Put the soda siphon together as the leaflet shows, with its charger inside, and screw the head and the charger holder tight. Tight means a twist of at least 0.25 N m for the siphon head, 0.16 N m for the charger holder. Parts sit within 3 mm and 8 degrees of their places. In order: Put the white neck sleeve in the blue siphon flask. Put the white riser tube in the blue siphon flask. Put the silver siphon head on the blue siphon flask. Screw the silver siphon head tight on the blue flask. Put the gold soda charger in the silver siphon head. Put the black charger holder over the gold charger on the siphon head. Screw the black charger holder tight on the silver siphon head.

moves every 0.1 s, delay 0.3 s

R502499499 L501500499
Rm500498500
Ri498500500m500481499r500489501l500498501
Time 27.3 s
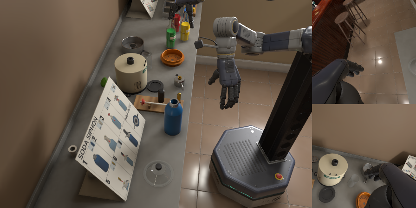C547 R528677546488599491420496560096t515488623i521606624m504606625r487607622l472604602e568652607 L554688439486599507471489595096t515512623i521394624m504394625r487393622l472396602e601679505

Ri496500500m500456485r500458494l502476507 L502499499
Ri495500500m502446462r502437467l506446496
Rm502460457r503451448l507440468
Ri498500500m502484470l505463455
Rl501490466
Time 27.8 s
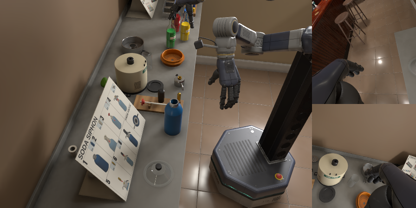C547 R528677546488599491420496560091t515488623i519605624m504582622r487589622l472597606e568652607 L554688439486599507471489595096t515512623i521394624m504394625r487393622l472396602e601679504

Rm500499494l500500486
Rm500500496r500500495l500501494
Rm500500497 B502499503
Rr500500498 B508497509
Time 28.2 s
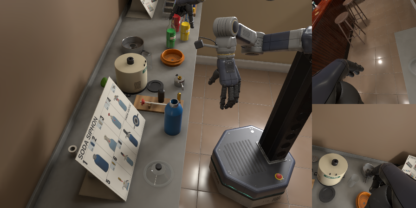C547 R528677546488599491420496560072t515488623i515605624m506544578r490540571l478538564e568652607 L554688439486599507471489595096t515512623i521394624m504394625r487393622l472396602e601679504

R500500499r500500499 B516494518
B525490527
B532487535
B539485543
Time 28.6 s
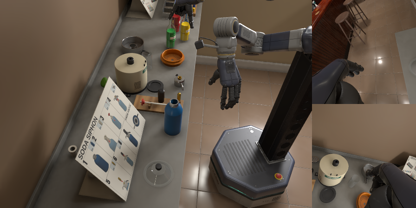C547 R526676544487599490419495558072t515488623i515606624m506544575r490540567l479539560e562652605 L554687438485599507470489595096t515512623i521394624m504394625r487393622l472396602e598679503

B544484549
B549483554
B552482558
B554481561
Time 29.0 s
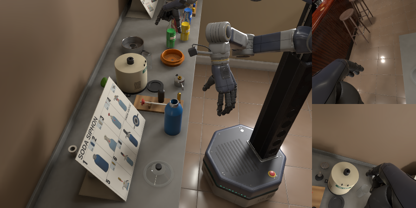C547 R509677533489599489414496550072t515488623i515606624m506544575r490540566l479539560e543652598 L548688429485599506461489591096t515512623i521394624m504394625r487393622l472396602e587679500

B555480562
B555480561
B554481560
B551482557
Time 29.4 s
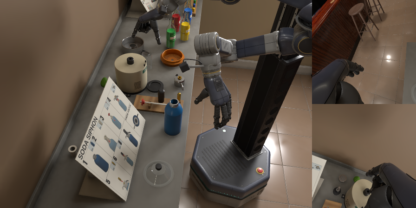C547 R485677508491599487406496534072t515488623i515606624m506544575r490540566l479539560e507652578 L541688413484599503445489583096t515512623i521394624m504394625r487393622l472396602e568679489

B547483552
B542485546
B536487540
B528489532
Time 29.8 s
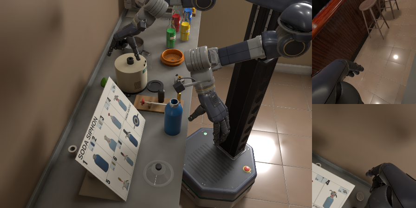C547 R465677479493599486401496517072t515488623i515606624m506544575r490540566l479539560e473652552 L537688395484599500431489572096t515512623i521394624m504394625r487393622l472396602e550679475

B521492524
B513495515
hold
hold
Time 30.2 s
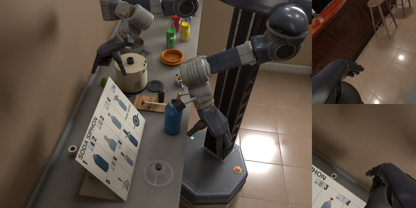C547 R454677456495599486400496504072t515488623i515606624m506544575r490540566l479539560e454652530 L536688382484599498423489563096t515512623i521394624m504394625r487393622l472396602e539679464

hold
hold
hold
hold
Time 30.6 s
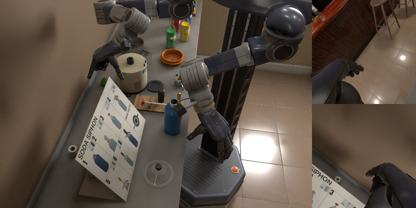C547 R453677452495599485400496502072t515488623i515606624m506544575r490540566l479539560e450652525 L537688380484599498421489560096t515512623i521394624m504394625r487393622l472396602e537679461

hold
hold
hold
hold
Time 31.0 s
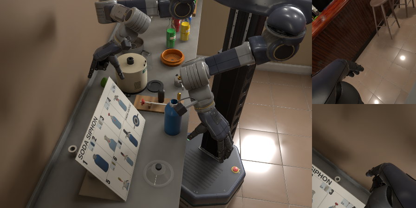C547 R452677452496599485400496502072t515488623i515606624m506544575r490540566l479539560e450652525 L536688380484599498421489561096t515512623i521394624m504394625r487393622l472396602e537679461

R492505506495499506500t500504501i500496501e500496521
R481513513489498513500t500512501i500489501e502499546
R473518519487496516500i500488501e509511557
R470522521487495517500t500513500i500487500e518528558
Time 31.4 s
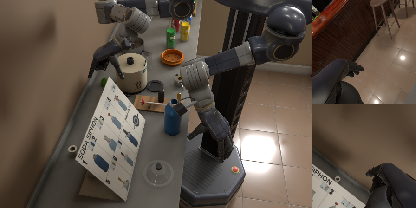C547 R453677452495599485400496502072t515488623i515606624m506544575r490540566l479539560e450652525 L537688380484599498421489561096t515512623i521394624m504394625r487393622l472396602e537679461

R469525520487495516500t500512500i500487500
R469526517487494514500t500505500i500495500
R470526514487494511500t501518499i501483499m500500498r500501498l500500498e535526550
R472528512487493508500t500502500i500498500m500500499r500501500l501500500e536523541
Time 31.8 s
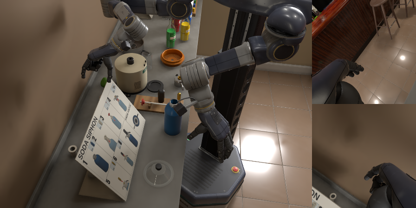C547 R439686459473590466404471499048t515503624i515589625m506544575r490540566l479539560e457661554 L537688381484599498421489561096t515512623i521394624m504394625r487393622l472396602e537679461

R473530510487492504500t501516498i501484498m500500498r500500499l500500499e535524531
R474532508487492500500t499497500i499505500m500500501r500500501l500500501e532525521
R475536504486492494500e524522510
R477540499485492488500e514519501
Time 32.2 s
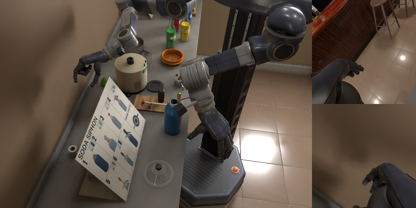C547 R425697465466578447410457497031t516515624i516578625m506544573r490540565l479539559e472671573 L537688380484599498421489560096t515512623i521394624m504394625r487393622l472396602e537679461

R481542492485493483500e499512492
R486542486486494479500e486503484
R491540480488495477500e480500478
R495538478489496479500e480502473
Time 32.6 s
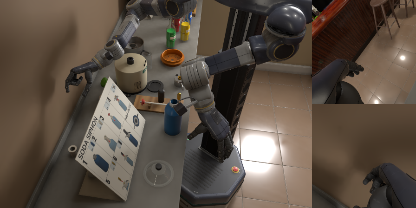C547 R415714465482568429406468494034t515513624i515581625m506544574r490540566l478539560e478679574 L537688380484599498421489561096t515512623i521394624m504394625r487393622l472396602e537679461

R498531480491498486500
R499522484495500492500
R500511492498500496500
R501503498
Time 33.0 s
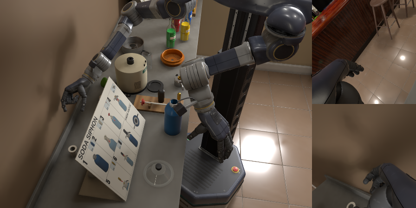C547 R412729457505556418401494490035t515513624i515581625m506544574r490540566l478539560e472679567 L537688380484599498421489561096t515512623i521394624m504394625r487393622l472396602e537679461

hold
hold
hold
hold
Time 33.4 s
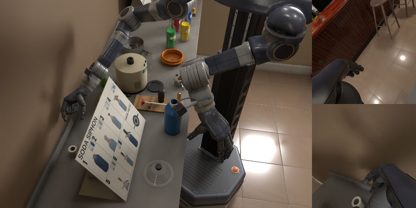C547 R412735452510552415401502489035t515513624i515581625m506544574r490540566l478539560e470682561 L537688380484599498421489561096t515512623i521394624m504394625r487393622l472396602e537679461

R502498500
R502497500
R502498500
hold
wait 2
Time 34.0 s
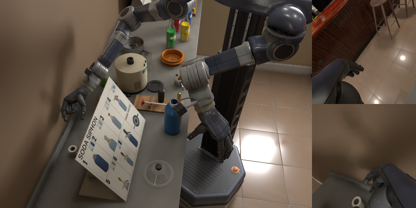C547 R412735452510552415401502489035t515513624i515581625m506544574r490540566l478539560e470682561 L537688380484599498421489561096t515512623i521394624m504394625r487393622l472396602e537679461

R500509493
R499519485500500501500
R499525481
R498525480
R498525481501500501500
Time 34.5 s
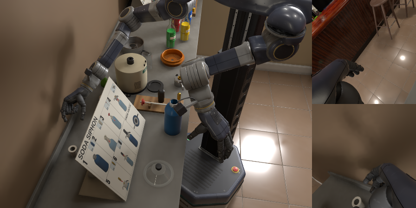C547 R411736451510552415401502489035t515513624i515581625m506544574r490540566l478539560e470683560 L537688380484599498421489561096t515512623i521394624m504394625r487393622l472396602e537679461

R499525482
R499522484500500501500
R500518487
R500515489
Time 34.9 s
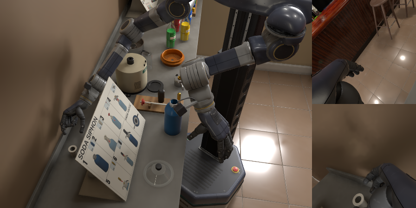C547 R410747442510552415401501489035t515513624i515581625m506544574r490540566l478539560e472692548 L537688380484599498421489561096t515512623i521394624m504394625r487393622l472396602e537679461

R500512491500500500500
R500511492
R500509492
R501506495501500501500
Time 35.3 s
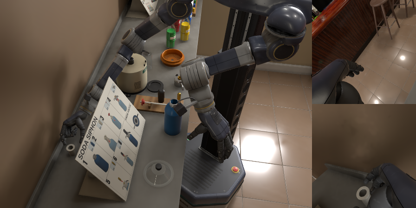C547 R409757436510552415401500488035t515513624i515581625m506544574r490540566l478539560e474698536 L537688380484599498421489561096t515512623i521394624m504394625r487393622l472396602e537679461

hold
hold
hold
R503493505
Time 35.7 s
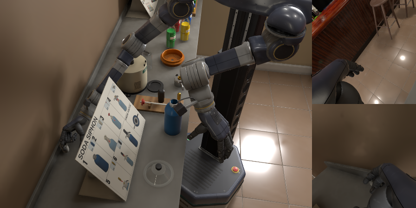C547 R409760433510553416401499488035t515513624i515581625m506544574r490540566l478539560e474699532 L537688380484599498421489561096t515512623i521394624m504394625r487393622l472396602e537679461

R504485510i499500501
R506481509501497500500
R509483505504493501500
R511483498508487503500
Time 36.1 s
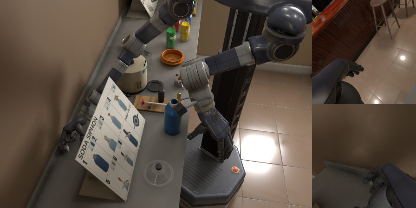C547 R409760433510553416401499488035t515513624i515581625m506544574r490540566l478539560e474699534 L537688380484599498421489561096t515512623i521394624m504394625r487393622l472396602e537679461

R513483493512481505500
R511482492515478507500
R508480493515477508500
R505478494515478509500
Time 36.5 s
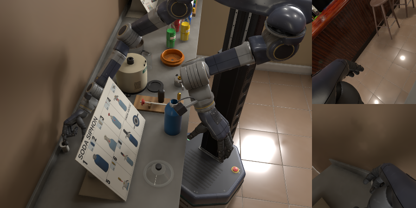C547 R413752435520561423403498474035t515512624i514581626m506544574r490540566l478539560e462683540 L537688380484599498421489561096t515512623i521394624m504394625r487393622l472396602e537679461

R504476495515479510500e484447470
R502475495514479511500e491454470
R500476496513478511500
R498476497513479513500
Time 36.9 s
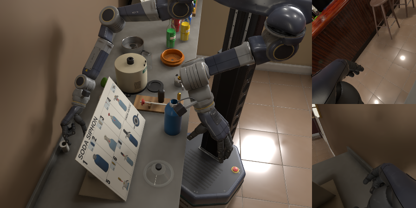C547 R416744433532579448418496443035t515512624i514581626m506544574r490540566l478539560e451658529 L537688380484599498421489561096t515512623i521394624m504394625r487393622l472396602e537679461

R497476498512479514500
R497477498511479514500e502482485
R496479499510479515500e502489491
R495481500508480516500e501494496
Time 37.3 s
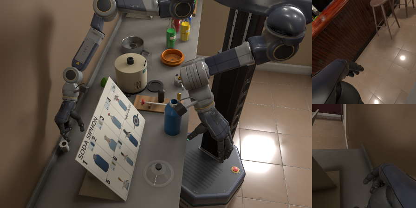C547 R415736433530591472437497422035t515512624i514581626m506544574r490540566l478539560e450645520 L537688380484599498421489561096t515512623i521394624m504394625r487393622l472396602e537679461

R494483500507480516500e501498499
R493486502507480517500e500499498
R493489502506480518500e500499499
R494494502504479517500e500501499
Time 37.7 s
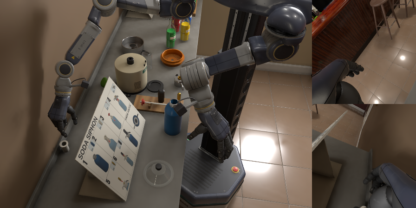C547 R412727433511599496469499405035t515512624i514581626m506544574r490540566l478539560e450637516 L537688380484599498421489561096t515512623i521394624m504394625r487393622l472396602e537679461

R493500504503479517500e499506501
R492509504502479518500
R492519505501480517500
R493530505500482515500
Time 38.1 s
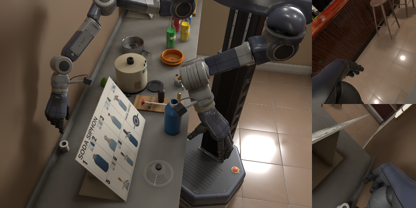C547 R407723434488599504495503400035t515512624i514581626m506544574r490540566l478539560e450636517 L537688380484599498421489561096t515512623i521394624m504394625r487393622l472396602e537679461

R496538504500484513500
R499535503500488509500
R500526502500493505500
R501513501
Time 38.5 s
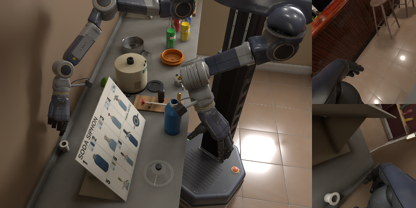C547 R402733436461592497527508404035t515512624i514581626m506544574r490540566l478539560e450649519 L537688380484599498421489561096t515512623i521394624m504394625r487393622l472396602e537679461

hold
R502499500499500501500
hold
hold
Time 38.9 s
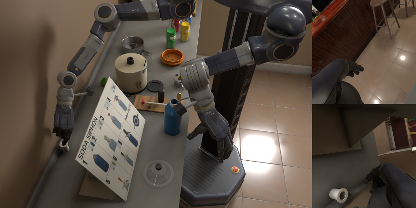C547 R401743437456590494535511407035t515512624i514581626m506544574r490540566l478539560e451656519 L537688380484599498421489561096t515512623i521394624m504394625r487393622l472396602e537679461

R500509501499506500500
R498520502497512499500
R497524502496513499500
R498521502496512500500
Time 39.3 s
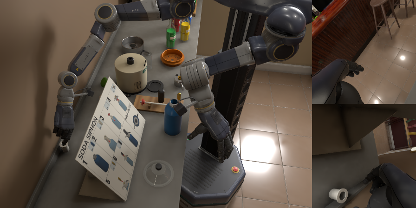C547 R401743437455589493535510407035t515512624i514581626m506544574r490540566l478539560e451656520 L537688380484599498421489561096t515512623i521394624m504394625r487393622l472396602e537679461

R499517501496510500500
R499514501497508500500
R499513502497507500500
R499512502498507501500
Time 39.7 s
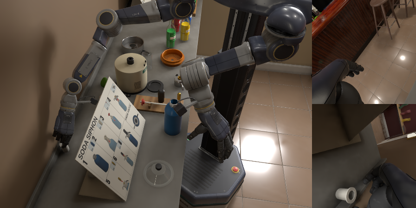C547 R400753438455589497518505402035t515512624i514581626m506544574r490540566l478539560e452662518 L537688380484599498421489561096t515512623i521394624m504394625r487393622l472396602e537679461

R500507501
hold
R501498500499500500500
R502498500
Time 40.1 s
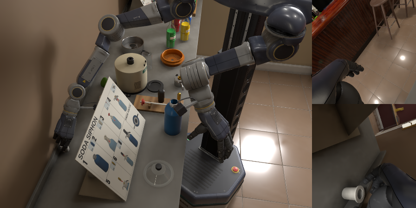C547 R398760438455589498506501400035t515512624i514581626m506544574r490540566l478539560e454668517 L537688380484599498421489561096t515512623i521394624m504394625r487393622l472396602e537679461

hold
hold
hold
Rt500505500i500495499
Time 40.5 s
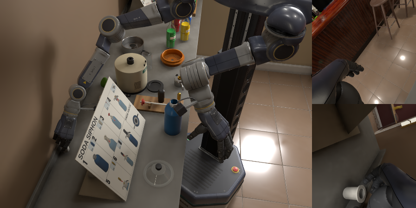C547 R398760438455589498505500400035t515512624i514581626m506544574r490540566l478539560e454669517 L537688380484599498421489561096t515512623i521394624m504394625r487393622l472396602e537679461

hold
Rt500505500i500494499
Rt500504500i500495500
Rt500503500
Rt500503500i500496500
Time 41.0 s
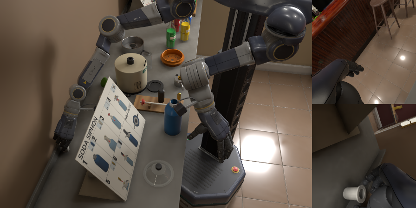C547 R398760438455589497505500400028t515517624i515576625m506544574r490540566l478539560e454669517 L537688380484599498421489561096t515512623i521394624m504394625r487393622l472396602e537679461

Rt500503500i500495500
Rt500504500
Rt500504500i500496500
Rt500502500
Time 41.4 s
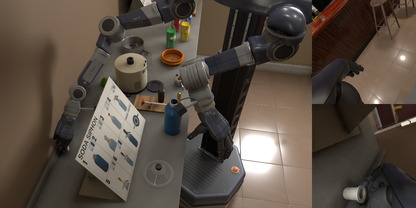C547 R398760438455589497505500400023t515520624i515572625m506544574r490540566l478539560e454669517 L537688380484599498421489561096t515512623i521394624m504394625r487393622l472396602e537679461

Rt500508498i501491498m500500498r500500498l500500498
Rt501514497i502485496m500500497r500500497l501500497
R502495500501498500500t501516496i502483495m500500497
R503488499502495500500t501517496i502483495m500500497r500500497l501501497
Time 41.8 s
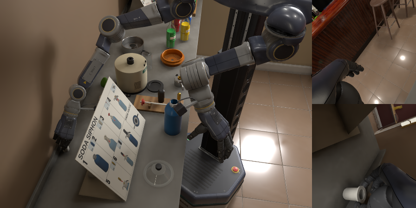C547 R398760438455589497505500400020t515522624i515571626m506544574r490540566l478539560e454669517 L537688380484599498421489561096t515512623i521394624m504394625r487393622l472396602e537679461

R504483499503492501500i502484496m500500497r500500497
R505481500503491501500m500500497r500500497l500500498
R504484500503493500500m500500497r500500497l500500498
hold
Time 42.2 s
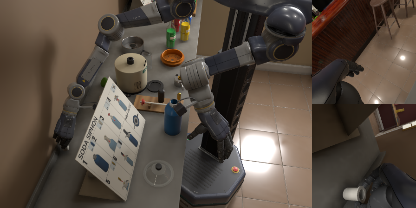C547 R399756438455589497512503401018t515523624i515569625m506544569r490540562l479540555e453665518 L537688380484599498421489561096t515512623i521394624m504394625r487393622l472396602e537679461

R502498500500499500500m500500497r500501497l500501498
R502499500
Ri503483496m500500497l500501498
Rm500501498r499501499
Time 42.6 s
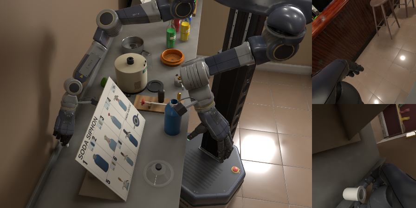C547 R400752438455589496519505402018t515523624i515569625m506544566r491540558l479540553e452662519 L537688380484599498421489561096t515512623i521394624m504394625r487393622l472396602e537679461

Re501506500
hold
R502496501500499500500r500501499l500501499e501506503
R504485501501495500500e499498506
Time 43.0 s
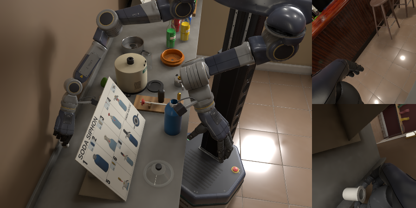C547 R400752437455589496519505402018t515523624i515569625m506544563r490542557l478541551e452662519 L537688380484599498421489561096t515512623i521394624m504394625r487393622l472396602e537679461

R506474502502491499500
R507464503502491499500
R509459503501493498500
R509457503501496496500
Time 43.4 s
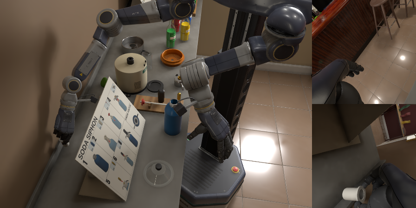C547 R401747438456590494526506404019t515523624i515569625m506545563r490542556l478542550e452661522 L537688380484599498421489561096t515512623i521394624m504394625r487393622l472396602e537679461

R509457503500500494500
R509457502500503494500
R510457503500505494500
R512458506
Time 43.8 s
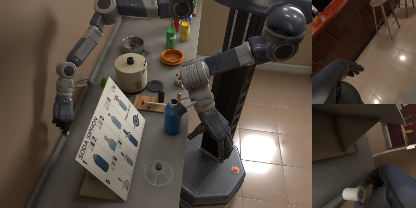C547 R404729439461592492532505405019t515523624i515569625m506545563r490542556l478542550e450648527 L537688380484599498421489561096t515512623i521394624m504394625r487393622l472396602e537679461

R514462509500501498500
R514468510
R512476509e504486513
R507487504
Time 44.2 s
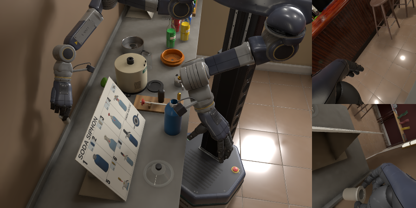C547 R409711441466594494528504404019t515523624i515569625m506545563r490542556l478542550e451634533 L537688380484599498421489561096t515512623i521394624m504394625r487393622l472396602e537679461

R503496501
hold
hold
hold
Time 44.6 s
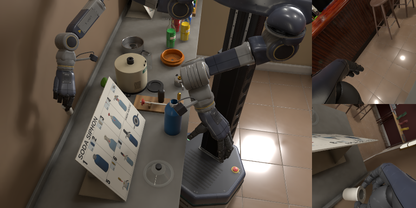C547 R412705444466594494528504404019t515523624i515569625m506545563r490542556l478542550e452629536 L537688380484599498421489561096t515512623i521394624m504394625r487393622l472396602e537679461

Re498511502
Re498518506
R501499500e498520505
Re499514503
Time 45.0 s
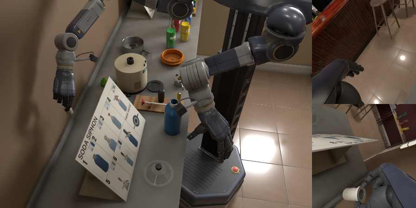C547 R412705444467594494528504404019t515523624i515569625m506545563r490542556l478542550e452629536 L537688380484599498421489561096t515512623i521394624m504394625r487393622l472396602e537679461

Rt502516496r500501500
hold
hold
B499501497
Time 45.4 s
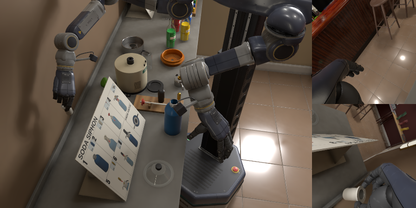C547 R412705444467594494528503404019t515523624i515569625m506545563r490543556l478542550e451636539 L537688380484599498421489561096t515512623i521394624m504394625r487393622l472396602e537679461

B498505490
B495511479
B492518467
B490523457
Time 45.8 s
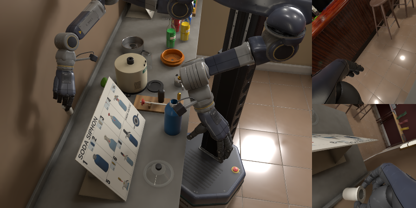C547 R412705445467594494527504404019t516523624i515569625m506545563r490543556l478542550e451636539 L536688380484599498422489561096t515512623i521394624m504394625r487393622l472396602e537679461

B489528448
B487532440
B486536433
B485539428
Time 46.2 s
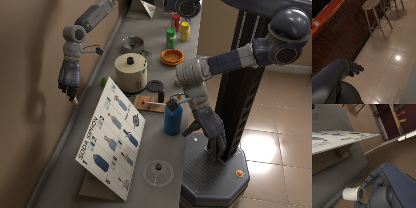C547 R415705460466594498516504401019t516523624i515569625m506545563r490543556l478542550e462636548 L531688383484599500429489569096t515512623i521394624m504394625r487393622l472396602e540679462

B484541424
B484542422
B484542422
B485541424
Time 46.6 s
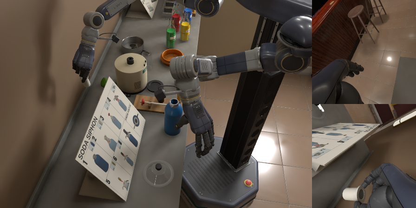C547 R424705488467594505495504400019t516523624i515569625m506545563r490543556l478542550e488636564 L522688388484599503445489583096t515512623i521394624m504394625r487393622l472396602e547679464

B485539427
B486536432
B487533438
B489529446
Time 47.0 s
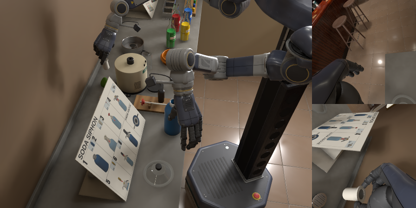C547 R445705520469594513470503405019t516523624i515569625m506545563r490543556l478542550e530636577 L514688397486599507468489594096t515512623i521394624m504394625r487393622l472396602e558679464

B490524455
B492518465
B494512476
B497506487
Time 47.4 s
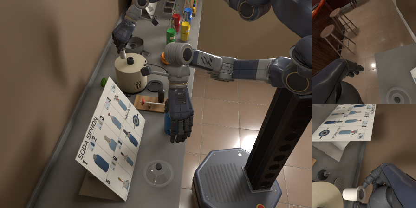C547 R462705536472594518454503411019t516523624i515569625m506545563r490543556l478542550e556636579 L509688404487599509484489598096t515512623i521394624m504394625r487393622l472396602e565679463

hold
hold
hold
hold
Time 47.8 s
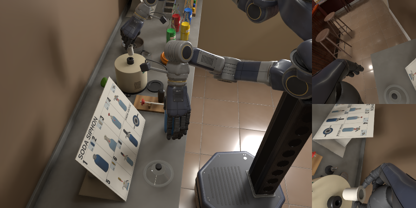C547 R468705541472594520450503414019t516523624i515569625m506545563r490543556l478542550e563636578 L508688407487599510489489599096t515512623i521394624m504394625r487393622l472396602e566679463

hold
hold
hold
hold
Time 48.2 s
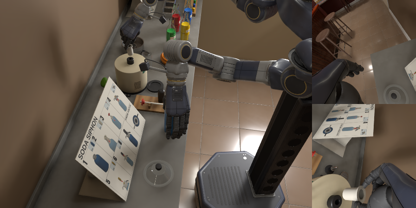C547 R467705541473594520450504414019t516523624i515569625m506545563r490543556l478542550e563636579 L508688407487599510489489599096t515512623i521394624m504394625r487393622l472396602e566679463

L497505503495506504500e514508506
L494512508490512509500
L494521516486517514500
L494529522484520517500
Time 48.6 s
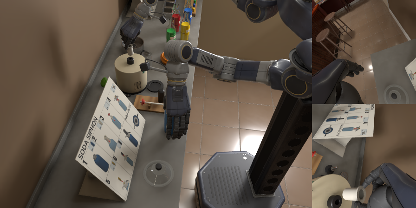C547 R467705541473594520450504414019t516523624i515569625m506545563r490543556l478542550e563636579 L508688407487599509490490599096t515512623i521394624m504394625r487393622l472396602e566679463

L498535526487522518500
L503537526491523518500
L508533523496521516500
L511529519500518512500
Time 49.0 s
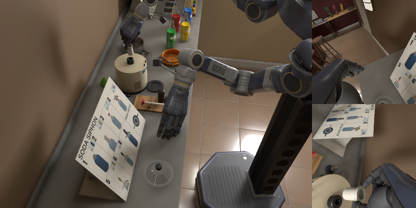C547 R467705541473594520450504413019t516523624i515569625m506545563r490543556l478542550e563636578 L504699415466594495517512598096t515512623i521394624m504394625r487393622l472396602e586696461

L513526518502516510500
L513524517504515509500
L515522516505514507500e501503406
L517523516506514506500e498492417
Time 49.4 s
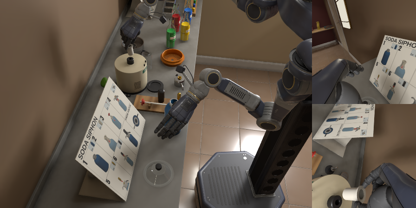C547 R467705541473594520450504413019t516523624i515569625m506545563r490543556l478542550e563636578 L507714427444583506544523587096t515512623i521394624m504394625r487393622l472396602e613718426

L522528518510516505500e505484428
L529533523514518504500e512478436
L533535526517519502500
L532533527519519500500
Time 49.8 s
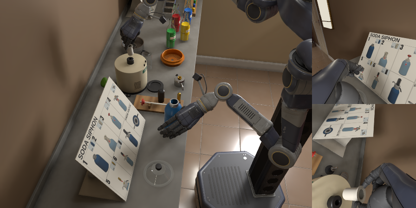C547 R467705541473594520450504413019t516523624i515569625m506545563r490543556l478542550e563636578 L514724436439574528560520577096t515512623i521394624m504394625r487393622l472396602e613716388

L524527524516516500500
L514520520512512500500
L506511512507508500500
L503504504503503500500
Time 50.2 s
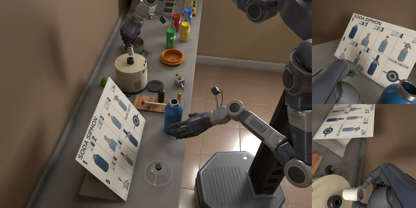C547 R467705541473594520450504414019t516523624i515569625m506545563r490543556l478542550e563636578 L526736447448564557577505563096t515512623i521394624m504394625r487393622l472396602e616707371

L501500500
hold
hold
hold
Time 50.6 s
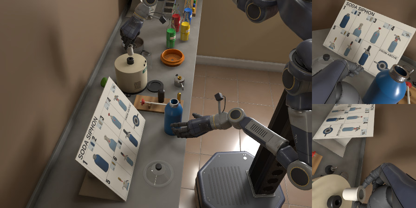C547 R467705541473594520450504413019t516523624i515569625m506545563r490543556l478542550e563636578 L529740452454558567583500556096t515512623i521394624m504394625r487393622l472396602e617705368

hold
L502499499
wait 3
L494503508
L488507517
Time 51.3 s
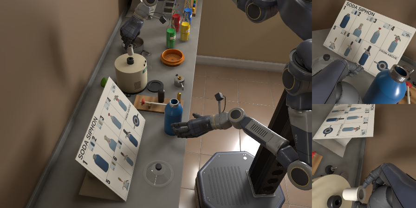C547 R467705541473594520450504414019t516523624i515569625m506545563r490543556l478542550e563636578 L529740452454558567583500556096t515512623i521394624m504394625r487393622l472396602e617705368

L485510521e490516524
L485510520
L488509518
L490508514
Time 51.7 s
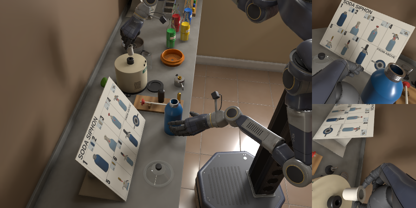C547 R467705541473594520450504414019t516523624i515569625m506545563r490543556l478542550e563636578 L525742457454558567583500556096t515512623i521394624m504394625r487393622l472396602e616708372

L492508511
L494506508
L498503504
L500501501500500500500
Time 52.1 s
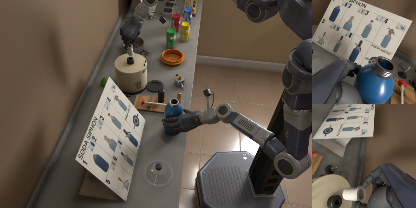C547 R467705541473594520450504413019t516523624i515569625m506545563r490543556l478542550e563636578 L519747464454558567583500556096t515512623i521394624m504394625r487393622l472396602e613714383

hold
hold
Lt500496501i500504501m500504500r500504500l500503502
Lm500505500r500505500
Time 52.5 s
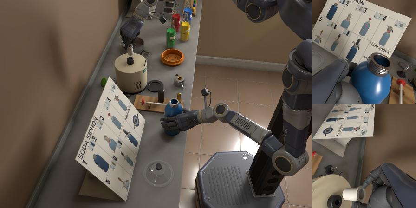C547 R467705541473594520450504413019t516523624i515569625m506545563r490543556l478542550e563636578 L518748466454558567583500556096t515512623i521394624m504394625r487393622l472396602e613715387

Lt500496501i500507501m500505500r500505500l500503502
Lt500494500i500506500m500505500r500505500l500504502
Lt500494500i500505500m500505500r500505500
Lt500495500i500504500m500505500r500505500l500503501
Lt500495500i500505500m500505500r500505500
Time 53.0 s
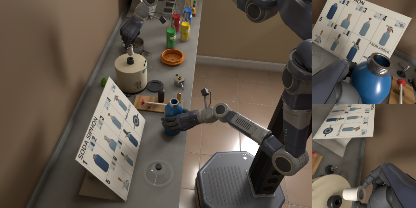C547 R467705541473594520450504413019t516523624i515569625m506545563r490543556l478542550e563636578 L518748466454558567583500556090t515506624i521403626m504400625r488400622l472400605e613715387

Lt500494500m500505500r500505500l501500500
Lt500494500i500504500m500505500r500505500l500506503
Lt500499500i500499500m500505500r500505500l500515504
Lt500495500i500502500m500501500r500505500l500507503
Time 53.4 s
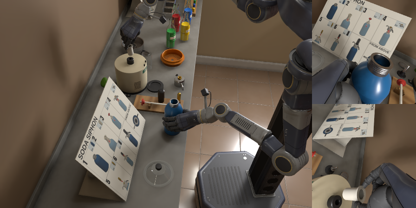C547 R467705541473594520450504413019t516523624i515569625m506545563r490543556l478542550e563636578 L518748466454558567583500556077t515499624i521408625m504406625r488406622l472403606e613715387

Lt500488501i500506501m500502500
Lt500480500i500509500m500504500r500502500
Lt500480500i500509500
Li500509500m500506500r500503500l500501500
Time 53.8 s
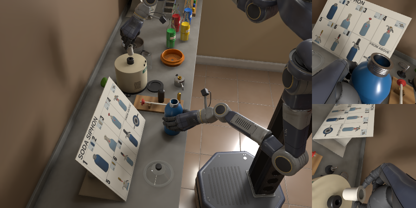C547 R467705541473594520450504413019t516523624i515569625m506545563r490543556l478542550e563636578 L518748466454558567583500556076t515499624i521408625m504407625r488410621l472412609e613715387

hold
hold
hold
R506496496494503505500
R512496492486506510500
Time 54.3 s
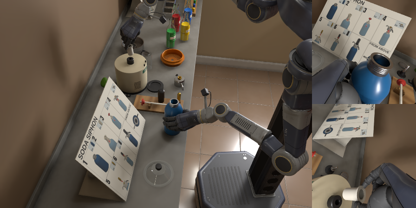C547 R467705541473594520450504413019t516523624i515569625m506545563r490543556l478542550e563636578 L518748466454558567583500556074t516497624i521409625m504408625r487410621l472412609e613715387

R520501485480509514500
R526507477477510518500
R531510468479511518500
R533509462483512516500
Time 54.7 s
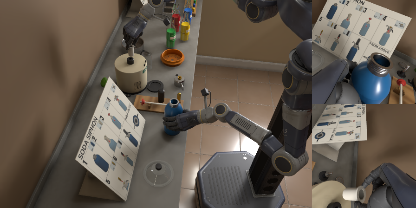C547 R470704538464593509445487417019t516523624i515569625m506545563r490543556l478542550e569639582 L518748466454558567583500556074t516497624i521409625m504408625r487410621l472412609e613715387

R531507459488511513500
R529504459492509509500
R529503458496510505500
R531501456500511501500
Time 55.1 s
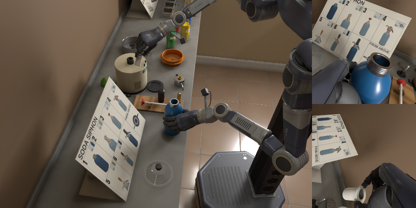C547 R482708523442581492441451436019t516523624i515569625m506545563r490543556l478542550e584651588 L518748466454558567583500556074t516497624i521409625m504408625r487410621l472412609e613715387

R531499453505511497500
R530498452508511494500t500516497i502483495e442496460
R529496452510510491500e442499450
R528494451511509488500e445500442
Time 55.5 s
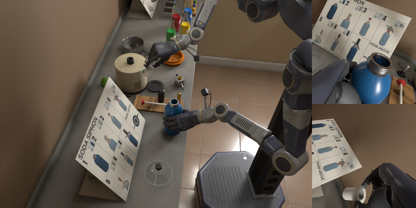C547 R495709505437577497435445448019t516523624i515569625m506545563r490543556l478542550e570642583 L518748466454558567583500556074t516497624i521409625m504408625r487410621l472412609e613715387

R526494452512509485500e451500435 Le500499500
R524494453512509482500e460500432 Le500500501
R522495456512509480500e471501433
R520498460512508480500e480503439
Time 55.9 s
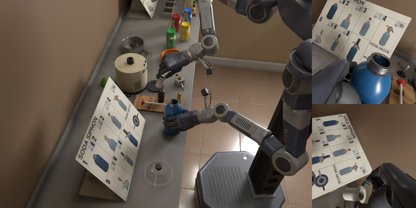C547 R507708485450585518421464451019t515523624i515568625m506545563r490543556l478542550e546642563 L518748466454558567583500556074t516497624i521409625m504408625r487410621l472412609e613715387

R515506472509506485500
R509512486504504492500
R504509496501503497500
hold
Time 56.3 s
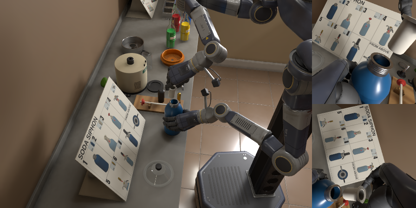C547 R517707467479590538409496458019t515523625i515568625m506545563r490543556l478542550e532642535 L518748466454558567583500556074t516497624i521409625m504408625r487410621l472412609e613715387

hold
hold
R500500499
R499501499
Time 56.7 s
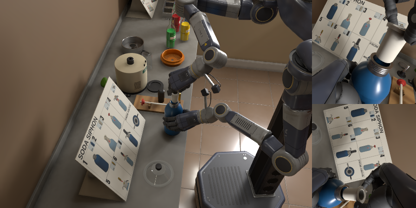C547 R518711466484590540408501462019t515523625i515568625m506545563r490543556l478542550e531645529 L518748466454558567583500556074t516497624i521409625m504408625r487410621l472412609e613715387

R500504499
R501508500
R501514500 Lt498481500i499509501r501503500
R501517500
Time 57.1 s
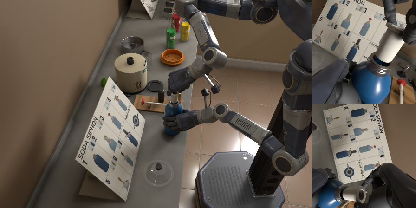C547 R518712465484590540408501462019t515523625i515568625m506545563r490543556l478542550e531646529 L518748466454558567583500556074t516497624i521409625m504408625r487410621l472412609e613715387

R501516500e500506497
R501514500
R501512500
R501510500
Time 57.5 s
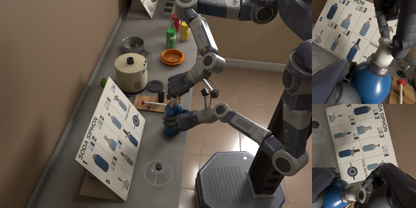C547 R518718465484590540408501462019t515523625i515568625m506545563r490543556l478542550e531649528 L518748466454558567583500556074t515497625i521409626m504408625r488410621l472412609e613715387

R501505500
R501501500
hold
hold
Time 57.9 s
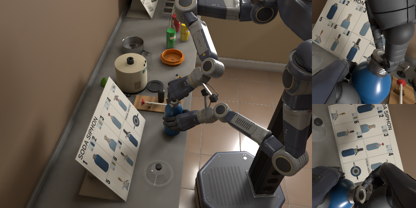C547 R518723465484590540408501462019t515523625i515568625m506545563r490543556l478542550e531651527 L518748466454558567583500556074t515497625i521409626m504408625r488410621l472412609e613715387

hold
hold
R501500500
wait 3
R501499501t500509498i501492498
R501498501t501500500i500499500
R501498500t500498500i500501500
R501497499t500497500i500502500
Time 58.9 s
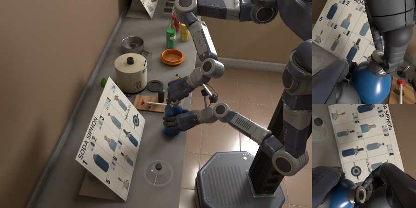C547 R518723465484590540408501462019t515523625i515568625m506545563r490543556l478542550e531652527 L518748466454558567583500556074t515497625i521409626m504408625r488410621l472412609e613715387

R502490496t500497500i500504500
R504483494t500493500i500508500m500499503r500499502l500499501
R504476492500501500500i500509500m500500506r500500504l501498505e498486494
R503472492500505499500m500500506r500499504l500499504
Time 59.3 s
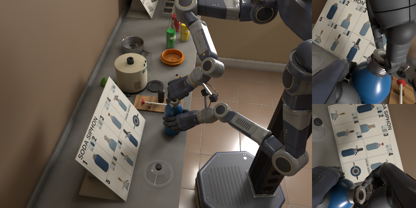C547 R518721465484590540408501462024t515519625i515571625m506545563r490543556l478542550e531651527 L518748466454558567583500556074t515498625i521409626m504408625r488410621l472412609e613715387

R497478499498515498500m500500506r500497504l501498504
R491489508496524496500m500499505r500497504l500499504
R484499517494530496500m500499504r500499505l501499504e501509507
R480506523493533497500e502511513
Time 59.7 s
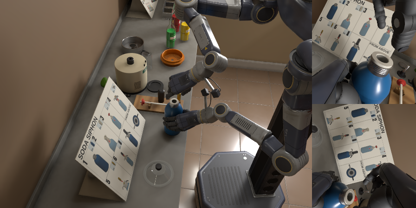C547 R519711462487591540406501467034t515513625i515580625m506544569r490542560l478540554e530647525 L518748466454558567583500556074t515497625i521409626m504408625r488410621l472412609e613715387

R478512527493534497500r500500502l500500502e504516517
R477515530493534498500r500500501l500500501e505518517
R476518531493533500500e506518519
R476519531493533501500e506517516
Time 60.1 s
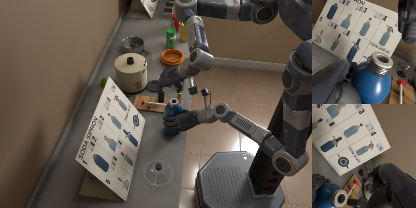C547 R512712470510594532401506513034t515513625i515580625m506543574r490540565l479539559e531650527 L518748466454558567583500556074t515498625i521409626m504408625r488410621l472412609e613716387

R476520532493534501500e507516516
R476522533493534502500e508518514
R477523532493533503500e508518512 Lt500481499i500509500r499503501
R478525531494533504500e508517509
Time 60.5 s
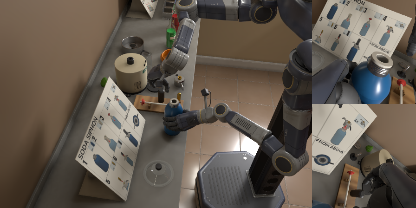C547 R502720483522597512420511559034t515513625i515580625m506543574r490540566l479539560e533658535 L518748466454558567583500556074t515497625i521409626m504408625r488410621l472412609e613715387

R479526530494533504500e507517505
R480527528495533504500e506516501
R482528524496533505500e505516496 Lt500481500r501502500
R485528520497532506500e504515492
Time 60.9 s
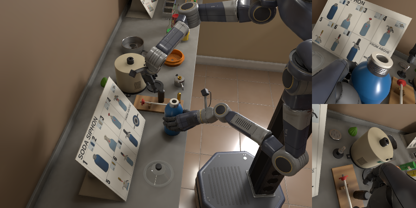C547 R490733498518598489464517592034t515513625i515580625m506543574r490540566l479539560e537668541 L518748466454558567583500556074t515497624i521409625m504408625r487410622l472412609e613715387

R491525512498526505500e503512491
R496519505499519504500
R499509501499510503500
R500502500
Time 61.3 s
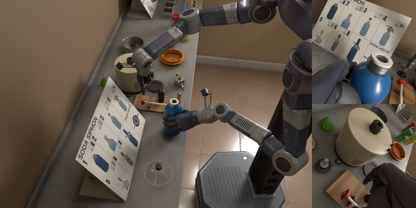C547 R483744506504598479504521598034t515513625i515580625m506543574r490540566l479539560e539673539 L518748466454558567583500556074t515497624i521409625m504408625r488410622l472412609e613715387

hold
hold
R501511497t500503500i500497500
R501523495t500508499i501492499m500500498r500500498l500500498
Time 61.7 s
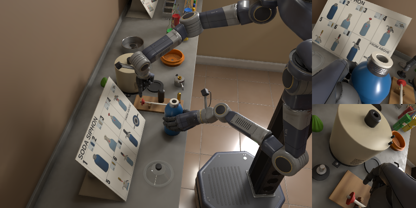C547 R482748507498597477516523596034t515513625i515580625m506543574r490540566l479539560e540676537 L518748466454558567583500556074t515497624i521409625m504408625r488410622l472412609e613715387

R501526494t500503500i500497500m500501500r499500500l501500500
R501521495500501500500t500498500i500503500m500500501r500500501
R501517496l500500501
R501515497m500500501
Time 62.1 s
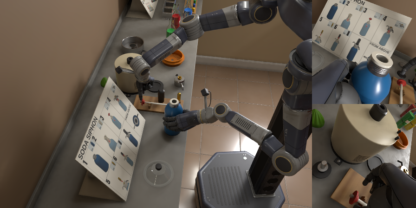C547 R482754505498597477515523596026t515518624i515575625m506543573r490540565l479539559e540678535 L518748466454558567583500556074t515497624i521409625m504408625r488410622l472412609e613715387

R501508498
R501502499
hold
hold
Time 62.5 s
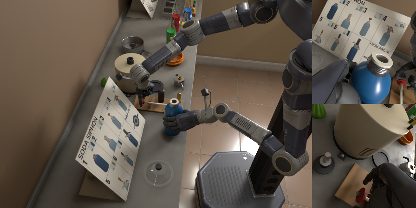C547 R482762504498597477516523596032t515514624i515579625m506543574r490540566l479539560e540681529 L518748466454558567583500556074t515497624i521409625m504408625r488410622l472412609e613715387

Rt500505500i500496500
Rt500506500i500495500
hold
Rt500504500i500496500
Rt500504500i500496500
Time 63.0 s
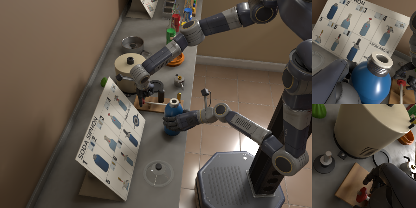C547 R481762503498597477516523596029t515517624i515578625m506543575r490540566l479539560e540681529 L518748466454558567583500556074t515497624i521409625m504408625r488410622l472412609e613715387

Rt500504500i500496500
Rt500504500i500496500
Rt500504500i500496500
R501498500t500501500i500500501
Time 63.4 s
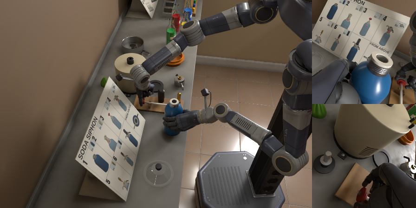C547 R481762504498597477516523596020t515523625i515572625m506543574r490540566l479539560e540681529 L518748466454558567583500556074t515497624i521409625m504408625r488410622l472412609e613715387

R501490500t500504499i500496499m500500499r500500499l500500499
R501481500t500509498i501491498m500500497r500500497l501500497
R501475500t500511497i501488497e496489509
R501473500t501510498i501490498m500500497r500500497l501501497e495487509
R501473500t502511498i502489498m500500497r500500497l501500497
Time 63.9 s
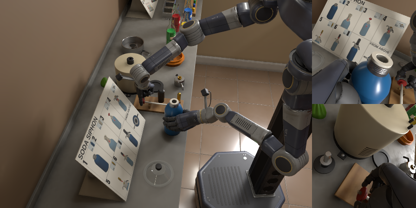C547 R481760504498597477516523596018t515524625i515571626m506543574r490540566l479539559e540681529 L518748466454558567583500556074t515497624i521409625m504408625r488410622l472412609e613715387

R501476500i501489498m500500497r500500497l500500498
R501485500m500500497r500500497l500500498
Rm500500497r500500497l500500498
hold
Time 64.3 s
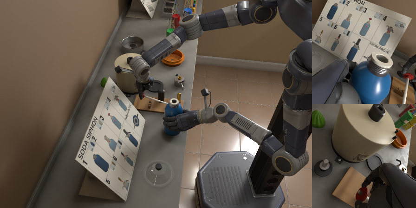C547 R481748504498597477516523596017t515525624i516570625m506544570r490540561l479539555e539675535 L518748466454558567583500556074t515497624i521409625m504408625r488410622l472412609e613715387

Rm500500497r500501498l500501498
R501497499500498500500
R501486497500491500500
R500473494500482501500t500511497m500501498r499501499l500501499
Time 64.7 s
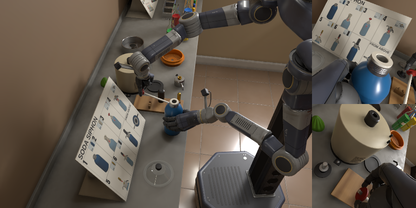C547 R481746504498597477516523596016t516525624i515570625m506544567r491540559l479539553e539675535 L518748466454558567583500556074t515497624i521409625m504408625r488410622l472412609e613715387

R500461489501475505500e498482517
R502454484500471509500e499478522
R505453481498470513500r500501499l500501500
R507455481497470516500
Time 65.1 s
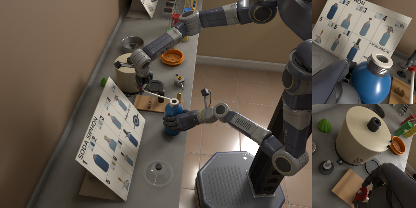C547 R481740502501597477503523597017t516525624i515570625m506544564r490541557l479541552e538673538 L518748466454558567583500556074t515497624i521409625m504408625r488410622l472412609e613715387

R510457481494471517500
R513458482491472517500e517491534
R515460482489472517500e521493535
R516462483487472516500e527500536
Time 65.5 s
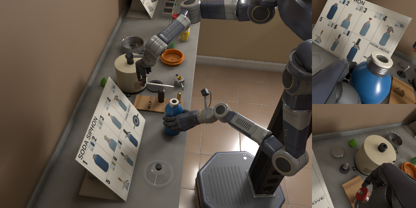C547 R483718493491596474451519585017t515526624i515570625m506545563r490542556l478542551e542664552 L518748466454558567583500556074t515497624i521409625m504408625r488410622l472412609e613715387

R517464484484472514500e532506534
R518465484482473512500e535509532
R520467485481473510500
R521469485480473508500
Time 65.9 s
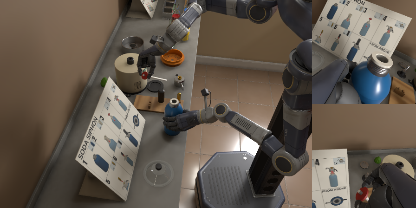C547 R488703486484588456420514558017t515526624i515570625m506545563r490542556l478542551e549662564 L518748466454558567583500556074t515497624i521409625m504408625r488410622l472412609e613715387

R520472486480474506500
R520475487480475504500 Lt501481500r500502500
R519478488480477502500
R519480489479477500500
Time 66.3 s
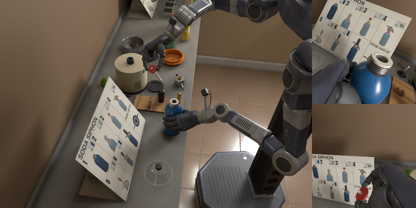C547 R497688478495571430402510517017t515526624i515570625m506545563r490542556l478542551e564667576 L518748466454558567583500556074t515497624i521409625m504408625r488410622l472412609e613715387

R521484489478476497500
R523488488478475496500
R522496490479478495500
R518504493481483494500
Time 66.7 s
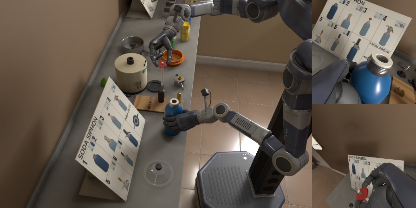C547 R506677472521548415402506479017t515526624i515570625m506545563r490542556l478542551e572676576 L518748466454558567583500556073t515497624i521409625m504408625r487409622l472412609e613715387

R511512495487490496500
R505516497494496498500
R503511499498499499500
R501504500
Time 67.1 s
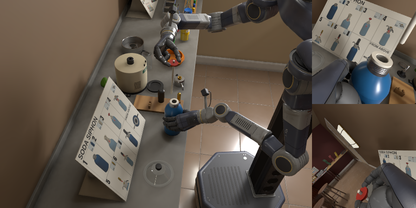C547 R516675468552516416415500447017t515526624i515570625m506545563r490542556l478542551e575695563 L518748466454558567583500556074t515497624i521409625m504408625r487409622l472412609e613715387

hold
hold
R500500501
R499502502e499498502
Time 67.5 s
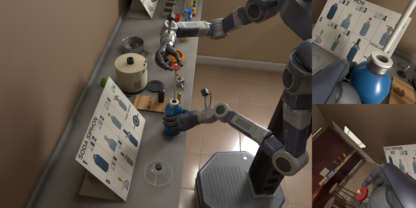C547 R517679468554512417416499446017t515526624i515570625m506545563r490542556l478542551e576697562 L518748466454558567583500556073t515497624i521409625m504408625r487409622l472412609e613715387

R499510502i502488497r500501500e502501500
R501517500e505506497
R502518499e506507495
R501518499e505507495
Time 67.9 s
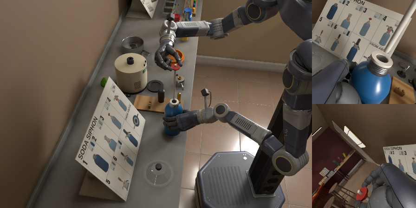C547 R516679468554513417416499446017t515526624i515570625m506545563r490542556l478542551e576697562 L518748466454558567583500556074t515497624i521409625m504408625r487409622l472412609e613715387

R501526499e507509493
R502535499e509512490
R502542499e510513488
R502545498e509512487
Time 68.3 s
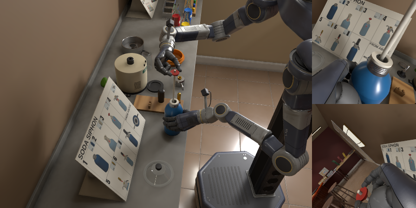C547 R516687468554513417416499446017t515525624i515569625m506545563r490543556l478542551e578700560 L518748466454558567583500556074t515497624i521409625m504408625r487409622l472412609e613715387

R502545498e507510487
R502543498e504508488
R502534498e502506491
R502523499e501504494
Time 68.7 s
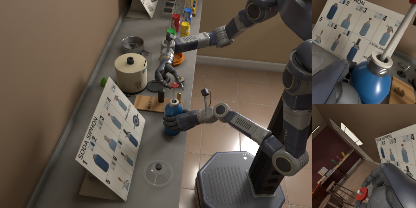C547 R517707468554512417416499446017t515525624i515569625m506545563r490543556l478542551e583706553 L518748466454558567583500556074t515497624i521409625m504408625r487409622l472412609e613715387

R502516500e500502496
R501512500e499501497
R501507499e499500498
hold
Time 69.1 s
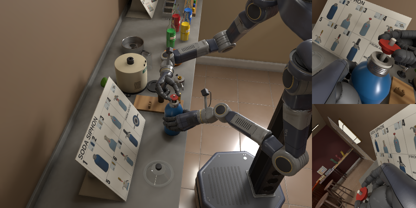C547 R517721467554512417416499446017t515525624i515569625m506545563r490543556l478542551e584708550 L518748466454558567583500556074t515497624i521409625m504408625r487409622l472412609e613715387

hold
R501499500
Rt501508498i501492498
R501498500t500503500i500497500
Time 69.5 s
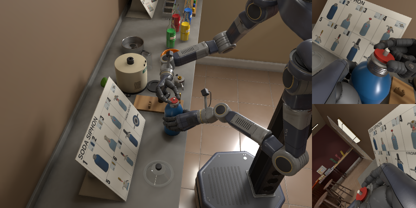C547 R517723467554513417416499446017t515525624i515569625m506545563r490543556l478542551e584708550 L518748466454558567583500556074t515497624i521409625m504408625r487409622l472412609e613715387

Rt500499500i500501500
R500498500t500498500i500502500
R500498501t500497500i500503500
R496495507t500496500i500504500
R491493515t500488500i500511500m500499505r500499502l501498502
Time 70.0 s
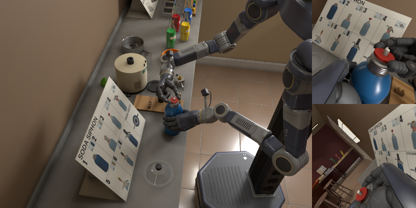C547 R517723467554513417416499446020t515523624i515571625m506545563r490543556l478542551e584708550 L518748466454558567583500556074t515497624i521409625m504408625r487409622l472412609e613715387

R488491522503500502500t500481500i500518500m500498507r500498506l500499503
R488490527507499504500m500499507r500499505l500498505
R494498536514496509500m500500506e491481524
R502509543521494513500r500500502l500500502e496478529
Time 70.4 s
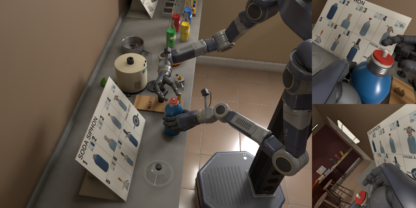C547 R513721473554515417416499446037t515511625i515583626m506543567r490542559l478541553e581706552 L518748466454558567583500556074t515497624i521409625m504408625r487409622l472412609e613715387

R508515546523494515500m500501503r500500502l501500502e505481527
R512518547523494516500r500500502e512484524
R514518547522493517500m500500501r500500502l500500502e516487521
R515518546521493517500l500500502e520488519
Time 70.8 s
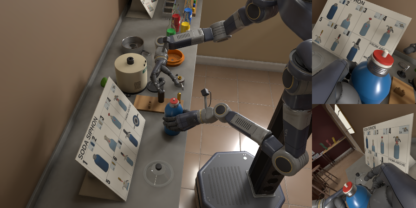C547 R512723489554541427419501441050t515502624i515591625m506543573r490541562l478540556e580700560 L518748466454558567583500556074t515497624i521409625m504408625r487409622l472412609e613715387

R517517546521493517500r500499501e524489518
R518516546521493517500r500499501e528491516
R518516546521493518500e531493513
R518516546520493518500e535494509
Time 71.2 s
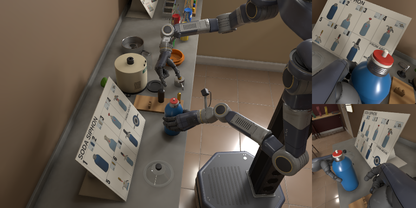C547 R518733511546574451425502434050t515502624i515591625m506544574r490541565l478540559e587694570 L518748466454558567583500556074t515497624i521409625m504408625r487409622l472412609e613715387

R519517545520492519500e539496504
R518518542520492520500e542499499
R514519530516493517500
R509518517512495512500
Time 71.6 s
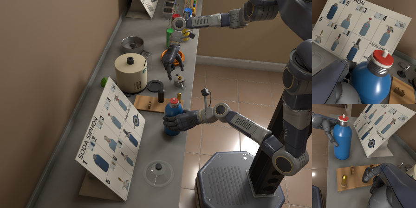C547 R526742535522596485432505427050t515502624i515591625m506543574r490540566l478540559e606691576 L518748466454558567583500556073t515497624i521409625m504408625r487409622l472412609e613715387

R504511506507497507500
hold
R501499499500500500500
hold
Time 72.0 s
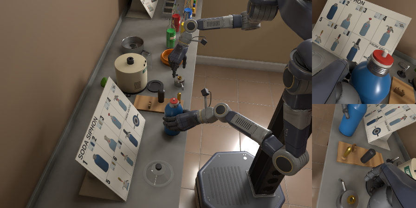C547 R530749545504600504437506423050t515502624i515591625m506543574r490540566l478540559e617692573 L518748466454558567583500556073t515497625i521409625m504408625r487409622l472412609e613715387

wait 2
Ri500501500m500500501
Rt500497500i502505500m499501511
Rt500492500i505509500m498514534
Rt501488499i506511499m499537546
Rt501489499i506507500m501557536
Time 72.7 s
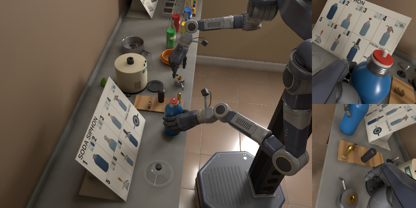C547 R530750545504600505437506422052t515501624i515593625m506543578r490540566l478540559e618692573 L518748466454558567583500556073t515497625i521409625m504408625r487409622l472412609e613715387

Ri504505499m502542516
Rm501526501
Rm500511499
hold
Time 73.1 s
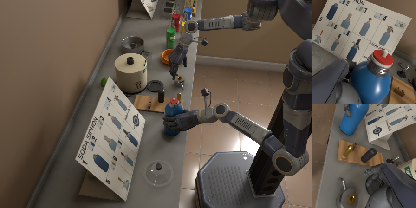C547 R530750545504600505437506422096t515488623i523604625m506595626r490540566l478540559e618692573 L518748466454558567583500556073t515497625i521409625m504408625r487409622l472412609e613715387

hold
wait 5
R503514501t500510502i500488501m500492500
R504528501i500486501m500488500
R504531501t499509501i500494500m500488500
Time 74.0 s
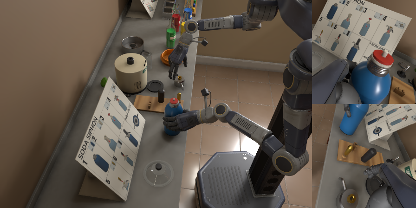C547 R530750545504600505437506422096t515488623i523605624m506606625r490540566l478540559e618692573 L518748466454558567583500556073t515497625i521409625m504408625r487409622l472412609e613715387

R504527501t499505500i500497500m500495500
R503522501t500503500m500497500
R502517500i500499500m501500500
R502510500t500504501i500497501m500497500
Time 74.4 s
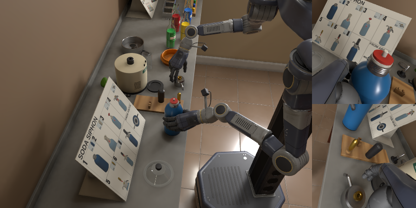C547 R531761546504600505437506422081t515498625i523594625m506594625r490540566l478540559e619696569 L518748466454558567583500556073t515497625i521409625m504408625r487409622l472412609e613715387

R501503500501500499500t500502500i500499500m500499500
Rt500502500i500498500m500498500
R501499499500500500500t500506500i500497500m500497500r500500498l500500498
Rt500500499i500501500m500500499r500500501l500499500
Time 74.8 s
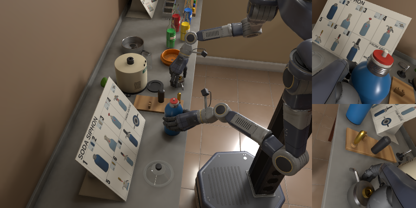C547 R532767546504600505437506422076t515501625i523592626m506592625r490540566l478540559e618698567 L518748466454558567583500556073t515497625i521409625m504408625r487409622l472412609e613715387

Rm500501500r500500501
Rt500501500i500497500m500496500 Lt500478499i500512500m500507499r501503500
Rt500506500i500496500 Lt501468497i500518500m500509499r501504500
Rm500495500 Lt501467496m500510499
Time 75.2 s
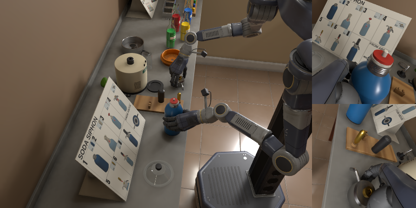C547 R532767546505600505437507422070t515505624i523590626m506590625r490540565l478539559e618698567 L518748466454558567583500556073t515497625i521409625m504408625r487409622l472412609e613715387

Rt500504500i500496500m500495500 Lt501466496i499519500
Rt500504500m500495500 Lm500510499r500505500
Rt500504500i500496500m500495500
Rt500504500i501496500m500495500
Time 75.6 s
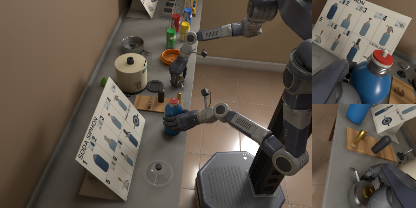C547 R532767546505600505437507422063t515508624i523587626m506586625r490540566l478539559e618698567 L518748466454558567583500556073t515496625i521409625m504408625r488410622l472412609e613715387

Rt500504500i501496500m500499500
Rt500504500i500496500m500501500
Rt500499500i500495500
R501498500t500501500i500499500m500499500
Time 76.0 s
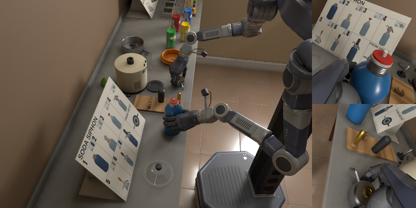C547 R532767546505600505437507422054t515513624i523582626m506581625r490540566l478539559e618698567 L518748466454558567583500556072t515496625i521409625m504408625r487410622l472412609e613715387

R501493500t500512499i499494499m500493499r500500499l501501499e500496505
R501486500t501526495i499489498m500487497r500500497l501501497
R500482499t502532492i498484497m500484496
R500481499r500500497l501500497
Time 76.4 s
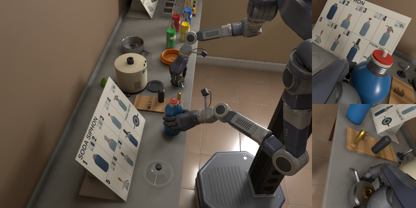C547 R532766546505600505437507422052t515513624i524579626m506581625r490540566l478539559e618698567 L518748466454558567583500556072t515496625i521409625m504408625r487410622l472412609e613715387

R501487499t503532492i498483497m499483496r500500497
Rr500500497l500500498
Rr500500497l500500498
hold
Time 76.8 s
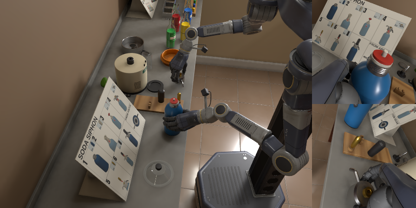C547 R532760546504600505437507422048t515516624i524578625m506580625r490540562l479539556e619696570 L518748466454558567583500556072t515496625i521409625m504408625r487410622l472412609e613715387

Rr500501497l500501498
hold
hold
R500499498r499501499l500501499
hold
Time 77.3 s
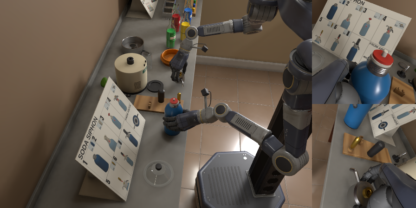C547 R532759546505600505437507422048t515516624i524578625m505579625r491541558l479540553e619695570 L518748466454558567583500556072t515496625i521409625m504408625r487410622l472412609e613715387

hold
Rt502532491r500501499l500501499
hold
R501491497500495500500
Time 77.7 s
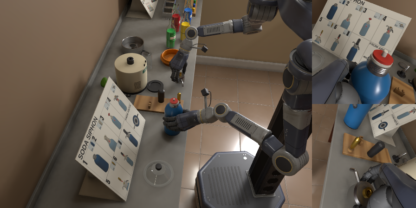C547 R531760546505600505437507422048t515516624i524578625m505579625r490542557l478542551e619695570 L518748466454558567583500556072t515496625i521409625m504408625r487410622l472412609e613715387

R500478491500486500500
R498468481500476501500
R497464469500469501500
R495463459500465500500e454481516
R494464453500464500500e445480512
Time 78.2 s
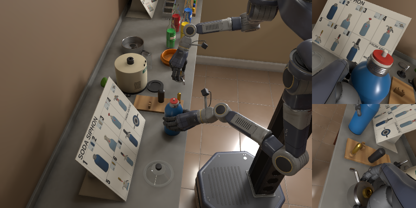C547 R531752542503600506454506411048t515516624i524578625m505579625r490542556l478542551e614692574 L518748466454558567583500556072t515496625i521409625m504408625r487410622l472412609e613715387

R494466451500464500500e440482504
R494468450500465500500e437483495
R494469449499465500500e434482486
R494470448499465500500e434481478
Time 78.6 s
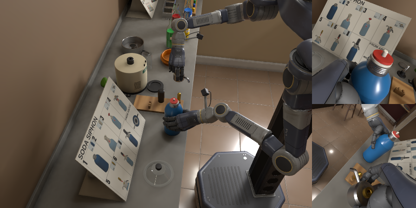C547 R528738526500600506499506400048t515516624i524578625m505579625r490542556l478542551e598686579 L518748466454558567583500556072t515496625i521409625m504408625r487410622l472412609e613715387

R494470448499465500500e435480469
R493471448500465500500e437478460
R493472448500465500500e442477452
R494473447499465500500e448477444
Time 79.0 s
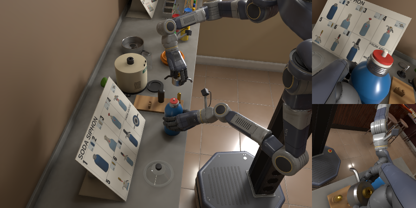C547 R524725503497600505551506414048t515516624i524578625m505579625r490542556l478542551e569678574 L518748466454558567583500556072t515496625i521409625m504408625r487410622l472412609e613715387

R494476449499465500500e457477440
R495480453499465500500e466478437 Lt500467496i500519500r501505500
R496488463500471500500e478484446
R498500476500482501500e489493464
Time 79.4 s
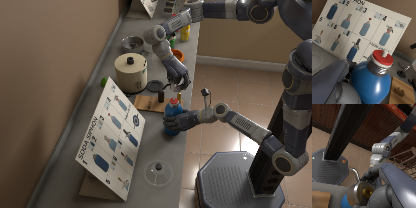C547 R520712478495600502591505458048t515516624i524578625m505579625r490542556l478542551e539665547 L518748466454558567583500556072t515496625i521409625m504408625r487410622l472412609e613715387

R500510489500491501500e496501481
R501516497499496500500t501532492m501483495e499504492
R501514500e501507497
Re500502499
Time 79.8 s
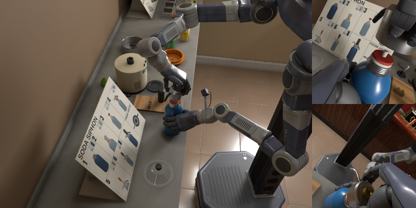C547 R518711466495600500599505488048t515516624i524578625m505579625r490542556l478542551e533662530 L518748466454558567583500556072t515496625i521410626m504408625r488410622l472412609e613715387

R501500500
hold
hold
hold
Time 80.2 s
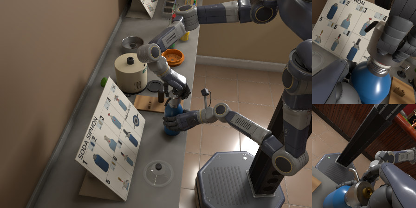C547 R518715466495600499599505489048t514516624i524578625m507579625r490542556l478542551e533663529 L518748466454558567583500556072t515496625i521410626m504408625r488410622l472412609e613715387

hold
R502499501
hold
Rt504532491m499483495
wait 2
R500499500
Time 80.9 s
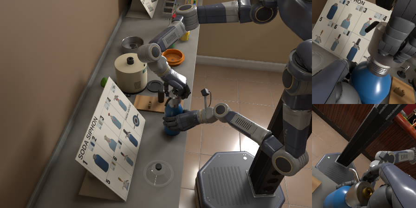C547 R518715466495600499599505489048t514516624i524578625m507579625r490542556l478542551e533663530 L518748466454558567583500556072t515496625i521410626m504408625r488410622l472412609e613715387

R499500500
R499504500
R501508501
R501510501
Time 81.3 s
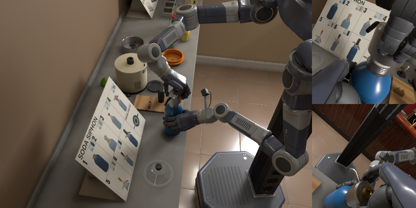C547 R518715466495600499599505489048t515516624i524578625m506579625r490542556l478542551e533663530 L518748466454558567583500556072t515496625i521410626m504408625r488410622l472412609e613715387

R501510500
hold
R501501500
hold
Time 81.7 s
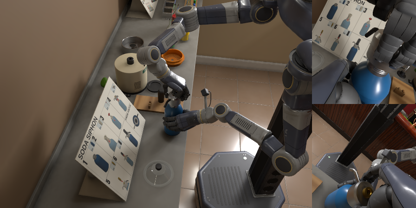C547 R518718467495600499599505489048t515516624i524578625m506579625r490542556l478542551e534664530 L518748466454558567583500556072t515496625i521410626m504408625r488410622l472412609e613715387

hold
R501500500501514500500
R502500500501530500500
R502500500500543501500e513513534
R501500499500551501500
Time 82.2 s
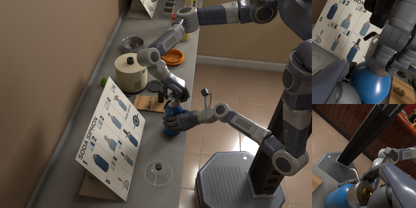C547 R518720466495600500599505486048t515516624i524578625m506579625r490542556l478542551e534666531 L518748466454558567583500556072t515496625i521410626m504408625r488410622l472412609e613715387

R501500499500554500500e523515542
R501500499500555500500
R500500499500555500500e525511535
R500500499500553500500
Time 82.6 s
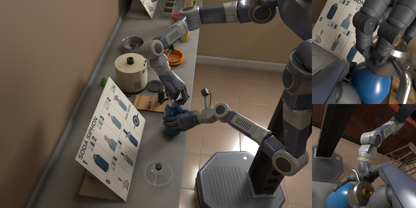C547 R518720466495600503576506435048t515516624i524578625m506579625r490542556l478542551e539671542 L518748466454558567583500556072t515496625i521410626m504408625r488410622l472412609e613715387

R500500499500551500500
R500500499500549500500e515512510
R500500500500547500500
R500500500501547500500
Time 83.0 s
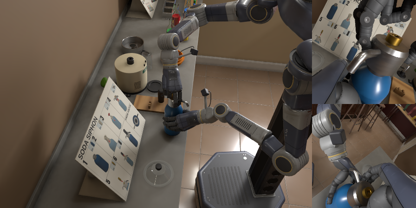C547 R518720466500600505495505400048t515516624i524578625m506579625r490542556l478542551e552676559 L518748466454558567583500556072t515496625i521409626m504408625r488410622l472412609e613715387

R499500500501550500500
R499500499501553500500
R499500500501555500500
R499500501501556500500e486515453
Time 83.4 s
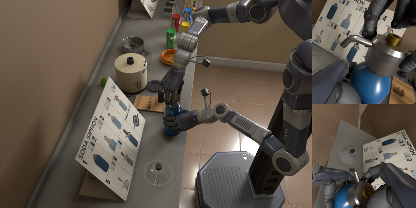C547 R518720466503600504438505422048t516516624i524578625m506579625r490542556l478542551e554681558 L518748466454558567583500556072t515496625i521409626m504408625r488410622l472412609e613715387

R500500501501553500500
R500500501501547500500
R501500500501542499500e481488465
R501500500501537499500e464455479
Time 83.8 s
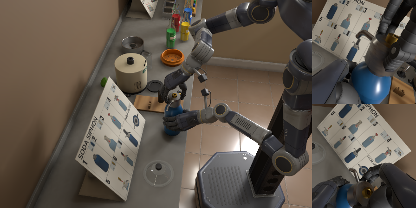C547 R518720466505600501400505492048t516516624i524578625m506579625r490542556l478542551e551690543 L518748466454558567583500556072t515496625i521409626m504408625r488410622l472412609e613715387

R500500501501533500500e462441485
R500500502500534500500e471444482
R501500502500543499500e479450475
R501500502500549499500e486458473
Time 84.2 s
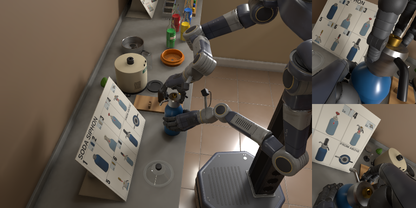C547 R518720466505600498415505553048t515516624i524578625m506579625r490542556l478542551e542684528 L518748466454558567583500556072t515496625i521410626m504408625r488410622l472412609e613715387

R501500501500544499500e492470478
R501500501500533499500e496482486
R502499501499518499500
hold
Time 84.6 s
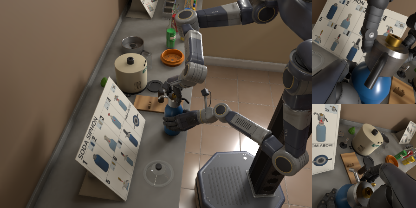C547 R517720466502600496462504592048t515515624i524577625m506579625r490542556l478542551e532662518 L518748466454558567583500556073t515496625i521410626m504408625r488410622l472412609e613715387

hold
hold
Rt501522496i499490499m500490498e499494499 Lt502466496i499518499m500510500r500505500
Rt500505500i500498500m500497500
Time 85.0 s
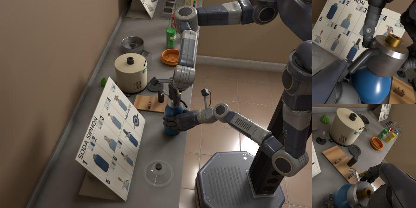C547 R517720466501600495492505600048t515515624i524577625m506579625r490542556l478542551e531658515 L518748466454558567583500556073t515497624i521410626m504408625r488410622l472412609e613716387

R501498501t500499500i500501500m500501500e499492499
R501497501t500498500i500502500m500502500e499492499
R501493500500499500500t500498500i500504500m500504500e499489500
R501488500500497501500t500495500i500505500m500505500r500500501l500500501e498483499
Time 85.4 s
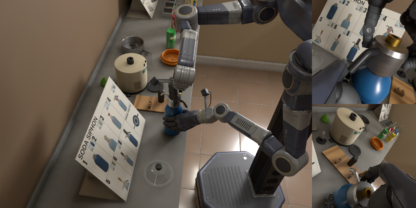C547 R517720466502600495492505600050t515514625i524578626m506579625r490542556l478542551e530655515 L518748466454558567583500556072t515497625i521410625m504408625r488410622l472412609e613715387

R501482500499490500500t500491500i500507500m500507500r500500503l501498503e498473503
R501479500499480500500t500494500m500504500r500499503l501497504e499462505
R500486501496465499500t500498500r500498507l500499503e501456513 Le498499499
R501497502494452497500t500501500l500499502e503468527
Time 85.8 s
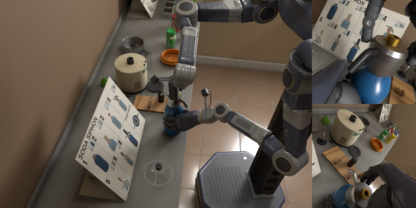C547 R517717466501600495490505599057t515510625i524582626m506583625r490542556l478542551e530651514 L518748466454558567583500556072t515496625i521410625m504408625r487410622l472412609e613715387

R501501502493447495500r500500504l500500502
R500500500493446494500r500500502
R500500499496445495500t500501500r500500502l500500502
R500500499498444497500e510498538
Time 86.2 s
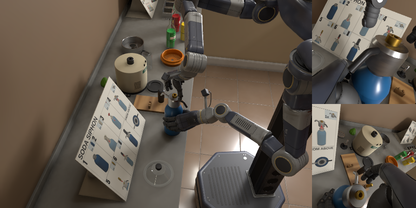C547 R517712466507599492444511582067t515505625i524587626m506587625r490540563l478540555e530635521 L518748466454558567583500556072t516496625i521410625m504408626r488410622l472412609e613715386

R500500498499444498500l500500502e512495537
R501500498499445499500
R501499498499448500500l501500501e511501527
R502499499499452500500
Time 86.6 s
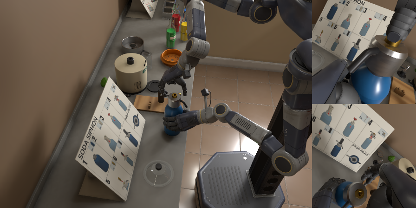C547 R518713466521598500402521503066t515506625i524587626m506587625r490540566l478539558e535632542 L518748466454558567583500556072t516496625i521410625m504408625r487410622l472412609e613715386

R501500499499454500500l501499501
R501500499499455500500e504511510
R502499499499456500500
R502499499500456501500
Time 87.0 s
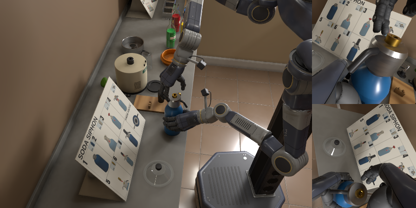C547 R518713466517598513423522441066t515506625i524587626m506587625r490540566l479540559e539633550 L518748466454558567583500556072t515496625i521410625m504408625r487410622l472412609e613715386

R502500500500455501500e497521497
R502500500500453500500e494517492
R503500500500452500500 Lt500467496i500518500
R503500500500449500500e490516478
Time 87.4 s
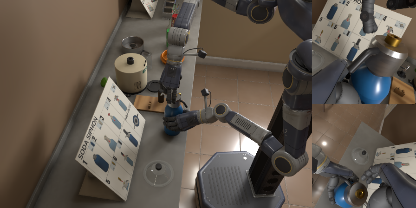C547 R518713466505598521476521405066t515506625i524587626m506587625r490540566l479539560e540640554 L518748466454558567583500556072t516496625i521410625m504408625r487410622l472412609e613715386

R502499501500445500500e489508474
R502499501499444500500
R502499501499444500500e490503469
R502500502500444501500
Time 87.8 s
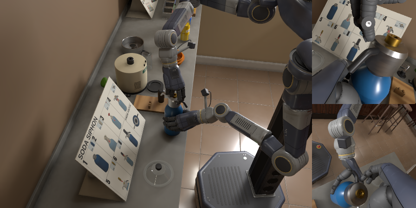C547 R518713466489598518554521419066t515506625i524587626m506587625r490540566l479539560e535648545 L518748466454558567583500556072t515496624i521409625m504408626r487410622l472412609e613715386

R501500502500444501500e492496467
R501502502500444501500e494492471
R500504502500445501500
R500510502501447500500e497496477
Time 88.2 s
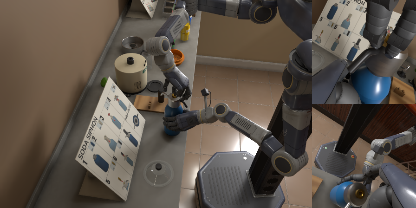C547 R518712466480598505595521476066t515506625i524587626m506587625r490540566l479539560e532649535 L518748466454558567583500556072t515496624i521410625m504408626r487410622l472412609e613715386

R500516501501451500500e499498482
R500517501500466500500
R501516501500483500500
R501510500500493500500
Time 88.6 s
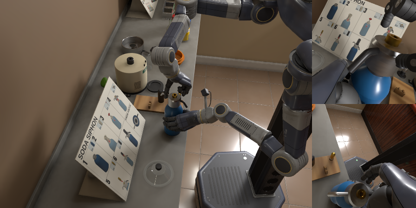C547 R518716466484598487576521562066t515506625i524587626m506587625r490540566l479539560e530646522 L518748466454558567583500556072t515496624i521409625m504408626r487410622l472412609e613716386

R501503500
hold
hold
R501499500t500503500i500497500m500497500
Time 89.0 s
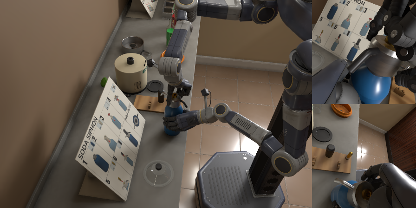C547 R518721466488598484558520579066t515506625i524587626m506587625r490540566l479539560e530648521 L518748466454558567583500556072t515496624i521410625m504408626r487410622l472412609e613715386

Rt500504500i500496500m500495500
Rt500504500i500496500m500495500
Rt499504500i500495500m500495500
Rt499504500i500495500m500495500
Rt500504500i500495500m500495500
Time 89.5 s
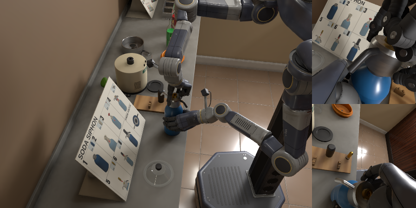C547 R518721466488598484558521579060t516509625i524584626m506583625r490540566l479539560e530648521 L518748466454558567583500556072t515496624i521410625m504408626r487410622l472412609e613715386

R501500500500502500500t500499500i500499500m500499500
R501500500500513500500t501511499i499495499m500495499r500500499l500501499
R502499499500527501500t502523496i499490498m500489497r500500497l500500498e501504507
R502499499500542501500t503532493i498485498m499484496l501500497
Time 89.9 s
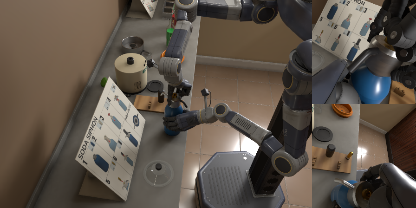C547 R518721466488598484559520578054t515511625i524579626m506580626r490540566l479539560e530648521 L518748466454558567583500556072t515496624i521409625m504408626r487410622l472412609e613715386

R502499499500552500500i498485498m499484496r500500497l501500497e502508516
R501499498499556500500t502532492i498483497m499482495r500500497
R501499498499557501500m500482495r500500497l500500498e505509527
R501499498500558501500r500500497l500500498e507506531
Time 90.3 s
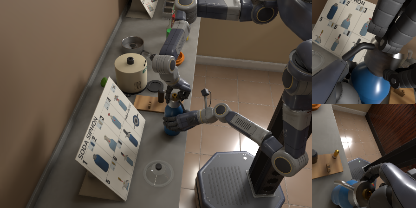C547 R518722466481598492588521542050t515514624i524578625m506580625r490540563l479539557e530650524 L518748466454558567583500556072t515496624i521410625m504408626r487410622l472412609e613715386

R500499499500558500500
R499499499500557501500r500501497l500501498e510501533
R499499499500557501500
R499499500500555501500e510492527
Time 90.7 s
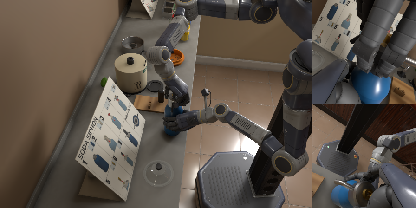C547 R518722466481598509589521460049t515515624i524578625m506579625r490540560l479539554e532654535 L518748466454558567583500556072t515496624i521409625m504408626r487410622l472412609e613715386

R499499500501553501500r499501498l500501498
R499499500501550501500e506481516
R499499501501547500500
R499499501501544500500r500502499l500501500
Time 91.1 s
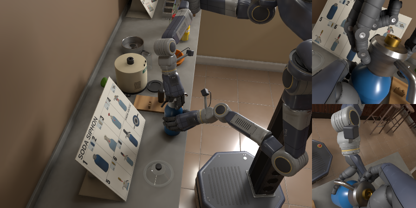C547 R518722466494598520529521407049t515515624i524578625m506580625r490541558l479540553e537653548 L518748466454558567583500556072t515496624i521409625m504408626r487410622l472412609e613715386

R499499501501543500500
R500499502501543500500
R500500502501544500500
R500500501501546500500
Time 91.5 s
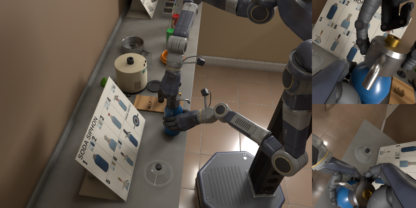C547 R518722466510598518456521413049t515515624i524578625m506579625r490543556l478542551e539644553 L518748466454558567583500556072t515496624i521409626m504408626r487410622l472412609e613715386

R501500501501549499500
R501500502501553499500e490510478
R501500502501556499500e488508470
R501500502501557499500 Le501500500
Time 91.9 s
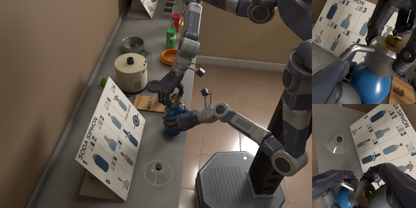C547 R518722466518598509414520453049t515515624i524578625m506579625r490543556l478542551e538644551 L518748466454558567583500556072t515496624i521409626m504408626r488410622l472412609e613715386

R502499502501557499500
R502500502501557499500
R503500502500558499500e496518472
R503499502500557499500
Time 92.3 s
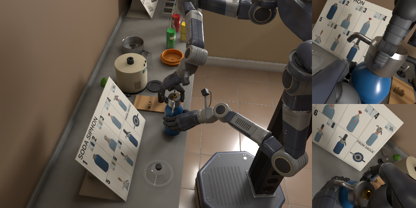C547 R517722466519598492408521532049t515515624i524578625m506579625r490543556l478542551e533648540 L518748466454558567583500556072t515496624i521410626m504408626r488410622l472412609e613716386

R503499501500549499500e500516483
R503500501500539499500e499503488
R502499501500524499500e498493492 Lt502466496
Rt501532492
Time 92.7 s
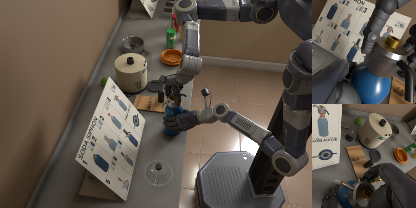C547 R518722466506598480470521593049t515514624i524578625m506579625r490543556l478542551e531657526 L518748466454558567583500556072t515497624i521410626m504408626r488410622l472412609e613715386

R501499500499501500500
hold
Rt500527494i499486498m500485496
Rt500512499i499494500m500493499
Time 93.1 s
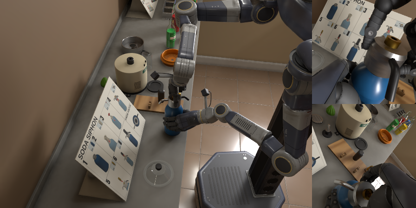C547 R518722466502598480491520597050t515514624i524578625m506579625r490543556l478542551e531656524 L518748466454558567583500556072t515497624i521410626m504408626r488410622l472412609e613715386

R501498501t500499500i500501500m500501500
Rt500498500i500502500m500502500
R501497500t500498500i500503500m500503500
R501493500500497500500t500497500i500504500m500504500
R501489500500492500500t500492500i500508500m500508500r500498504l501498502e498484501
R500485500499476500500t500494500i500506500m500505500r500499503l500499502e498473506
R499482500499458500500t500497500m500502500r500498507l501498505e500471514
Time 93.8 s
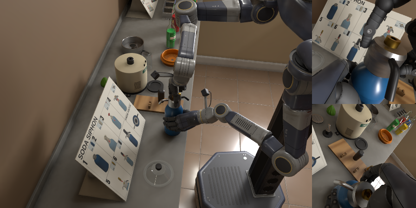C547 R518721466502598479490521597056t515511625i524581626m506582625r490543556l478542551e531655524 L518748466454558567583500556072t515497624i521410626m504408626r488410622l472412609e613715386

R499485500500448500500t500501500r500500504l500500504e502475518
R499491500500445501500r500500504l500499502e504482523
R500496499500444500500r500500502l500500502e506493529
R500498499500444500500r500500502e509496533
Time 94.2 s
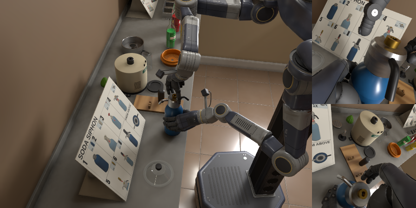C547 R518716466509598481457522588068t515505625i524587626m506588625r490541560l478540554e530646527 L518748466454558567583500556072t515497624i521410626m504408626r488410622l472412609e613715386

R500499499499443500500r500500502e511495534 Le500504500
R501499498499443500500l501500502
R501499498499446500500r500499501e512497530
R502500499499448500500
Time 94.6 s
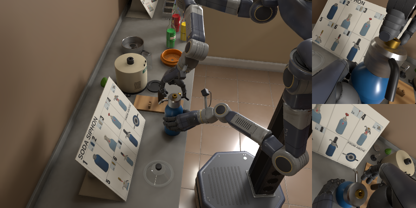C547 R518713466521598494406521526067t515506625i524587626m506588625r490541564l478540557e533641539 L518748466454558567583500556072t515497624i521410626m504408626r488410622l472412609e613715386

R502499499499451501500e509502517
R502499499499454501500
R501499499499455500500
R501500499500455500500
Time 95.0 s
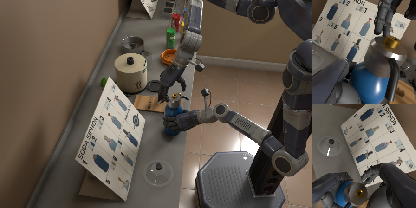C547 R518713466519598511417522448067t515506625i524588626m506587625r490541566l479540559e538640551 L518748466454558567583500556072t515496624i521410626m504408626r487410622l472412609e613715386

R502500500500454500500e498516497
R503500500500451500500
R503499500499449500500e493516485
R503500500499446500500
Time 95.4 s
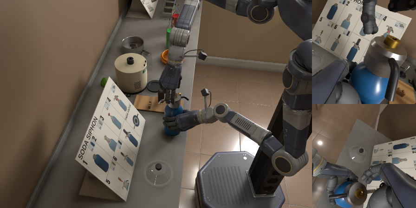C547 R518713466505598521477522405067t515506625i524588626m506587625r490540566l479540559e540646554 L518748466454558567583500556072t515496624i521410626m504408626r487410622l472412609e613715386

R503500501500444501500e489510473
R503500501500443501500e488503469
R502499501500443500500
R501500502500444500500e489494465
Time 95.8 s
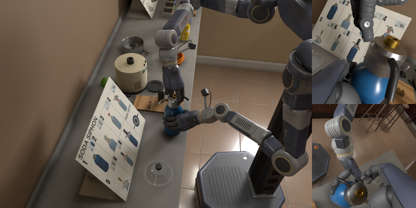C547 R518713466490598518551521416067t515506625i524588626m506587625r490540566l479540559e536652546 L518748466454558567583500556072t515496624i521410626m504408626r487410622l472412609e613715386

R501500502500444500500e491488467
R500499502500443501500e493489469
R500500502500443501500e495489473
R500500502500444500500
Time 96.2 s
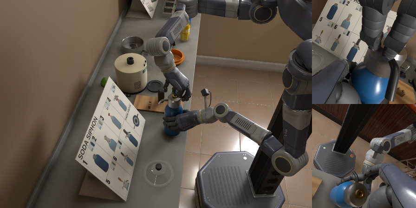C547 R518713466480598504596521483067t515506625i524588626m506587625r490540566l479540559e531650532 L518748466454558567583500556072t515496624i521410626m504408626r487410622l472412609e613715386

R500501502500447500500e498491483
R501510501500462500500
R501518501500480500500
R501520501500492500500
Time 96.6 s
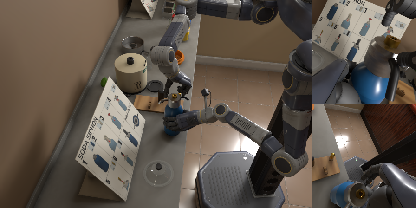C547 R518713466484598487576521562067t515506625i524588626m506587625r490540566l479540559e530645523 L518748466454558567583500556072t515496624i521410626m504408626r487410622l472412609e613716386

R501516500
R501509500
hold
hold
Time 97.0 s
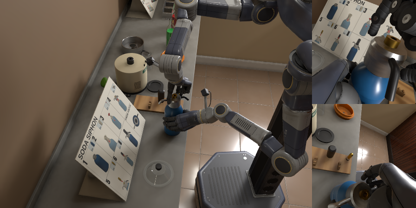C547 R518721466489598483555521581067t515506625i524588626m506587625r490540566l479540559e530649521 L518748466454558567583500556072t515496624i521410626m504408626r487410622l472412609e613716386

hold
Rt500504500i499496500m500495500
hold
Rt500504500i500496500m500495500
Rt500504500i500496500m500495500
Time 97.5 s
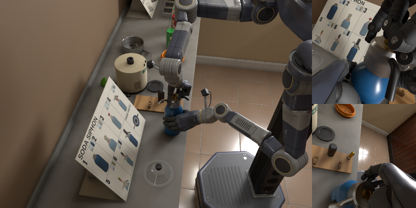C547 R518722466488598483556521581065t515507625i524587626m506586625r490540566l479540559e530649521 L518748466454558567583500556072t515496624i521410626m504408626r487410622l472412609e613716386

Ri500495500m500495500
Rt499504500i500495500m500495500
Rt499499500i500495500m500500499 Lt503466496i498518499
Rt500505500i500498500m500497499
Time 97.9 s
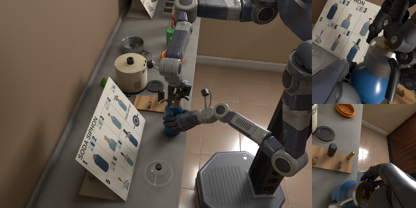C547 R518722466488598483556521580055t516511625i524582626m506581626r490540566l479540559e530649521 L518748466454558567583500556072t515496624i521410626m504408626r487410622l472412609e613716386

Rt501518498i499493499m500491498r500500498l500500498
Rt502530494i499487498m499486497r500500497
R501499500500507501500t502532493i499485497m499484496r500500497l501500497
R502499499500520501500t502533492i499483497m500482496r500500497e501503504
R502499499500535500500m500482495r500500497l501500498
R502500499500546500500i498483497r500500497l500500498e502508513
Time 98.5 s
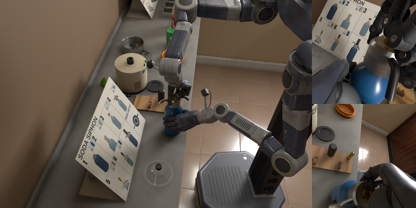C547 R518722466487598484559521578050t515514625i524578625m506579625r490540563l479540557e530650521 L518748466454558567583500556072t516496624i520410625m504408626r487410622l472412609e613716386

R502500499499552501500t503532492r500500497l500500498
R501499499499554501500e504507525
R501499498500555500500r500501497l500501498
R500499499500555500500e507507529 Lt501467496i500519500m501510499
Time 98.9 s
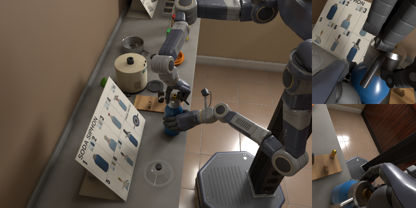C547 R518722466481598493591520537049t515514625i524578625m507579625r490540560l479540555e530652524 L518748466454558567583500556072t516496624i520410625m504408626r487410622l472412609e613715386

R500499499500554501500
R500499499500554501500r499501499l500501499e510503531
R499499499500554501500
R499499500501555501500e510493527
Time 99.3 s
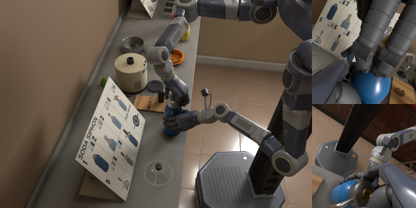C547 R518722466482598509589520458049t515514625i524578625m506579625r490541557l479541552e533655535 L518748466454558567583500556072t516496624i520409625m504408626r487410622l472412609e613715386

R499499500501553501500t503532492r500502499l500500499
R499499501501550501500e507483519
R499499501501547501500
R499500501501545501500
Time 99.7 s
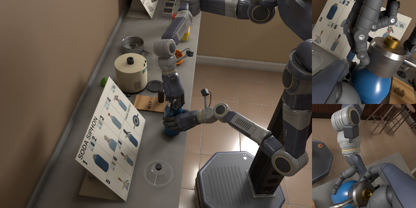C547 R518722466495598520530521407049t515514625i524578625m506579625r490542557l478542552e537655548 L518748466454558567583500556072t516496624i521409625m504408626r487410622l472412609e613715386

R500500502501544500500e501493503
R500499502501545500500
R500499502501546500500
R501500502501548500500e493502486
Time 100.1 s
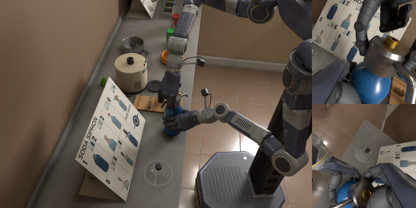C547 R518723466510598518455521413049t516514625i524578625m506579625r490543556l478541551e540649554 L518748466454558567583500556072t516496624i521409626m504408625r487410622l472412609e613715386

R501500502501551499500
R501500502501553499500e489508475
R501500502501554499500
R502500502501554499500e490513468
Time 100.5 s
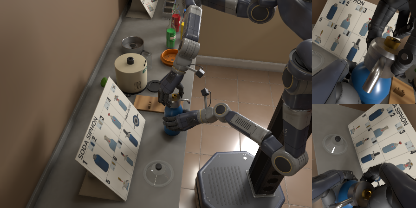C547 R517723466519598507409520465049t516514625i524578625m507579625r490543556l478541551e538651550 L518748466454558567583500556072t516496624i521410626m504408625r488410622l472412609e613715386

R502500502501553499500
R503499502501546499500e495513475
R503499501500535499500
R502500501500520499500
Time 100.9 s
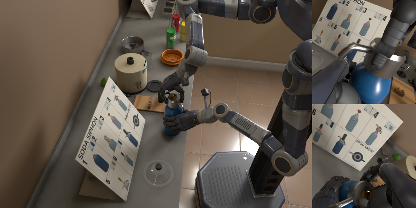C547 R517723466518598491411520541049t516514625i524578625m506579625r490543556l478541551e533656537 L518748466454558567583500556072t516496624i521410626m504408625r488410622l472412609e613715386

hold
hold
R501499500t501525495i498487498m500487497
R501498500t500508499i499495499m500495499
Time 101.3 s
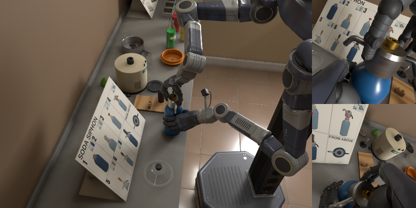C547 R517723466514598485430520569049t516514625i524578625m506579625r490543556l478541551e533659532 L518748466454558567583500556072t516496624i521410626m504408625r488410622l472412609e613715386

Rt500499500i500501500m500501500
R501496501t500498500i500502500m500502500
R501492500499496500500t500497500i500503500m500503500e499492503
R501487500500489500500t500497500i500504500m500504500
R501484499500472500500t499493500i500508500m500507500r500498504l500500503
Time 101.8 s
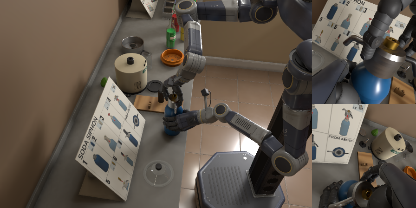C547 R518722466515598485430521568054t517511625i524580625m507581625r490543556l478541551e533659532 L518748466454558567583500556072t515496624i521410626m504408625r488410622l472412609e613715386

R500483498499456500500t499495500i500505500m500505500r500499503l500499503e504479525
R500486499499448500500t499498500r500498507l501498506e508480532
R501491499500445500500r500499504l501499503e510486531
R502496499500445500500r500500504l500500503e512494531
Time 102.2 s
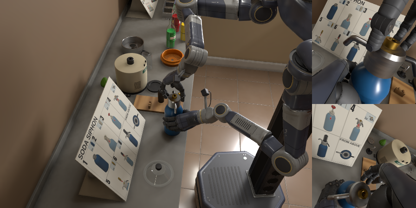C547 R518717466519598490413521544065t516506625i524587626m507586625r490542558l478541552e533655535 L518748466454558567583500556072t516496624i521410626m504408625r488410622l472412609e613715386

R502499498499445500500r500500502l500500502e513498528
R501499498499448500500r500500502
R502500499499451500500r500500502e507493514
R502500499499452500500r500500502l501500501
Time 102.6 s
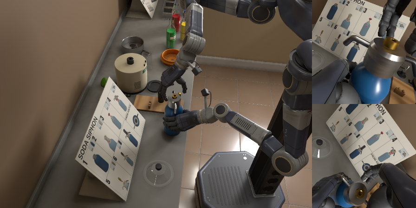C547 R518714466520598509412522457067t516506625i524587625m507587625r490541564l478540557e538648551 L518748466454558567583500556072t515496624i521410626m504408625r487410622l472412609e613715386

R501499499499453501500r500499501
R502499499499453500500e500512499
R503500500500452500500
R503500500500450500500
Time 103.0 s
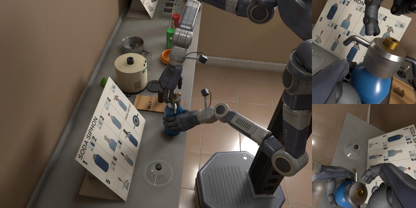C547 R518714466510598519455522413067t516506625i524587625m507587625r490541566l479540559e540647555 L518748466454558567583500556072t515496624i521410626m504408625r487410622l472412609e613715386

R503500500500447500500e491511480
R503500500499445500500
R502500501499444500500e488504470
R502501502500444501500
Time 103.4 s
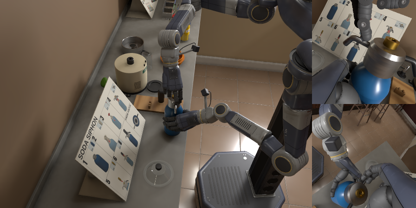C547 R518714466493598520535521409067t516506625i524587625m507587625r490540566l479540559e538653549 L518748466454558567583500556072t515496624i521410626m504408625r487410622l472412609e613715386

R502502502500445501500e489493468
R502508501500446500500e490490467
R501514501500446500500e493496469
R500517501500457500500e496501476
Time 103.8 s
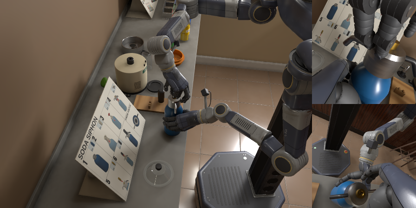C547 R518715466481598508591521465067t516506625i524587625m507587625r490540566l479540559e533654537 L518748466454558567583500556072t515496624i521410626m504408625r487410622l472412609e613715386

R501516501500474500500
R501512501500488501500
hold
hold
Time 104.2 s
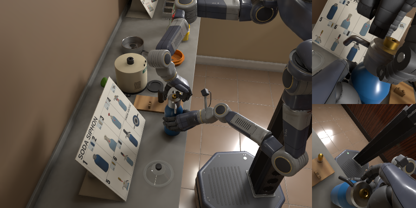C547 R518720466480598496595520522067t516506625i524587625m507587625r490540566l479540559e531653528 L518748466454558567583500556072t515496624i521410626m504408625r487410622l472412609e613715386

hold
Rt499504500i500495500m500495500
hold
Ri500495500m500495500
Rt500503500i500495500m500495500
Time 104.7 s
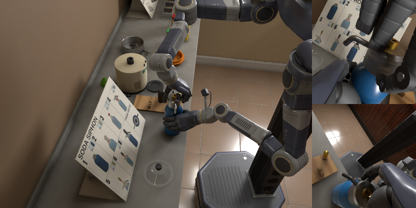C547 R518723466480598494594521528065t515507625i524586625m507586625r490540566l479540559e531654526 L518748466454558567583500556072t515496624i521410626m504408625r487410622l472412609e613715386

Rt500503500i500495500m500495500
Rt500503500i500495500m499500500
Rt500504500i499501500m500501500
Rt500506499i499497499m500496499
Rt501517498i499490499m500489498r500500498l500500498
Rt502527494i499483497m499483496r500500497 Lt501467496m499510499r501505500
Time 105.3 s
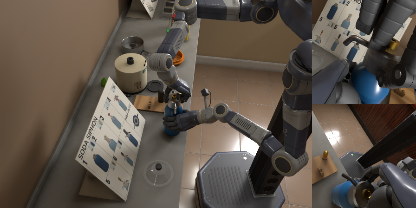C547 R518723466480598494594521528054t515512625i524581626m506582625r490540566l479540559e531654527 L518748466454558567583500556072t515496624i521410626m504408625r487410622l472412609e613715386

R501500500500507500500t502530494i498483498m499483496r500500497l500500497
R501500500500520500500t502531493i498482497m500482496r500500497
R501499499500535500500r500500497l501501498e503503516
R500499498500546501500r500500497l501501498
R500500498500552501500t503532492r500500497l500501498e508505530
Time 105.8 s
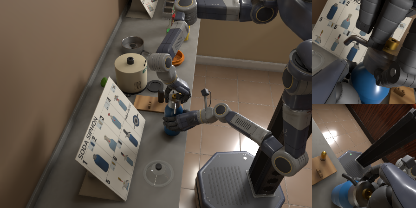C547 R518723466480598496596521520050t514514624i524578625m506579625r490540563l479540556e531654527 L518748466454558567583500556072t515496624i521410626m504408625r488410622l472412609e613715386

R500500499500555501500
R499500499500555501500r500501497l500500498e511503532
R498499500500554501500
R498499500500554501500e511495528
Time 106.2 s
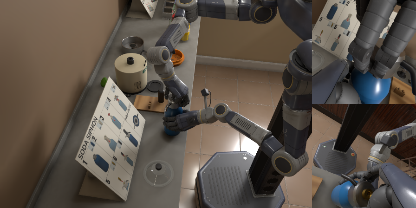C547 R518723466482598511586521454049t514514624i524578625m507579625r490540559l479541554e533656536 L518748466454558567583500556072t515496624i521409626m504408625r488410622l472412609e613715386

R499500500500553501500t504531493m499482495r500501499l500501499
R499500501501551501500e506486516
R499500501501548500500
R499500501501546500500r499502499
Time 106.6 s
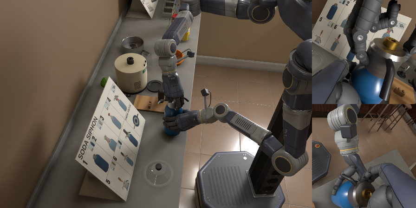C547 R518723466496598520525521405049t514514624i524578625m507579625r490541557l479541552e538657549 L518748466454558567583500556072t515496624i521409626m504408625r488410622l472412609e613715386

R499500502501545501500
R500499502501545501500
R500500502501546500500
R501500502501548499500
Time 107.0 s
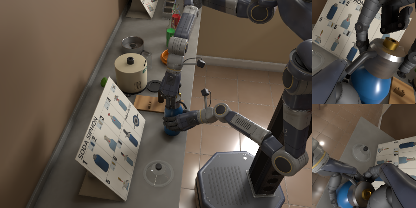C547 R518723466510598518457521412049t516514624i524578625m506579625r490543556l478542551e540651554 L518748466454558567583500556072t515496624i521409626m504408625r488410622l472412609e613715386

R501500502501551499500
R501500502501553499500t501531492e490512474
R502500502501554499500e489510470
R502500502501555499500
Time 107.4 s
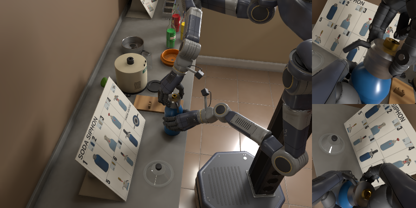C547 R517723466519598507410521462049t516514625i524578625m506579625r490543556l478542551e539653551 L518748466454558567583500556072t515496624i521410626m504408625r488410621l472412609e613715386

R502500502501555499500e493515468
R503500502501553499500
R503500502500545499500e497509476
R503500502500535499500e496497483
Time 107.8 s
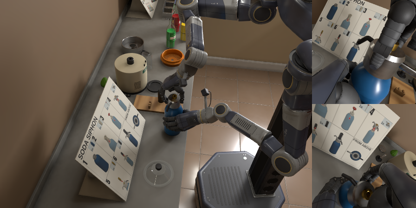C547 R517723466517598489415521549050t515514624i524578625m506579625r490543556l478542551e534660536 L518748466454558567583500556072t515496624i521410626m504408625r488410622l472412609e613715386

R502499501500520499500
hold
hold
R502500501499509499500e499497498
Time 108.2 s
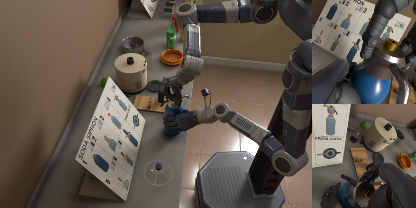C547 R517723466510598482451520585049t512514624i525577625m506579625r490543556l478542551e533661528 L518748466454558567583500556072t515496624i521410626m504408625r488410622l472412609e613715386

R502500501499517499500t506532493e497491493
R503500500499520499500
R503500500499520499500t509532493
R502500500499513499500
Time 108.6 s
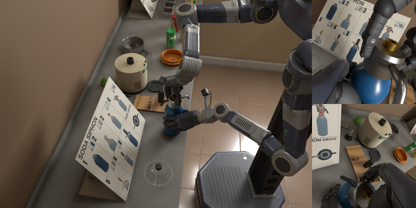C547 R517723466507598481462520590049t510514624i525577625m507579625r490543556l478542551e532659527 L518748466454558567583500556072t515497624i521410626m504408625r488410622l472412609e613715386

Rt512532493
Rt513532493
hold
R502499500t511525496i497488498m499487497
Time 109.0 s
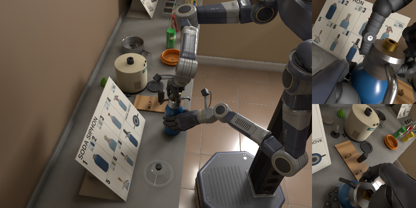C547 R517723466504598480479520596049t509514624i526576625m507579625r490543556l478542551e532661525 L518748467455558568583500555072t514497624i521410626m504408625r488410622l472412609e613715386

Rt504508499i499496499m500495499
Rt499499500i500501500m500501500
R501498500t499498500i500502500m500502500e499494501
R501496500t500498500i500503500m500504500e498489500
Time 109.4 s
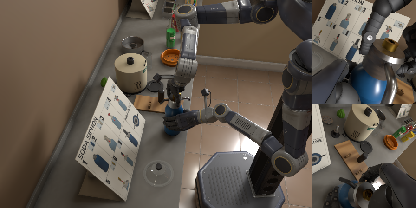C547 R518723466504598480479520596049t509514624i526576625m507579625r490543556l478542551e532661525 L518748467455558568583500555072t514496624i521410626m504408625r488410622l472412609e613715386

R501487500t500497500i500503500m500504500e497483500
R501479500t503490500i499511500m500511500r500498504l501498502e496474499
R501476500t505492500i498510500m500507500r500499503l500499503e497472500
R501477500t505496500i498506500r500498507l500498506e498473499 Le500500500
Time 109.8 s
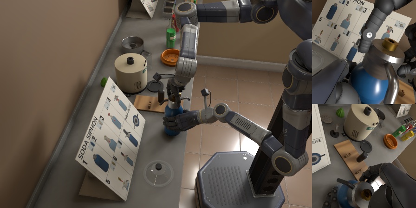C547 R518721466504598479480521596057t509510624i526580625m507583625r490543556l478542551e531656525 L518748466454558567583500556072t515496624i521410626m504408625r488410622l472412609e613715386

R501485500m499500500r500500504e499484500 Lt503466496i500517499m500510499r500505500
Ri499500500r500500504l500500503e499494499
Rr500500502l501500502
Rr500500502
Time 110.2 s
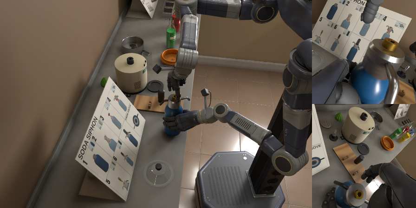C547 R518712466504598479480521596072t514503624i525590625m507590625r490541562l478540556e530647525 L518748466454558567583500556072t515496624i521410626m504408625r488410621l472412609e613714386

Rt501501500
Rt501499500i499503500m500495499r500499501
Rt500494501i496508501m499478491r500499501
Rt500488500i493512499m499458470
Rt500487499i493511498m500462456l500500501
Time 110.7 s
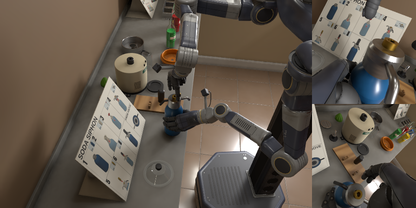C547 R518712466504598479480521596072t514503624i524590625m506590625r490541565l479539559e530645525 L518748466454558567583500556072t516496624i521410625m504408625r488410621l472412609e613716386

Rm501480465
hold
Rm501499494
Rm500500495
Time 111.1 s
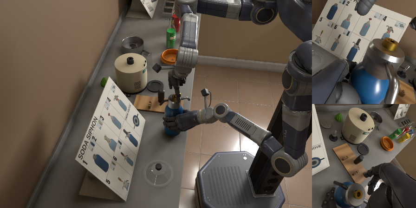C547 R518712466505598479480521596069t515492624i517602625m505548595r490540566l479539559e530645525 L518748466454558567583500556072t516496624i521410625m504408625r488410621l472412609e613716386

R501499502500499501500t500503501i499496501
R502495508497495505500t500511501i499489501
R504492517492491509500i500488501
R506495532487487512500t500512500i500487500e515492560
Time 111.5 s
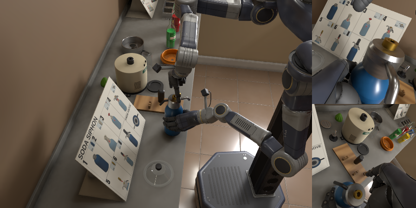C547 R518712466504598479480521596071t515488623i515605624m506544575r490540566l479539560e530645525 L518748466454558567583500556072t516496624i521410625m504408625r488410621l472412609e613716386

R508500546483483514500t500511500i500488500e531490584
R511508551483483513500t500512500i500488500e546497590
R512514550485484512500t500512500i500488500e559504582
R511519548487485512500t500511500i500495500e572509574
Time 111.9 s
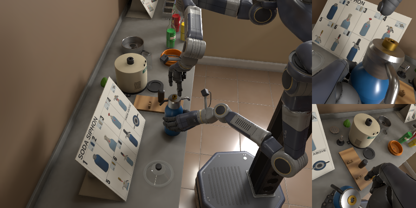C547 R518710473496595469465528589052t515500624i515591625m506544574r490540566l479539560e533643540 L518748466454558567583500556072t516496624i521410625m504408625r488410621l472412609e613716386

R510524546489484513500t500503500i500495500e582512563
R510529544492484514500t500502500e586515547 Le500500501
R510531540494485515500t500502500e582516532
R509533536494486516500t501507499i501493499l500500499
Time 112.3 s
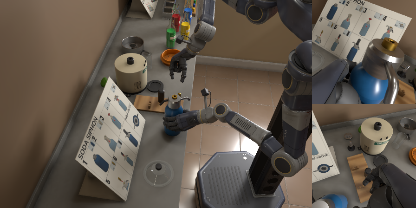C547 R522715494490584446438537569030t515515625i515577625m506544574r490540566l479539560e559644576 L518748466454558567583500556072t515496624i521410625m504408625r488410621l472412609e613716386

R507535533495486517500t500502500i500499500l501500500
R507537530495485518500i500501500
R507539525495484518500
R506535517495485516500
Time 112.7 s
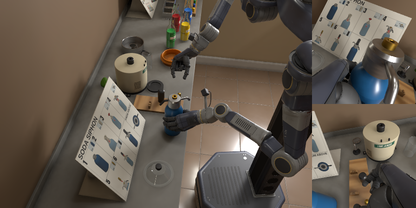C547 R527730513486573433415525546022t515520624i516572625m506544574r490540566l478539559e603655591 L518748466454558567583500556072t515496624i521410625m504408625r488410621l472412609e613716386

R503527507495487512500
R501516501496491508500
R501506499
R501501499
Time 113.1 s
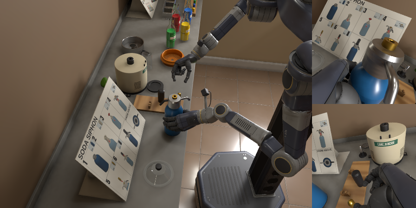C547 R530746522485564425403505523025t515519625i515574625m506544574r490540566l479539560e620673585 L518748466454558567583500556072t515496624i521410625m504408625r488410621l472412609e613716386

hold
hold
hold
hold
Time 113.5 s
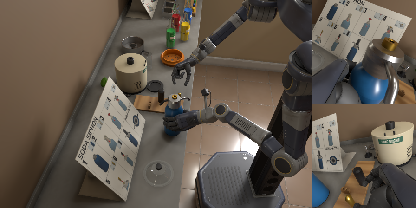C547 R530749521486561422402500518025t515519625i515574625m506544574r490540566l479539560e621675584 L518748466454558567583500556072t515496624i521410625m504408625r488410621l472412609e613716386

R501499499
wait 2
R500507489
R499515479
R499516478499500500500
R500513482
R500511485
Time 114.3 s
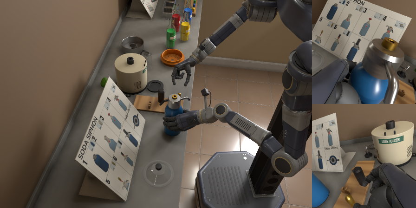C547 R529751518486561422402500518025t515519625i515574625m506544574r490540566l479539560e620680582 L518748466454558567583500556072t515496624i521410625m504408625r488410621l472412609e613716386

R500510487
R500505492
hold
hold
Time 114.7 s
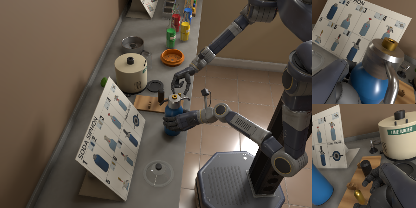C547 R529756511486561422402501518025t515519625i515574625m506544574r490540566l479539560e619685579 L518748466454558567583500556072t515496624i521410625m504408625r488410621l472412609e613716386

hold
Rt500506500i500496500
R501500499
Rt500505500i500496500
Rt500505500i500496500
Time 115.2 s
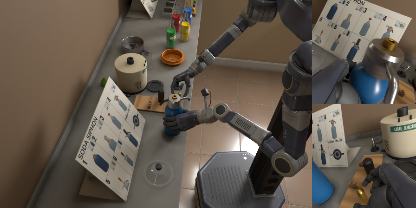C547 R528758510486561422402501518023t515520625i515573625m506544574r490540566l479539560e618687578 L518748466454558567583500556072t515496624i521410625m504408625r488410621l472412609e613716386

Rt500504500i500496500
R501499500t500505500i500496500
Rt500505500i500496500
Rt500504500i500496500
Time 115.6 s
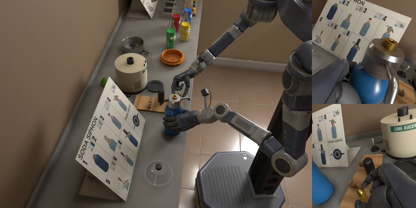C547 R528758509486561422402501518015t515527625i516569625m506544574r490540566l479539560e618687578 L518748466454558567583500556072t515496624i521410625m504408625r488410621l472412609e613716386

Rt500505500i500496500
Rt500505500i500495500
Rt499500500i500497500
Rt500505498i500495498
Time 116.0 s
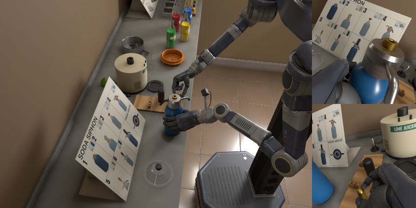C547 R529758510486561422402501518006t515533625i516564625m506544574r490540566l479539560e619687578 L518748466454558567583500556072t515496624i521410625m504408625r488410621l472412609e613716386

Rt501511496i501490496m500500497r500500497l500500498 Lt502467496i499518500m501510499
Rt502516495i502487496
R501496500t501514495m500500497r500500497l501500497
R501490500i502487496m500500497r500500497
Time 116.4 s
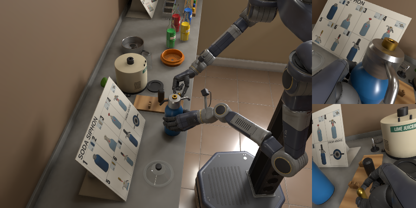C547 R529758510486561422402501518004t515534624i515562625m506544573r490540565l479539559e619687578 L518748466454558567583500556072t515496624i521410625m504408625r488410621l472412609e613716386

R501484499m500500497l501500498
R501481499m500500497r500500497l500500498
R501485499500500501500
R501493499t502513496m500500497r500501497l500500498
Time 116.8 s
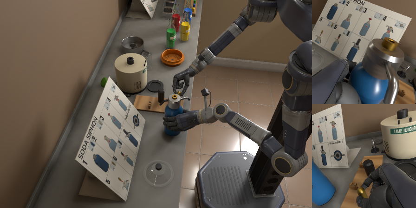C547 R529755510486561422402501518003t515535624i516562625m506544570r490540562l479539556e619686578 L518748466454558567583500556072t515496624i521410625m504408625r488410621l472412609e613716386

hold
Rm500500497r500501498l500501498
hold
R500492499501501500500m500501498r500501498
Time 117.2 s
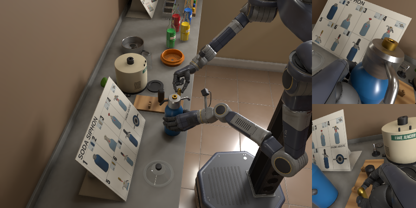C547 R529750509486561422402500518004t515535624i515562625m506544566r490541558l479539553e619682581 L518748466454558567583500556072t515496624i521410625m504408625r488410621l472412609e613716386

R498478498502504499500m500501498l500501499
R493464496504507499500
R489454492506509499500r499502499l500501499
R487449487506510498500e475477513
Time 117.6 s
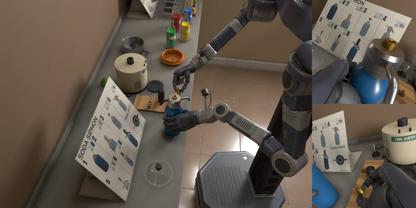C547 R528748509485562423402500519004t515535624i515562625m506545563r490541557l478540552e619682581 L518748466454558567583500556072t515496624i521410625m504408625r488410621l472412609e613716386

R487448483506511497500e464480511
R487451478505512498500e458493504
R490454473504512499500e453508495
R492458469502512500500e448522485
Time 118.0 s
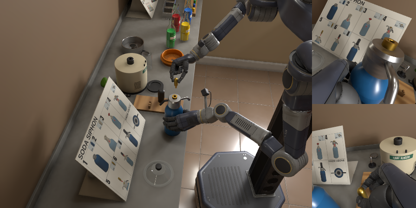C547 R522728506477568431405501533004t515535624i515562625m506545562r490543556l478542551e613673586 L518748466454558567583500556072t515496624i521410625m504408625r488410621l472412609e613716386

R495463465501513500500e441534472
R498469461499514501500e437542456
R501475456497514503500e442551438
R504484454496514505500e456554425
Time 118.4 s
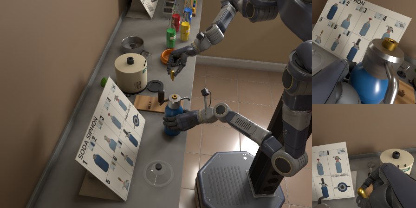C547 R517709494466572439413500549004t515535624i515562625m506545562r490543556l478542551e593674585 L518748466454558567583500556072t515496624i521410625m504408625r488410621l472412609e613716386

R508495454495515505500e468543424
R510505462496513505500
R508512477498509504500
R505513490499505503500
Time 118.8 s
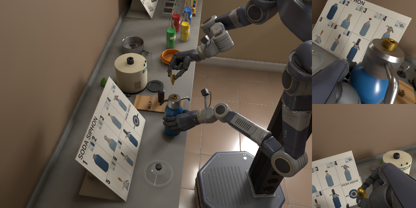C547 R517699476451567444425499566004t515535624i515562625m506545562r490543556l478542551e569695561 L518748466454558567583500556072t515496624i521410625m504408625r488410621l472412609e613716386

hold
hold
R501500500
hold
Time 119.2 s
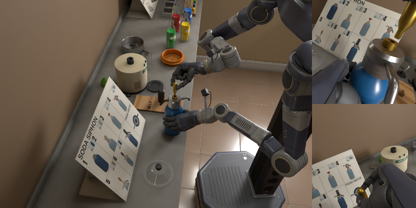C547 R519703467441562449433498574004t515535624i515562625m506545562r490543556l478542551e564703543 L518748466454558567583500556072t515496624i521410625m504408625r488410621l472412609e613716386

hold
hold
R501500501
hold
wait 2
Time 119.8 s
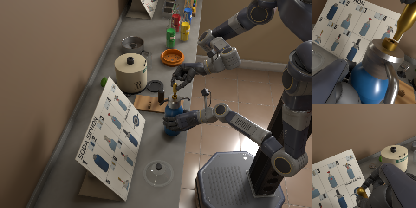C547 R519703467441562449433498574004t515535624i515562625m506545562r490543556l478542551e564703543 L518748466454558567583500556072t515496624i521410625m504408625r488410621l472412609e613716386

R500500497
R499500495501500501500
R499500497
R500501499
R501503500
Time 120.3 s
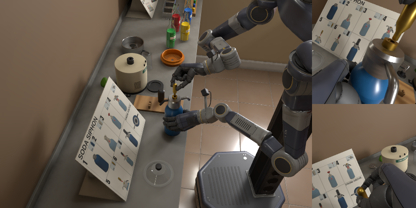C547 R519704466441563449433497574004t515535624i515562625m506545562r490543556l478542551e564703542 L518748466454558567583500556072t515496624i521410625m504408625r488410621l472412609e613716386

R502505500
R501507500
R501508500
R501505500
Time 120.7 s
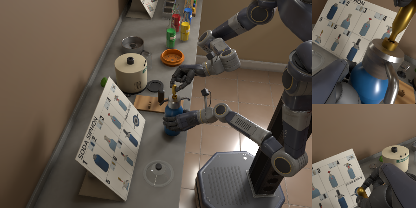C547 R518704466440562449433496574004t516535624i516562625m506545562r490543556l478542551e564703542 L518748466454558567583500556072t515496624i521410625m504408625r488410621l472412609e613716386

R501501500t500506498
hold
Rt499496503i499504503m500499512r500497511l501497509
Rt499497503
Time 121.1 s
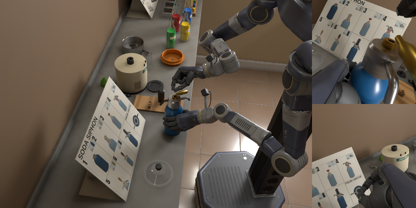C547 R518707466441562449433497574000t516543622i517554623m506545562r490543556l478542551e565703543 L518748466454558567583500556072t515496624i521410625m504408625r488410621l472412609e613716386

Rt499499502i500501502
Rt499503500i500496500m500500503r500500502
Ri501494500
Rt500502500i501495500
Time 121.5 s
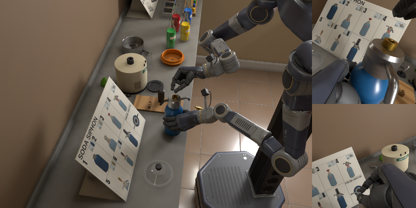C547 R518707466441562449433497574000t515540625i516558626m506544574r490540566l479539560e565703543 L518748466454558567583500556072t515496624i521410625m504408625r488410621l472412609e613716386

Rt501506499i501494498m500500499r500500499l500501499
Rt502512496i502489495m500500497r500500497l501501498
Rt502517494i503485494l501500497
Ri502485494m500500497r500500497l501500497
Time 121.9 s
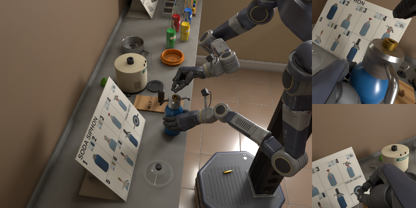C547 R518707466441562449433497574000t515541625i517553626m506543574r490540566l479539560e565703543 L518748466454558567583500556072t515496624i521410625m504408625r488410621l472412609e613716386

Ri501485494m500500497r500500497
Rm500500497l500500498 Lt503470497i500517500m500509499
R508500507501501499500t502509496i502490496m500500499 Lt501487500i500507500m500504500r500502500
R518501518501501497500t501494499i500505499m500500502r500500502l500500502e516505511 L501498500t500501500i500499500m500499500r500499500
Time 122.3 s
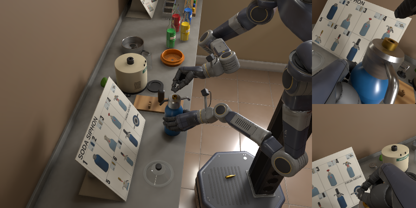C547 R518707466441562449433497574000t514544624i516553626m506544570r490540562l479539556e565703543 L518748466454558567583500556072t515496624i521410625m504408625r488410621l472412609e613716386

R528505527502502495500t501479500i499518500m500500505r500501504l500500503e524506518 Lt500502500i500498500m500498500r500498500l500498500e504501503
R535511533503503492500t500477501i498521500r500500504l500500503e530505522 L501497500t500502500i500497500m500497500r500497500l500497499
R537521531503504490500e527501522 Lt500503500i500496500m500496500r500496500l500497499
R535531526504504488500t500492500l500500502 L501498499t500509500i500491500m500491500r500491500l500490496
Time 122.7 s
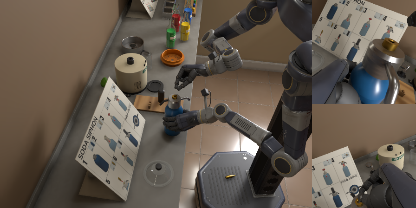C547 R523707471442565451434498575000t515541624i517555625m506544570r490540562l479539556e568704545 L518748466454558567583500556075t515498624i521409625m504407625r487409621l472411609e613716386

R532538518505504486500r500500501 L505496493t500513499i500488499m500489500r500488500l500488494
R530544511506504485500 L511492485r500490500l500490495
R528547505507504486500 L516489478l500495497
R527548501507504486500 L518487475t500501500
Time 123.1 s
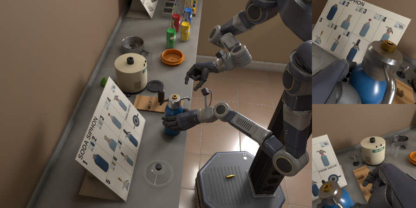C547 R541721484452577458439505579025t515520625i515574625m506544574r490540566l478539560e579704556 L519747465454558567583500556096t515508624i521398625m504397625r487399622l472401605e614716385

R527548498507504486500 L519487474
R528547495507503486500e506511484 L520487473
R529546493507504486500e507513480 L522492469
R529545492508504486500 L526499463
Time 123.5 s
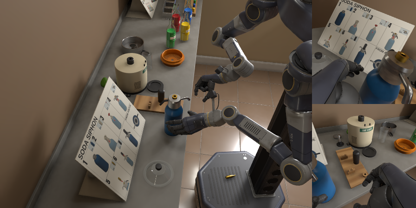C547 R553742485467589469445509583025t515519625i515574625m506544574r490540566l478539560e583707554 L526741455454558567582500557096t515513623i521394624m504394625r487393622l473398604e617709372

R531544491508504486500 L528504460
R534542490508505486500 L529507459500499500500
R538539490508506486500e515513471 L528510460
R540536490508506487500e512510471 L528512461e534466491
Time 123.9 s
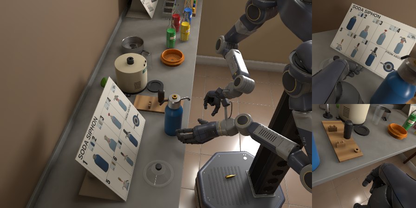C547 R566763482485597481453510588025t515519625i515574625m506544574r490540566l478539560e588713544 L536740439454558567582500557096t515513623i521394624m504394625r487393622l473398604e627696358

R542532491509506487500e513509471 L528513461500500500500e529467493
R545529492509506486500e519508471 L528514461e519468491
R548525494509507486500e526507473 L524512467e506472489
R548520495508508487500 L518508475500499500500e496480489
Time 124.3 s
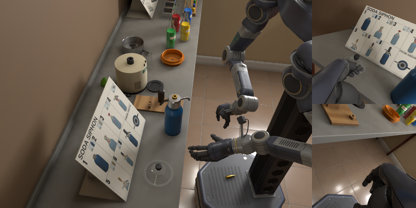C547 R581778479501600492462508592025t515519625i515574625m506544574r490540566l478539560e593717535 L547745423453558566582500557096t515513623i521394624m504394625r487393622l473398604e638684354

R540514497507506490500 L510505486e496489493
R528508499505504493500 L504502496e498496497
R516504500502503496500
hold
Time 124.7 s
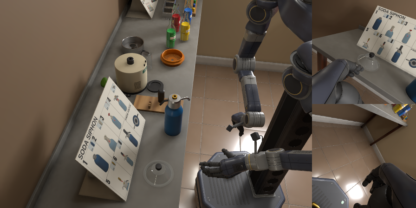C547 R603788476521598504473502596025t515519625i515574625m506544574r490540566l478539560e604720522 L556749409453559566581500558096t515513623i521394624m504394625r487393622l473398604e643672350

hold
R500500501
hold
hold
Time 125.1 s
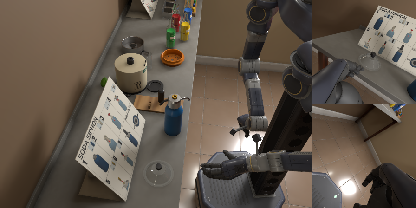C547 R609790476526596506476500597025t515519625i515574625m506544574r490540566l478539560e609720519 L556750409453558566581500558096t515513623i521394624m504394625r487393622l473398604e642671349

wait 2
R499500501 L500500502
hold
L500500502
hold
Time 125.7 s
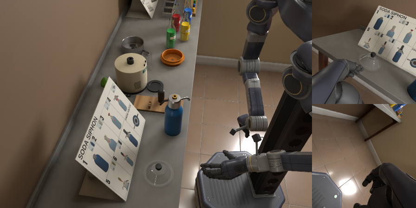C547 R609790476526596506476500597025t515519625i515574625m506544574r490540566l478539560e609720519 L556750409453558566581500558096t515513623i521394624m504394625r487393622l473398604e642671349

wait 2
R500502501 L500502501
R500506501e504506499 L500505501e501506500
R501510501e504511499 L501509501e501510500
R501512501e501514500 L501512501e501513500
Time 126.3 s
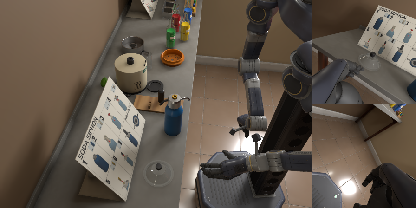C547 R608790476526596506476500597025t515519625i515574625m506544574r490540566l478539560e608720519 L556750409453558566581500558096t515513623i521394624m504394625r487393622l473398604e642672349

R500515501e499516500 L500515501e500515500
R500519501e500519499 L500519501e500519500
R500522501e501520499 L500522501e500521500
R500525501e502520498 L500524501e499523501
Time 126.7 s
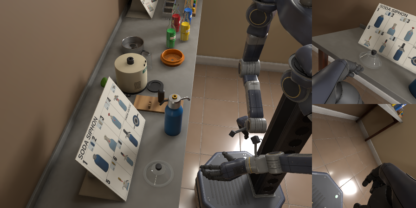C547 R609794476526596506476500597025t515519625i515574625m506544574r490540566l478539560e610724519 L556754409453558566581500558096t515513623i521394624m504394625r487393622l473398604e642675350

R500523501e502520498 L500523501e499522500
R500521500e501520499 L501521501e499521500
R500520500e500520499 L501519500e500519500
R500520501e499520500 L500519500e501519500
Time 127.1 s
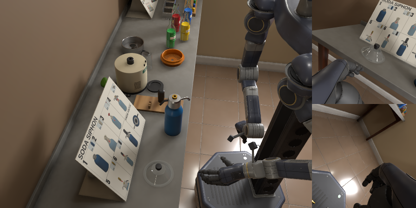C547 R608805476526596506476500597025t515519625i515574625m506544574r490540566l478539560e610735518 L556765409453558566581500558096t515513623i521394624m504394625r487393622l473398604e642687350

R501520501e500520500 L500519501e500520500
R500519501e499520500 L500519501e500520500
R500519501e500520499 L500519501e500520500
R500519501e500520500 L500519501e501519500
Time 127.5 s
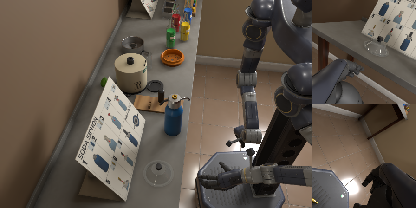C547 R608814476526596506476500597025t515519625i515574625m506544574r490540566l478539560e610744518 L556774409453558566581500558096t515513623i521394624m504394625r487393622l473398604e642696350

R501520500e500520499 L501520501e500520500
R500520501e500520499 L501520501e500520500
R500520501e500520499 L500519501e500519500
R500519500e500520499 L500518501e500519500
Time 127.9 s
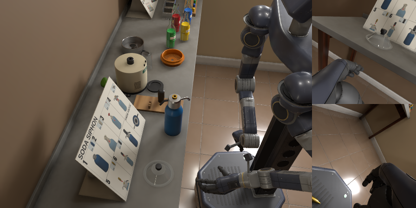C547 R609821476526596506476500597025t515519625i515574625m506544574r490540566l478539560e610750518 L556781409453558566581500558096t515513623i521394624m504394625r487393622l473398604e642703350

R500519501e500520500 L500518500e501519500
R500519501e499520500 L500519500e501519500
R500519501e499520499 L500519501e500520500
R500519500e500520499 L501519501e500520500
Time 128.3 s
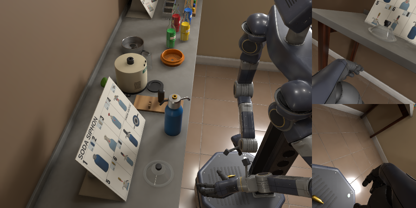C547 R608831476526596506476500597025t515519625i515574625m506544574r490540566l478539560e610761518 L556791410453558566581500558096t515513623i521394624m504394625r487393622l473398604e642713350

R501521500e501520499 L501520501e500521500
R500521501e500520499 L500520501e500521500
R500519501e500520500 L500519501e500520500
R500518501e499520500 L500519501e500519500
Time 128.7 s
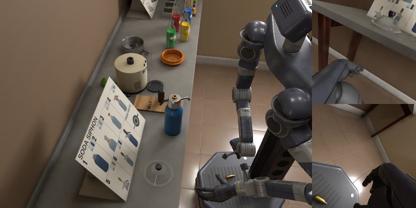C547 R608839476526596506476500597025t515519625i515574625m506544574r490540566l478539560e610768518 L556799409453558566581500558096t515513623i521394624m504394625r487393622l473398604e642720350

R500519500e499520500 L500518501e500519500
R500520500e500520499 L500519500e500520500
R501521501e501520499 L500521500e500520500
R500520501e500520500 L501520501e500520500
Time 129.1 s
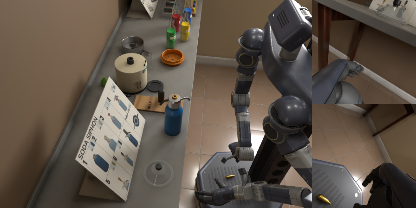C547 R608848476526596506476500597025t515519625i515574625m506544574r490540566l478539560e610779518 L556809410453558566581500558096t515513623i521394624m504394625r487393622l473398604e642731350

R500519500e499520500 L501519501e500519500
R500519500e500520499 L500519500e500519500
R500519501e500520500 L500519500e500519500
R500520501e500520500 L500519501e500520500
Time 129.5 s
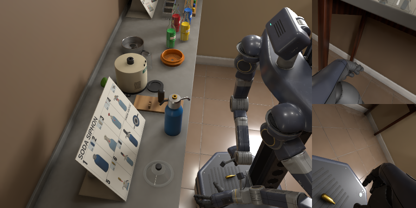C547 R609856476526596506476500597025t515519625i515574625m506544574r490540566l478539560e610785518 L556816410453558566581500558096t515513623i521394624m504394625r487393622l473398604e642738350

R500520501e500520499 L500519501e500520500
R500519500e500520499 L500519501e500520500
R500520500e500520499 L500520501e500520500
R500519501e500520500 L500519501e501519500
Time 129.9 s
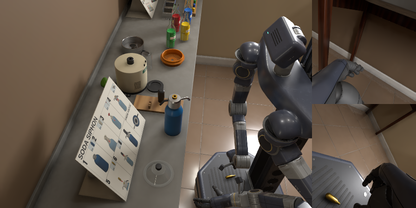C547 R608865476526596506476500597025t515519625i515574625m506544574r490540566l478539560e610794518 L556825409453558566581500558096t515513623i521394624m504394625r487393622l473398604e642746350

R501519501e499520500 L501518500e501519500
R500517500e498520500 L501516500e501517499
R500514500e498520501 L500514501e501516499
R500511501e498516501 L500511501e501513499
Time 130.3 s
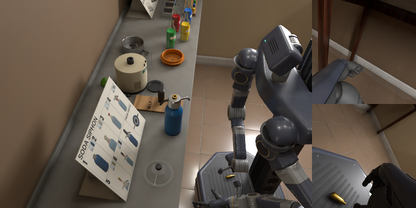C547 R608875476526596506476500597025t515519625i515574625m506544574r490540566l478539560e610805518 L556835410453558566581500558096t515513623i521394624m504394625r487393622l473398604e642757350

R500508501e499509500 L500507500e501508500
Re500503499 L500503500e500504500
L500501501e500501500
Le499501500
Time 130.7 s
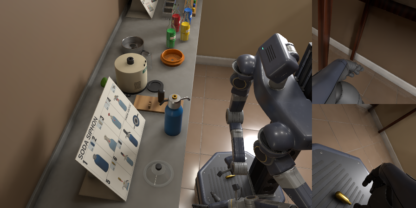C547 R608880476525596506476500597025t515519625i515574625m506544574r490540566l478539560e609811519 L556840410453558566581500558096t515513623i521394624m504394625r487393622l473398604e642762349

hold
hold
R501511501
R502521501
R502525501
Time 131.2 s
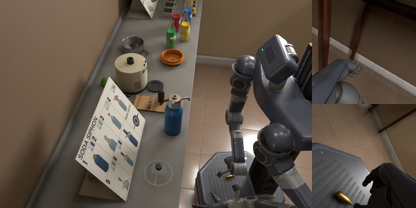C547 R608881476526596506476500597025t515519625i515574625m506544574r490540566l478539560e609812519 L556841410453558566581500558096t515513623i521394624m504394625r487393622l473398604e642763349

R501525501
R500522501500501500500
R501517501
R501514501
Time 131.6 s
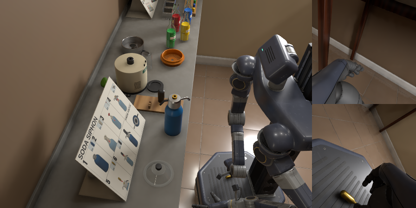C547 R609890476526596507476500597025t515519625i515574625m506544574r490540566l478539560e614811515 L556841410453558566581500558096t515513623i521394624m504394625r487393622l473398604e642763349

R500512501
R501511500e501500494
R501511500
hold
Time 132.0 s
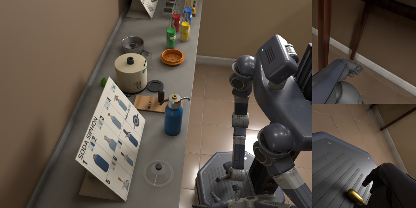C547 R609896477526596507477499597025t515519625i515575625m506544574r490540566l478539560e617811512 L556841410453558566581500558096t515513623i521394624m504394625r487393622l473398604e642763349

R500502500
hold
hold
Rt499493500i502504500
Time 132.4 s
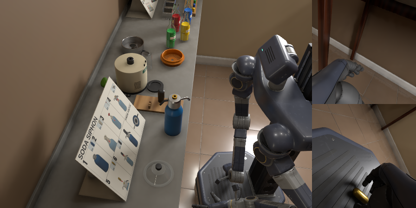C547 R609900477526596506477500597025t515519625i515575625m506544574r490540566l478539560e618810510 L556841410453558566581500558096t515513623i521394624m504394625r487393622l473398604e642763349

Rt498487501i502507501
Ri502507501
Rt497485499i502507500
Rt497484498i502507500
Rt498486498i503507500
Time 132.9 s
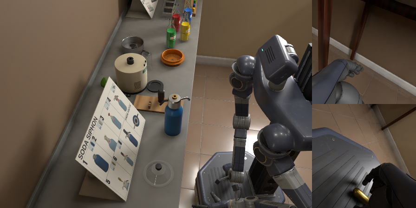C547 R609901477526596506477500597037t513510625i517580626m506544574r490540566l478539560e618810510 L556841410453558566581500558096t515513623i521394624m504394625r487393622l473398604e642763349

Rt499489498i503507500
Rt499489497i503507500
Rt498489496i502507499
Rt498489496i501507499
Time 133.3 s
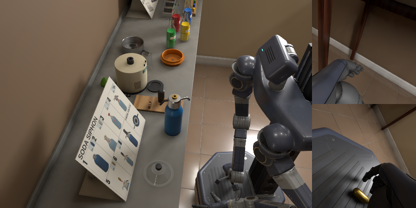C547 R609901477526596506477500597059t510492624i520589626m506544574r490540566l478539560e618810510 L556841410453558566581500558096t515513623i521394624m504394625r487393622l473398604e642763349

Rt499491496i501507499
Rt500494497i501507499
Ri501507498
Rt499495497i500507498
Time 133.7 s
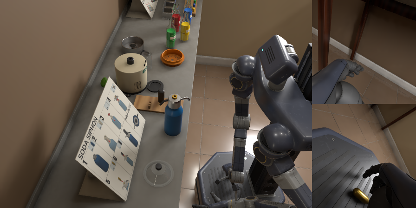C547 R609901477526596506477500597075t509481620i522598625m506544574r490540566l478539560e618810510 L556841410453558566581500558096t515513623i521394624m504394625r487393622l473398604e642763349

Rt499495497i500507498
Ri500506498
Ri501506498
Rt500499499
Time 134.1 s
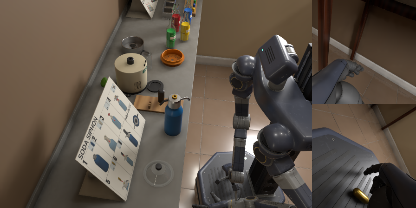C547 R609901477526596506477500597086t508474616i523606623m506544574r490540566l478539560e618810510 L556841410453558566581500558096t515513623i521394624m504394625r487393622l473398604e642763349

Ri500503498
Ri500503499
hold
Ri500505497
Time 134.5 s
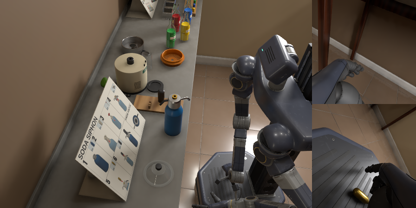C547 R609901477526596506477500597093t508471615i524614621m506544574r490540566l478539560e618810510 L556841410453558566581500558096t515513623i521394624m504394625r487393622l473398604e642763349

Ri500503498
Ri500504498
Ri501506497
hold
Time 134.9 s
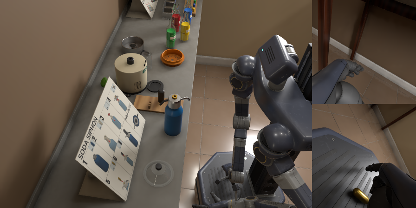C547 R609901477526596506477500597095t508471614i524618618m506544574r490540566l478539560e618810510 L556841410453558566581500558096t515513623i521394624m504394625r487393622l473398604e642763349

R500503501499501501500
R500506502i500502498
R500505501
hold
Ri500503498
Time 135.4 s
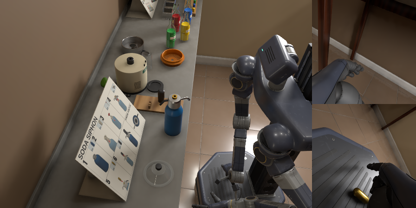C547 R609901477525597506478500598096t508471614i524624615m506544574r490540566l478539560e618810510 L556841410453558566581500558096t515513623i521394624m504394625r487393622l473398604e642763349

Ri500503498
Rt507520510i493486507
Rt507528510i491471510
hold
Rt502512502i497484503
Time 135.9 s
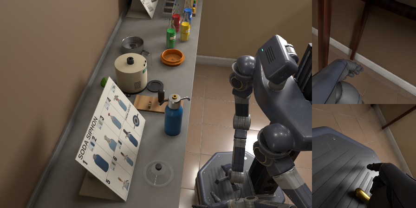C547 R609902477525597505478500598096t508471614i524623615m506544574r490540566l478539560e618810509 L556841410453558566581500558096t515513623i521394624m504394625r487393622l473398604e642763349

Rt501512500i500487500
Rt500512500i500488500
Rt500511500i500489500
Rt500511500i500488500
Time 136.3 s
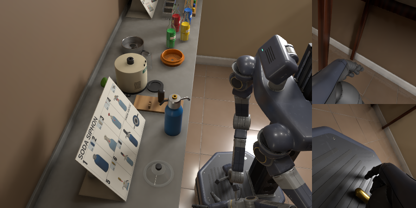C547 R609902477525597505478500598054t515499624i515593626m506544574r490540566l478539560e618810509 L556841410453558566581500558096t515513623i521394624m504394625r487393622l473398604e642763349

Rt500511500i500488500
Rt500509500i500489500
Rt500507500i500494500
Rt500502500i500496500
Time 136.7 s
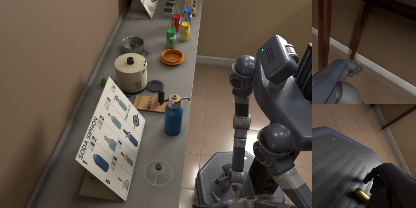C547 R609902477525597506478500598035t515512625i515581626m506544574r490540566l478539560e618810509 L556841410453558566581500558096t515513623i521394624m504394625r487393622l473398604e642763349

Rt501499500i501497500
Rt501504499i501492499r500500499l501500499
Rt500502500i500497500r500501500l501500500
Rt500504499i501495499l500500499
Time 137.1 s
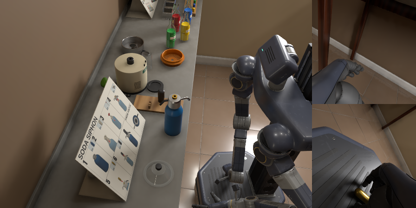C547 R609902477525597506478500598022t514521625i514573626m506544574r490540566l478539560e618810509 L556841410453558566581500558096t515513623i521394624m504394625r487393622l473398604e642763349

Rt500500501i500501500r500500501l500499500
Rt500499500l500499500
Rt500499500i500502500l501500500
Rt500504500i500497500l500501500
Ri500496500
Rt500505500
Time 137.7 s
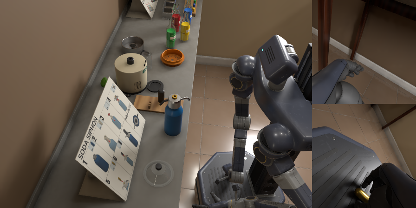C547 R609902477525597505478500598018t515524624i515570625m506544574r490540567l479538560e618810509 L556841410453558566581500558096t515513623i521394624m504394625r487393622l473398604e642763349

Rt500505500i500495500
Ri500495500
Rt500504500i500494500
Rt500504500i501493500
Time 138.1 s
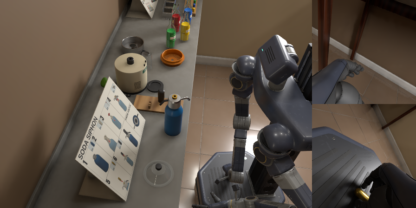C547 R609902477525597506478500598013t515528624i515567625m506544574r490540567l479539560e618810509 L556841410453558566581500558096t515513623i521394624m504394625r487393622l473398604e642763349

R501501500t500504500i501492500
Rt500504500i501491499
Rt500501499i501493498r500500499
R501502499499501500500t501506498i502490497m500500499r500500498l500500499
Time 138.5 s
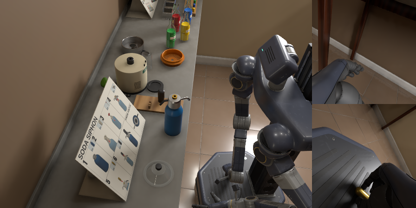C547 R609902477525597506478500598006t515533625i515565627m506544574r490540567l479539560e618810509 L556841410453558566581500558096t515513623i521394624m504394625r487393622l473398604e642763349

Rt501511496i502487495m500500497r500500497l501500497
R500500500t501513496i502486496r500500497
R500494500m500500497r500500497l501501497
R500488500t501510497i502489497m500500497r500500497
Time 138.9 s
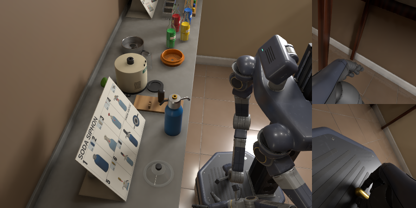C547 R609902477525597506479499598005t515533624i515562626m507544573r490540565l478539559e618810509 L556841410453558566581500558096t515513623i521394624m504394625r487393622l473398604e642763349

R500484500t500506499i501493498m500500497r500500497l500500498
R500483501i501494498m500500497r500500497l500500498
R500489501m500500497r500501498
Rt501507498l500501499
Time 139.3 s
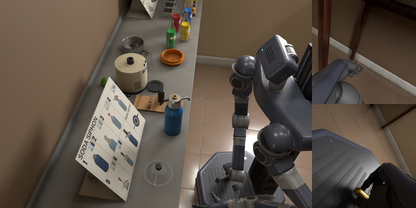C547 R609898477525597505479500598004t515533624i515561626m507544569r490540561l479540555e617811511 L556841410453558566581500558096t515513623i521394624m504394625r487393622l473398604e642763349

hold
hold
R501499500m500500501
R501497500e499497499 L500497500e500497500
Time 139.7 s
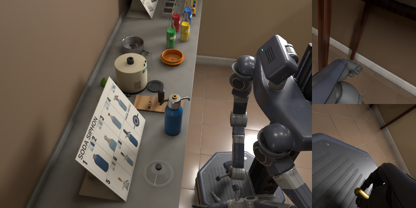C547 R609895477525597505479500598005t515533625i515561626m507544566r490541559l479541553e615811515 L556841410453558566581500558096t515513623i521394624m504394625r487393622l473398604e642763349

R500494500e499493499 L500493500e500493500
R499490501e500490500 L500490501e500490500
R500487501e500487500 L500487501e500487500
R500484501e500484500 L500484501e500484500
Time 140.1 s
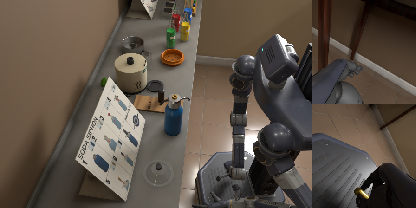C547 R609893477525597505479500598005t515533625i515561626m507544567r490541559l479541553e614810514 L556839409453558566581500558096t515513623i521394624m504394625r487393622l473398604e642761349

R500482501e500481500 L501481500e500481500
R500479500e499480500 L501478501e501479500
R500475500e498480502 L500475501e502477500
R500475501e498480502 L500475501e502477500
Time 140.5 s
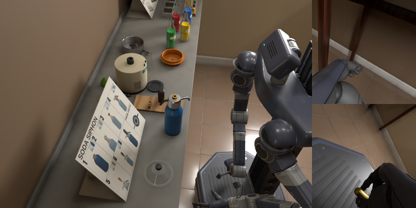C547 R609886477525597505479500598005t515533625i515561626m507544567r490541559l479541553e614803515 L556833409453558566581500558096t515513623i521394624m504394625r487393622l473398604e642754349

R500478501e499479501 L500477500e501478500
R500479500e500479500 L500478500e500479500
R500479500e500480499 L500479500e500480500
R501479500e500480500 L500480501e500480500
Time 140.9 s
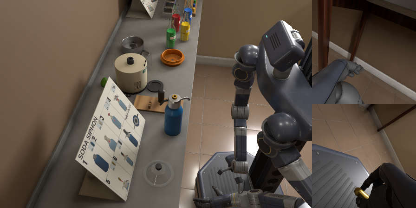C547 R609877477525597505479500598005t515533625i515561626m507544567r490541559l479541553e614796515 L556823410453558566581500558096t515513623i521394624m504394625r487393622l473398604e643747349

R501480501e500480500 L500480501e500480500
R500481501e501480499 L500480501e499480500
R500480501e500480499 L500479501e500480500
R500480500e500480499 L500480501e500480500
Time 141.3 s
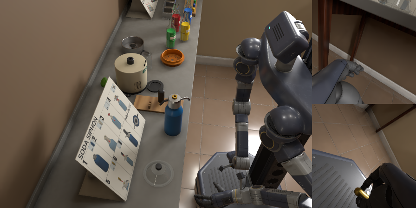C547 R609867477525597505479500598005t515533625i515561626m507544567r490541559l479541553e614785516 L556813409453558566581500558096t515513623i521394624m504394625r487393622l473398604e643735350

R500479500e500480500 L501479501e500480500
R500480500e500480500 L501480501e500480500
R500480501e500480500 L500480500e500480500
R500481501e500480500 L500480501e499480500
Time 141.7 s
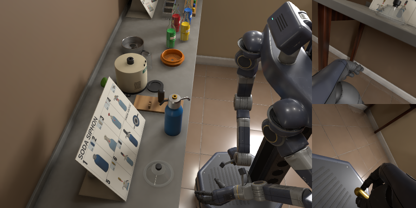C547 R609858477525597505479500598005t515533625i515561626m507544567r490541559l479541553e614776515 L556804410453558566581500558096t515513623i521394624m504394625r487393622l473398604e643726349

R500481501e500480499 L500480501e499480500
R500479501e500479500 L500479501e500479500
R501478500e501479500 L500479501e500479500
R500480500e501479499 L500479501e500480500
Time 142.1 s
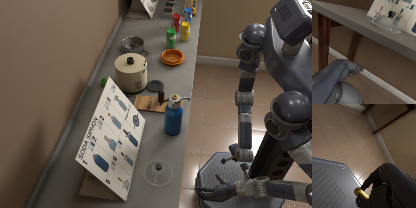C547 R609850477525597505479500598005t515533625i515561626m507544567r490541559l479541553e614769515 L556796409453558566581500558096t515513623i521394624m504394625r487393622l473398604e643720349

R500479501e500480500 L500478501e500479500
R500479501e499480500 L500479500e500479500
R500480500e500480499 L501480500e500480500
R500481501e501480499 L500481501e500481500
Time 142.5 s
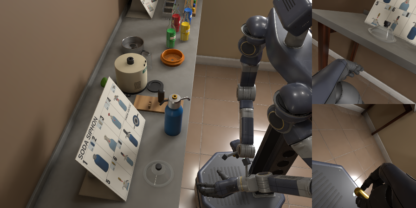C547 R609840477525597505479500598005t515533625i515561626m507544567r490541559l479541553e614758515 L556786410453558566581500558096t515513623i521394624m504394625r487393622l473398604e643708349

R501479501e500480500 L500479501e500480500
R501480501e500480500 L500479501e500480500
R500479500e499480500 L501479501e500479500
R500480500e500480499 L501480501e499480500
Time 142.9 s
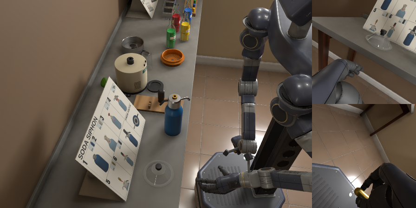C547 R609831477525597505479500598005t515533625i515561626m507544567r490541559l479541553e614749516 L556777409453558566581500558096t515513623i521394624m504394625r487393622l473398604e643700350

R500480501e500480499 L500480501e500480500
R500480501e500480500 L500480501e500480500
R500480501e500480500 L500480501e500480500
R500479501e500480500 L500479501e500479500
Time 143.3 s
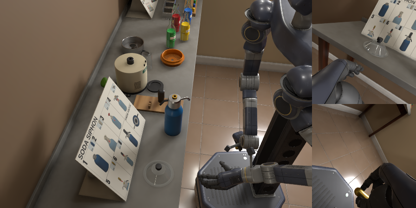C547 R609823477525597505479500598005t515533625i515561626m507544567r490541559l479541553e614743515 L556769409453558566581500558096t515513623i521394624m504394625r487393622l473398604e643693349

R500479501e500479500 L500478501e500479500
R500479501e500479499 L500478501e500479500
R501479500e500479499 L500479501e500479500
R501479500e500479500 L500479501e500479500
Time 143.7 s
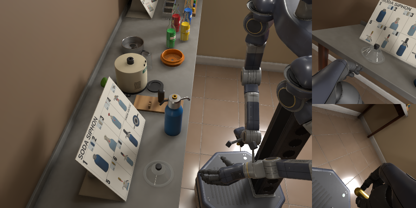C547 R609813477525597505479500598005t515533625i515561626m507544567r490541559l479541553e614731516 L556759409453558566581500558096t515513623i521394624m504394625r487393622l473398604e643682349

R500479501e501479500 L501479501e500479500
R500480501e501479499 L501480501e499479500
R500482501e502479498 L500482501e498481500
R500485501e503479497 L500485501e497483500
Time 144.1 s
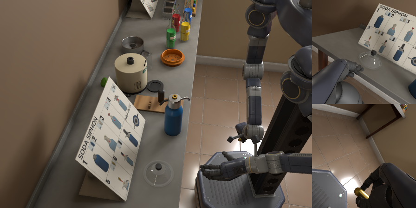C547 R609804477525597505479500598005t515533625i515561626m507544567r490541559l479541553e614722515 L556750409453558566581500558096t515513623i521394624m504394625r487393622l473398604e643672350

R500489500e502485497 L500488501e498487500
R500492501e500491499 L500491501e500491500
R500494501e499496501 L500494501
R500497501
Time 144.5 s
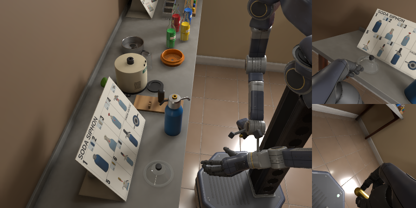C547 R609797477525597505479500598005t515533625i515561626m507544567r490541559l479541553e615713514 L556744409453558566581500558096t515513623i521394624m504394625r487393622l473398604e642665349

hold
hold
R496486501498493504500
R491473502495486507500
R484464502491482508500t502508498
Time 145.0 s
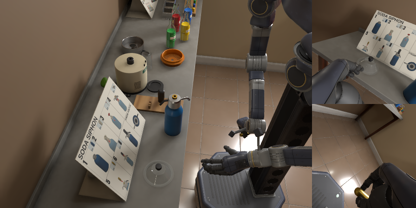C547 R609796477525597505479500598005t515533625i515561626m507544567r490541559l479541553e615712515 L556742409453558566581500558096t515513623i521394624m504394625r487393622l473398604e642664350

R478458502489480507500t502509497i501493498m500500499r500501500e435493524
R474456503489479505500t501510497i501492498m500500498r500501499l500500499
R472458504490480504500t500511496i501490497r500501498
R471459503489481504500t501511497i502488497m500501498l500501498
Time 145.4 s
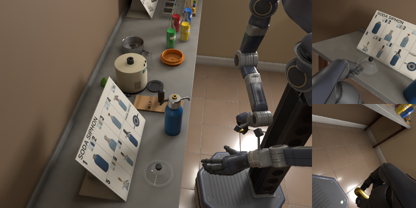C547 R604784477514599500458506591005t516533625i515561626m507544567r490541559l479541553e593712525 L556742409453558566581500558096t515513623i521394624m504394625r487393622l473398604e642664350

R471459502489482504500t501512496i502487496m500501498r499501498
R469460502489483504500
R468460501489483504500
R468461500489484504500t501510497i502489497m500500499
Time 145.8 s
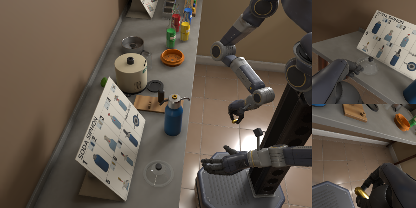C547 R593768477510599488435515575004t516534624i515562626m507544565r490542557l478541552e575705531 L556742409453558566581500558096t515513623i521394624m504394625r487393622l473398604e642664350

R468462500489484504500t500506498i501493498 L500499502
R467462500488484504500i501494498m500499501r500500501l501499501 L496499508
R467461499488485503500m500499503r500499502l501499502e482448540 L490499517500501500500
R467461499487485503500t500507498e497447547 L484498525
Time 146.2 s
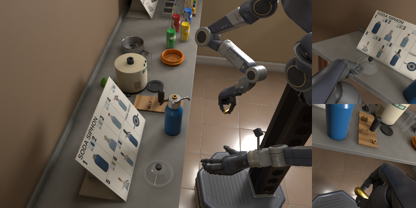C547 R577748477509596473416522550005t516534624i515562626m507545563r490543556l478542551e554687543 L556742410453558566581500558096t515513623i521394624m504394625r487393622l473398604e642664350

R467462499487485504500e502442547 L481498530500501501500
R468463499486486504500t500508498i501492498e507435543 L479498532500501501500
R468463498486487503500t500509498i501490498m500500499r500501499l500500499e514434536 L478498533500501500500
R468465497486487503500t501510497i502489497e519437530 L478497533499501500500
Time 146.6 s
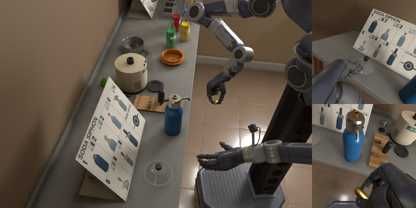C547 R562731476512590458406524525005t516533624i515562626m507544566r490542558l479541553e550663562 L550742418453558567582500557096t515513623i521394624m504394625r487393622l473398604e643674355

R468466496485487503500t501511497i502488497m500501498r500501498e523444523 L478497532499502500500
R468467496484487503500t501512496i502487496l500501499e523452517 L477497531
R467468496483488502500 L478496532500502500500
R465471496481488502500m500500499 L479495530500502500500
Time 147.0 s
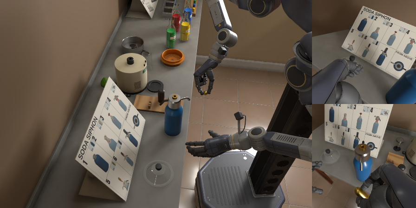C547 R548715474518581444402522500004t515534624i516562626m507544565r490543558l478541552e557635575 L540741432454558567583501556096t515513623i521394624m504394625r487393622l473398604e635687361

R463474495479488501500 L480495526500502500500
R462478494476488501500 L486498519500503500500
R462485493474490501500e498543504 L492502511501503500500
R469499494474494499500e500563503 L496502504
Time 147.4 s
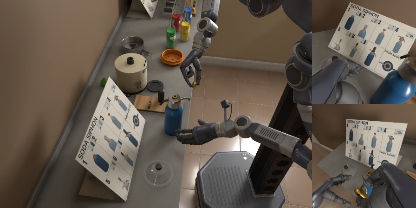C547 R534702472528565429404515476004t515534624i515562626m507545563r490543557l478542551e563625578 L531740446457558569585500553096t515513623i521394624m504394625r487393622l473398604e624697368

R478512495477499498500e502566498 L499500501
R488518496484501499500e503552495
R496517498492501499500t501510497i502488496r500500499l500500499e503533495
R500511499t501512497i502487496
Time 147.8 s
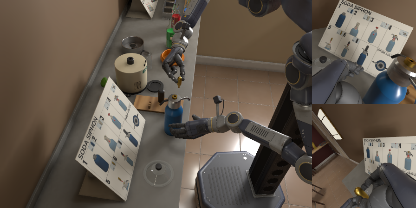C547 R519697469538536415408503460004t515534624i515562626m507545563r490543557l478542551e563647578 L527740450459558571586500550096t515513623i521394624m504394625r487393622l473398604e622699370

Rt501510497i502489497
R501500499500500500500t501507498i501493498l501500500
Rt501506498i501494498m499500502r500500502l501499502
hold
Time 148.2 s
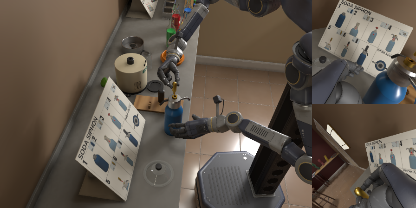C547 R517703468538526411408500461005t515534624i515561626m507545563r490543556l478542551e564656577 L527740450459558571586500551096t515513623i521394624m504394625r487393622l473398604e622699370

R502499500m500499503r500499502l501499502
Rr500499502 L502500499
hold
hold
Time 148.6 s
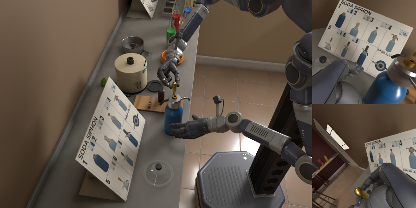C547 R517703468538525411408500461005t516533624i515562626m506545564r490543557l478541552e564656577 L527740450459558571586500551096t515513623i521394624m504394625r487393622l473398604e622699370

L501499499
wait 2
L496503509
L490507519
L487510523499500500500
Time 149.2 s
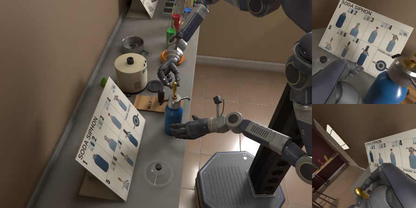C547 R517703468538526411408500461005t516533624i515562626m507544566r490542559l479541553e564656577 L527740450459558571586500551096t515513623i521394624m504394625r487393622l473398604e622699369

L487510523
L490509520
L492508515
L494508511
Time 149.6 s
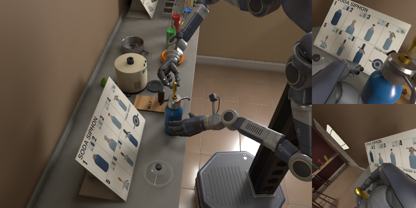C547 R517703468538526411408500461005t516533624i515562626m507544566r490542559l479541553e564656577 L522744458459558570586500550096t515513623i521394624m504394625r487393622l473398604e618705379

L495507509
L498503506
L500501502
hold
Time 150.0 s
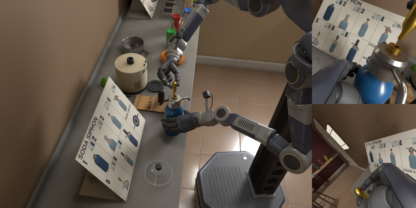C547 R517703468538526411408500461005t516533624i515562626m507544566r490542559l479541553e564656577 L519748464459558570586500550096t515513623i521394624m504394625r487393622l473398604e616709387

hold
hold
hold
Lt500493501i500508501m500505500r500505500l500505503
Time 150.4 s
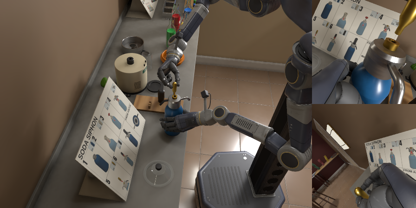C547 R517703468538526411408500461005t516533624i515562626m507544566r490542559l479541553e564656577 L518748466459558570586500550096t515513623i521394624m504394625r487393622l473398604e616709387

hold
Lt500492501i500507500m500505500r500505500l500505502
Lt500499501i500505500m500505500r500505500l500505502
Li500506500m500505500r500505500l500505502
Li500507500m500505500r500505500l499506501
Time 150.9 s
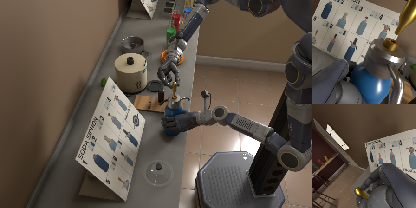C547 R517703468538526411408500461005t516533624i515562626m507544566r490542559l479541553e564656577 L518748466459558570586500550094t515509623i521402625m504398625r487398622l473404607e616709387

Li500506500m500505500r500505500
Li500501500m500505500r500505500l500504500
Lm500505500r500505500l500504500
Lm500505500r500505500l500505500
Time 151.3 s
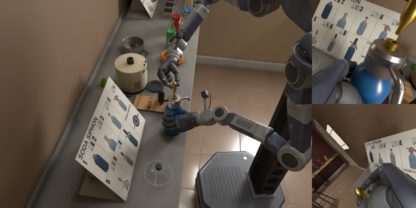C547 R517703468538526411408500461005t516533624i515562626m507544566r490542559l479541553e564656577 L518748465459558570586500551086t515508624i521409625m504405625r488405622l473414609e616709387

Lt500498501i500502501m499500500r500506500l500498500
Lt500486503i500508501m500503500l500494500
Lt501474503i500514500m500506500
Lt501468501i500518499m500508499r500505500
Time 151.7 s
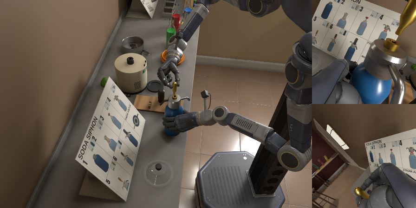C547 R517703468538526411408500461005t516533624i515562626m507544566r490542559l479541553e564656577 L518748465459558570586500551085t515508624i521409625m504409625r488411621l473419609e616709387

R502500499501500501500 L501499500t501472501m500508499r500506500
R502501498502500501500 Li499519499m500510499l500501500
R502502498502500501500 Lr501507500
R502503499502500501500
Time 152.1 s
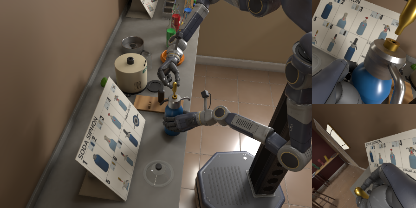C547 R517703468538526411408500461005t516533624i515562626m507544566r490542559l479541553e564656577 L518748466459558570586500551074t515499626i521411626m504409625r487412621l473412609e616709387

R502503499
R502503499
hold
hold
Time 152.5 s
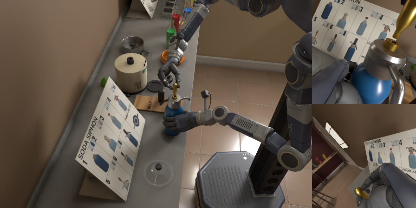C547 R517704468537529412408500461005t516533624i515562626m507544566r490542559l479541553e564656577 L518748466459558570586500551074t515499626i521411625m504410625r487412622l473413609e616709387

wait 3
R502499499
hold
R502499499
hold
hold
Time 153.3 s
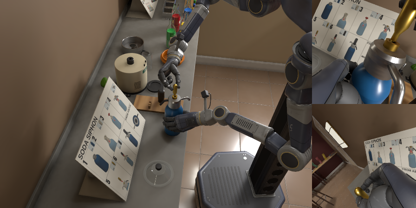C547 R518705467537529412408500461005t516533624i515562626m507544566r490542559l479541553e564656577 L518748466459558570586500551074t515499626i521411625m504410625r487412622l473413609e616709387

R500499500
hold
R501500500
hold
R501500500
R501500500
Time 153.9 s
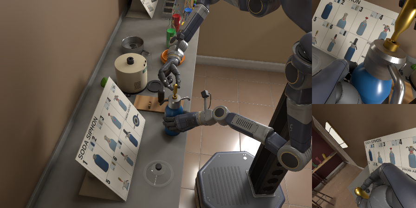C547 R518705467537529412408500461005t516533624i515562626m507544566r490542559l479541553e564656577 L518748466459558570586500551074t515499626i521411625m504410625r487412622l473413609e616709387

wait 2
R501500500 Lt500476500i500519499
hold
R501501500
R501502500 L502499500500501500500
hold
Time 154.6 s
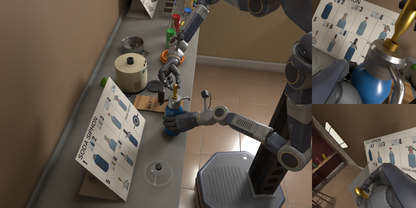C547 R518705468537529412408500461005t516533624i515562626m507544566r490542559l479541553e564656577 L518748465459558570586500551074t515500626i521412625m504410625r487413622l473413609e616709388

hold
R502499499
hold
hold
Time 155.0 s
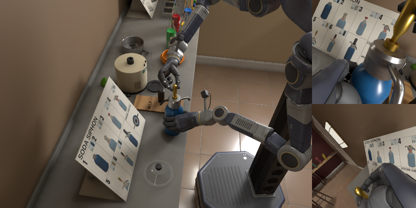C547 R517706468537529412408500461005t516533624i515562626m507544566r490542559l479541553e564657577 L518748466459558570587500550073t515500625i521412626m504410625r488413622l473413609e616709387

hold
R501501500
R502503500
R502503500
R501502500
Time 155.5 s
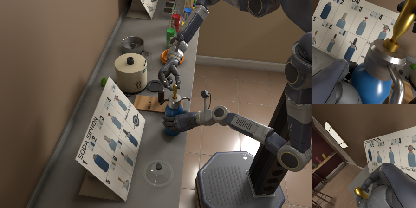C547 R518706468537529412408500461005t516533624i515562626m507544566r490542559l479541553e564657577 L518748466459558570587500550073t514500625i521412626m504410625r488413622l473413609e616709387

R501501499
hold
hold
hold
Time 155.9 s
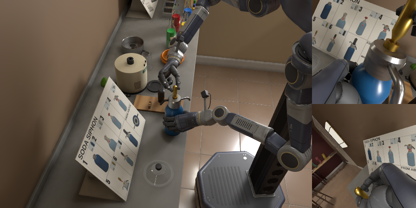C547 R518707468537529412408500461005t516533624i515562626m507544566r490542559l479541553e564658577 L518748466459558570587500550073t514500625i521412626m504410625r488413622l473413609e616709387

Rt500503499i500497499 Lt502476501m500508499r500506500
R501498500t499500500i500499500
Rt500499500i500501500
R501497501t500497500i500503500
R499494507t501496500i500504500
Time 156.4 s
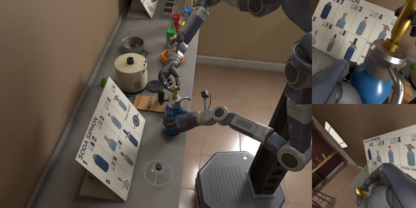C547 R518708468537529412408500461005t516533624i515562626m507544566r490542559l479541553e564658576 L518748466459558570587500550074t515500625i521412626m504410625r487413622l473413609e616709387

R496491514t500492500i500508500m500500502r500500502l500500502
R493487519502499501500t500485500i500514499r500499504
R491486523506497503500t500485500i500514499m500500502r500499505
R490494527514494507500t500489500m499500506r500499503l500500502
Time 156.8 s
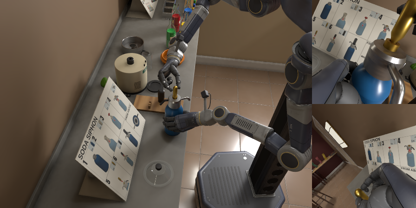C547 R517706469537529412408500461009t516530624i515565626m507544566r490542559l479541553e564656577 L518748466459558570587501550074t515500626i521412626m504410625r487413622l473413609e616709387

R490505528521490511500r500500502
R491514529524489514500r500500502
R492520529525488516500l500500502
R494525529525488517500m500500501
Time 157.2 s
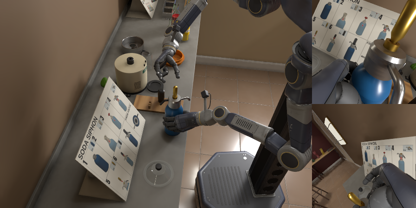C547 R513703481540545420411499455034t516514624i515581625m506543571r490540564l478540556e562638578 L518748466459558570587501550074t515500626i521412626m504410625r487413622l473413609e616709387

R494529528525488518500
R495531526524488519500l500499501
R496533525523488520500
R498535522521489521500
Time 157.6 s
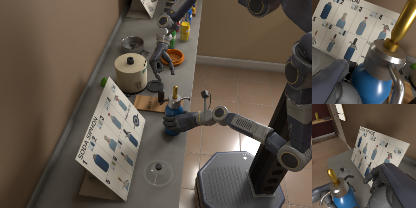C547 R509714496537579451420499440035t515512624i515582625m506544574r490540566l478540558e557626573 L518748466459558570587501550074t515500626i521412626m504410625r487413622l473413609e616709387

R499535519519489521500l501499501
R501530513515491518500
R501522507511494513500
R502511502506497507500
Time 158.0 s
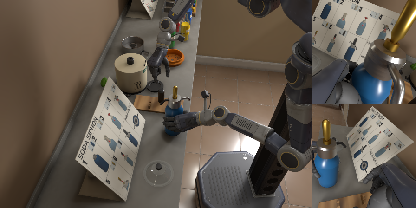C547 R506728507519597482431500428035t516512624i515582625m506544574r490540566l478539559e555625572 L518748466459558570587501550074t515500626i521412626m504410625r487413622l473413609e616709387

hold
R501499499
hold
hold
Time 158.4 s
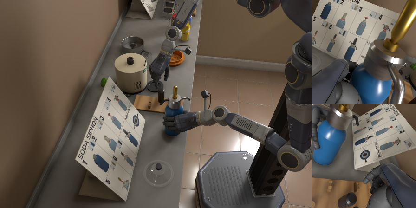C547 R505738511500600500439500421035t516512624i515582625m506544574r490540566l479539560e554629571 L518748466459558570587501550074t515500626i521412626m504410625r487413622l473413609e616709387

Rt499497501i501504501m500500504
Rt499490501i503511501m499505522
Rt500482500i505519500m499528543
Rt500480498i506518498m501551543
Ri505511498m501551525
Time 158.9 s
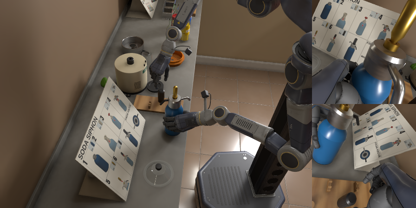C547 R505738511500600500439500421039t515510625i516584626m506543577r490540566l479539560e553629571 L518748466459558570587501550074t515500626i521412626m504410625r487413622l473413609e616709387

Ri503505499m501536507
Rm500517500
hold
R501502500t500503501i500493501m500496500
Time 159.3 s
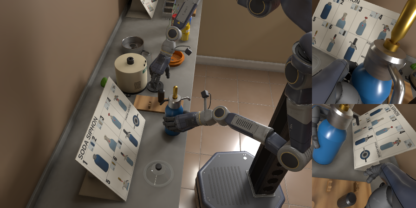C547 R505738511500600500439500421096t515489623i523605624m506595626r490540566l479539560e553629571 L518748466459558570587501550074t515500626i521412626m504410625r487413622l473413609e616709387

R502514500t500512501i500488501m500488500
R502527500t500511501i500487500m500488500
R502530500t500512500i500489500m500488500
R502527500t500510500i500488500m500488500
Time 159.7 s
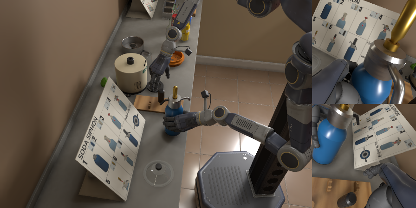C547 R505741511500600500439500421091t515493624i523598626m506600625r490540566l479539560e553631571 L518748466459558570587501550074t515500626i521412626m504410625r487413622l473413609e616709387

R502523500t500511500i500495500m500489500
R502518500t500505500i500495500m500495500
R501509500t500503500m500497500
Ri500499500
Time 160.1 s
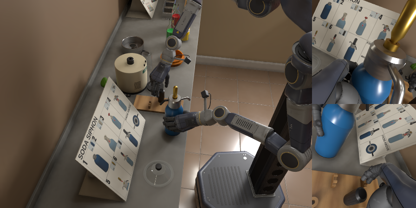C547 R506752511500600500439500421064t515506625i523585625m506586625r490540566l479539560e553641571 L518748466459558570587501550074t515500625i521412626m504410625r487413622l473413609e616709387

R501499499t500505500i500497500m500496500r500500499l500501499
Rt501500500i500499500m500499500r499500500l500501500
Rt500506500i500496500m500497500r500500499l500500499
Rt500504500i501495500m500495500r500500501l500500501
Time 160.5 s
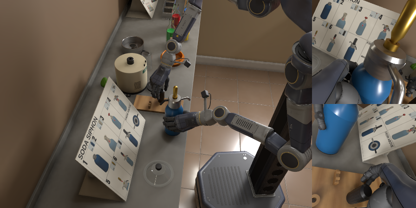C547 R506756512500600500439500421055t515511625i523582625m506581625r490540566l479539559e554646571 L518748466459558570587501550074t515500625i521412626m504410625r487413622l473413609e616709387

Rt500504500
Rt500504500i500495500m500495500
Rt500504500i500495500m500495500
Rt500504500i500495500m500495500
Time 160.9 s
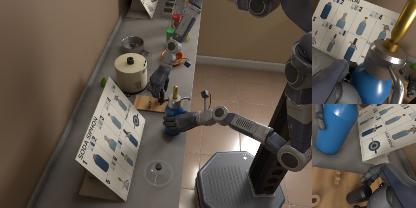C547 R506756512500600500439500421046t515516625i524577625m506577625r490540566l479539559e553646571 L518748466459558570587501550074t515500625i521412626m504410625r487413622l473413609e616709387

Rt500505500i500495500m500495500
Rt500505500i500495500m500495500
Rt500505500i500495500m500495500
Rt500505500i500495500m500495500
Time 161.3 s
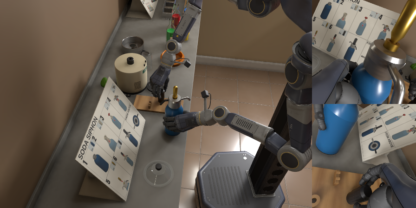C547 R506756512500600500439500421036t515520625i524571625m506570625r490540567l478539560e553646571 L518748466459558570587501550074t515500625i521412626m504410625r487413622l473413609e616709387

Rt500501500i500494500m500499500
Rt500508498i499496499m500496498r500500499l500500499
Rt501520494i498492497m500491496r500500497l500500497
Rt503531489i498488495m500487494l501500497
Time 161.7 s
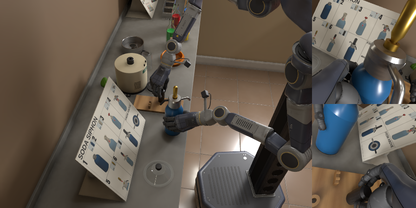C547 R506756512500600500439500421027t515524625i524566626m506566626r490540567l478539560e553646571 L518748466459558570587501550074t515500625i521412626m504410625r487413622l473413609e616709387

R501497499t503530489i498486495m500486494r500500497 Lt501477501m500508500r501506500
R501487499t503530489i498485495r500500497l501501498
R501478500r500500497l501500498
R501483500r500500497l500500498
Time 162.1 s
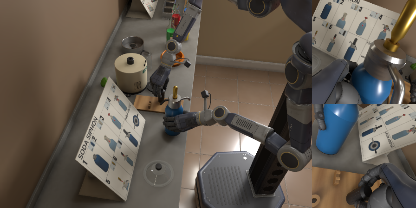C547 R506756512500600500439500421024t515527624i524566625m506565625r490540564l479539557e553646571 L518748466459558570587501550074t515500625i521412626m504410625r487413622l473413609e616709387

Rr500500497l500500498
hold
Rr500501497l500501498
hold
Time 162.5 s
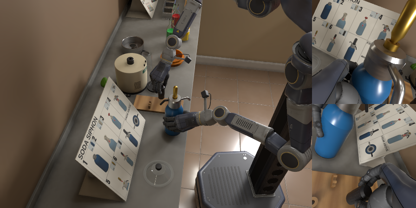C547 R506750511500600500439500421024t516527624i524566625m506565625r490540559l479540554e553640571 L518748466459558570587501550074t515500625i521412626m504411626r487413622l473413609e616709387

R501498500 L501500499
R501495500r500501499l500501498e500497500 Le498496500
R501492500e500493500 Le498492501
R501489499e499491499 Le499490503
R501487499r499501499e499488499 Le500489505
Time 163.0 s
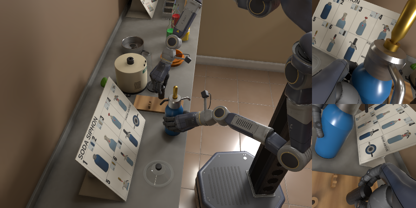C547 R506749512500600500439500421024t516527624i524566625m506565625r490541557l478541552e553639571 L518748466459558570587501550074t515500625i521412626m504411626r488413622l473413609e616708387

R501485499e499486499 Le500487506
R501483500e500484500 Le500485507
R501481500e500482500 Le500484508
R501479500e500481500 Le499483508
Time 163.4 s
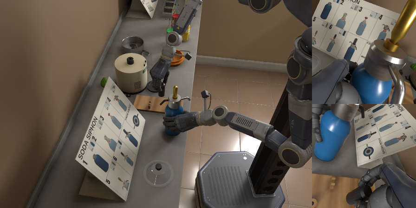C547 R506743511500600500439500421024t516527624i524566625m506565625r490542556l478542551e553634571 L518748466459558570587501550074t515500625i521412626m504411626r488413622l473413609e616703389

R501479499e499480499 Le499482509
R501478499e499479499 Le499482510
R501478499e499479499 Le498482510
R501479500e500480500 Le497482510
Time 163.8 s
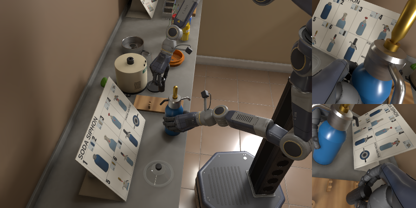C547 R506736512500600500439500421024t516527624i524566625m506565625r490542556l478542551e553627571 L518748466459558570587501550074t515500625i521412626m504411626r488413622l473413609e616697391

R501480500e500481500 Le497482511
R501481499e500482499 Le497482512
R501482499e499483499 Le497484511
R501484499e499485499 Le498487510
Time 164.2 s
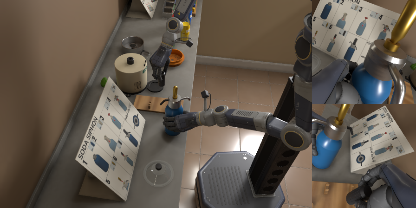C547 R506726512500600500439500421024t516527624i524566625m506565625r490542556l478542551e553616571 L518748466459558570587501550074t515500625i521412626m504411626r488413622l473413609e615687396

R501486499e500487500 Le498489509
R501488499e500489500 Le499491508
R501491500e500492500 L501499500e499493507
R501494500e500495500 Le499496504
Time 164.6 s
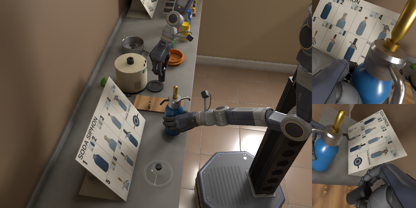C547 R506719511500600500439500421024t516527624i524566625m506565625r490542556l478542551e553609571 L518748466459558570587501550074t515500625i521412626m504411626r488413622l473413609e614681400

Re499498499
hold
hold
R502484498497508502500
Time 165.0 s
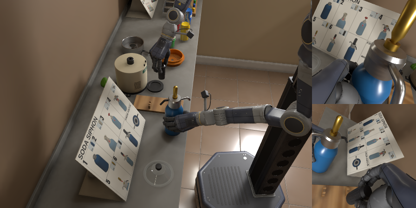C547 R506717512500600500439500421024t516527624i524566625m506565625r490542556l478542551e553607571 L518748466459558570587501550074t515500625i521412626m504411626r488413622l473413609e613679402

R503469495494516505500
R506460487492522508500
R509458478491527510500e508486506
R511460470494528508500e490486490
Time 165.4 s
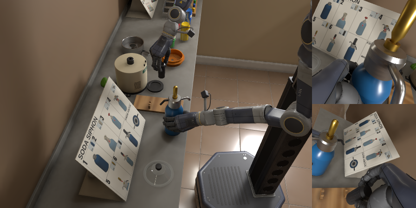C547 R505712511498600497433496426024t516527624i524566625m506565625r490542556l478542551e554605572 L518748466459558570587501550074t515500625i521412626m504411626r488413622l473413609e613679402

R511464463497526505500e479496481
R513470457500525500500e468503469
R515475453501525496500e459508453
R516480449502525493500e456511441
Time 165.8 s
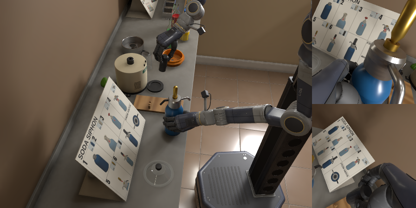C547 R508695501482598490411480459024t516527624i524566625m506565625r490542556l478542551e557599574 L518748466459558570587501550074t515500625i521412626m504411626r488413622l473413609e613679402

R517484448502524490500e462515434
R516493452501522489500e471517439
R513502461500519489500e481517450
R508511477500512493500
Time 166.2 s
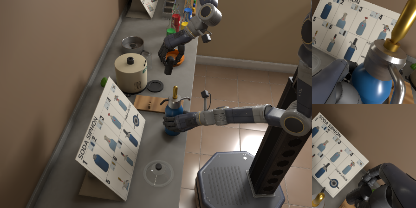C547 R514685481487599497401487494024t516527624i524566625m506565625r490542556l478542551e541601556 L518748466459558570587501550074t515500625i521412626m504411626r488413622l473413609e613679402

R504517492500506498500
R502519499
R502519500
R501519499
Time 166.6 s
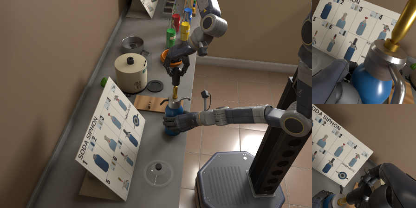C547 R518687467499600499402499518024t516527624i524566625m506565625r490542556l478542551e532609535 L518748466459558570587501550074t515500625i521412626m504411626r488413622l473413609e613679402

R501519499500500500500e500508496
R501517499
R501515499
R501509500
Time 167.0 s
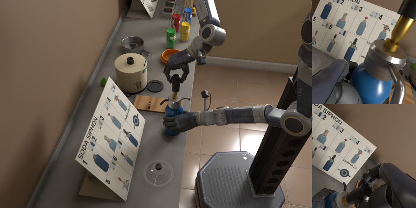C547 R518697467499600499402499519024t516527624i524566625m506565625r490542556l478542551e532616532 L518748466459558570587501550074t515500625i521412626m504411626r488413622l473413609e613679402

hold
hold
hold
R501499498
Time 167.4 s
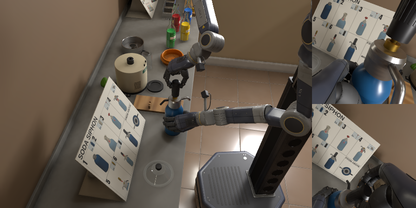C547 R518701467499600499402499519024t516527624i524566625m506565625r490542556l478542551e532618531 L518748466459558570587501550074t515500625i521412626m504411626r488413622l473413609e613679402

R501500497501500500500
hold
R501501500
R501505500
R501508500
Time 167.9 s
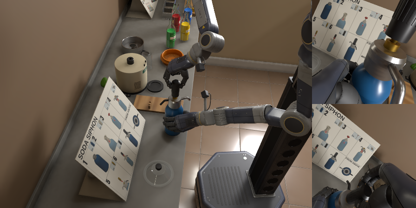C547 R518701466499600500402499519024t516527624i524566625m506565625r490542556l478542551e532618531 L518748466459558570587501550074t515500625i521412626m504411626r488413622l473413609e613679402

R501505500
hold
hold
R501500500500513500500e500507489
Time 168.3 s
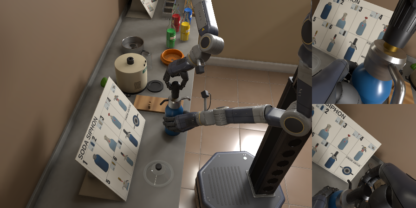C547 R518703466499600500402499519024t516527624i524565625m506565625r490542556l478542551e533620530 L518748465459558570587501550074t515500625i521412626m504411626r488413622l473413609e613679402

R501500500500527500500
R501501500500539500500e503522473
R501500500501547500500
R501500500501550500500e507524469
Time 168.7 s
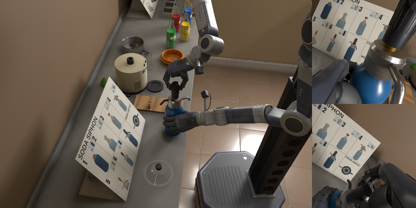C547 R518703466499600500405499532024t515527624i524565625m506565625r490542556l478542551e533623527 L518748466459558570587501550074t515500625i521412626m504411626r488413622l473413609e613679402

R501500500501551500500
R501500500500551500500e508517475
R502500501500550500500
R502500501500542500500
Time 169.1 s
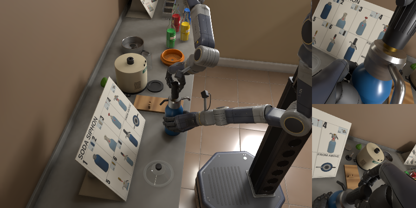C547 R518703466499600501439499580024t515527624i524565625m506565625r490542556l478542551e534631517 L518748465459558570587500550074t515500625i521412626m504411626r488413622l473413609e613679402

R501500501500532500500e503505488
R501500500500518500500
R501500500500506500500
hold
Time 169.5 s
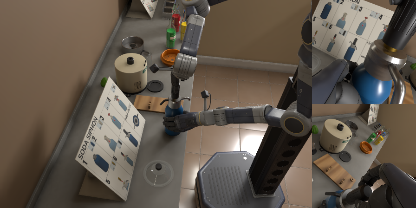C547 R518703466500600501513499599024t515527624i524565625m506565625r490542556l478542551e538638508 L518748465459558570587501550074t515500625i521412626m504411626r488413622l473413609e613679402

hold
R501499501t502515496i499492498m499493498
Rt499500500i500499500m500499500
Rt500499500i500502500m500501500
R501500500500498500500t500498500i500503500m501503500
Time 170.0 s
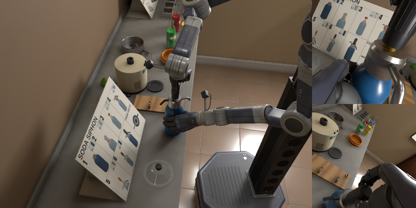C547 R518703466500600502523498597024t515527624i524565625m506565625r490542556l478542551e538638507 L518748465459558570587501550074t515500625i521412626m504411626r488413622l473413609e613679402

R501500500499486500500t500497500i500504500m500504500
R501500501497472500500t500493500i500507500m500508500r500499502l500499501
R500499502494460500500m500507500r501497503l501498505e493490524
R500499502490451498500t500496500i499504500r500499506l500499504
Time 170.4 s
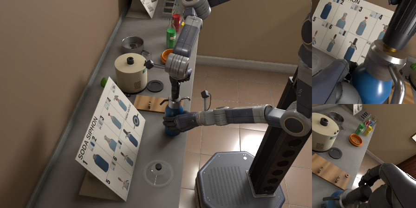C547 R518703466500600501519499598029t515524624i524568625m507568625r490542556l478542551e538638508 L518748465459558570587501550074t515500625i521412626m504411626r488413622l473413609e613679402

R500500502489448495500t500499500r500499504l501498504e494485543
R500500501490447494500r500500503l501499504
R500499500494446495500r500500502l501499504e498479539
R500499499497446496500t500501500r500500502
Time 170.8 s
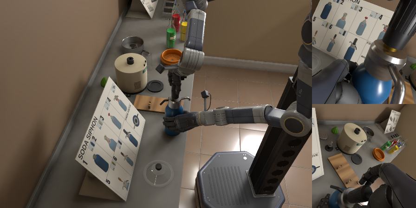C547 R518704466503600493466507594042t515518624i524575625m507575625r490540560l478540554e536635518 L518748465459558570587501550074t515500625i521412626m504411626r488413622l473413609e613679402

R500499498499446497500r500500502e501478530
R501499498499446499500r500500502e502478527
R501499498499446500500r500500502e502476524
R501499499499446500500
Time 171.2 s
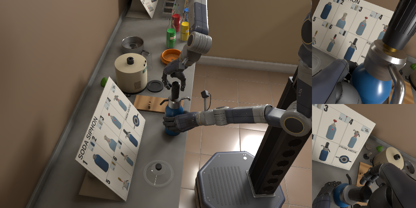C547 R518704466520598494407521529042t515518624i523575625m507576625r490540564l479539559e535624537 L518748466459558570587501550074t515500625i521412626m504411626r488413622l473413609e613679402

R501499499499448500500e501474513
R502499498499450500500e497468501
R501499498499457500500e495470494
R500499498499464501500
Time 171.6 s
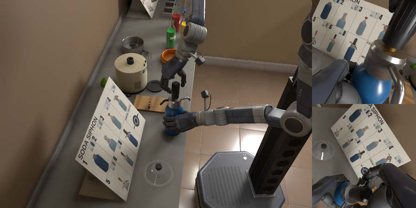C547 R518704466520598509411522460042t515518624i523575625m507576625r490540566l479539559e536616544 L518748466459558570587501550074t515500625i521412626m504411626r488413622l473413609e613679402

R500499498499467501500
R501499499500468500500
R502499500500466500500e506530510
R503499500500462500500e508539510
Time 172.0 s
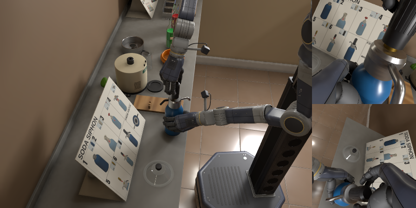C547 R518704466510598519454521414042t515518624i523575625m507576625r490540566l479539559e535605544 L518748466459558570587501550074t515500625i521412626m504411626r488413622l473413609e613679402

R503500501500457500500
R502500500500451500500 Li499518499m501507499r500505500
R502500500499446500500e494513477
R503500500499445500500
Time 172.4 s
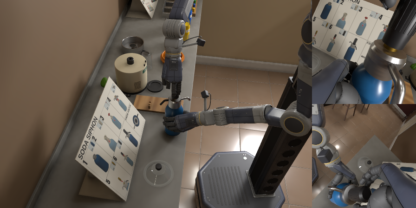C547 R518703466499598521503521402042t515518624i523575625m507576625r490540566l479539559e537615547 L518748466459558570587501550074t515500625i521412626m504411626r488413622l473413609e613679402

R502499501500445501500e491501468
R502500502500445501500
R502500502500445500500e493496467
R501500502500445500500
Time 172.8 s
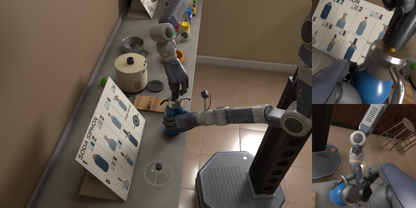C547 R518704466484598512577520440042t515518624i523575625m507576625r490540566l479539559e534622535 L518748466459558570587501550074t515501625i521412626m504411626r487413622l473413609e613679402

R500499501500450501500e495492472
R501499501500471501500
R501499501500490500500
hold
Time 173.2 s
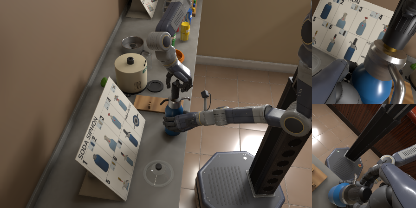C547 R518704466480598498598521507042t515518624i523575625m507576625r490540566l479539559e532621525 L518748466459558570587501550074t515500625i521412626m504411626r487413622l473413609e613679402

hold
hold
R501500500500497500500
R501500500500478501500
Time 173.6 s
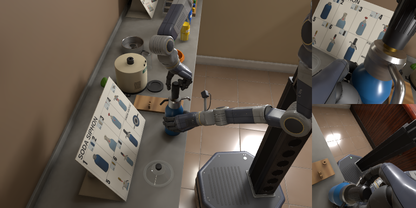C547 R518703466481598493592521532042t515518624i523575625m507576625r490540566l479539559e531619522 L518748466459558570587501550074t515500625i521412626m504411626r487413622l473413609e613679402

R501500501500458501500e498492483
R501499501500456500500
R500499501500465500500
R501500501500481500500
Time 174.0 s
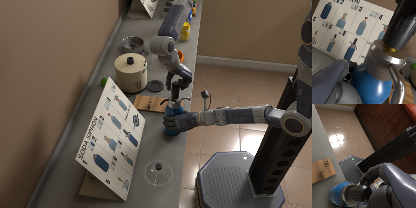C547 R518704466482598488582521552042t515518624i523575625m507576625r490540566l479539559e531618518 L518748466459558570587501550074t515501625i521412626m504411626r487413622l473413609e613679402

R501499501501494500500
hold
hold
R501500500t500504500i500496500m500495500
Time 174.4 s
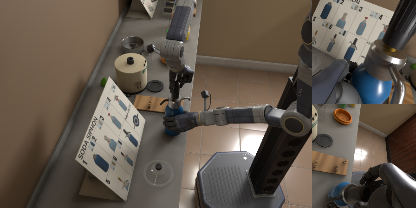C547 R518704466489598482553521582042t515518624i523575625m507576625r490540566l479539559e530616516 L518748466459558570587501550074t515501625i521412626m504411626r487413622l473413609e613679402

Rt500505500i500495500
Rt500505500i500495500m500495500
Rt500504500i500495500m500494500
Rt500504500i500495500m500495500
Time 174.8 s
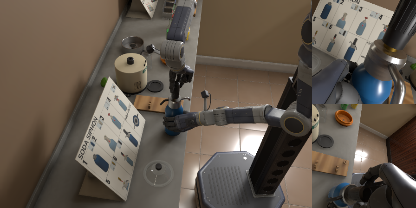C547 R518703466489598483553520582040t515519624i523574625m507574626r490540566l479539559e530616516 L518748465459558570587501550074t515501625i521412626m504411626r487413622l473413609e613679402

Rt500504500i500495500m500494500
R501499500499502500500t500505499i500497499m500497499
R501499499499514500500t501516496i499493498m499492497r500501498l500501498e500501502
R502500499500529501500t502527491i498488496m499488494r500500497
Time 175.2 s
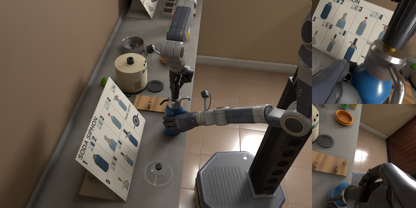C547 R518704466489598483553520582028t515524625i524568626m507567626r490540566l479539559e530616516 L518748465459558570587501550074t515500625i521412626m504411626r487413622l473413609e613679402

R502500499501544500500t503529489i498486495m499486493r500500497l501500497e502508511
R502499499500553500500t503529489i498485495m500484493r500500497l501501498
R501499499500557500500r500500497l501501498e503509524 Lt502477501
R501499499500558500500r500500497l500500498
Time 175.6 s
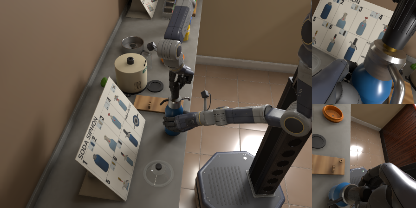C547 R518704466485598485570521568025t515526624i524566625m506567626r490540564l479540558e531617517 L518748465459558570587500550074t515500625i521412626m504411626r487413622l473413609e613679402

R501499498500558501500t504529490r500500497l500500498e506504533
R501499498500557501500
R500499499500557501500r500501497l500501498e508500534
R500499499500557501500
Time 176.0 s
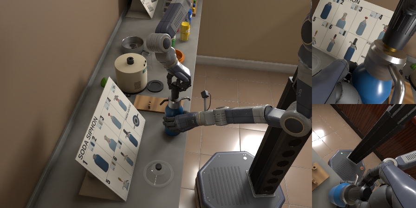C547 R518704466480598502598520494025t514527624i524566625m507567625r490540561l479540555e532621527 L518748465459558570587501550074t515501625i521412626m504411626r487413622l473413609e613679402

R500499499500555500500e508493528
R500499499500552500500t505529489r499501499l500501499
R500499500501546500500e502483513
R500499500500541500500
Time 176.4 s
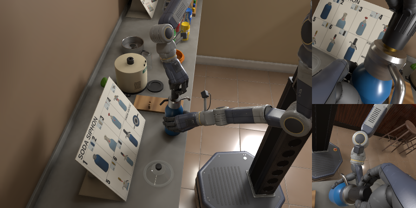C547 R518704466487598517558521422025t514527624i524566625m507567625r490541557l479541552e536622541 L518748465459558570587501550074t515501625i521412626m504411626r487413622l473413609e613679402

R500499500500538500500r500502499l500500499
R500499500501537500500
R501499500501536500500
R501499500500538500500
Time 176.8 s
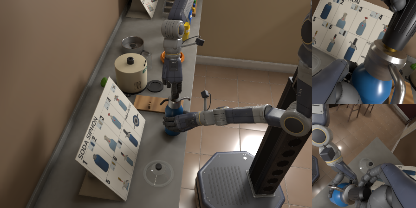C547 R518704466501598521494521402025t515527624i524566625m507567625r490542557l478542552e537615548 L518748466459558570587501550074t515501625i521412626m504411626r487413622l473413609e613679402

R500499500500540500500
R500499501501543499500
R501499501501549499500
R501499501501555500500e500528484
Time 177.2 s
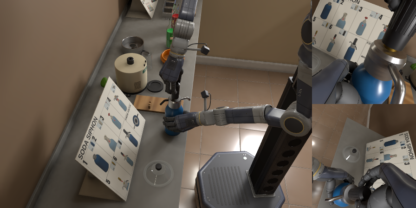C547 R518704466512598517443521420025t515527624i524566625m507567625r490543556l478542551e537612547 L518748465459558570587501550074t515501625i521412626m504411626r487413622l473413609e613679402

R501499501501558500500e498525477
R501499501501558499500
R502499502501558499500e499524470
R503499502501559499500
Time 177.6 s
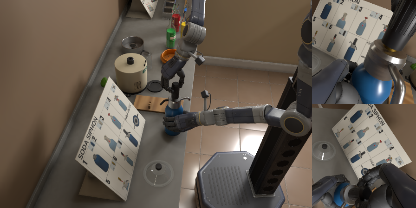C547 R518704466520598504405521477025t515527624i524566625m507567625r490543556l478542551e538623545 L518748465459558570587501550074t515501625i521412626m504411626r487413622l473413609e613679402

R503499502501559499500e503522470
R504500501501559499500
R504500501500559499500e506519475
R505500501500555499500e506515481
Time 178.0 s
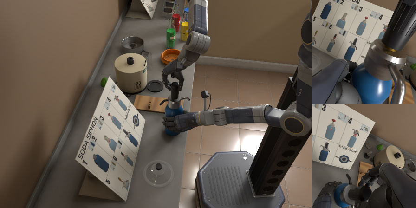C547 R518704466515598485429521567025t515527624i524566625m507567625r490543556l478542551e538636530 L518748465459558570587500550074t516501625i521412626m504411626r487413622l473413609e613679402

R504500501500545499500e506512486
R503500500500533498500e505509491 Lt500477501m499507499r501505500
R503499500499517499500
hold
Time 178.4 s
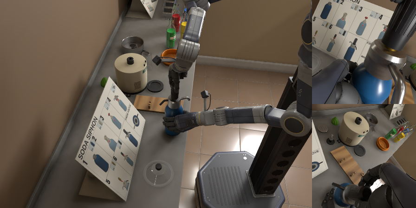C547 R518704466498598480501520598025t515527624i524566625m507567625r490543556l478542551e541643521 L518748465459558570587500550074t516500625i521412626m504411626r487413622l473413609e613679402

hold
Rt504525491i498487496m499486494
Rt502511498i499495499m500494498
Rt500499500i500501500m500501500
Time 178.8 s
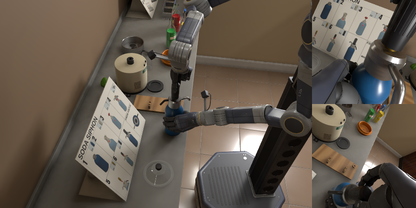C547 R518704466495598480523521595025t515527624i524566625m507567625r490543556l478542551e541645520 L518748466459558570587501550074t515500625i521412626m504411625r488413622l473413609e613679402

R501499500500498500500t500498500i500502500m500502500
R500499500500487500500t500497500i500503500m500503500
R500500500500473500500t500497500i500503500m500504500
R500500501499459500500t500493500i500507500m500508500r500498504l500499503e494488513
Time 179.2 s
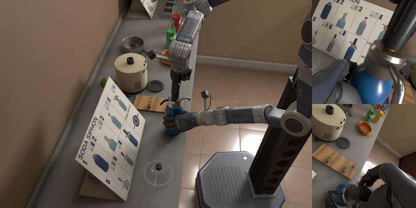C547 R518704466495598480522521595027t515526625i524567625m507567625r490543556l478542551e541645520 L518748465459558570587501550074t515501625i521412626m503411625r488413622l473413609e613679402

R500499500499450500500i500505500m500506500r500499503
R499499500500447500500t500496500m500502500r500498507l501498506e493482520
R500500499500446500500t500499500r500499504l501499503
R500499499500446500500r500500504l500500503e495479525
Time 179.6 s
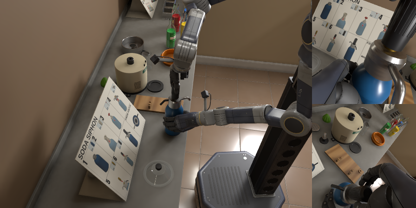C547 R518704466503598479485521597036t515522624i524572625m507573626r490543557l478541551e540642523 L518748466459558570587501550074t515501625i521412626m504411625r488413622l473413609e613679402

R501499499500446501500r500500502l500500502
R501499499500446500500r500500502e499477527
R501499498499446500500r500500502l501500501e500475526
R501499498499446500500r500500501l501500501
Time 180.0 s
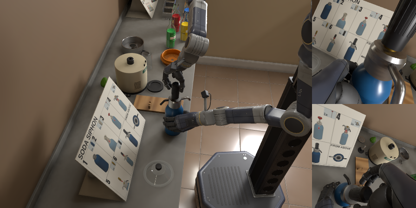C547 R518704466519598490414521547042t515518624i524575625m506575626r490541563l478540557e537632536 L518748466459558570587501550074t515501625i521412626m503411625r488413622l473413609e613679402

R502499498500447500500r500499501e501476520
R502499498499449500500r500499501e499473513
R501499498499451500500l500499501e496468504
R501499499499456500500e495471498
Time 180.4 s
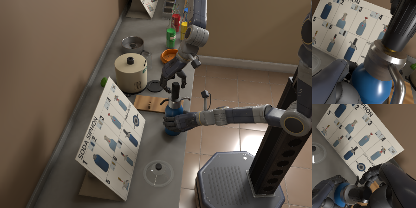C547 R518704466520598507407521469042t515518624i524575625m506575626r490541565l479540559e537621546 L518748466459558570587501550074t515501625i521413626m503411625r488413622l473413609e613679402

R501499499499462500500
R501499499499465500500
R501499499499466500500
R502499499500464500500
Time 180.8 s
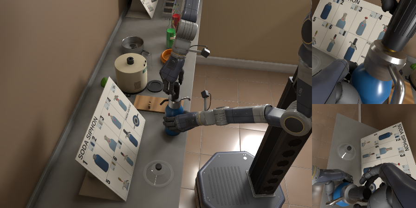C547 R518704466512598518444522420042t515518624i524575625m506575626r490540566l479539560e536611546 L518748466459558570587501550074t515501625i521413626m503411625r488413622l473413609e613679402

R502499500500460500500
R503500500500455500500
R503500500500450500500
R503500500499447500500e494511477
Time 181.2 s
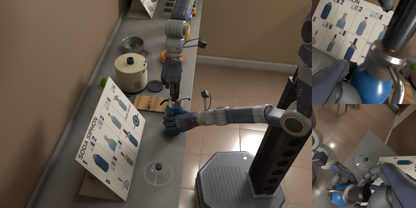C547 R518704466500598522499522402042t515518624i524575625m506575626r490540566l479539560e537616546 L518748466459558570587501550074t515501625i521413626m503411625r488413622l473413609e613679402

R502500501499446500500
R501499501500445501500e492501469
R502500501500445501500
R502500502500446500500e493496467
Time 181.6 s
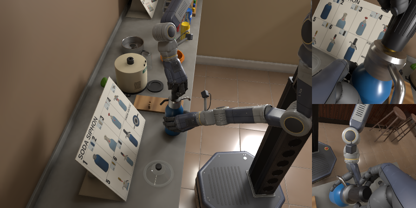C547 R518704466488598517559521422042t515518624i524575625m506575626r490540566l479539560e536621541 L518748466459558570587501550074t515501625i521413626m503411625r488413622l473413609e613679402

R501500502500446500500
R500499502500446501500e496492473
R500499502500446501500
R500500502500449500500e498490481
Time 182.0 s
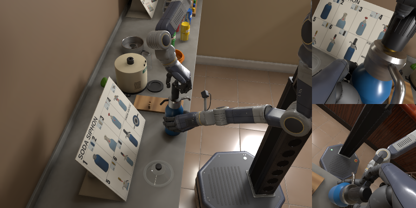C547 R519704466479598502597521490042t515518624i524575625m506575626r490540566l479539560e532621528 L518748466459558570587501550074t515501625i521413626m503411625r488413622l473413609e613679402

R501500501500457500500
R500499500500468500500
R501500500500484500500
hold
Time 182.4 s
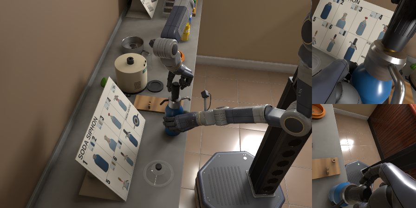C547 R518704466485598485570521569042t515518624i524575625m506575626r490540566l479539560e531617517 L518748466459558570587501550074t515501625i521413626m503411625r488413622l473413609e613679402

hold
R501499501500500500500
hold
Rt500505500i499495500m500494500
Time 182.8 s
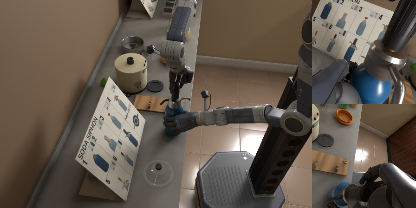C547 R518704466489598482553521582042t515518624i524575625m506575626r490540566l479539560e531616516 L518748466459558570587501550074t515501625i521413626m503411625r488413622l473413609e613679402

Lt500476501i500517499m501506500r500505500
Rt500505500i500495500m500494500
Rt500504500i500495500m500494500
Rt500504500i500495500m500494500
Rt500504500i500495500m500500499
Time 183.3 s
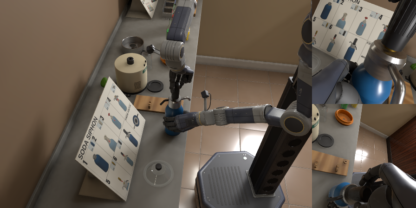C547 R518704466489598482553521582032t515522624i524570625m506570626r490540566l479539560e531616516 L518748466459558570587501550074t515501625i521413626m504411626r487413622l473413609e613679402

R501500499500504500500t500502500i500499500m500497499e500499498
R501500499500517500500t501514496i499494498m499492497r500500498l500501498e500501500
R501500499500532500500t502522494i498490497m499487496r500500497l501500497
R502500499500546500500t502521494r500500497l501501497e502511514
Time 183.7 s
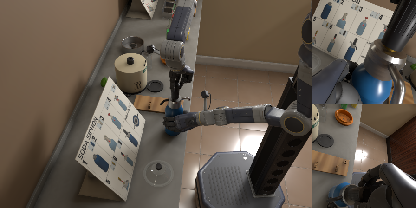C547 R518704466489598482554521582028t515524625i524566626m507568626r490540566l479539560e531616516 L518748465459558570587500550074t515501625i521413626m504411626r487413622l473413609e613679402

R502500499500554500500i499490497m500487496r500500497l501501497
R501500499500557501500i499490497r500500497e503508524
R501500499500558501500r500500497l500500498
R500499498500558500500t503523493i498489497m499487495r500500497l500500498e506506532
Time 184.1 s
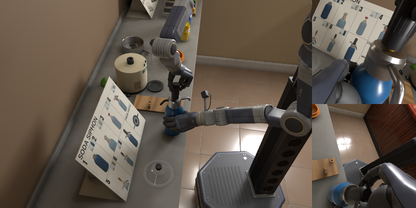C547 R518704466481598493592521532025t515526624i524565625m506566626r490540563l479540556e531620521 L518748465459558570587500550074t515501625i521412626m504411626r487413622l473413609e613679402

R500499498500557500500t504526491i498488496m499485494l500500498e507502533
R499499499500557501500t504529489i498487495m499484493r500501497l500501498
R499499499500557501500l500501498e508495531
R500499499500554500500i497486496
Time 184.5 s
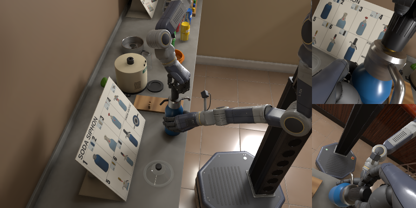C547 R518704466482598511584521450025t515526624i524565625m506566626r490540559l479540553e534622534 L518748465459558570587500550074t515501625i521412626m504411626r487413622l473413609e613679402

R500499500500550500500r500501499l500501499e502481516
R499499500501545500500t503526491i498487496m500485494
R499499500501539500500t502520494i499490497m501488495r499501499
R500499500500536500500r499501499
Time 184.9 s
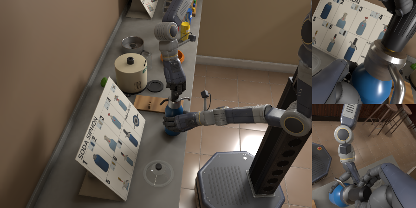C547 R518705466494598520530521407024t515526624i524565625m505566626r490541557l478541551e537621544 L518748465459558570587500550074t515501625i521412626m504411626r487413622l473413609e613679402

R501499500501536500500e499489501
R501499500501536500500r500501499
R500499501501537500500 Lt501476501
R500499501501538500500t503524493i498489497m499486495r500501500
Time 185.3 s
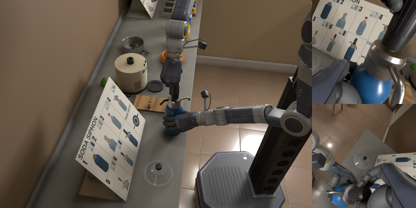C547 R518705466506598520473521406025t515526624i524565625m507567626r490542556l478542551e536611547 L518748466459558570587500550074t515501625i521412626m504411626r487413622l473413609e613679402

R500500501501542500500t504528491i497487496m499484494
R501500501501549500500t504529489i497486495m499483493
R501500502501554500500e500527486
R501500502500557500500
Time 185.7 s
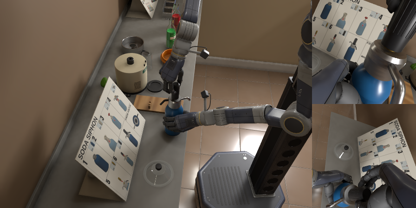C547 R518705466516598514427521435025t514526624i524565625m507567626r490543556l478542551e537613547 L518748465459558570587501550074t515501625i521412626m504411626r487413622l473413609e613679402

R501500501500558499500e498524473
R502499501501558499500
R503499501501558499500e500522469
R504500501500558498500
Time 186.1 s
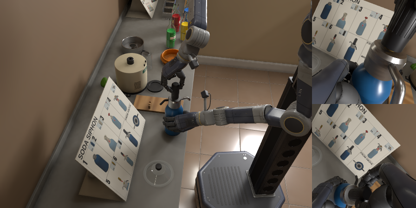C547 R518705466520598497402520508025t515526624i523565625m506566626r490543556l478542551e537626542 L518748466459558570587501550074t515501625i521412626m504411626r487413622l473413609e613679402

R503500501500558498500e504520473
R504500501500558499500
R504500500500554499500e506516480
R504500499500545499500e505511485
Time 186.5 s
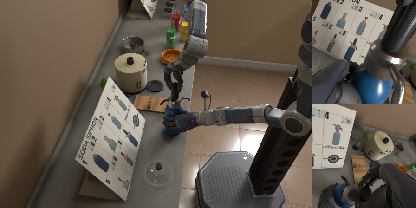C547 R518705466509598481453521586025t514526624i523565625m506566626r490543556l478542551e538638527 L518748465459558570587500550074t515500625i521412626m504411626r487413622l473413609e613679402

R502499499500532499500t505528491i498487496m499484494
R502499500499516499500t505525492i499489496m499486494 Lt502476501m499507499
R502500500499505500500t504521494i499491497m500488495
hold
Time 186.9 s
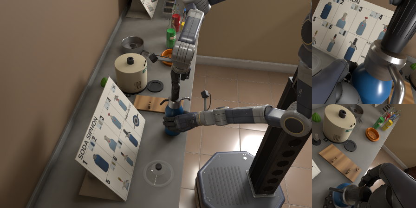C547 R518705466497598480512520597025t514526624i523565625m506566626r490543556l478542551e540642521 L518748465459558570587501550074t515501625i521412626m504411626r487413622l473413609e613679402

hold
R501499500t501513497i499494499m500493498
R500498500t500502500i500499500m500499500
R500499500t500499500i500501500m500501500
R501500500499497500500t500498500i500502500m500503500
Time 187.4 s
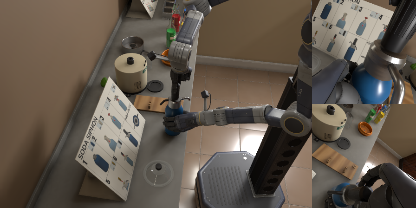C547 R518705466496598480521520596025t516526624i524565625m506566626r490543556l478542551e541644520 L518748465459558570587501550074t515501625i521412626m504411626r487413622l473413609e613679402

R501500500499485500500t500497500i500503500m500504500
R500500500500471500500t500494500i500506500m500506500r500499501l500499501e496491507
R499499500500457501500t500494500i500508500m500507500r500500503l500500503
R499499500500447501500t500496500i500505500m500504500r500499504l500499504e493483519
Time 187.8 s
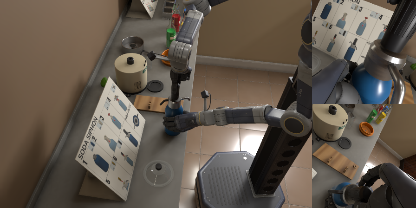C547 R518705466498598479512521597031t516523625i524568625m506570626r490543556l478542551e540643521 L518748465459558570587501550074t515501625i521412626m504411626r487413622l473413609e613679402

R500499500500443500500t500499500r500497505l501497504
R500499499500443500500m500500499r500497504l501498505e494479525
R500499499500443500500r500498504e495476527
R501499499500442500500r500500502
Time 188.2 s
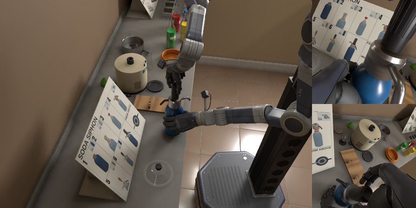C547 R518705466510598482451521585043t515518625i524575625m506576626r490542560l478541554e538639526 L518748466459558570587501550074t515501625i521412626m503411626r487413622l473413609e613679402

R501499498499442500500r500500502l500500502e500475528
R501499498499443500500
R502499499500444500500r500501502e501474521
R502499498500445500500
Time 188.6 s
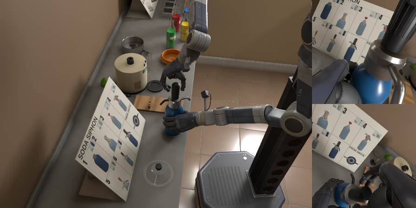C547 R518705466521598499402521507043t515518625i524575625m506575625r490540564l478539559e537626540 L518748466459558570587501550074t515501625i521412626m503411626r487413622l473413609e613679402

R502499498499452500500e498473508
R501499498498459500500e495470498
R501499499499463500500
R501499499499465500500
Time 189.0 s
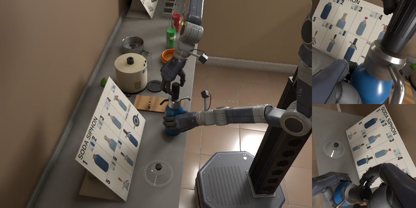C547 R518705466517598514423522440043t515518625i524575625m506575625r490540566l478539560e537618546 L518748466459558570587501550074t515501625i521412626m503411626r487413622l473413609e613679402

R502499499499466500500
R501499499500465500500
R502499499500464500500
R503499500500460500500e506534501
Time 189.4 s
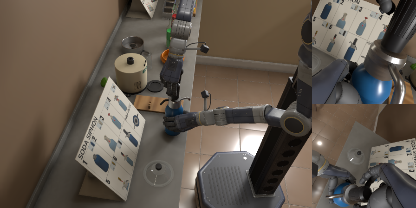C547 R518705466506598520472521406043t515518625i524575625m506575625r490540566l478539560e536609546 L518748466459558570587501550074t515501625i521412626m503411626r487413622l473413609e613679402

R503500500500453500500
R503500501499448500500
R502500501499445501500e492508473
R502500501500443501500
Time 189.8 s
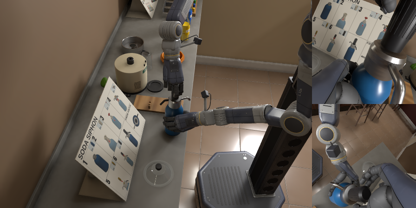C547 R518705466494598520531521407043t515518625i524575625m506575625r490540566l478539560e537621545 L518748466459558570587501550074t515501625i521412626m503411626r487413622l473413609e613679402

R502499501500442500500e490499464
R502499501500442500500
R501500502500442501500e493493466
R500500502500442501500
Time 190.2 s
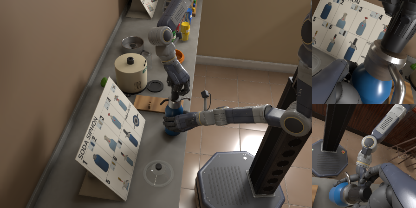C547 R518705466481598508590521462043t515518625i524575625m506575625r490540566l478539560e534623533 L518748466459558570587501550074t515501625i521412626m503411626r487413622l473413609e613679402

R500500502500442500500e496489472
R500500502500446500500
R500499502500455500500
R501499501500467500500
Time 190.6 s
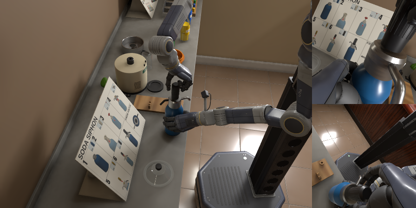C547 R518705466482598490587521545043t515518625i524575625m506575625r490540566l478539560e531620520 L518748466459558570587501550074t515501625i521413626m503411626r487413622l473413609e613679402

R500499501500484501500
R501500500500496501500
R501500500
hold
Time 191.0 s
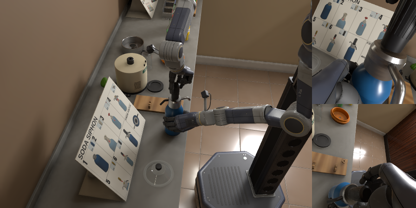C547 R518705466488598482555521581043t515518625i524575625m506575625r490540566l478539560e531618516 L518748466459558570587501550074t515501625i521412626m503411626r487413622l473413609e613679402

Rt500506500i499495500m500496500
hold
Ri500495500m500496500
Rt499505500i500495500m500496500
Ri500495500m500496500
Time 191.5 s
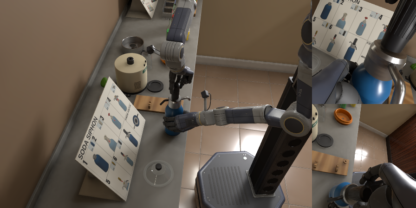C547 R518705466488598483555521581040t516519625i524574625m506575625r490540566l478539560e531618516 L518748466459558570587501550074t515501625i521413626m503411626r487413622l473413609e613679402

Rt500505500i500497500m500496500
R501499500500505500500t500500499i500500499m500498501e500499499
R502500500500518500500t501511498i499495499m500497499r500500499l501500499e500501501 Lt501476501i499518499m501507500
R502500499500533500500t502522493i499489497m500491496r500500497l501500497
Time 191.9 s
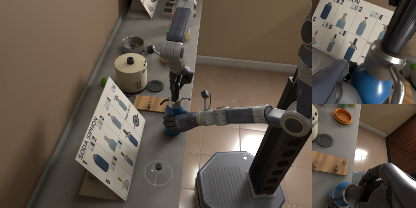C547 R518705466488598483555521581029t515525625i524568626m506569625r490540566l478539560e531618516 L518748466459558570587501550074t515501625i521412626m503411626r487413622l473413609e613679402

R502500499500545500500t503531489i498484496m499486494e502510512
R502500499500553500500t504529489r500500497l501500497
R502499498500555500500m499486494r500500497l501500497e504509524
R501499498500555500500t505529489r500500497
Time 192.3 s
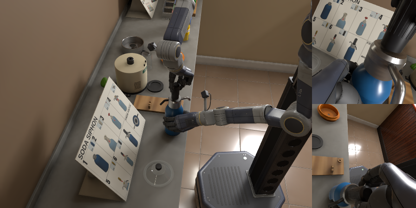C547 R518705466483598488580521557025t514527624i524567625m506568625r490540564l479539558e531620519 L518748465459558570587501550074t515501625i521413626m504411626r487413622l473413609e613679402

R501499498500556500500r500500497l500500498e506506531
R501499498500556501500r500500497l500500498
R500499499500556501500e508501533
R500499499500555501500i497485495r500501498l500501498
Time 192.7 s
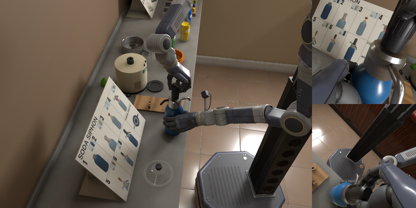C547 R518705466480598505596521480024t514528624i524566625m506568625r490540561l479539555e533624530 L518748465459558570587501550074t515501625i521413626m504411626r487414622l473413609e613679402

R500499499500554501500e508493528
R499499499500552501500
R499499500500547500500r499501499l500501499e502484514
R500499500500542500500
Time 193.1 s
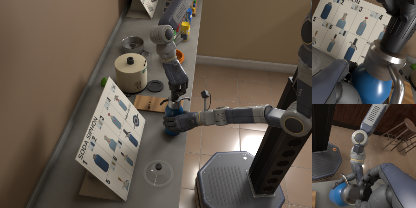C547 R518705466490598519549521415024t514528624i524566625m505568625r490540558l479540552e537623544 L518748465459558570587501550074t515501625i521412626m504411626r487413622l473413609e613679402

R500499500500539500500e500490504
R500499499500538500500t505529489r500501499l500501499
R500499500501539500500
R500499501501539500500
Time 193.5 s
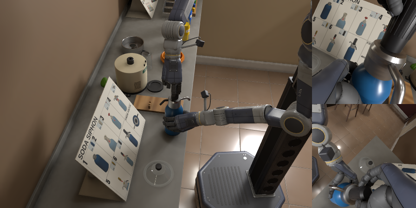C547 R518705466504598521484521404024t514528624i523566625m505568625r490541557l478541551e538617549 L518748466459558570587501550074t515501625i521412626m504411626r487413622l473413609e613679402

R500499500501541500500
R500499501501547500500
R500499501501552500500
R500499501501555500500e500526480
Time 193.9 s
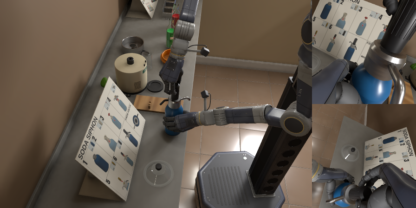C547 R518705466513598516440521423024t514528624i523566625m505568625r490542556l478542551e538618549 L518748466459558570587501550074t515501625i521412626m504411626r487413622l473413609e613679402

R501500501501556500500
R501500502501556500500e499523471
R502500502501557499500
R502500502501557499500e502521468
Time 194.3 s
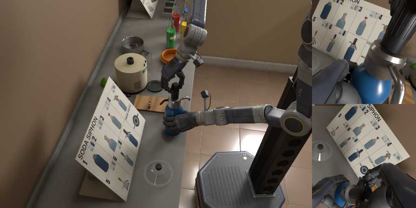C547 R518705466521598500402521496024t514528624i523566625m505568625r490542556l478542551e540633542 L518748466459558570587501550074t515501625i521412626m504411626r487413622l473413609e613679402

R503500502501554499500
R503500501501545499500e503514476
R503499501500534499500
R502499500500519499500
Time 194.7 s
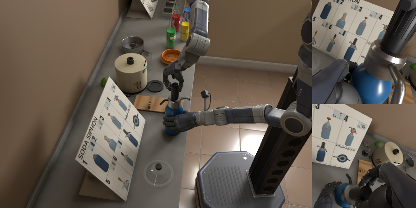C547 R518705466514598484432521570024t514528624i523566625m505568625r490542556l478542551e541642530 L518748466459558570587501550074t515501625i521412626m504411626r487413622l473413609e613679402

hold
Rt508529489i498485495m500485494r500501500
hold
R502499501500502500500
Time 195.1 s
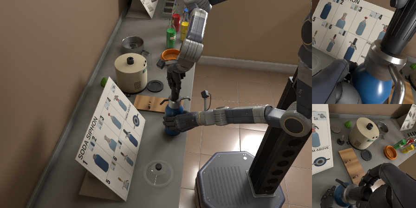C547 R518705466507598481466521592024t513528624i523566625m505568625r490542556l478542551e542645525 L518748466459558570587501550074t515501625i521413626m504411626r487413622l473413609e613679402

R502499501499509500500
R502499500499517500500
R502499500500520500500
R502499500500518499500e501502493
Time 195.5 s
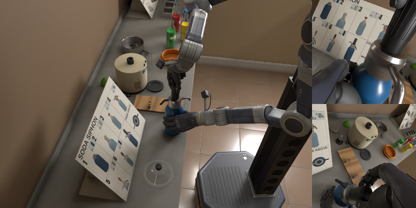C547 R518705466507598481467520592024t513528624i524566625m506568625r490543556l478542551e542645525 L518748466459558570587501550074t515501625i521413626m504411626r487413622l473413609e613679402

R502499500499511499500
Rt510529489
hold
hold
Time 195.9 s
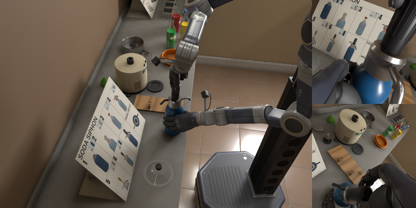C547 R518705466501598480494520598024t511528624i524566625m506569625r490543556l478542551e543647522 L518748466459558570587501550074t514501625i521413626m504411626r487413622l473413609e613679402

R502499500500508500500t512529489
R502499500500515500500
R502499500499512500500
hold
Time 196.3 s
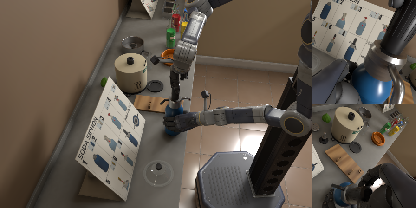C547 R518705466500598480499520598024t511528624i524566625m506569625r490543556l478542551e543648521 L518748466459558570587501549074t514501625i521413626m504411626r487413622l473413609e613679402

hold
R502500500500507499500t513529489m499484494 Lt503476501m499506499r501505499
R502500500500513499500
R502499500499510500500
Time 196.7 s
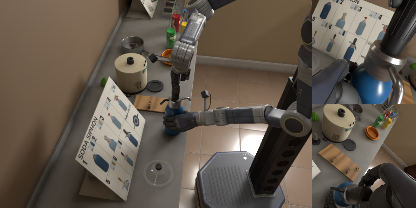C547 R518705466498598480509521597024t511528624i524566625m506569625r490543556l478542551e544648520 L518748466460558571587501549074t514501625i521413626m504411626r487413622l473413609e613679402

Rt514529489i497485495
hold
hold
hold
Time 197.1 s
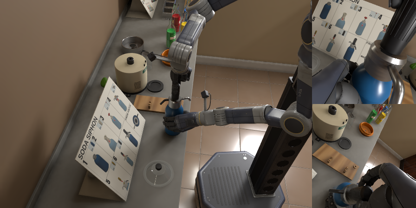C547 R518705466496598480520520596024t512528624i524566625m506568625r490543556l478542551e544649519 L518748466460558571587501549074t514501625i521413626m504411626r488414621l473413609e613679402

Rt511523493i498488497m500488496 L501499499t503482502i500513500m500505500r500504500
R501498500t504508498i499496499m500496499 L501498499t501494501i500504500m500502500r500501500
Rt500499500i500501500m500501500 Lt500501500i500499500m500499500r500499500l500499500
R501496500t500498500i499502500m500502500 L501497500t500502500i500498500m500498500r500498500
R502488500t500497500i499503500m500503500e496494501 Lt501502500i500497500m500496500r500496500l500497499
R501480500t500496500i500504500m500504500e493490502 L502497499t501502500i500496500m500496500r500495500l500496499
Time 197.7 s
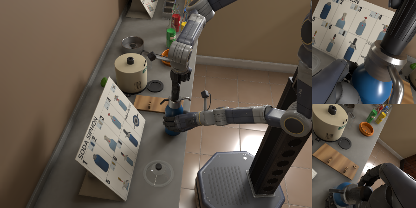C547 R518705466496598480520521596025t513527624i525566625m506568625r490543556l478542551e544649519 L518748465460558570587501549076t514502625i521412626m504411626r488413621l473413609e613679401

R501473501t501488500i500512500m500512500r500498503l500498504e487480504 L506495491t502505499i500488500m500485500r500485500l500486494
R502470504500498500500t502481500i500520500m500519500r500497504l500499503e483471509 L510492483t502507498i500489499m500487499l500487494
R505472516500493500500t502478500i499521500m500521500r500498506l501498506e486470522 L514489477t501505499i500490498l500492496
R510477530500489500500t501485500m500512500l501499503e492475535 L518488474m500497499r500494500l499494497
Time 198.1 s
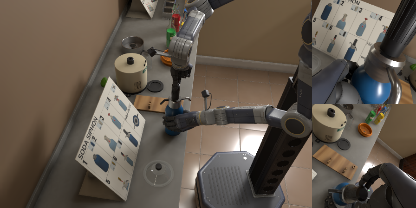C547 R518699466495598479520521596035t513523624i524571625m506573625r490543556l478542551e543647520 L519747465459558570587500550085t514507625i521408626m504406626r488408622l472408608e614679400

R514482540500487500500l500500503e497475544 L519487474r500496500
R516485544500487499500r500500502l500500502e500469546 L518487475
R513489538500488499500r500500502e502468539 L515488478
R509494528500490499500r500500502l500500502e503473528 L513490481
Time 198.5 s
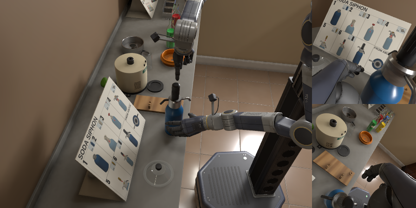C547 R522687477498598479506521598080t515499625i524594626m506594625r490540563l478540557e537633535 L526742452459558570587500550096t515512623i521395624m504394625r488393622l472396603e617674383

R505497514501494499500r500500502l501500501e501484514 L507494488
hold
R501499499500499500500l501499501
hold
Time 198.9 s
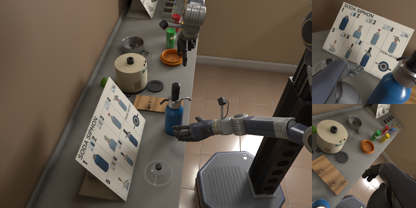C547 R526684490502598479493521597081t515499625i524594626m506594625r490540565l478540559e539622548 L531738445459559570587500550096t515512623i521395624m504394625r488393622l472395602e619669374

hold
hold
hold
hold
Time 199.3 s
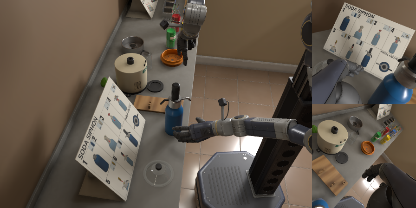C547 R526684490502598479492521597081t515499625i524594626m506594625r490540566l479539560e539622548 L530738444459558570587500550096t515512623i521395624m504394625r488393622l472395602e619669374

hold
hold
hold
hold
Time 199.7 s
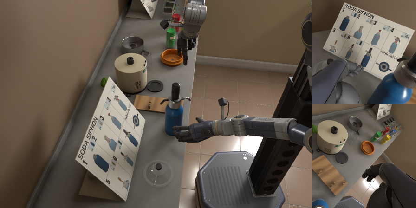C547 R526684490502598479492521597081t515499625i524594626m506594625r490540566l479539560e539622548 L530738444459558570587500550096t515512623i521395624m504394625r488393622l472395602e619669374

hold
hold
hold
hold
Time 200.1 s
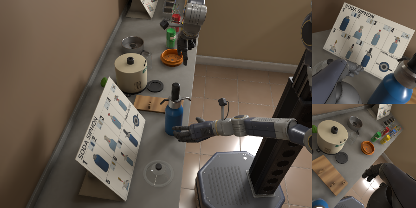C547 R526684490502598479492521597081t515499625i524594626m506594625r490540566l479539560e539622548 L530738444459558570587500550096t515512623i521395624m504394625r488393622l472395602e619669374

hold
hold
hold
hold
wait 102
done
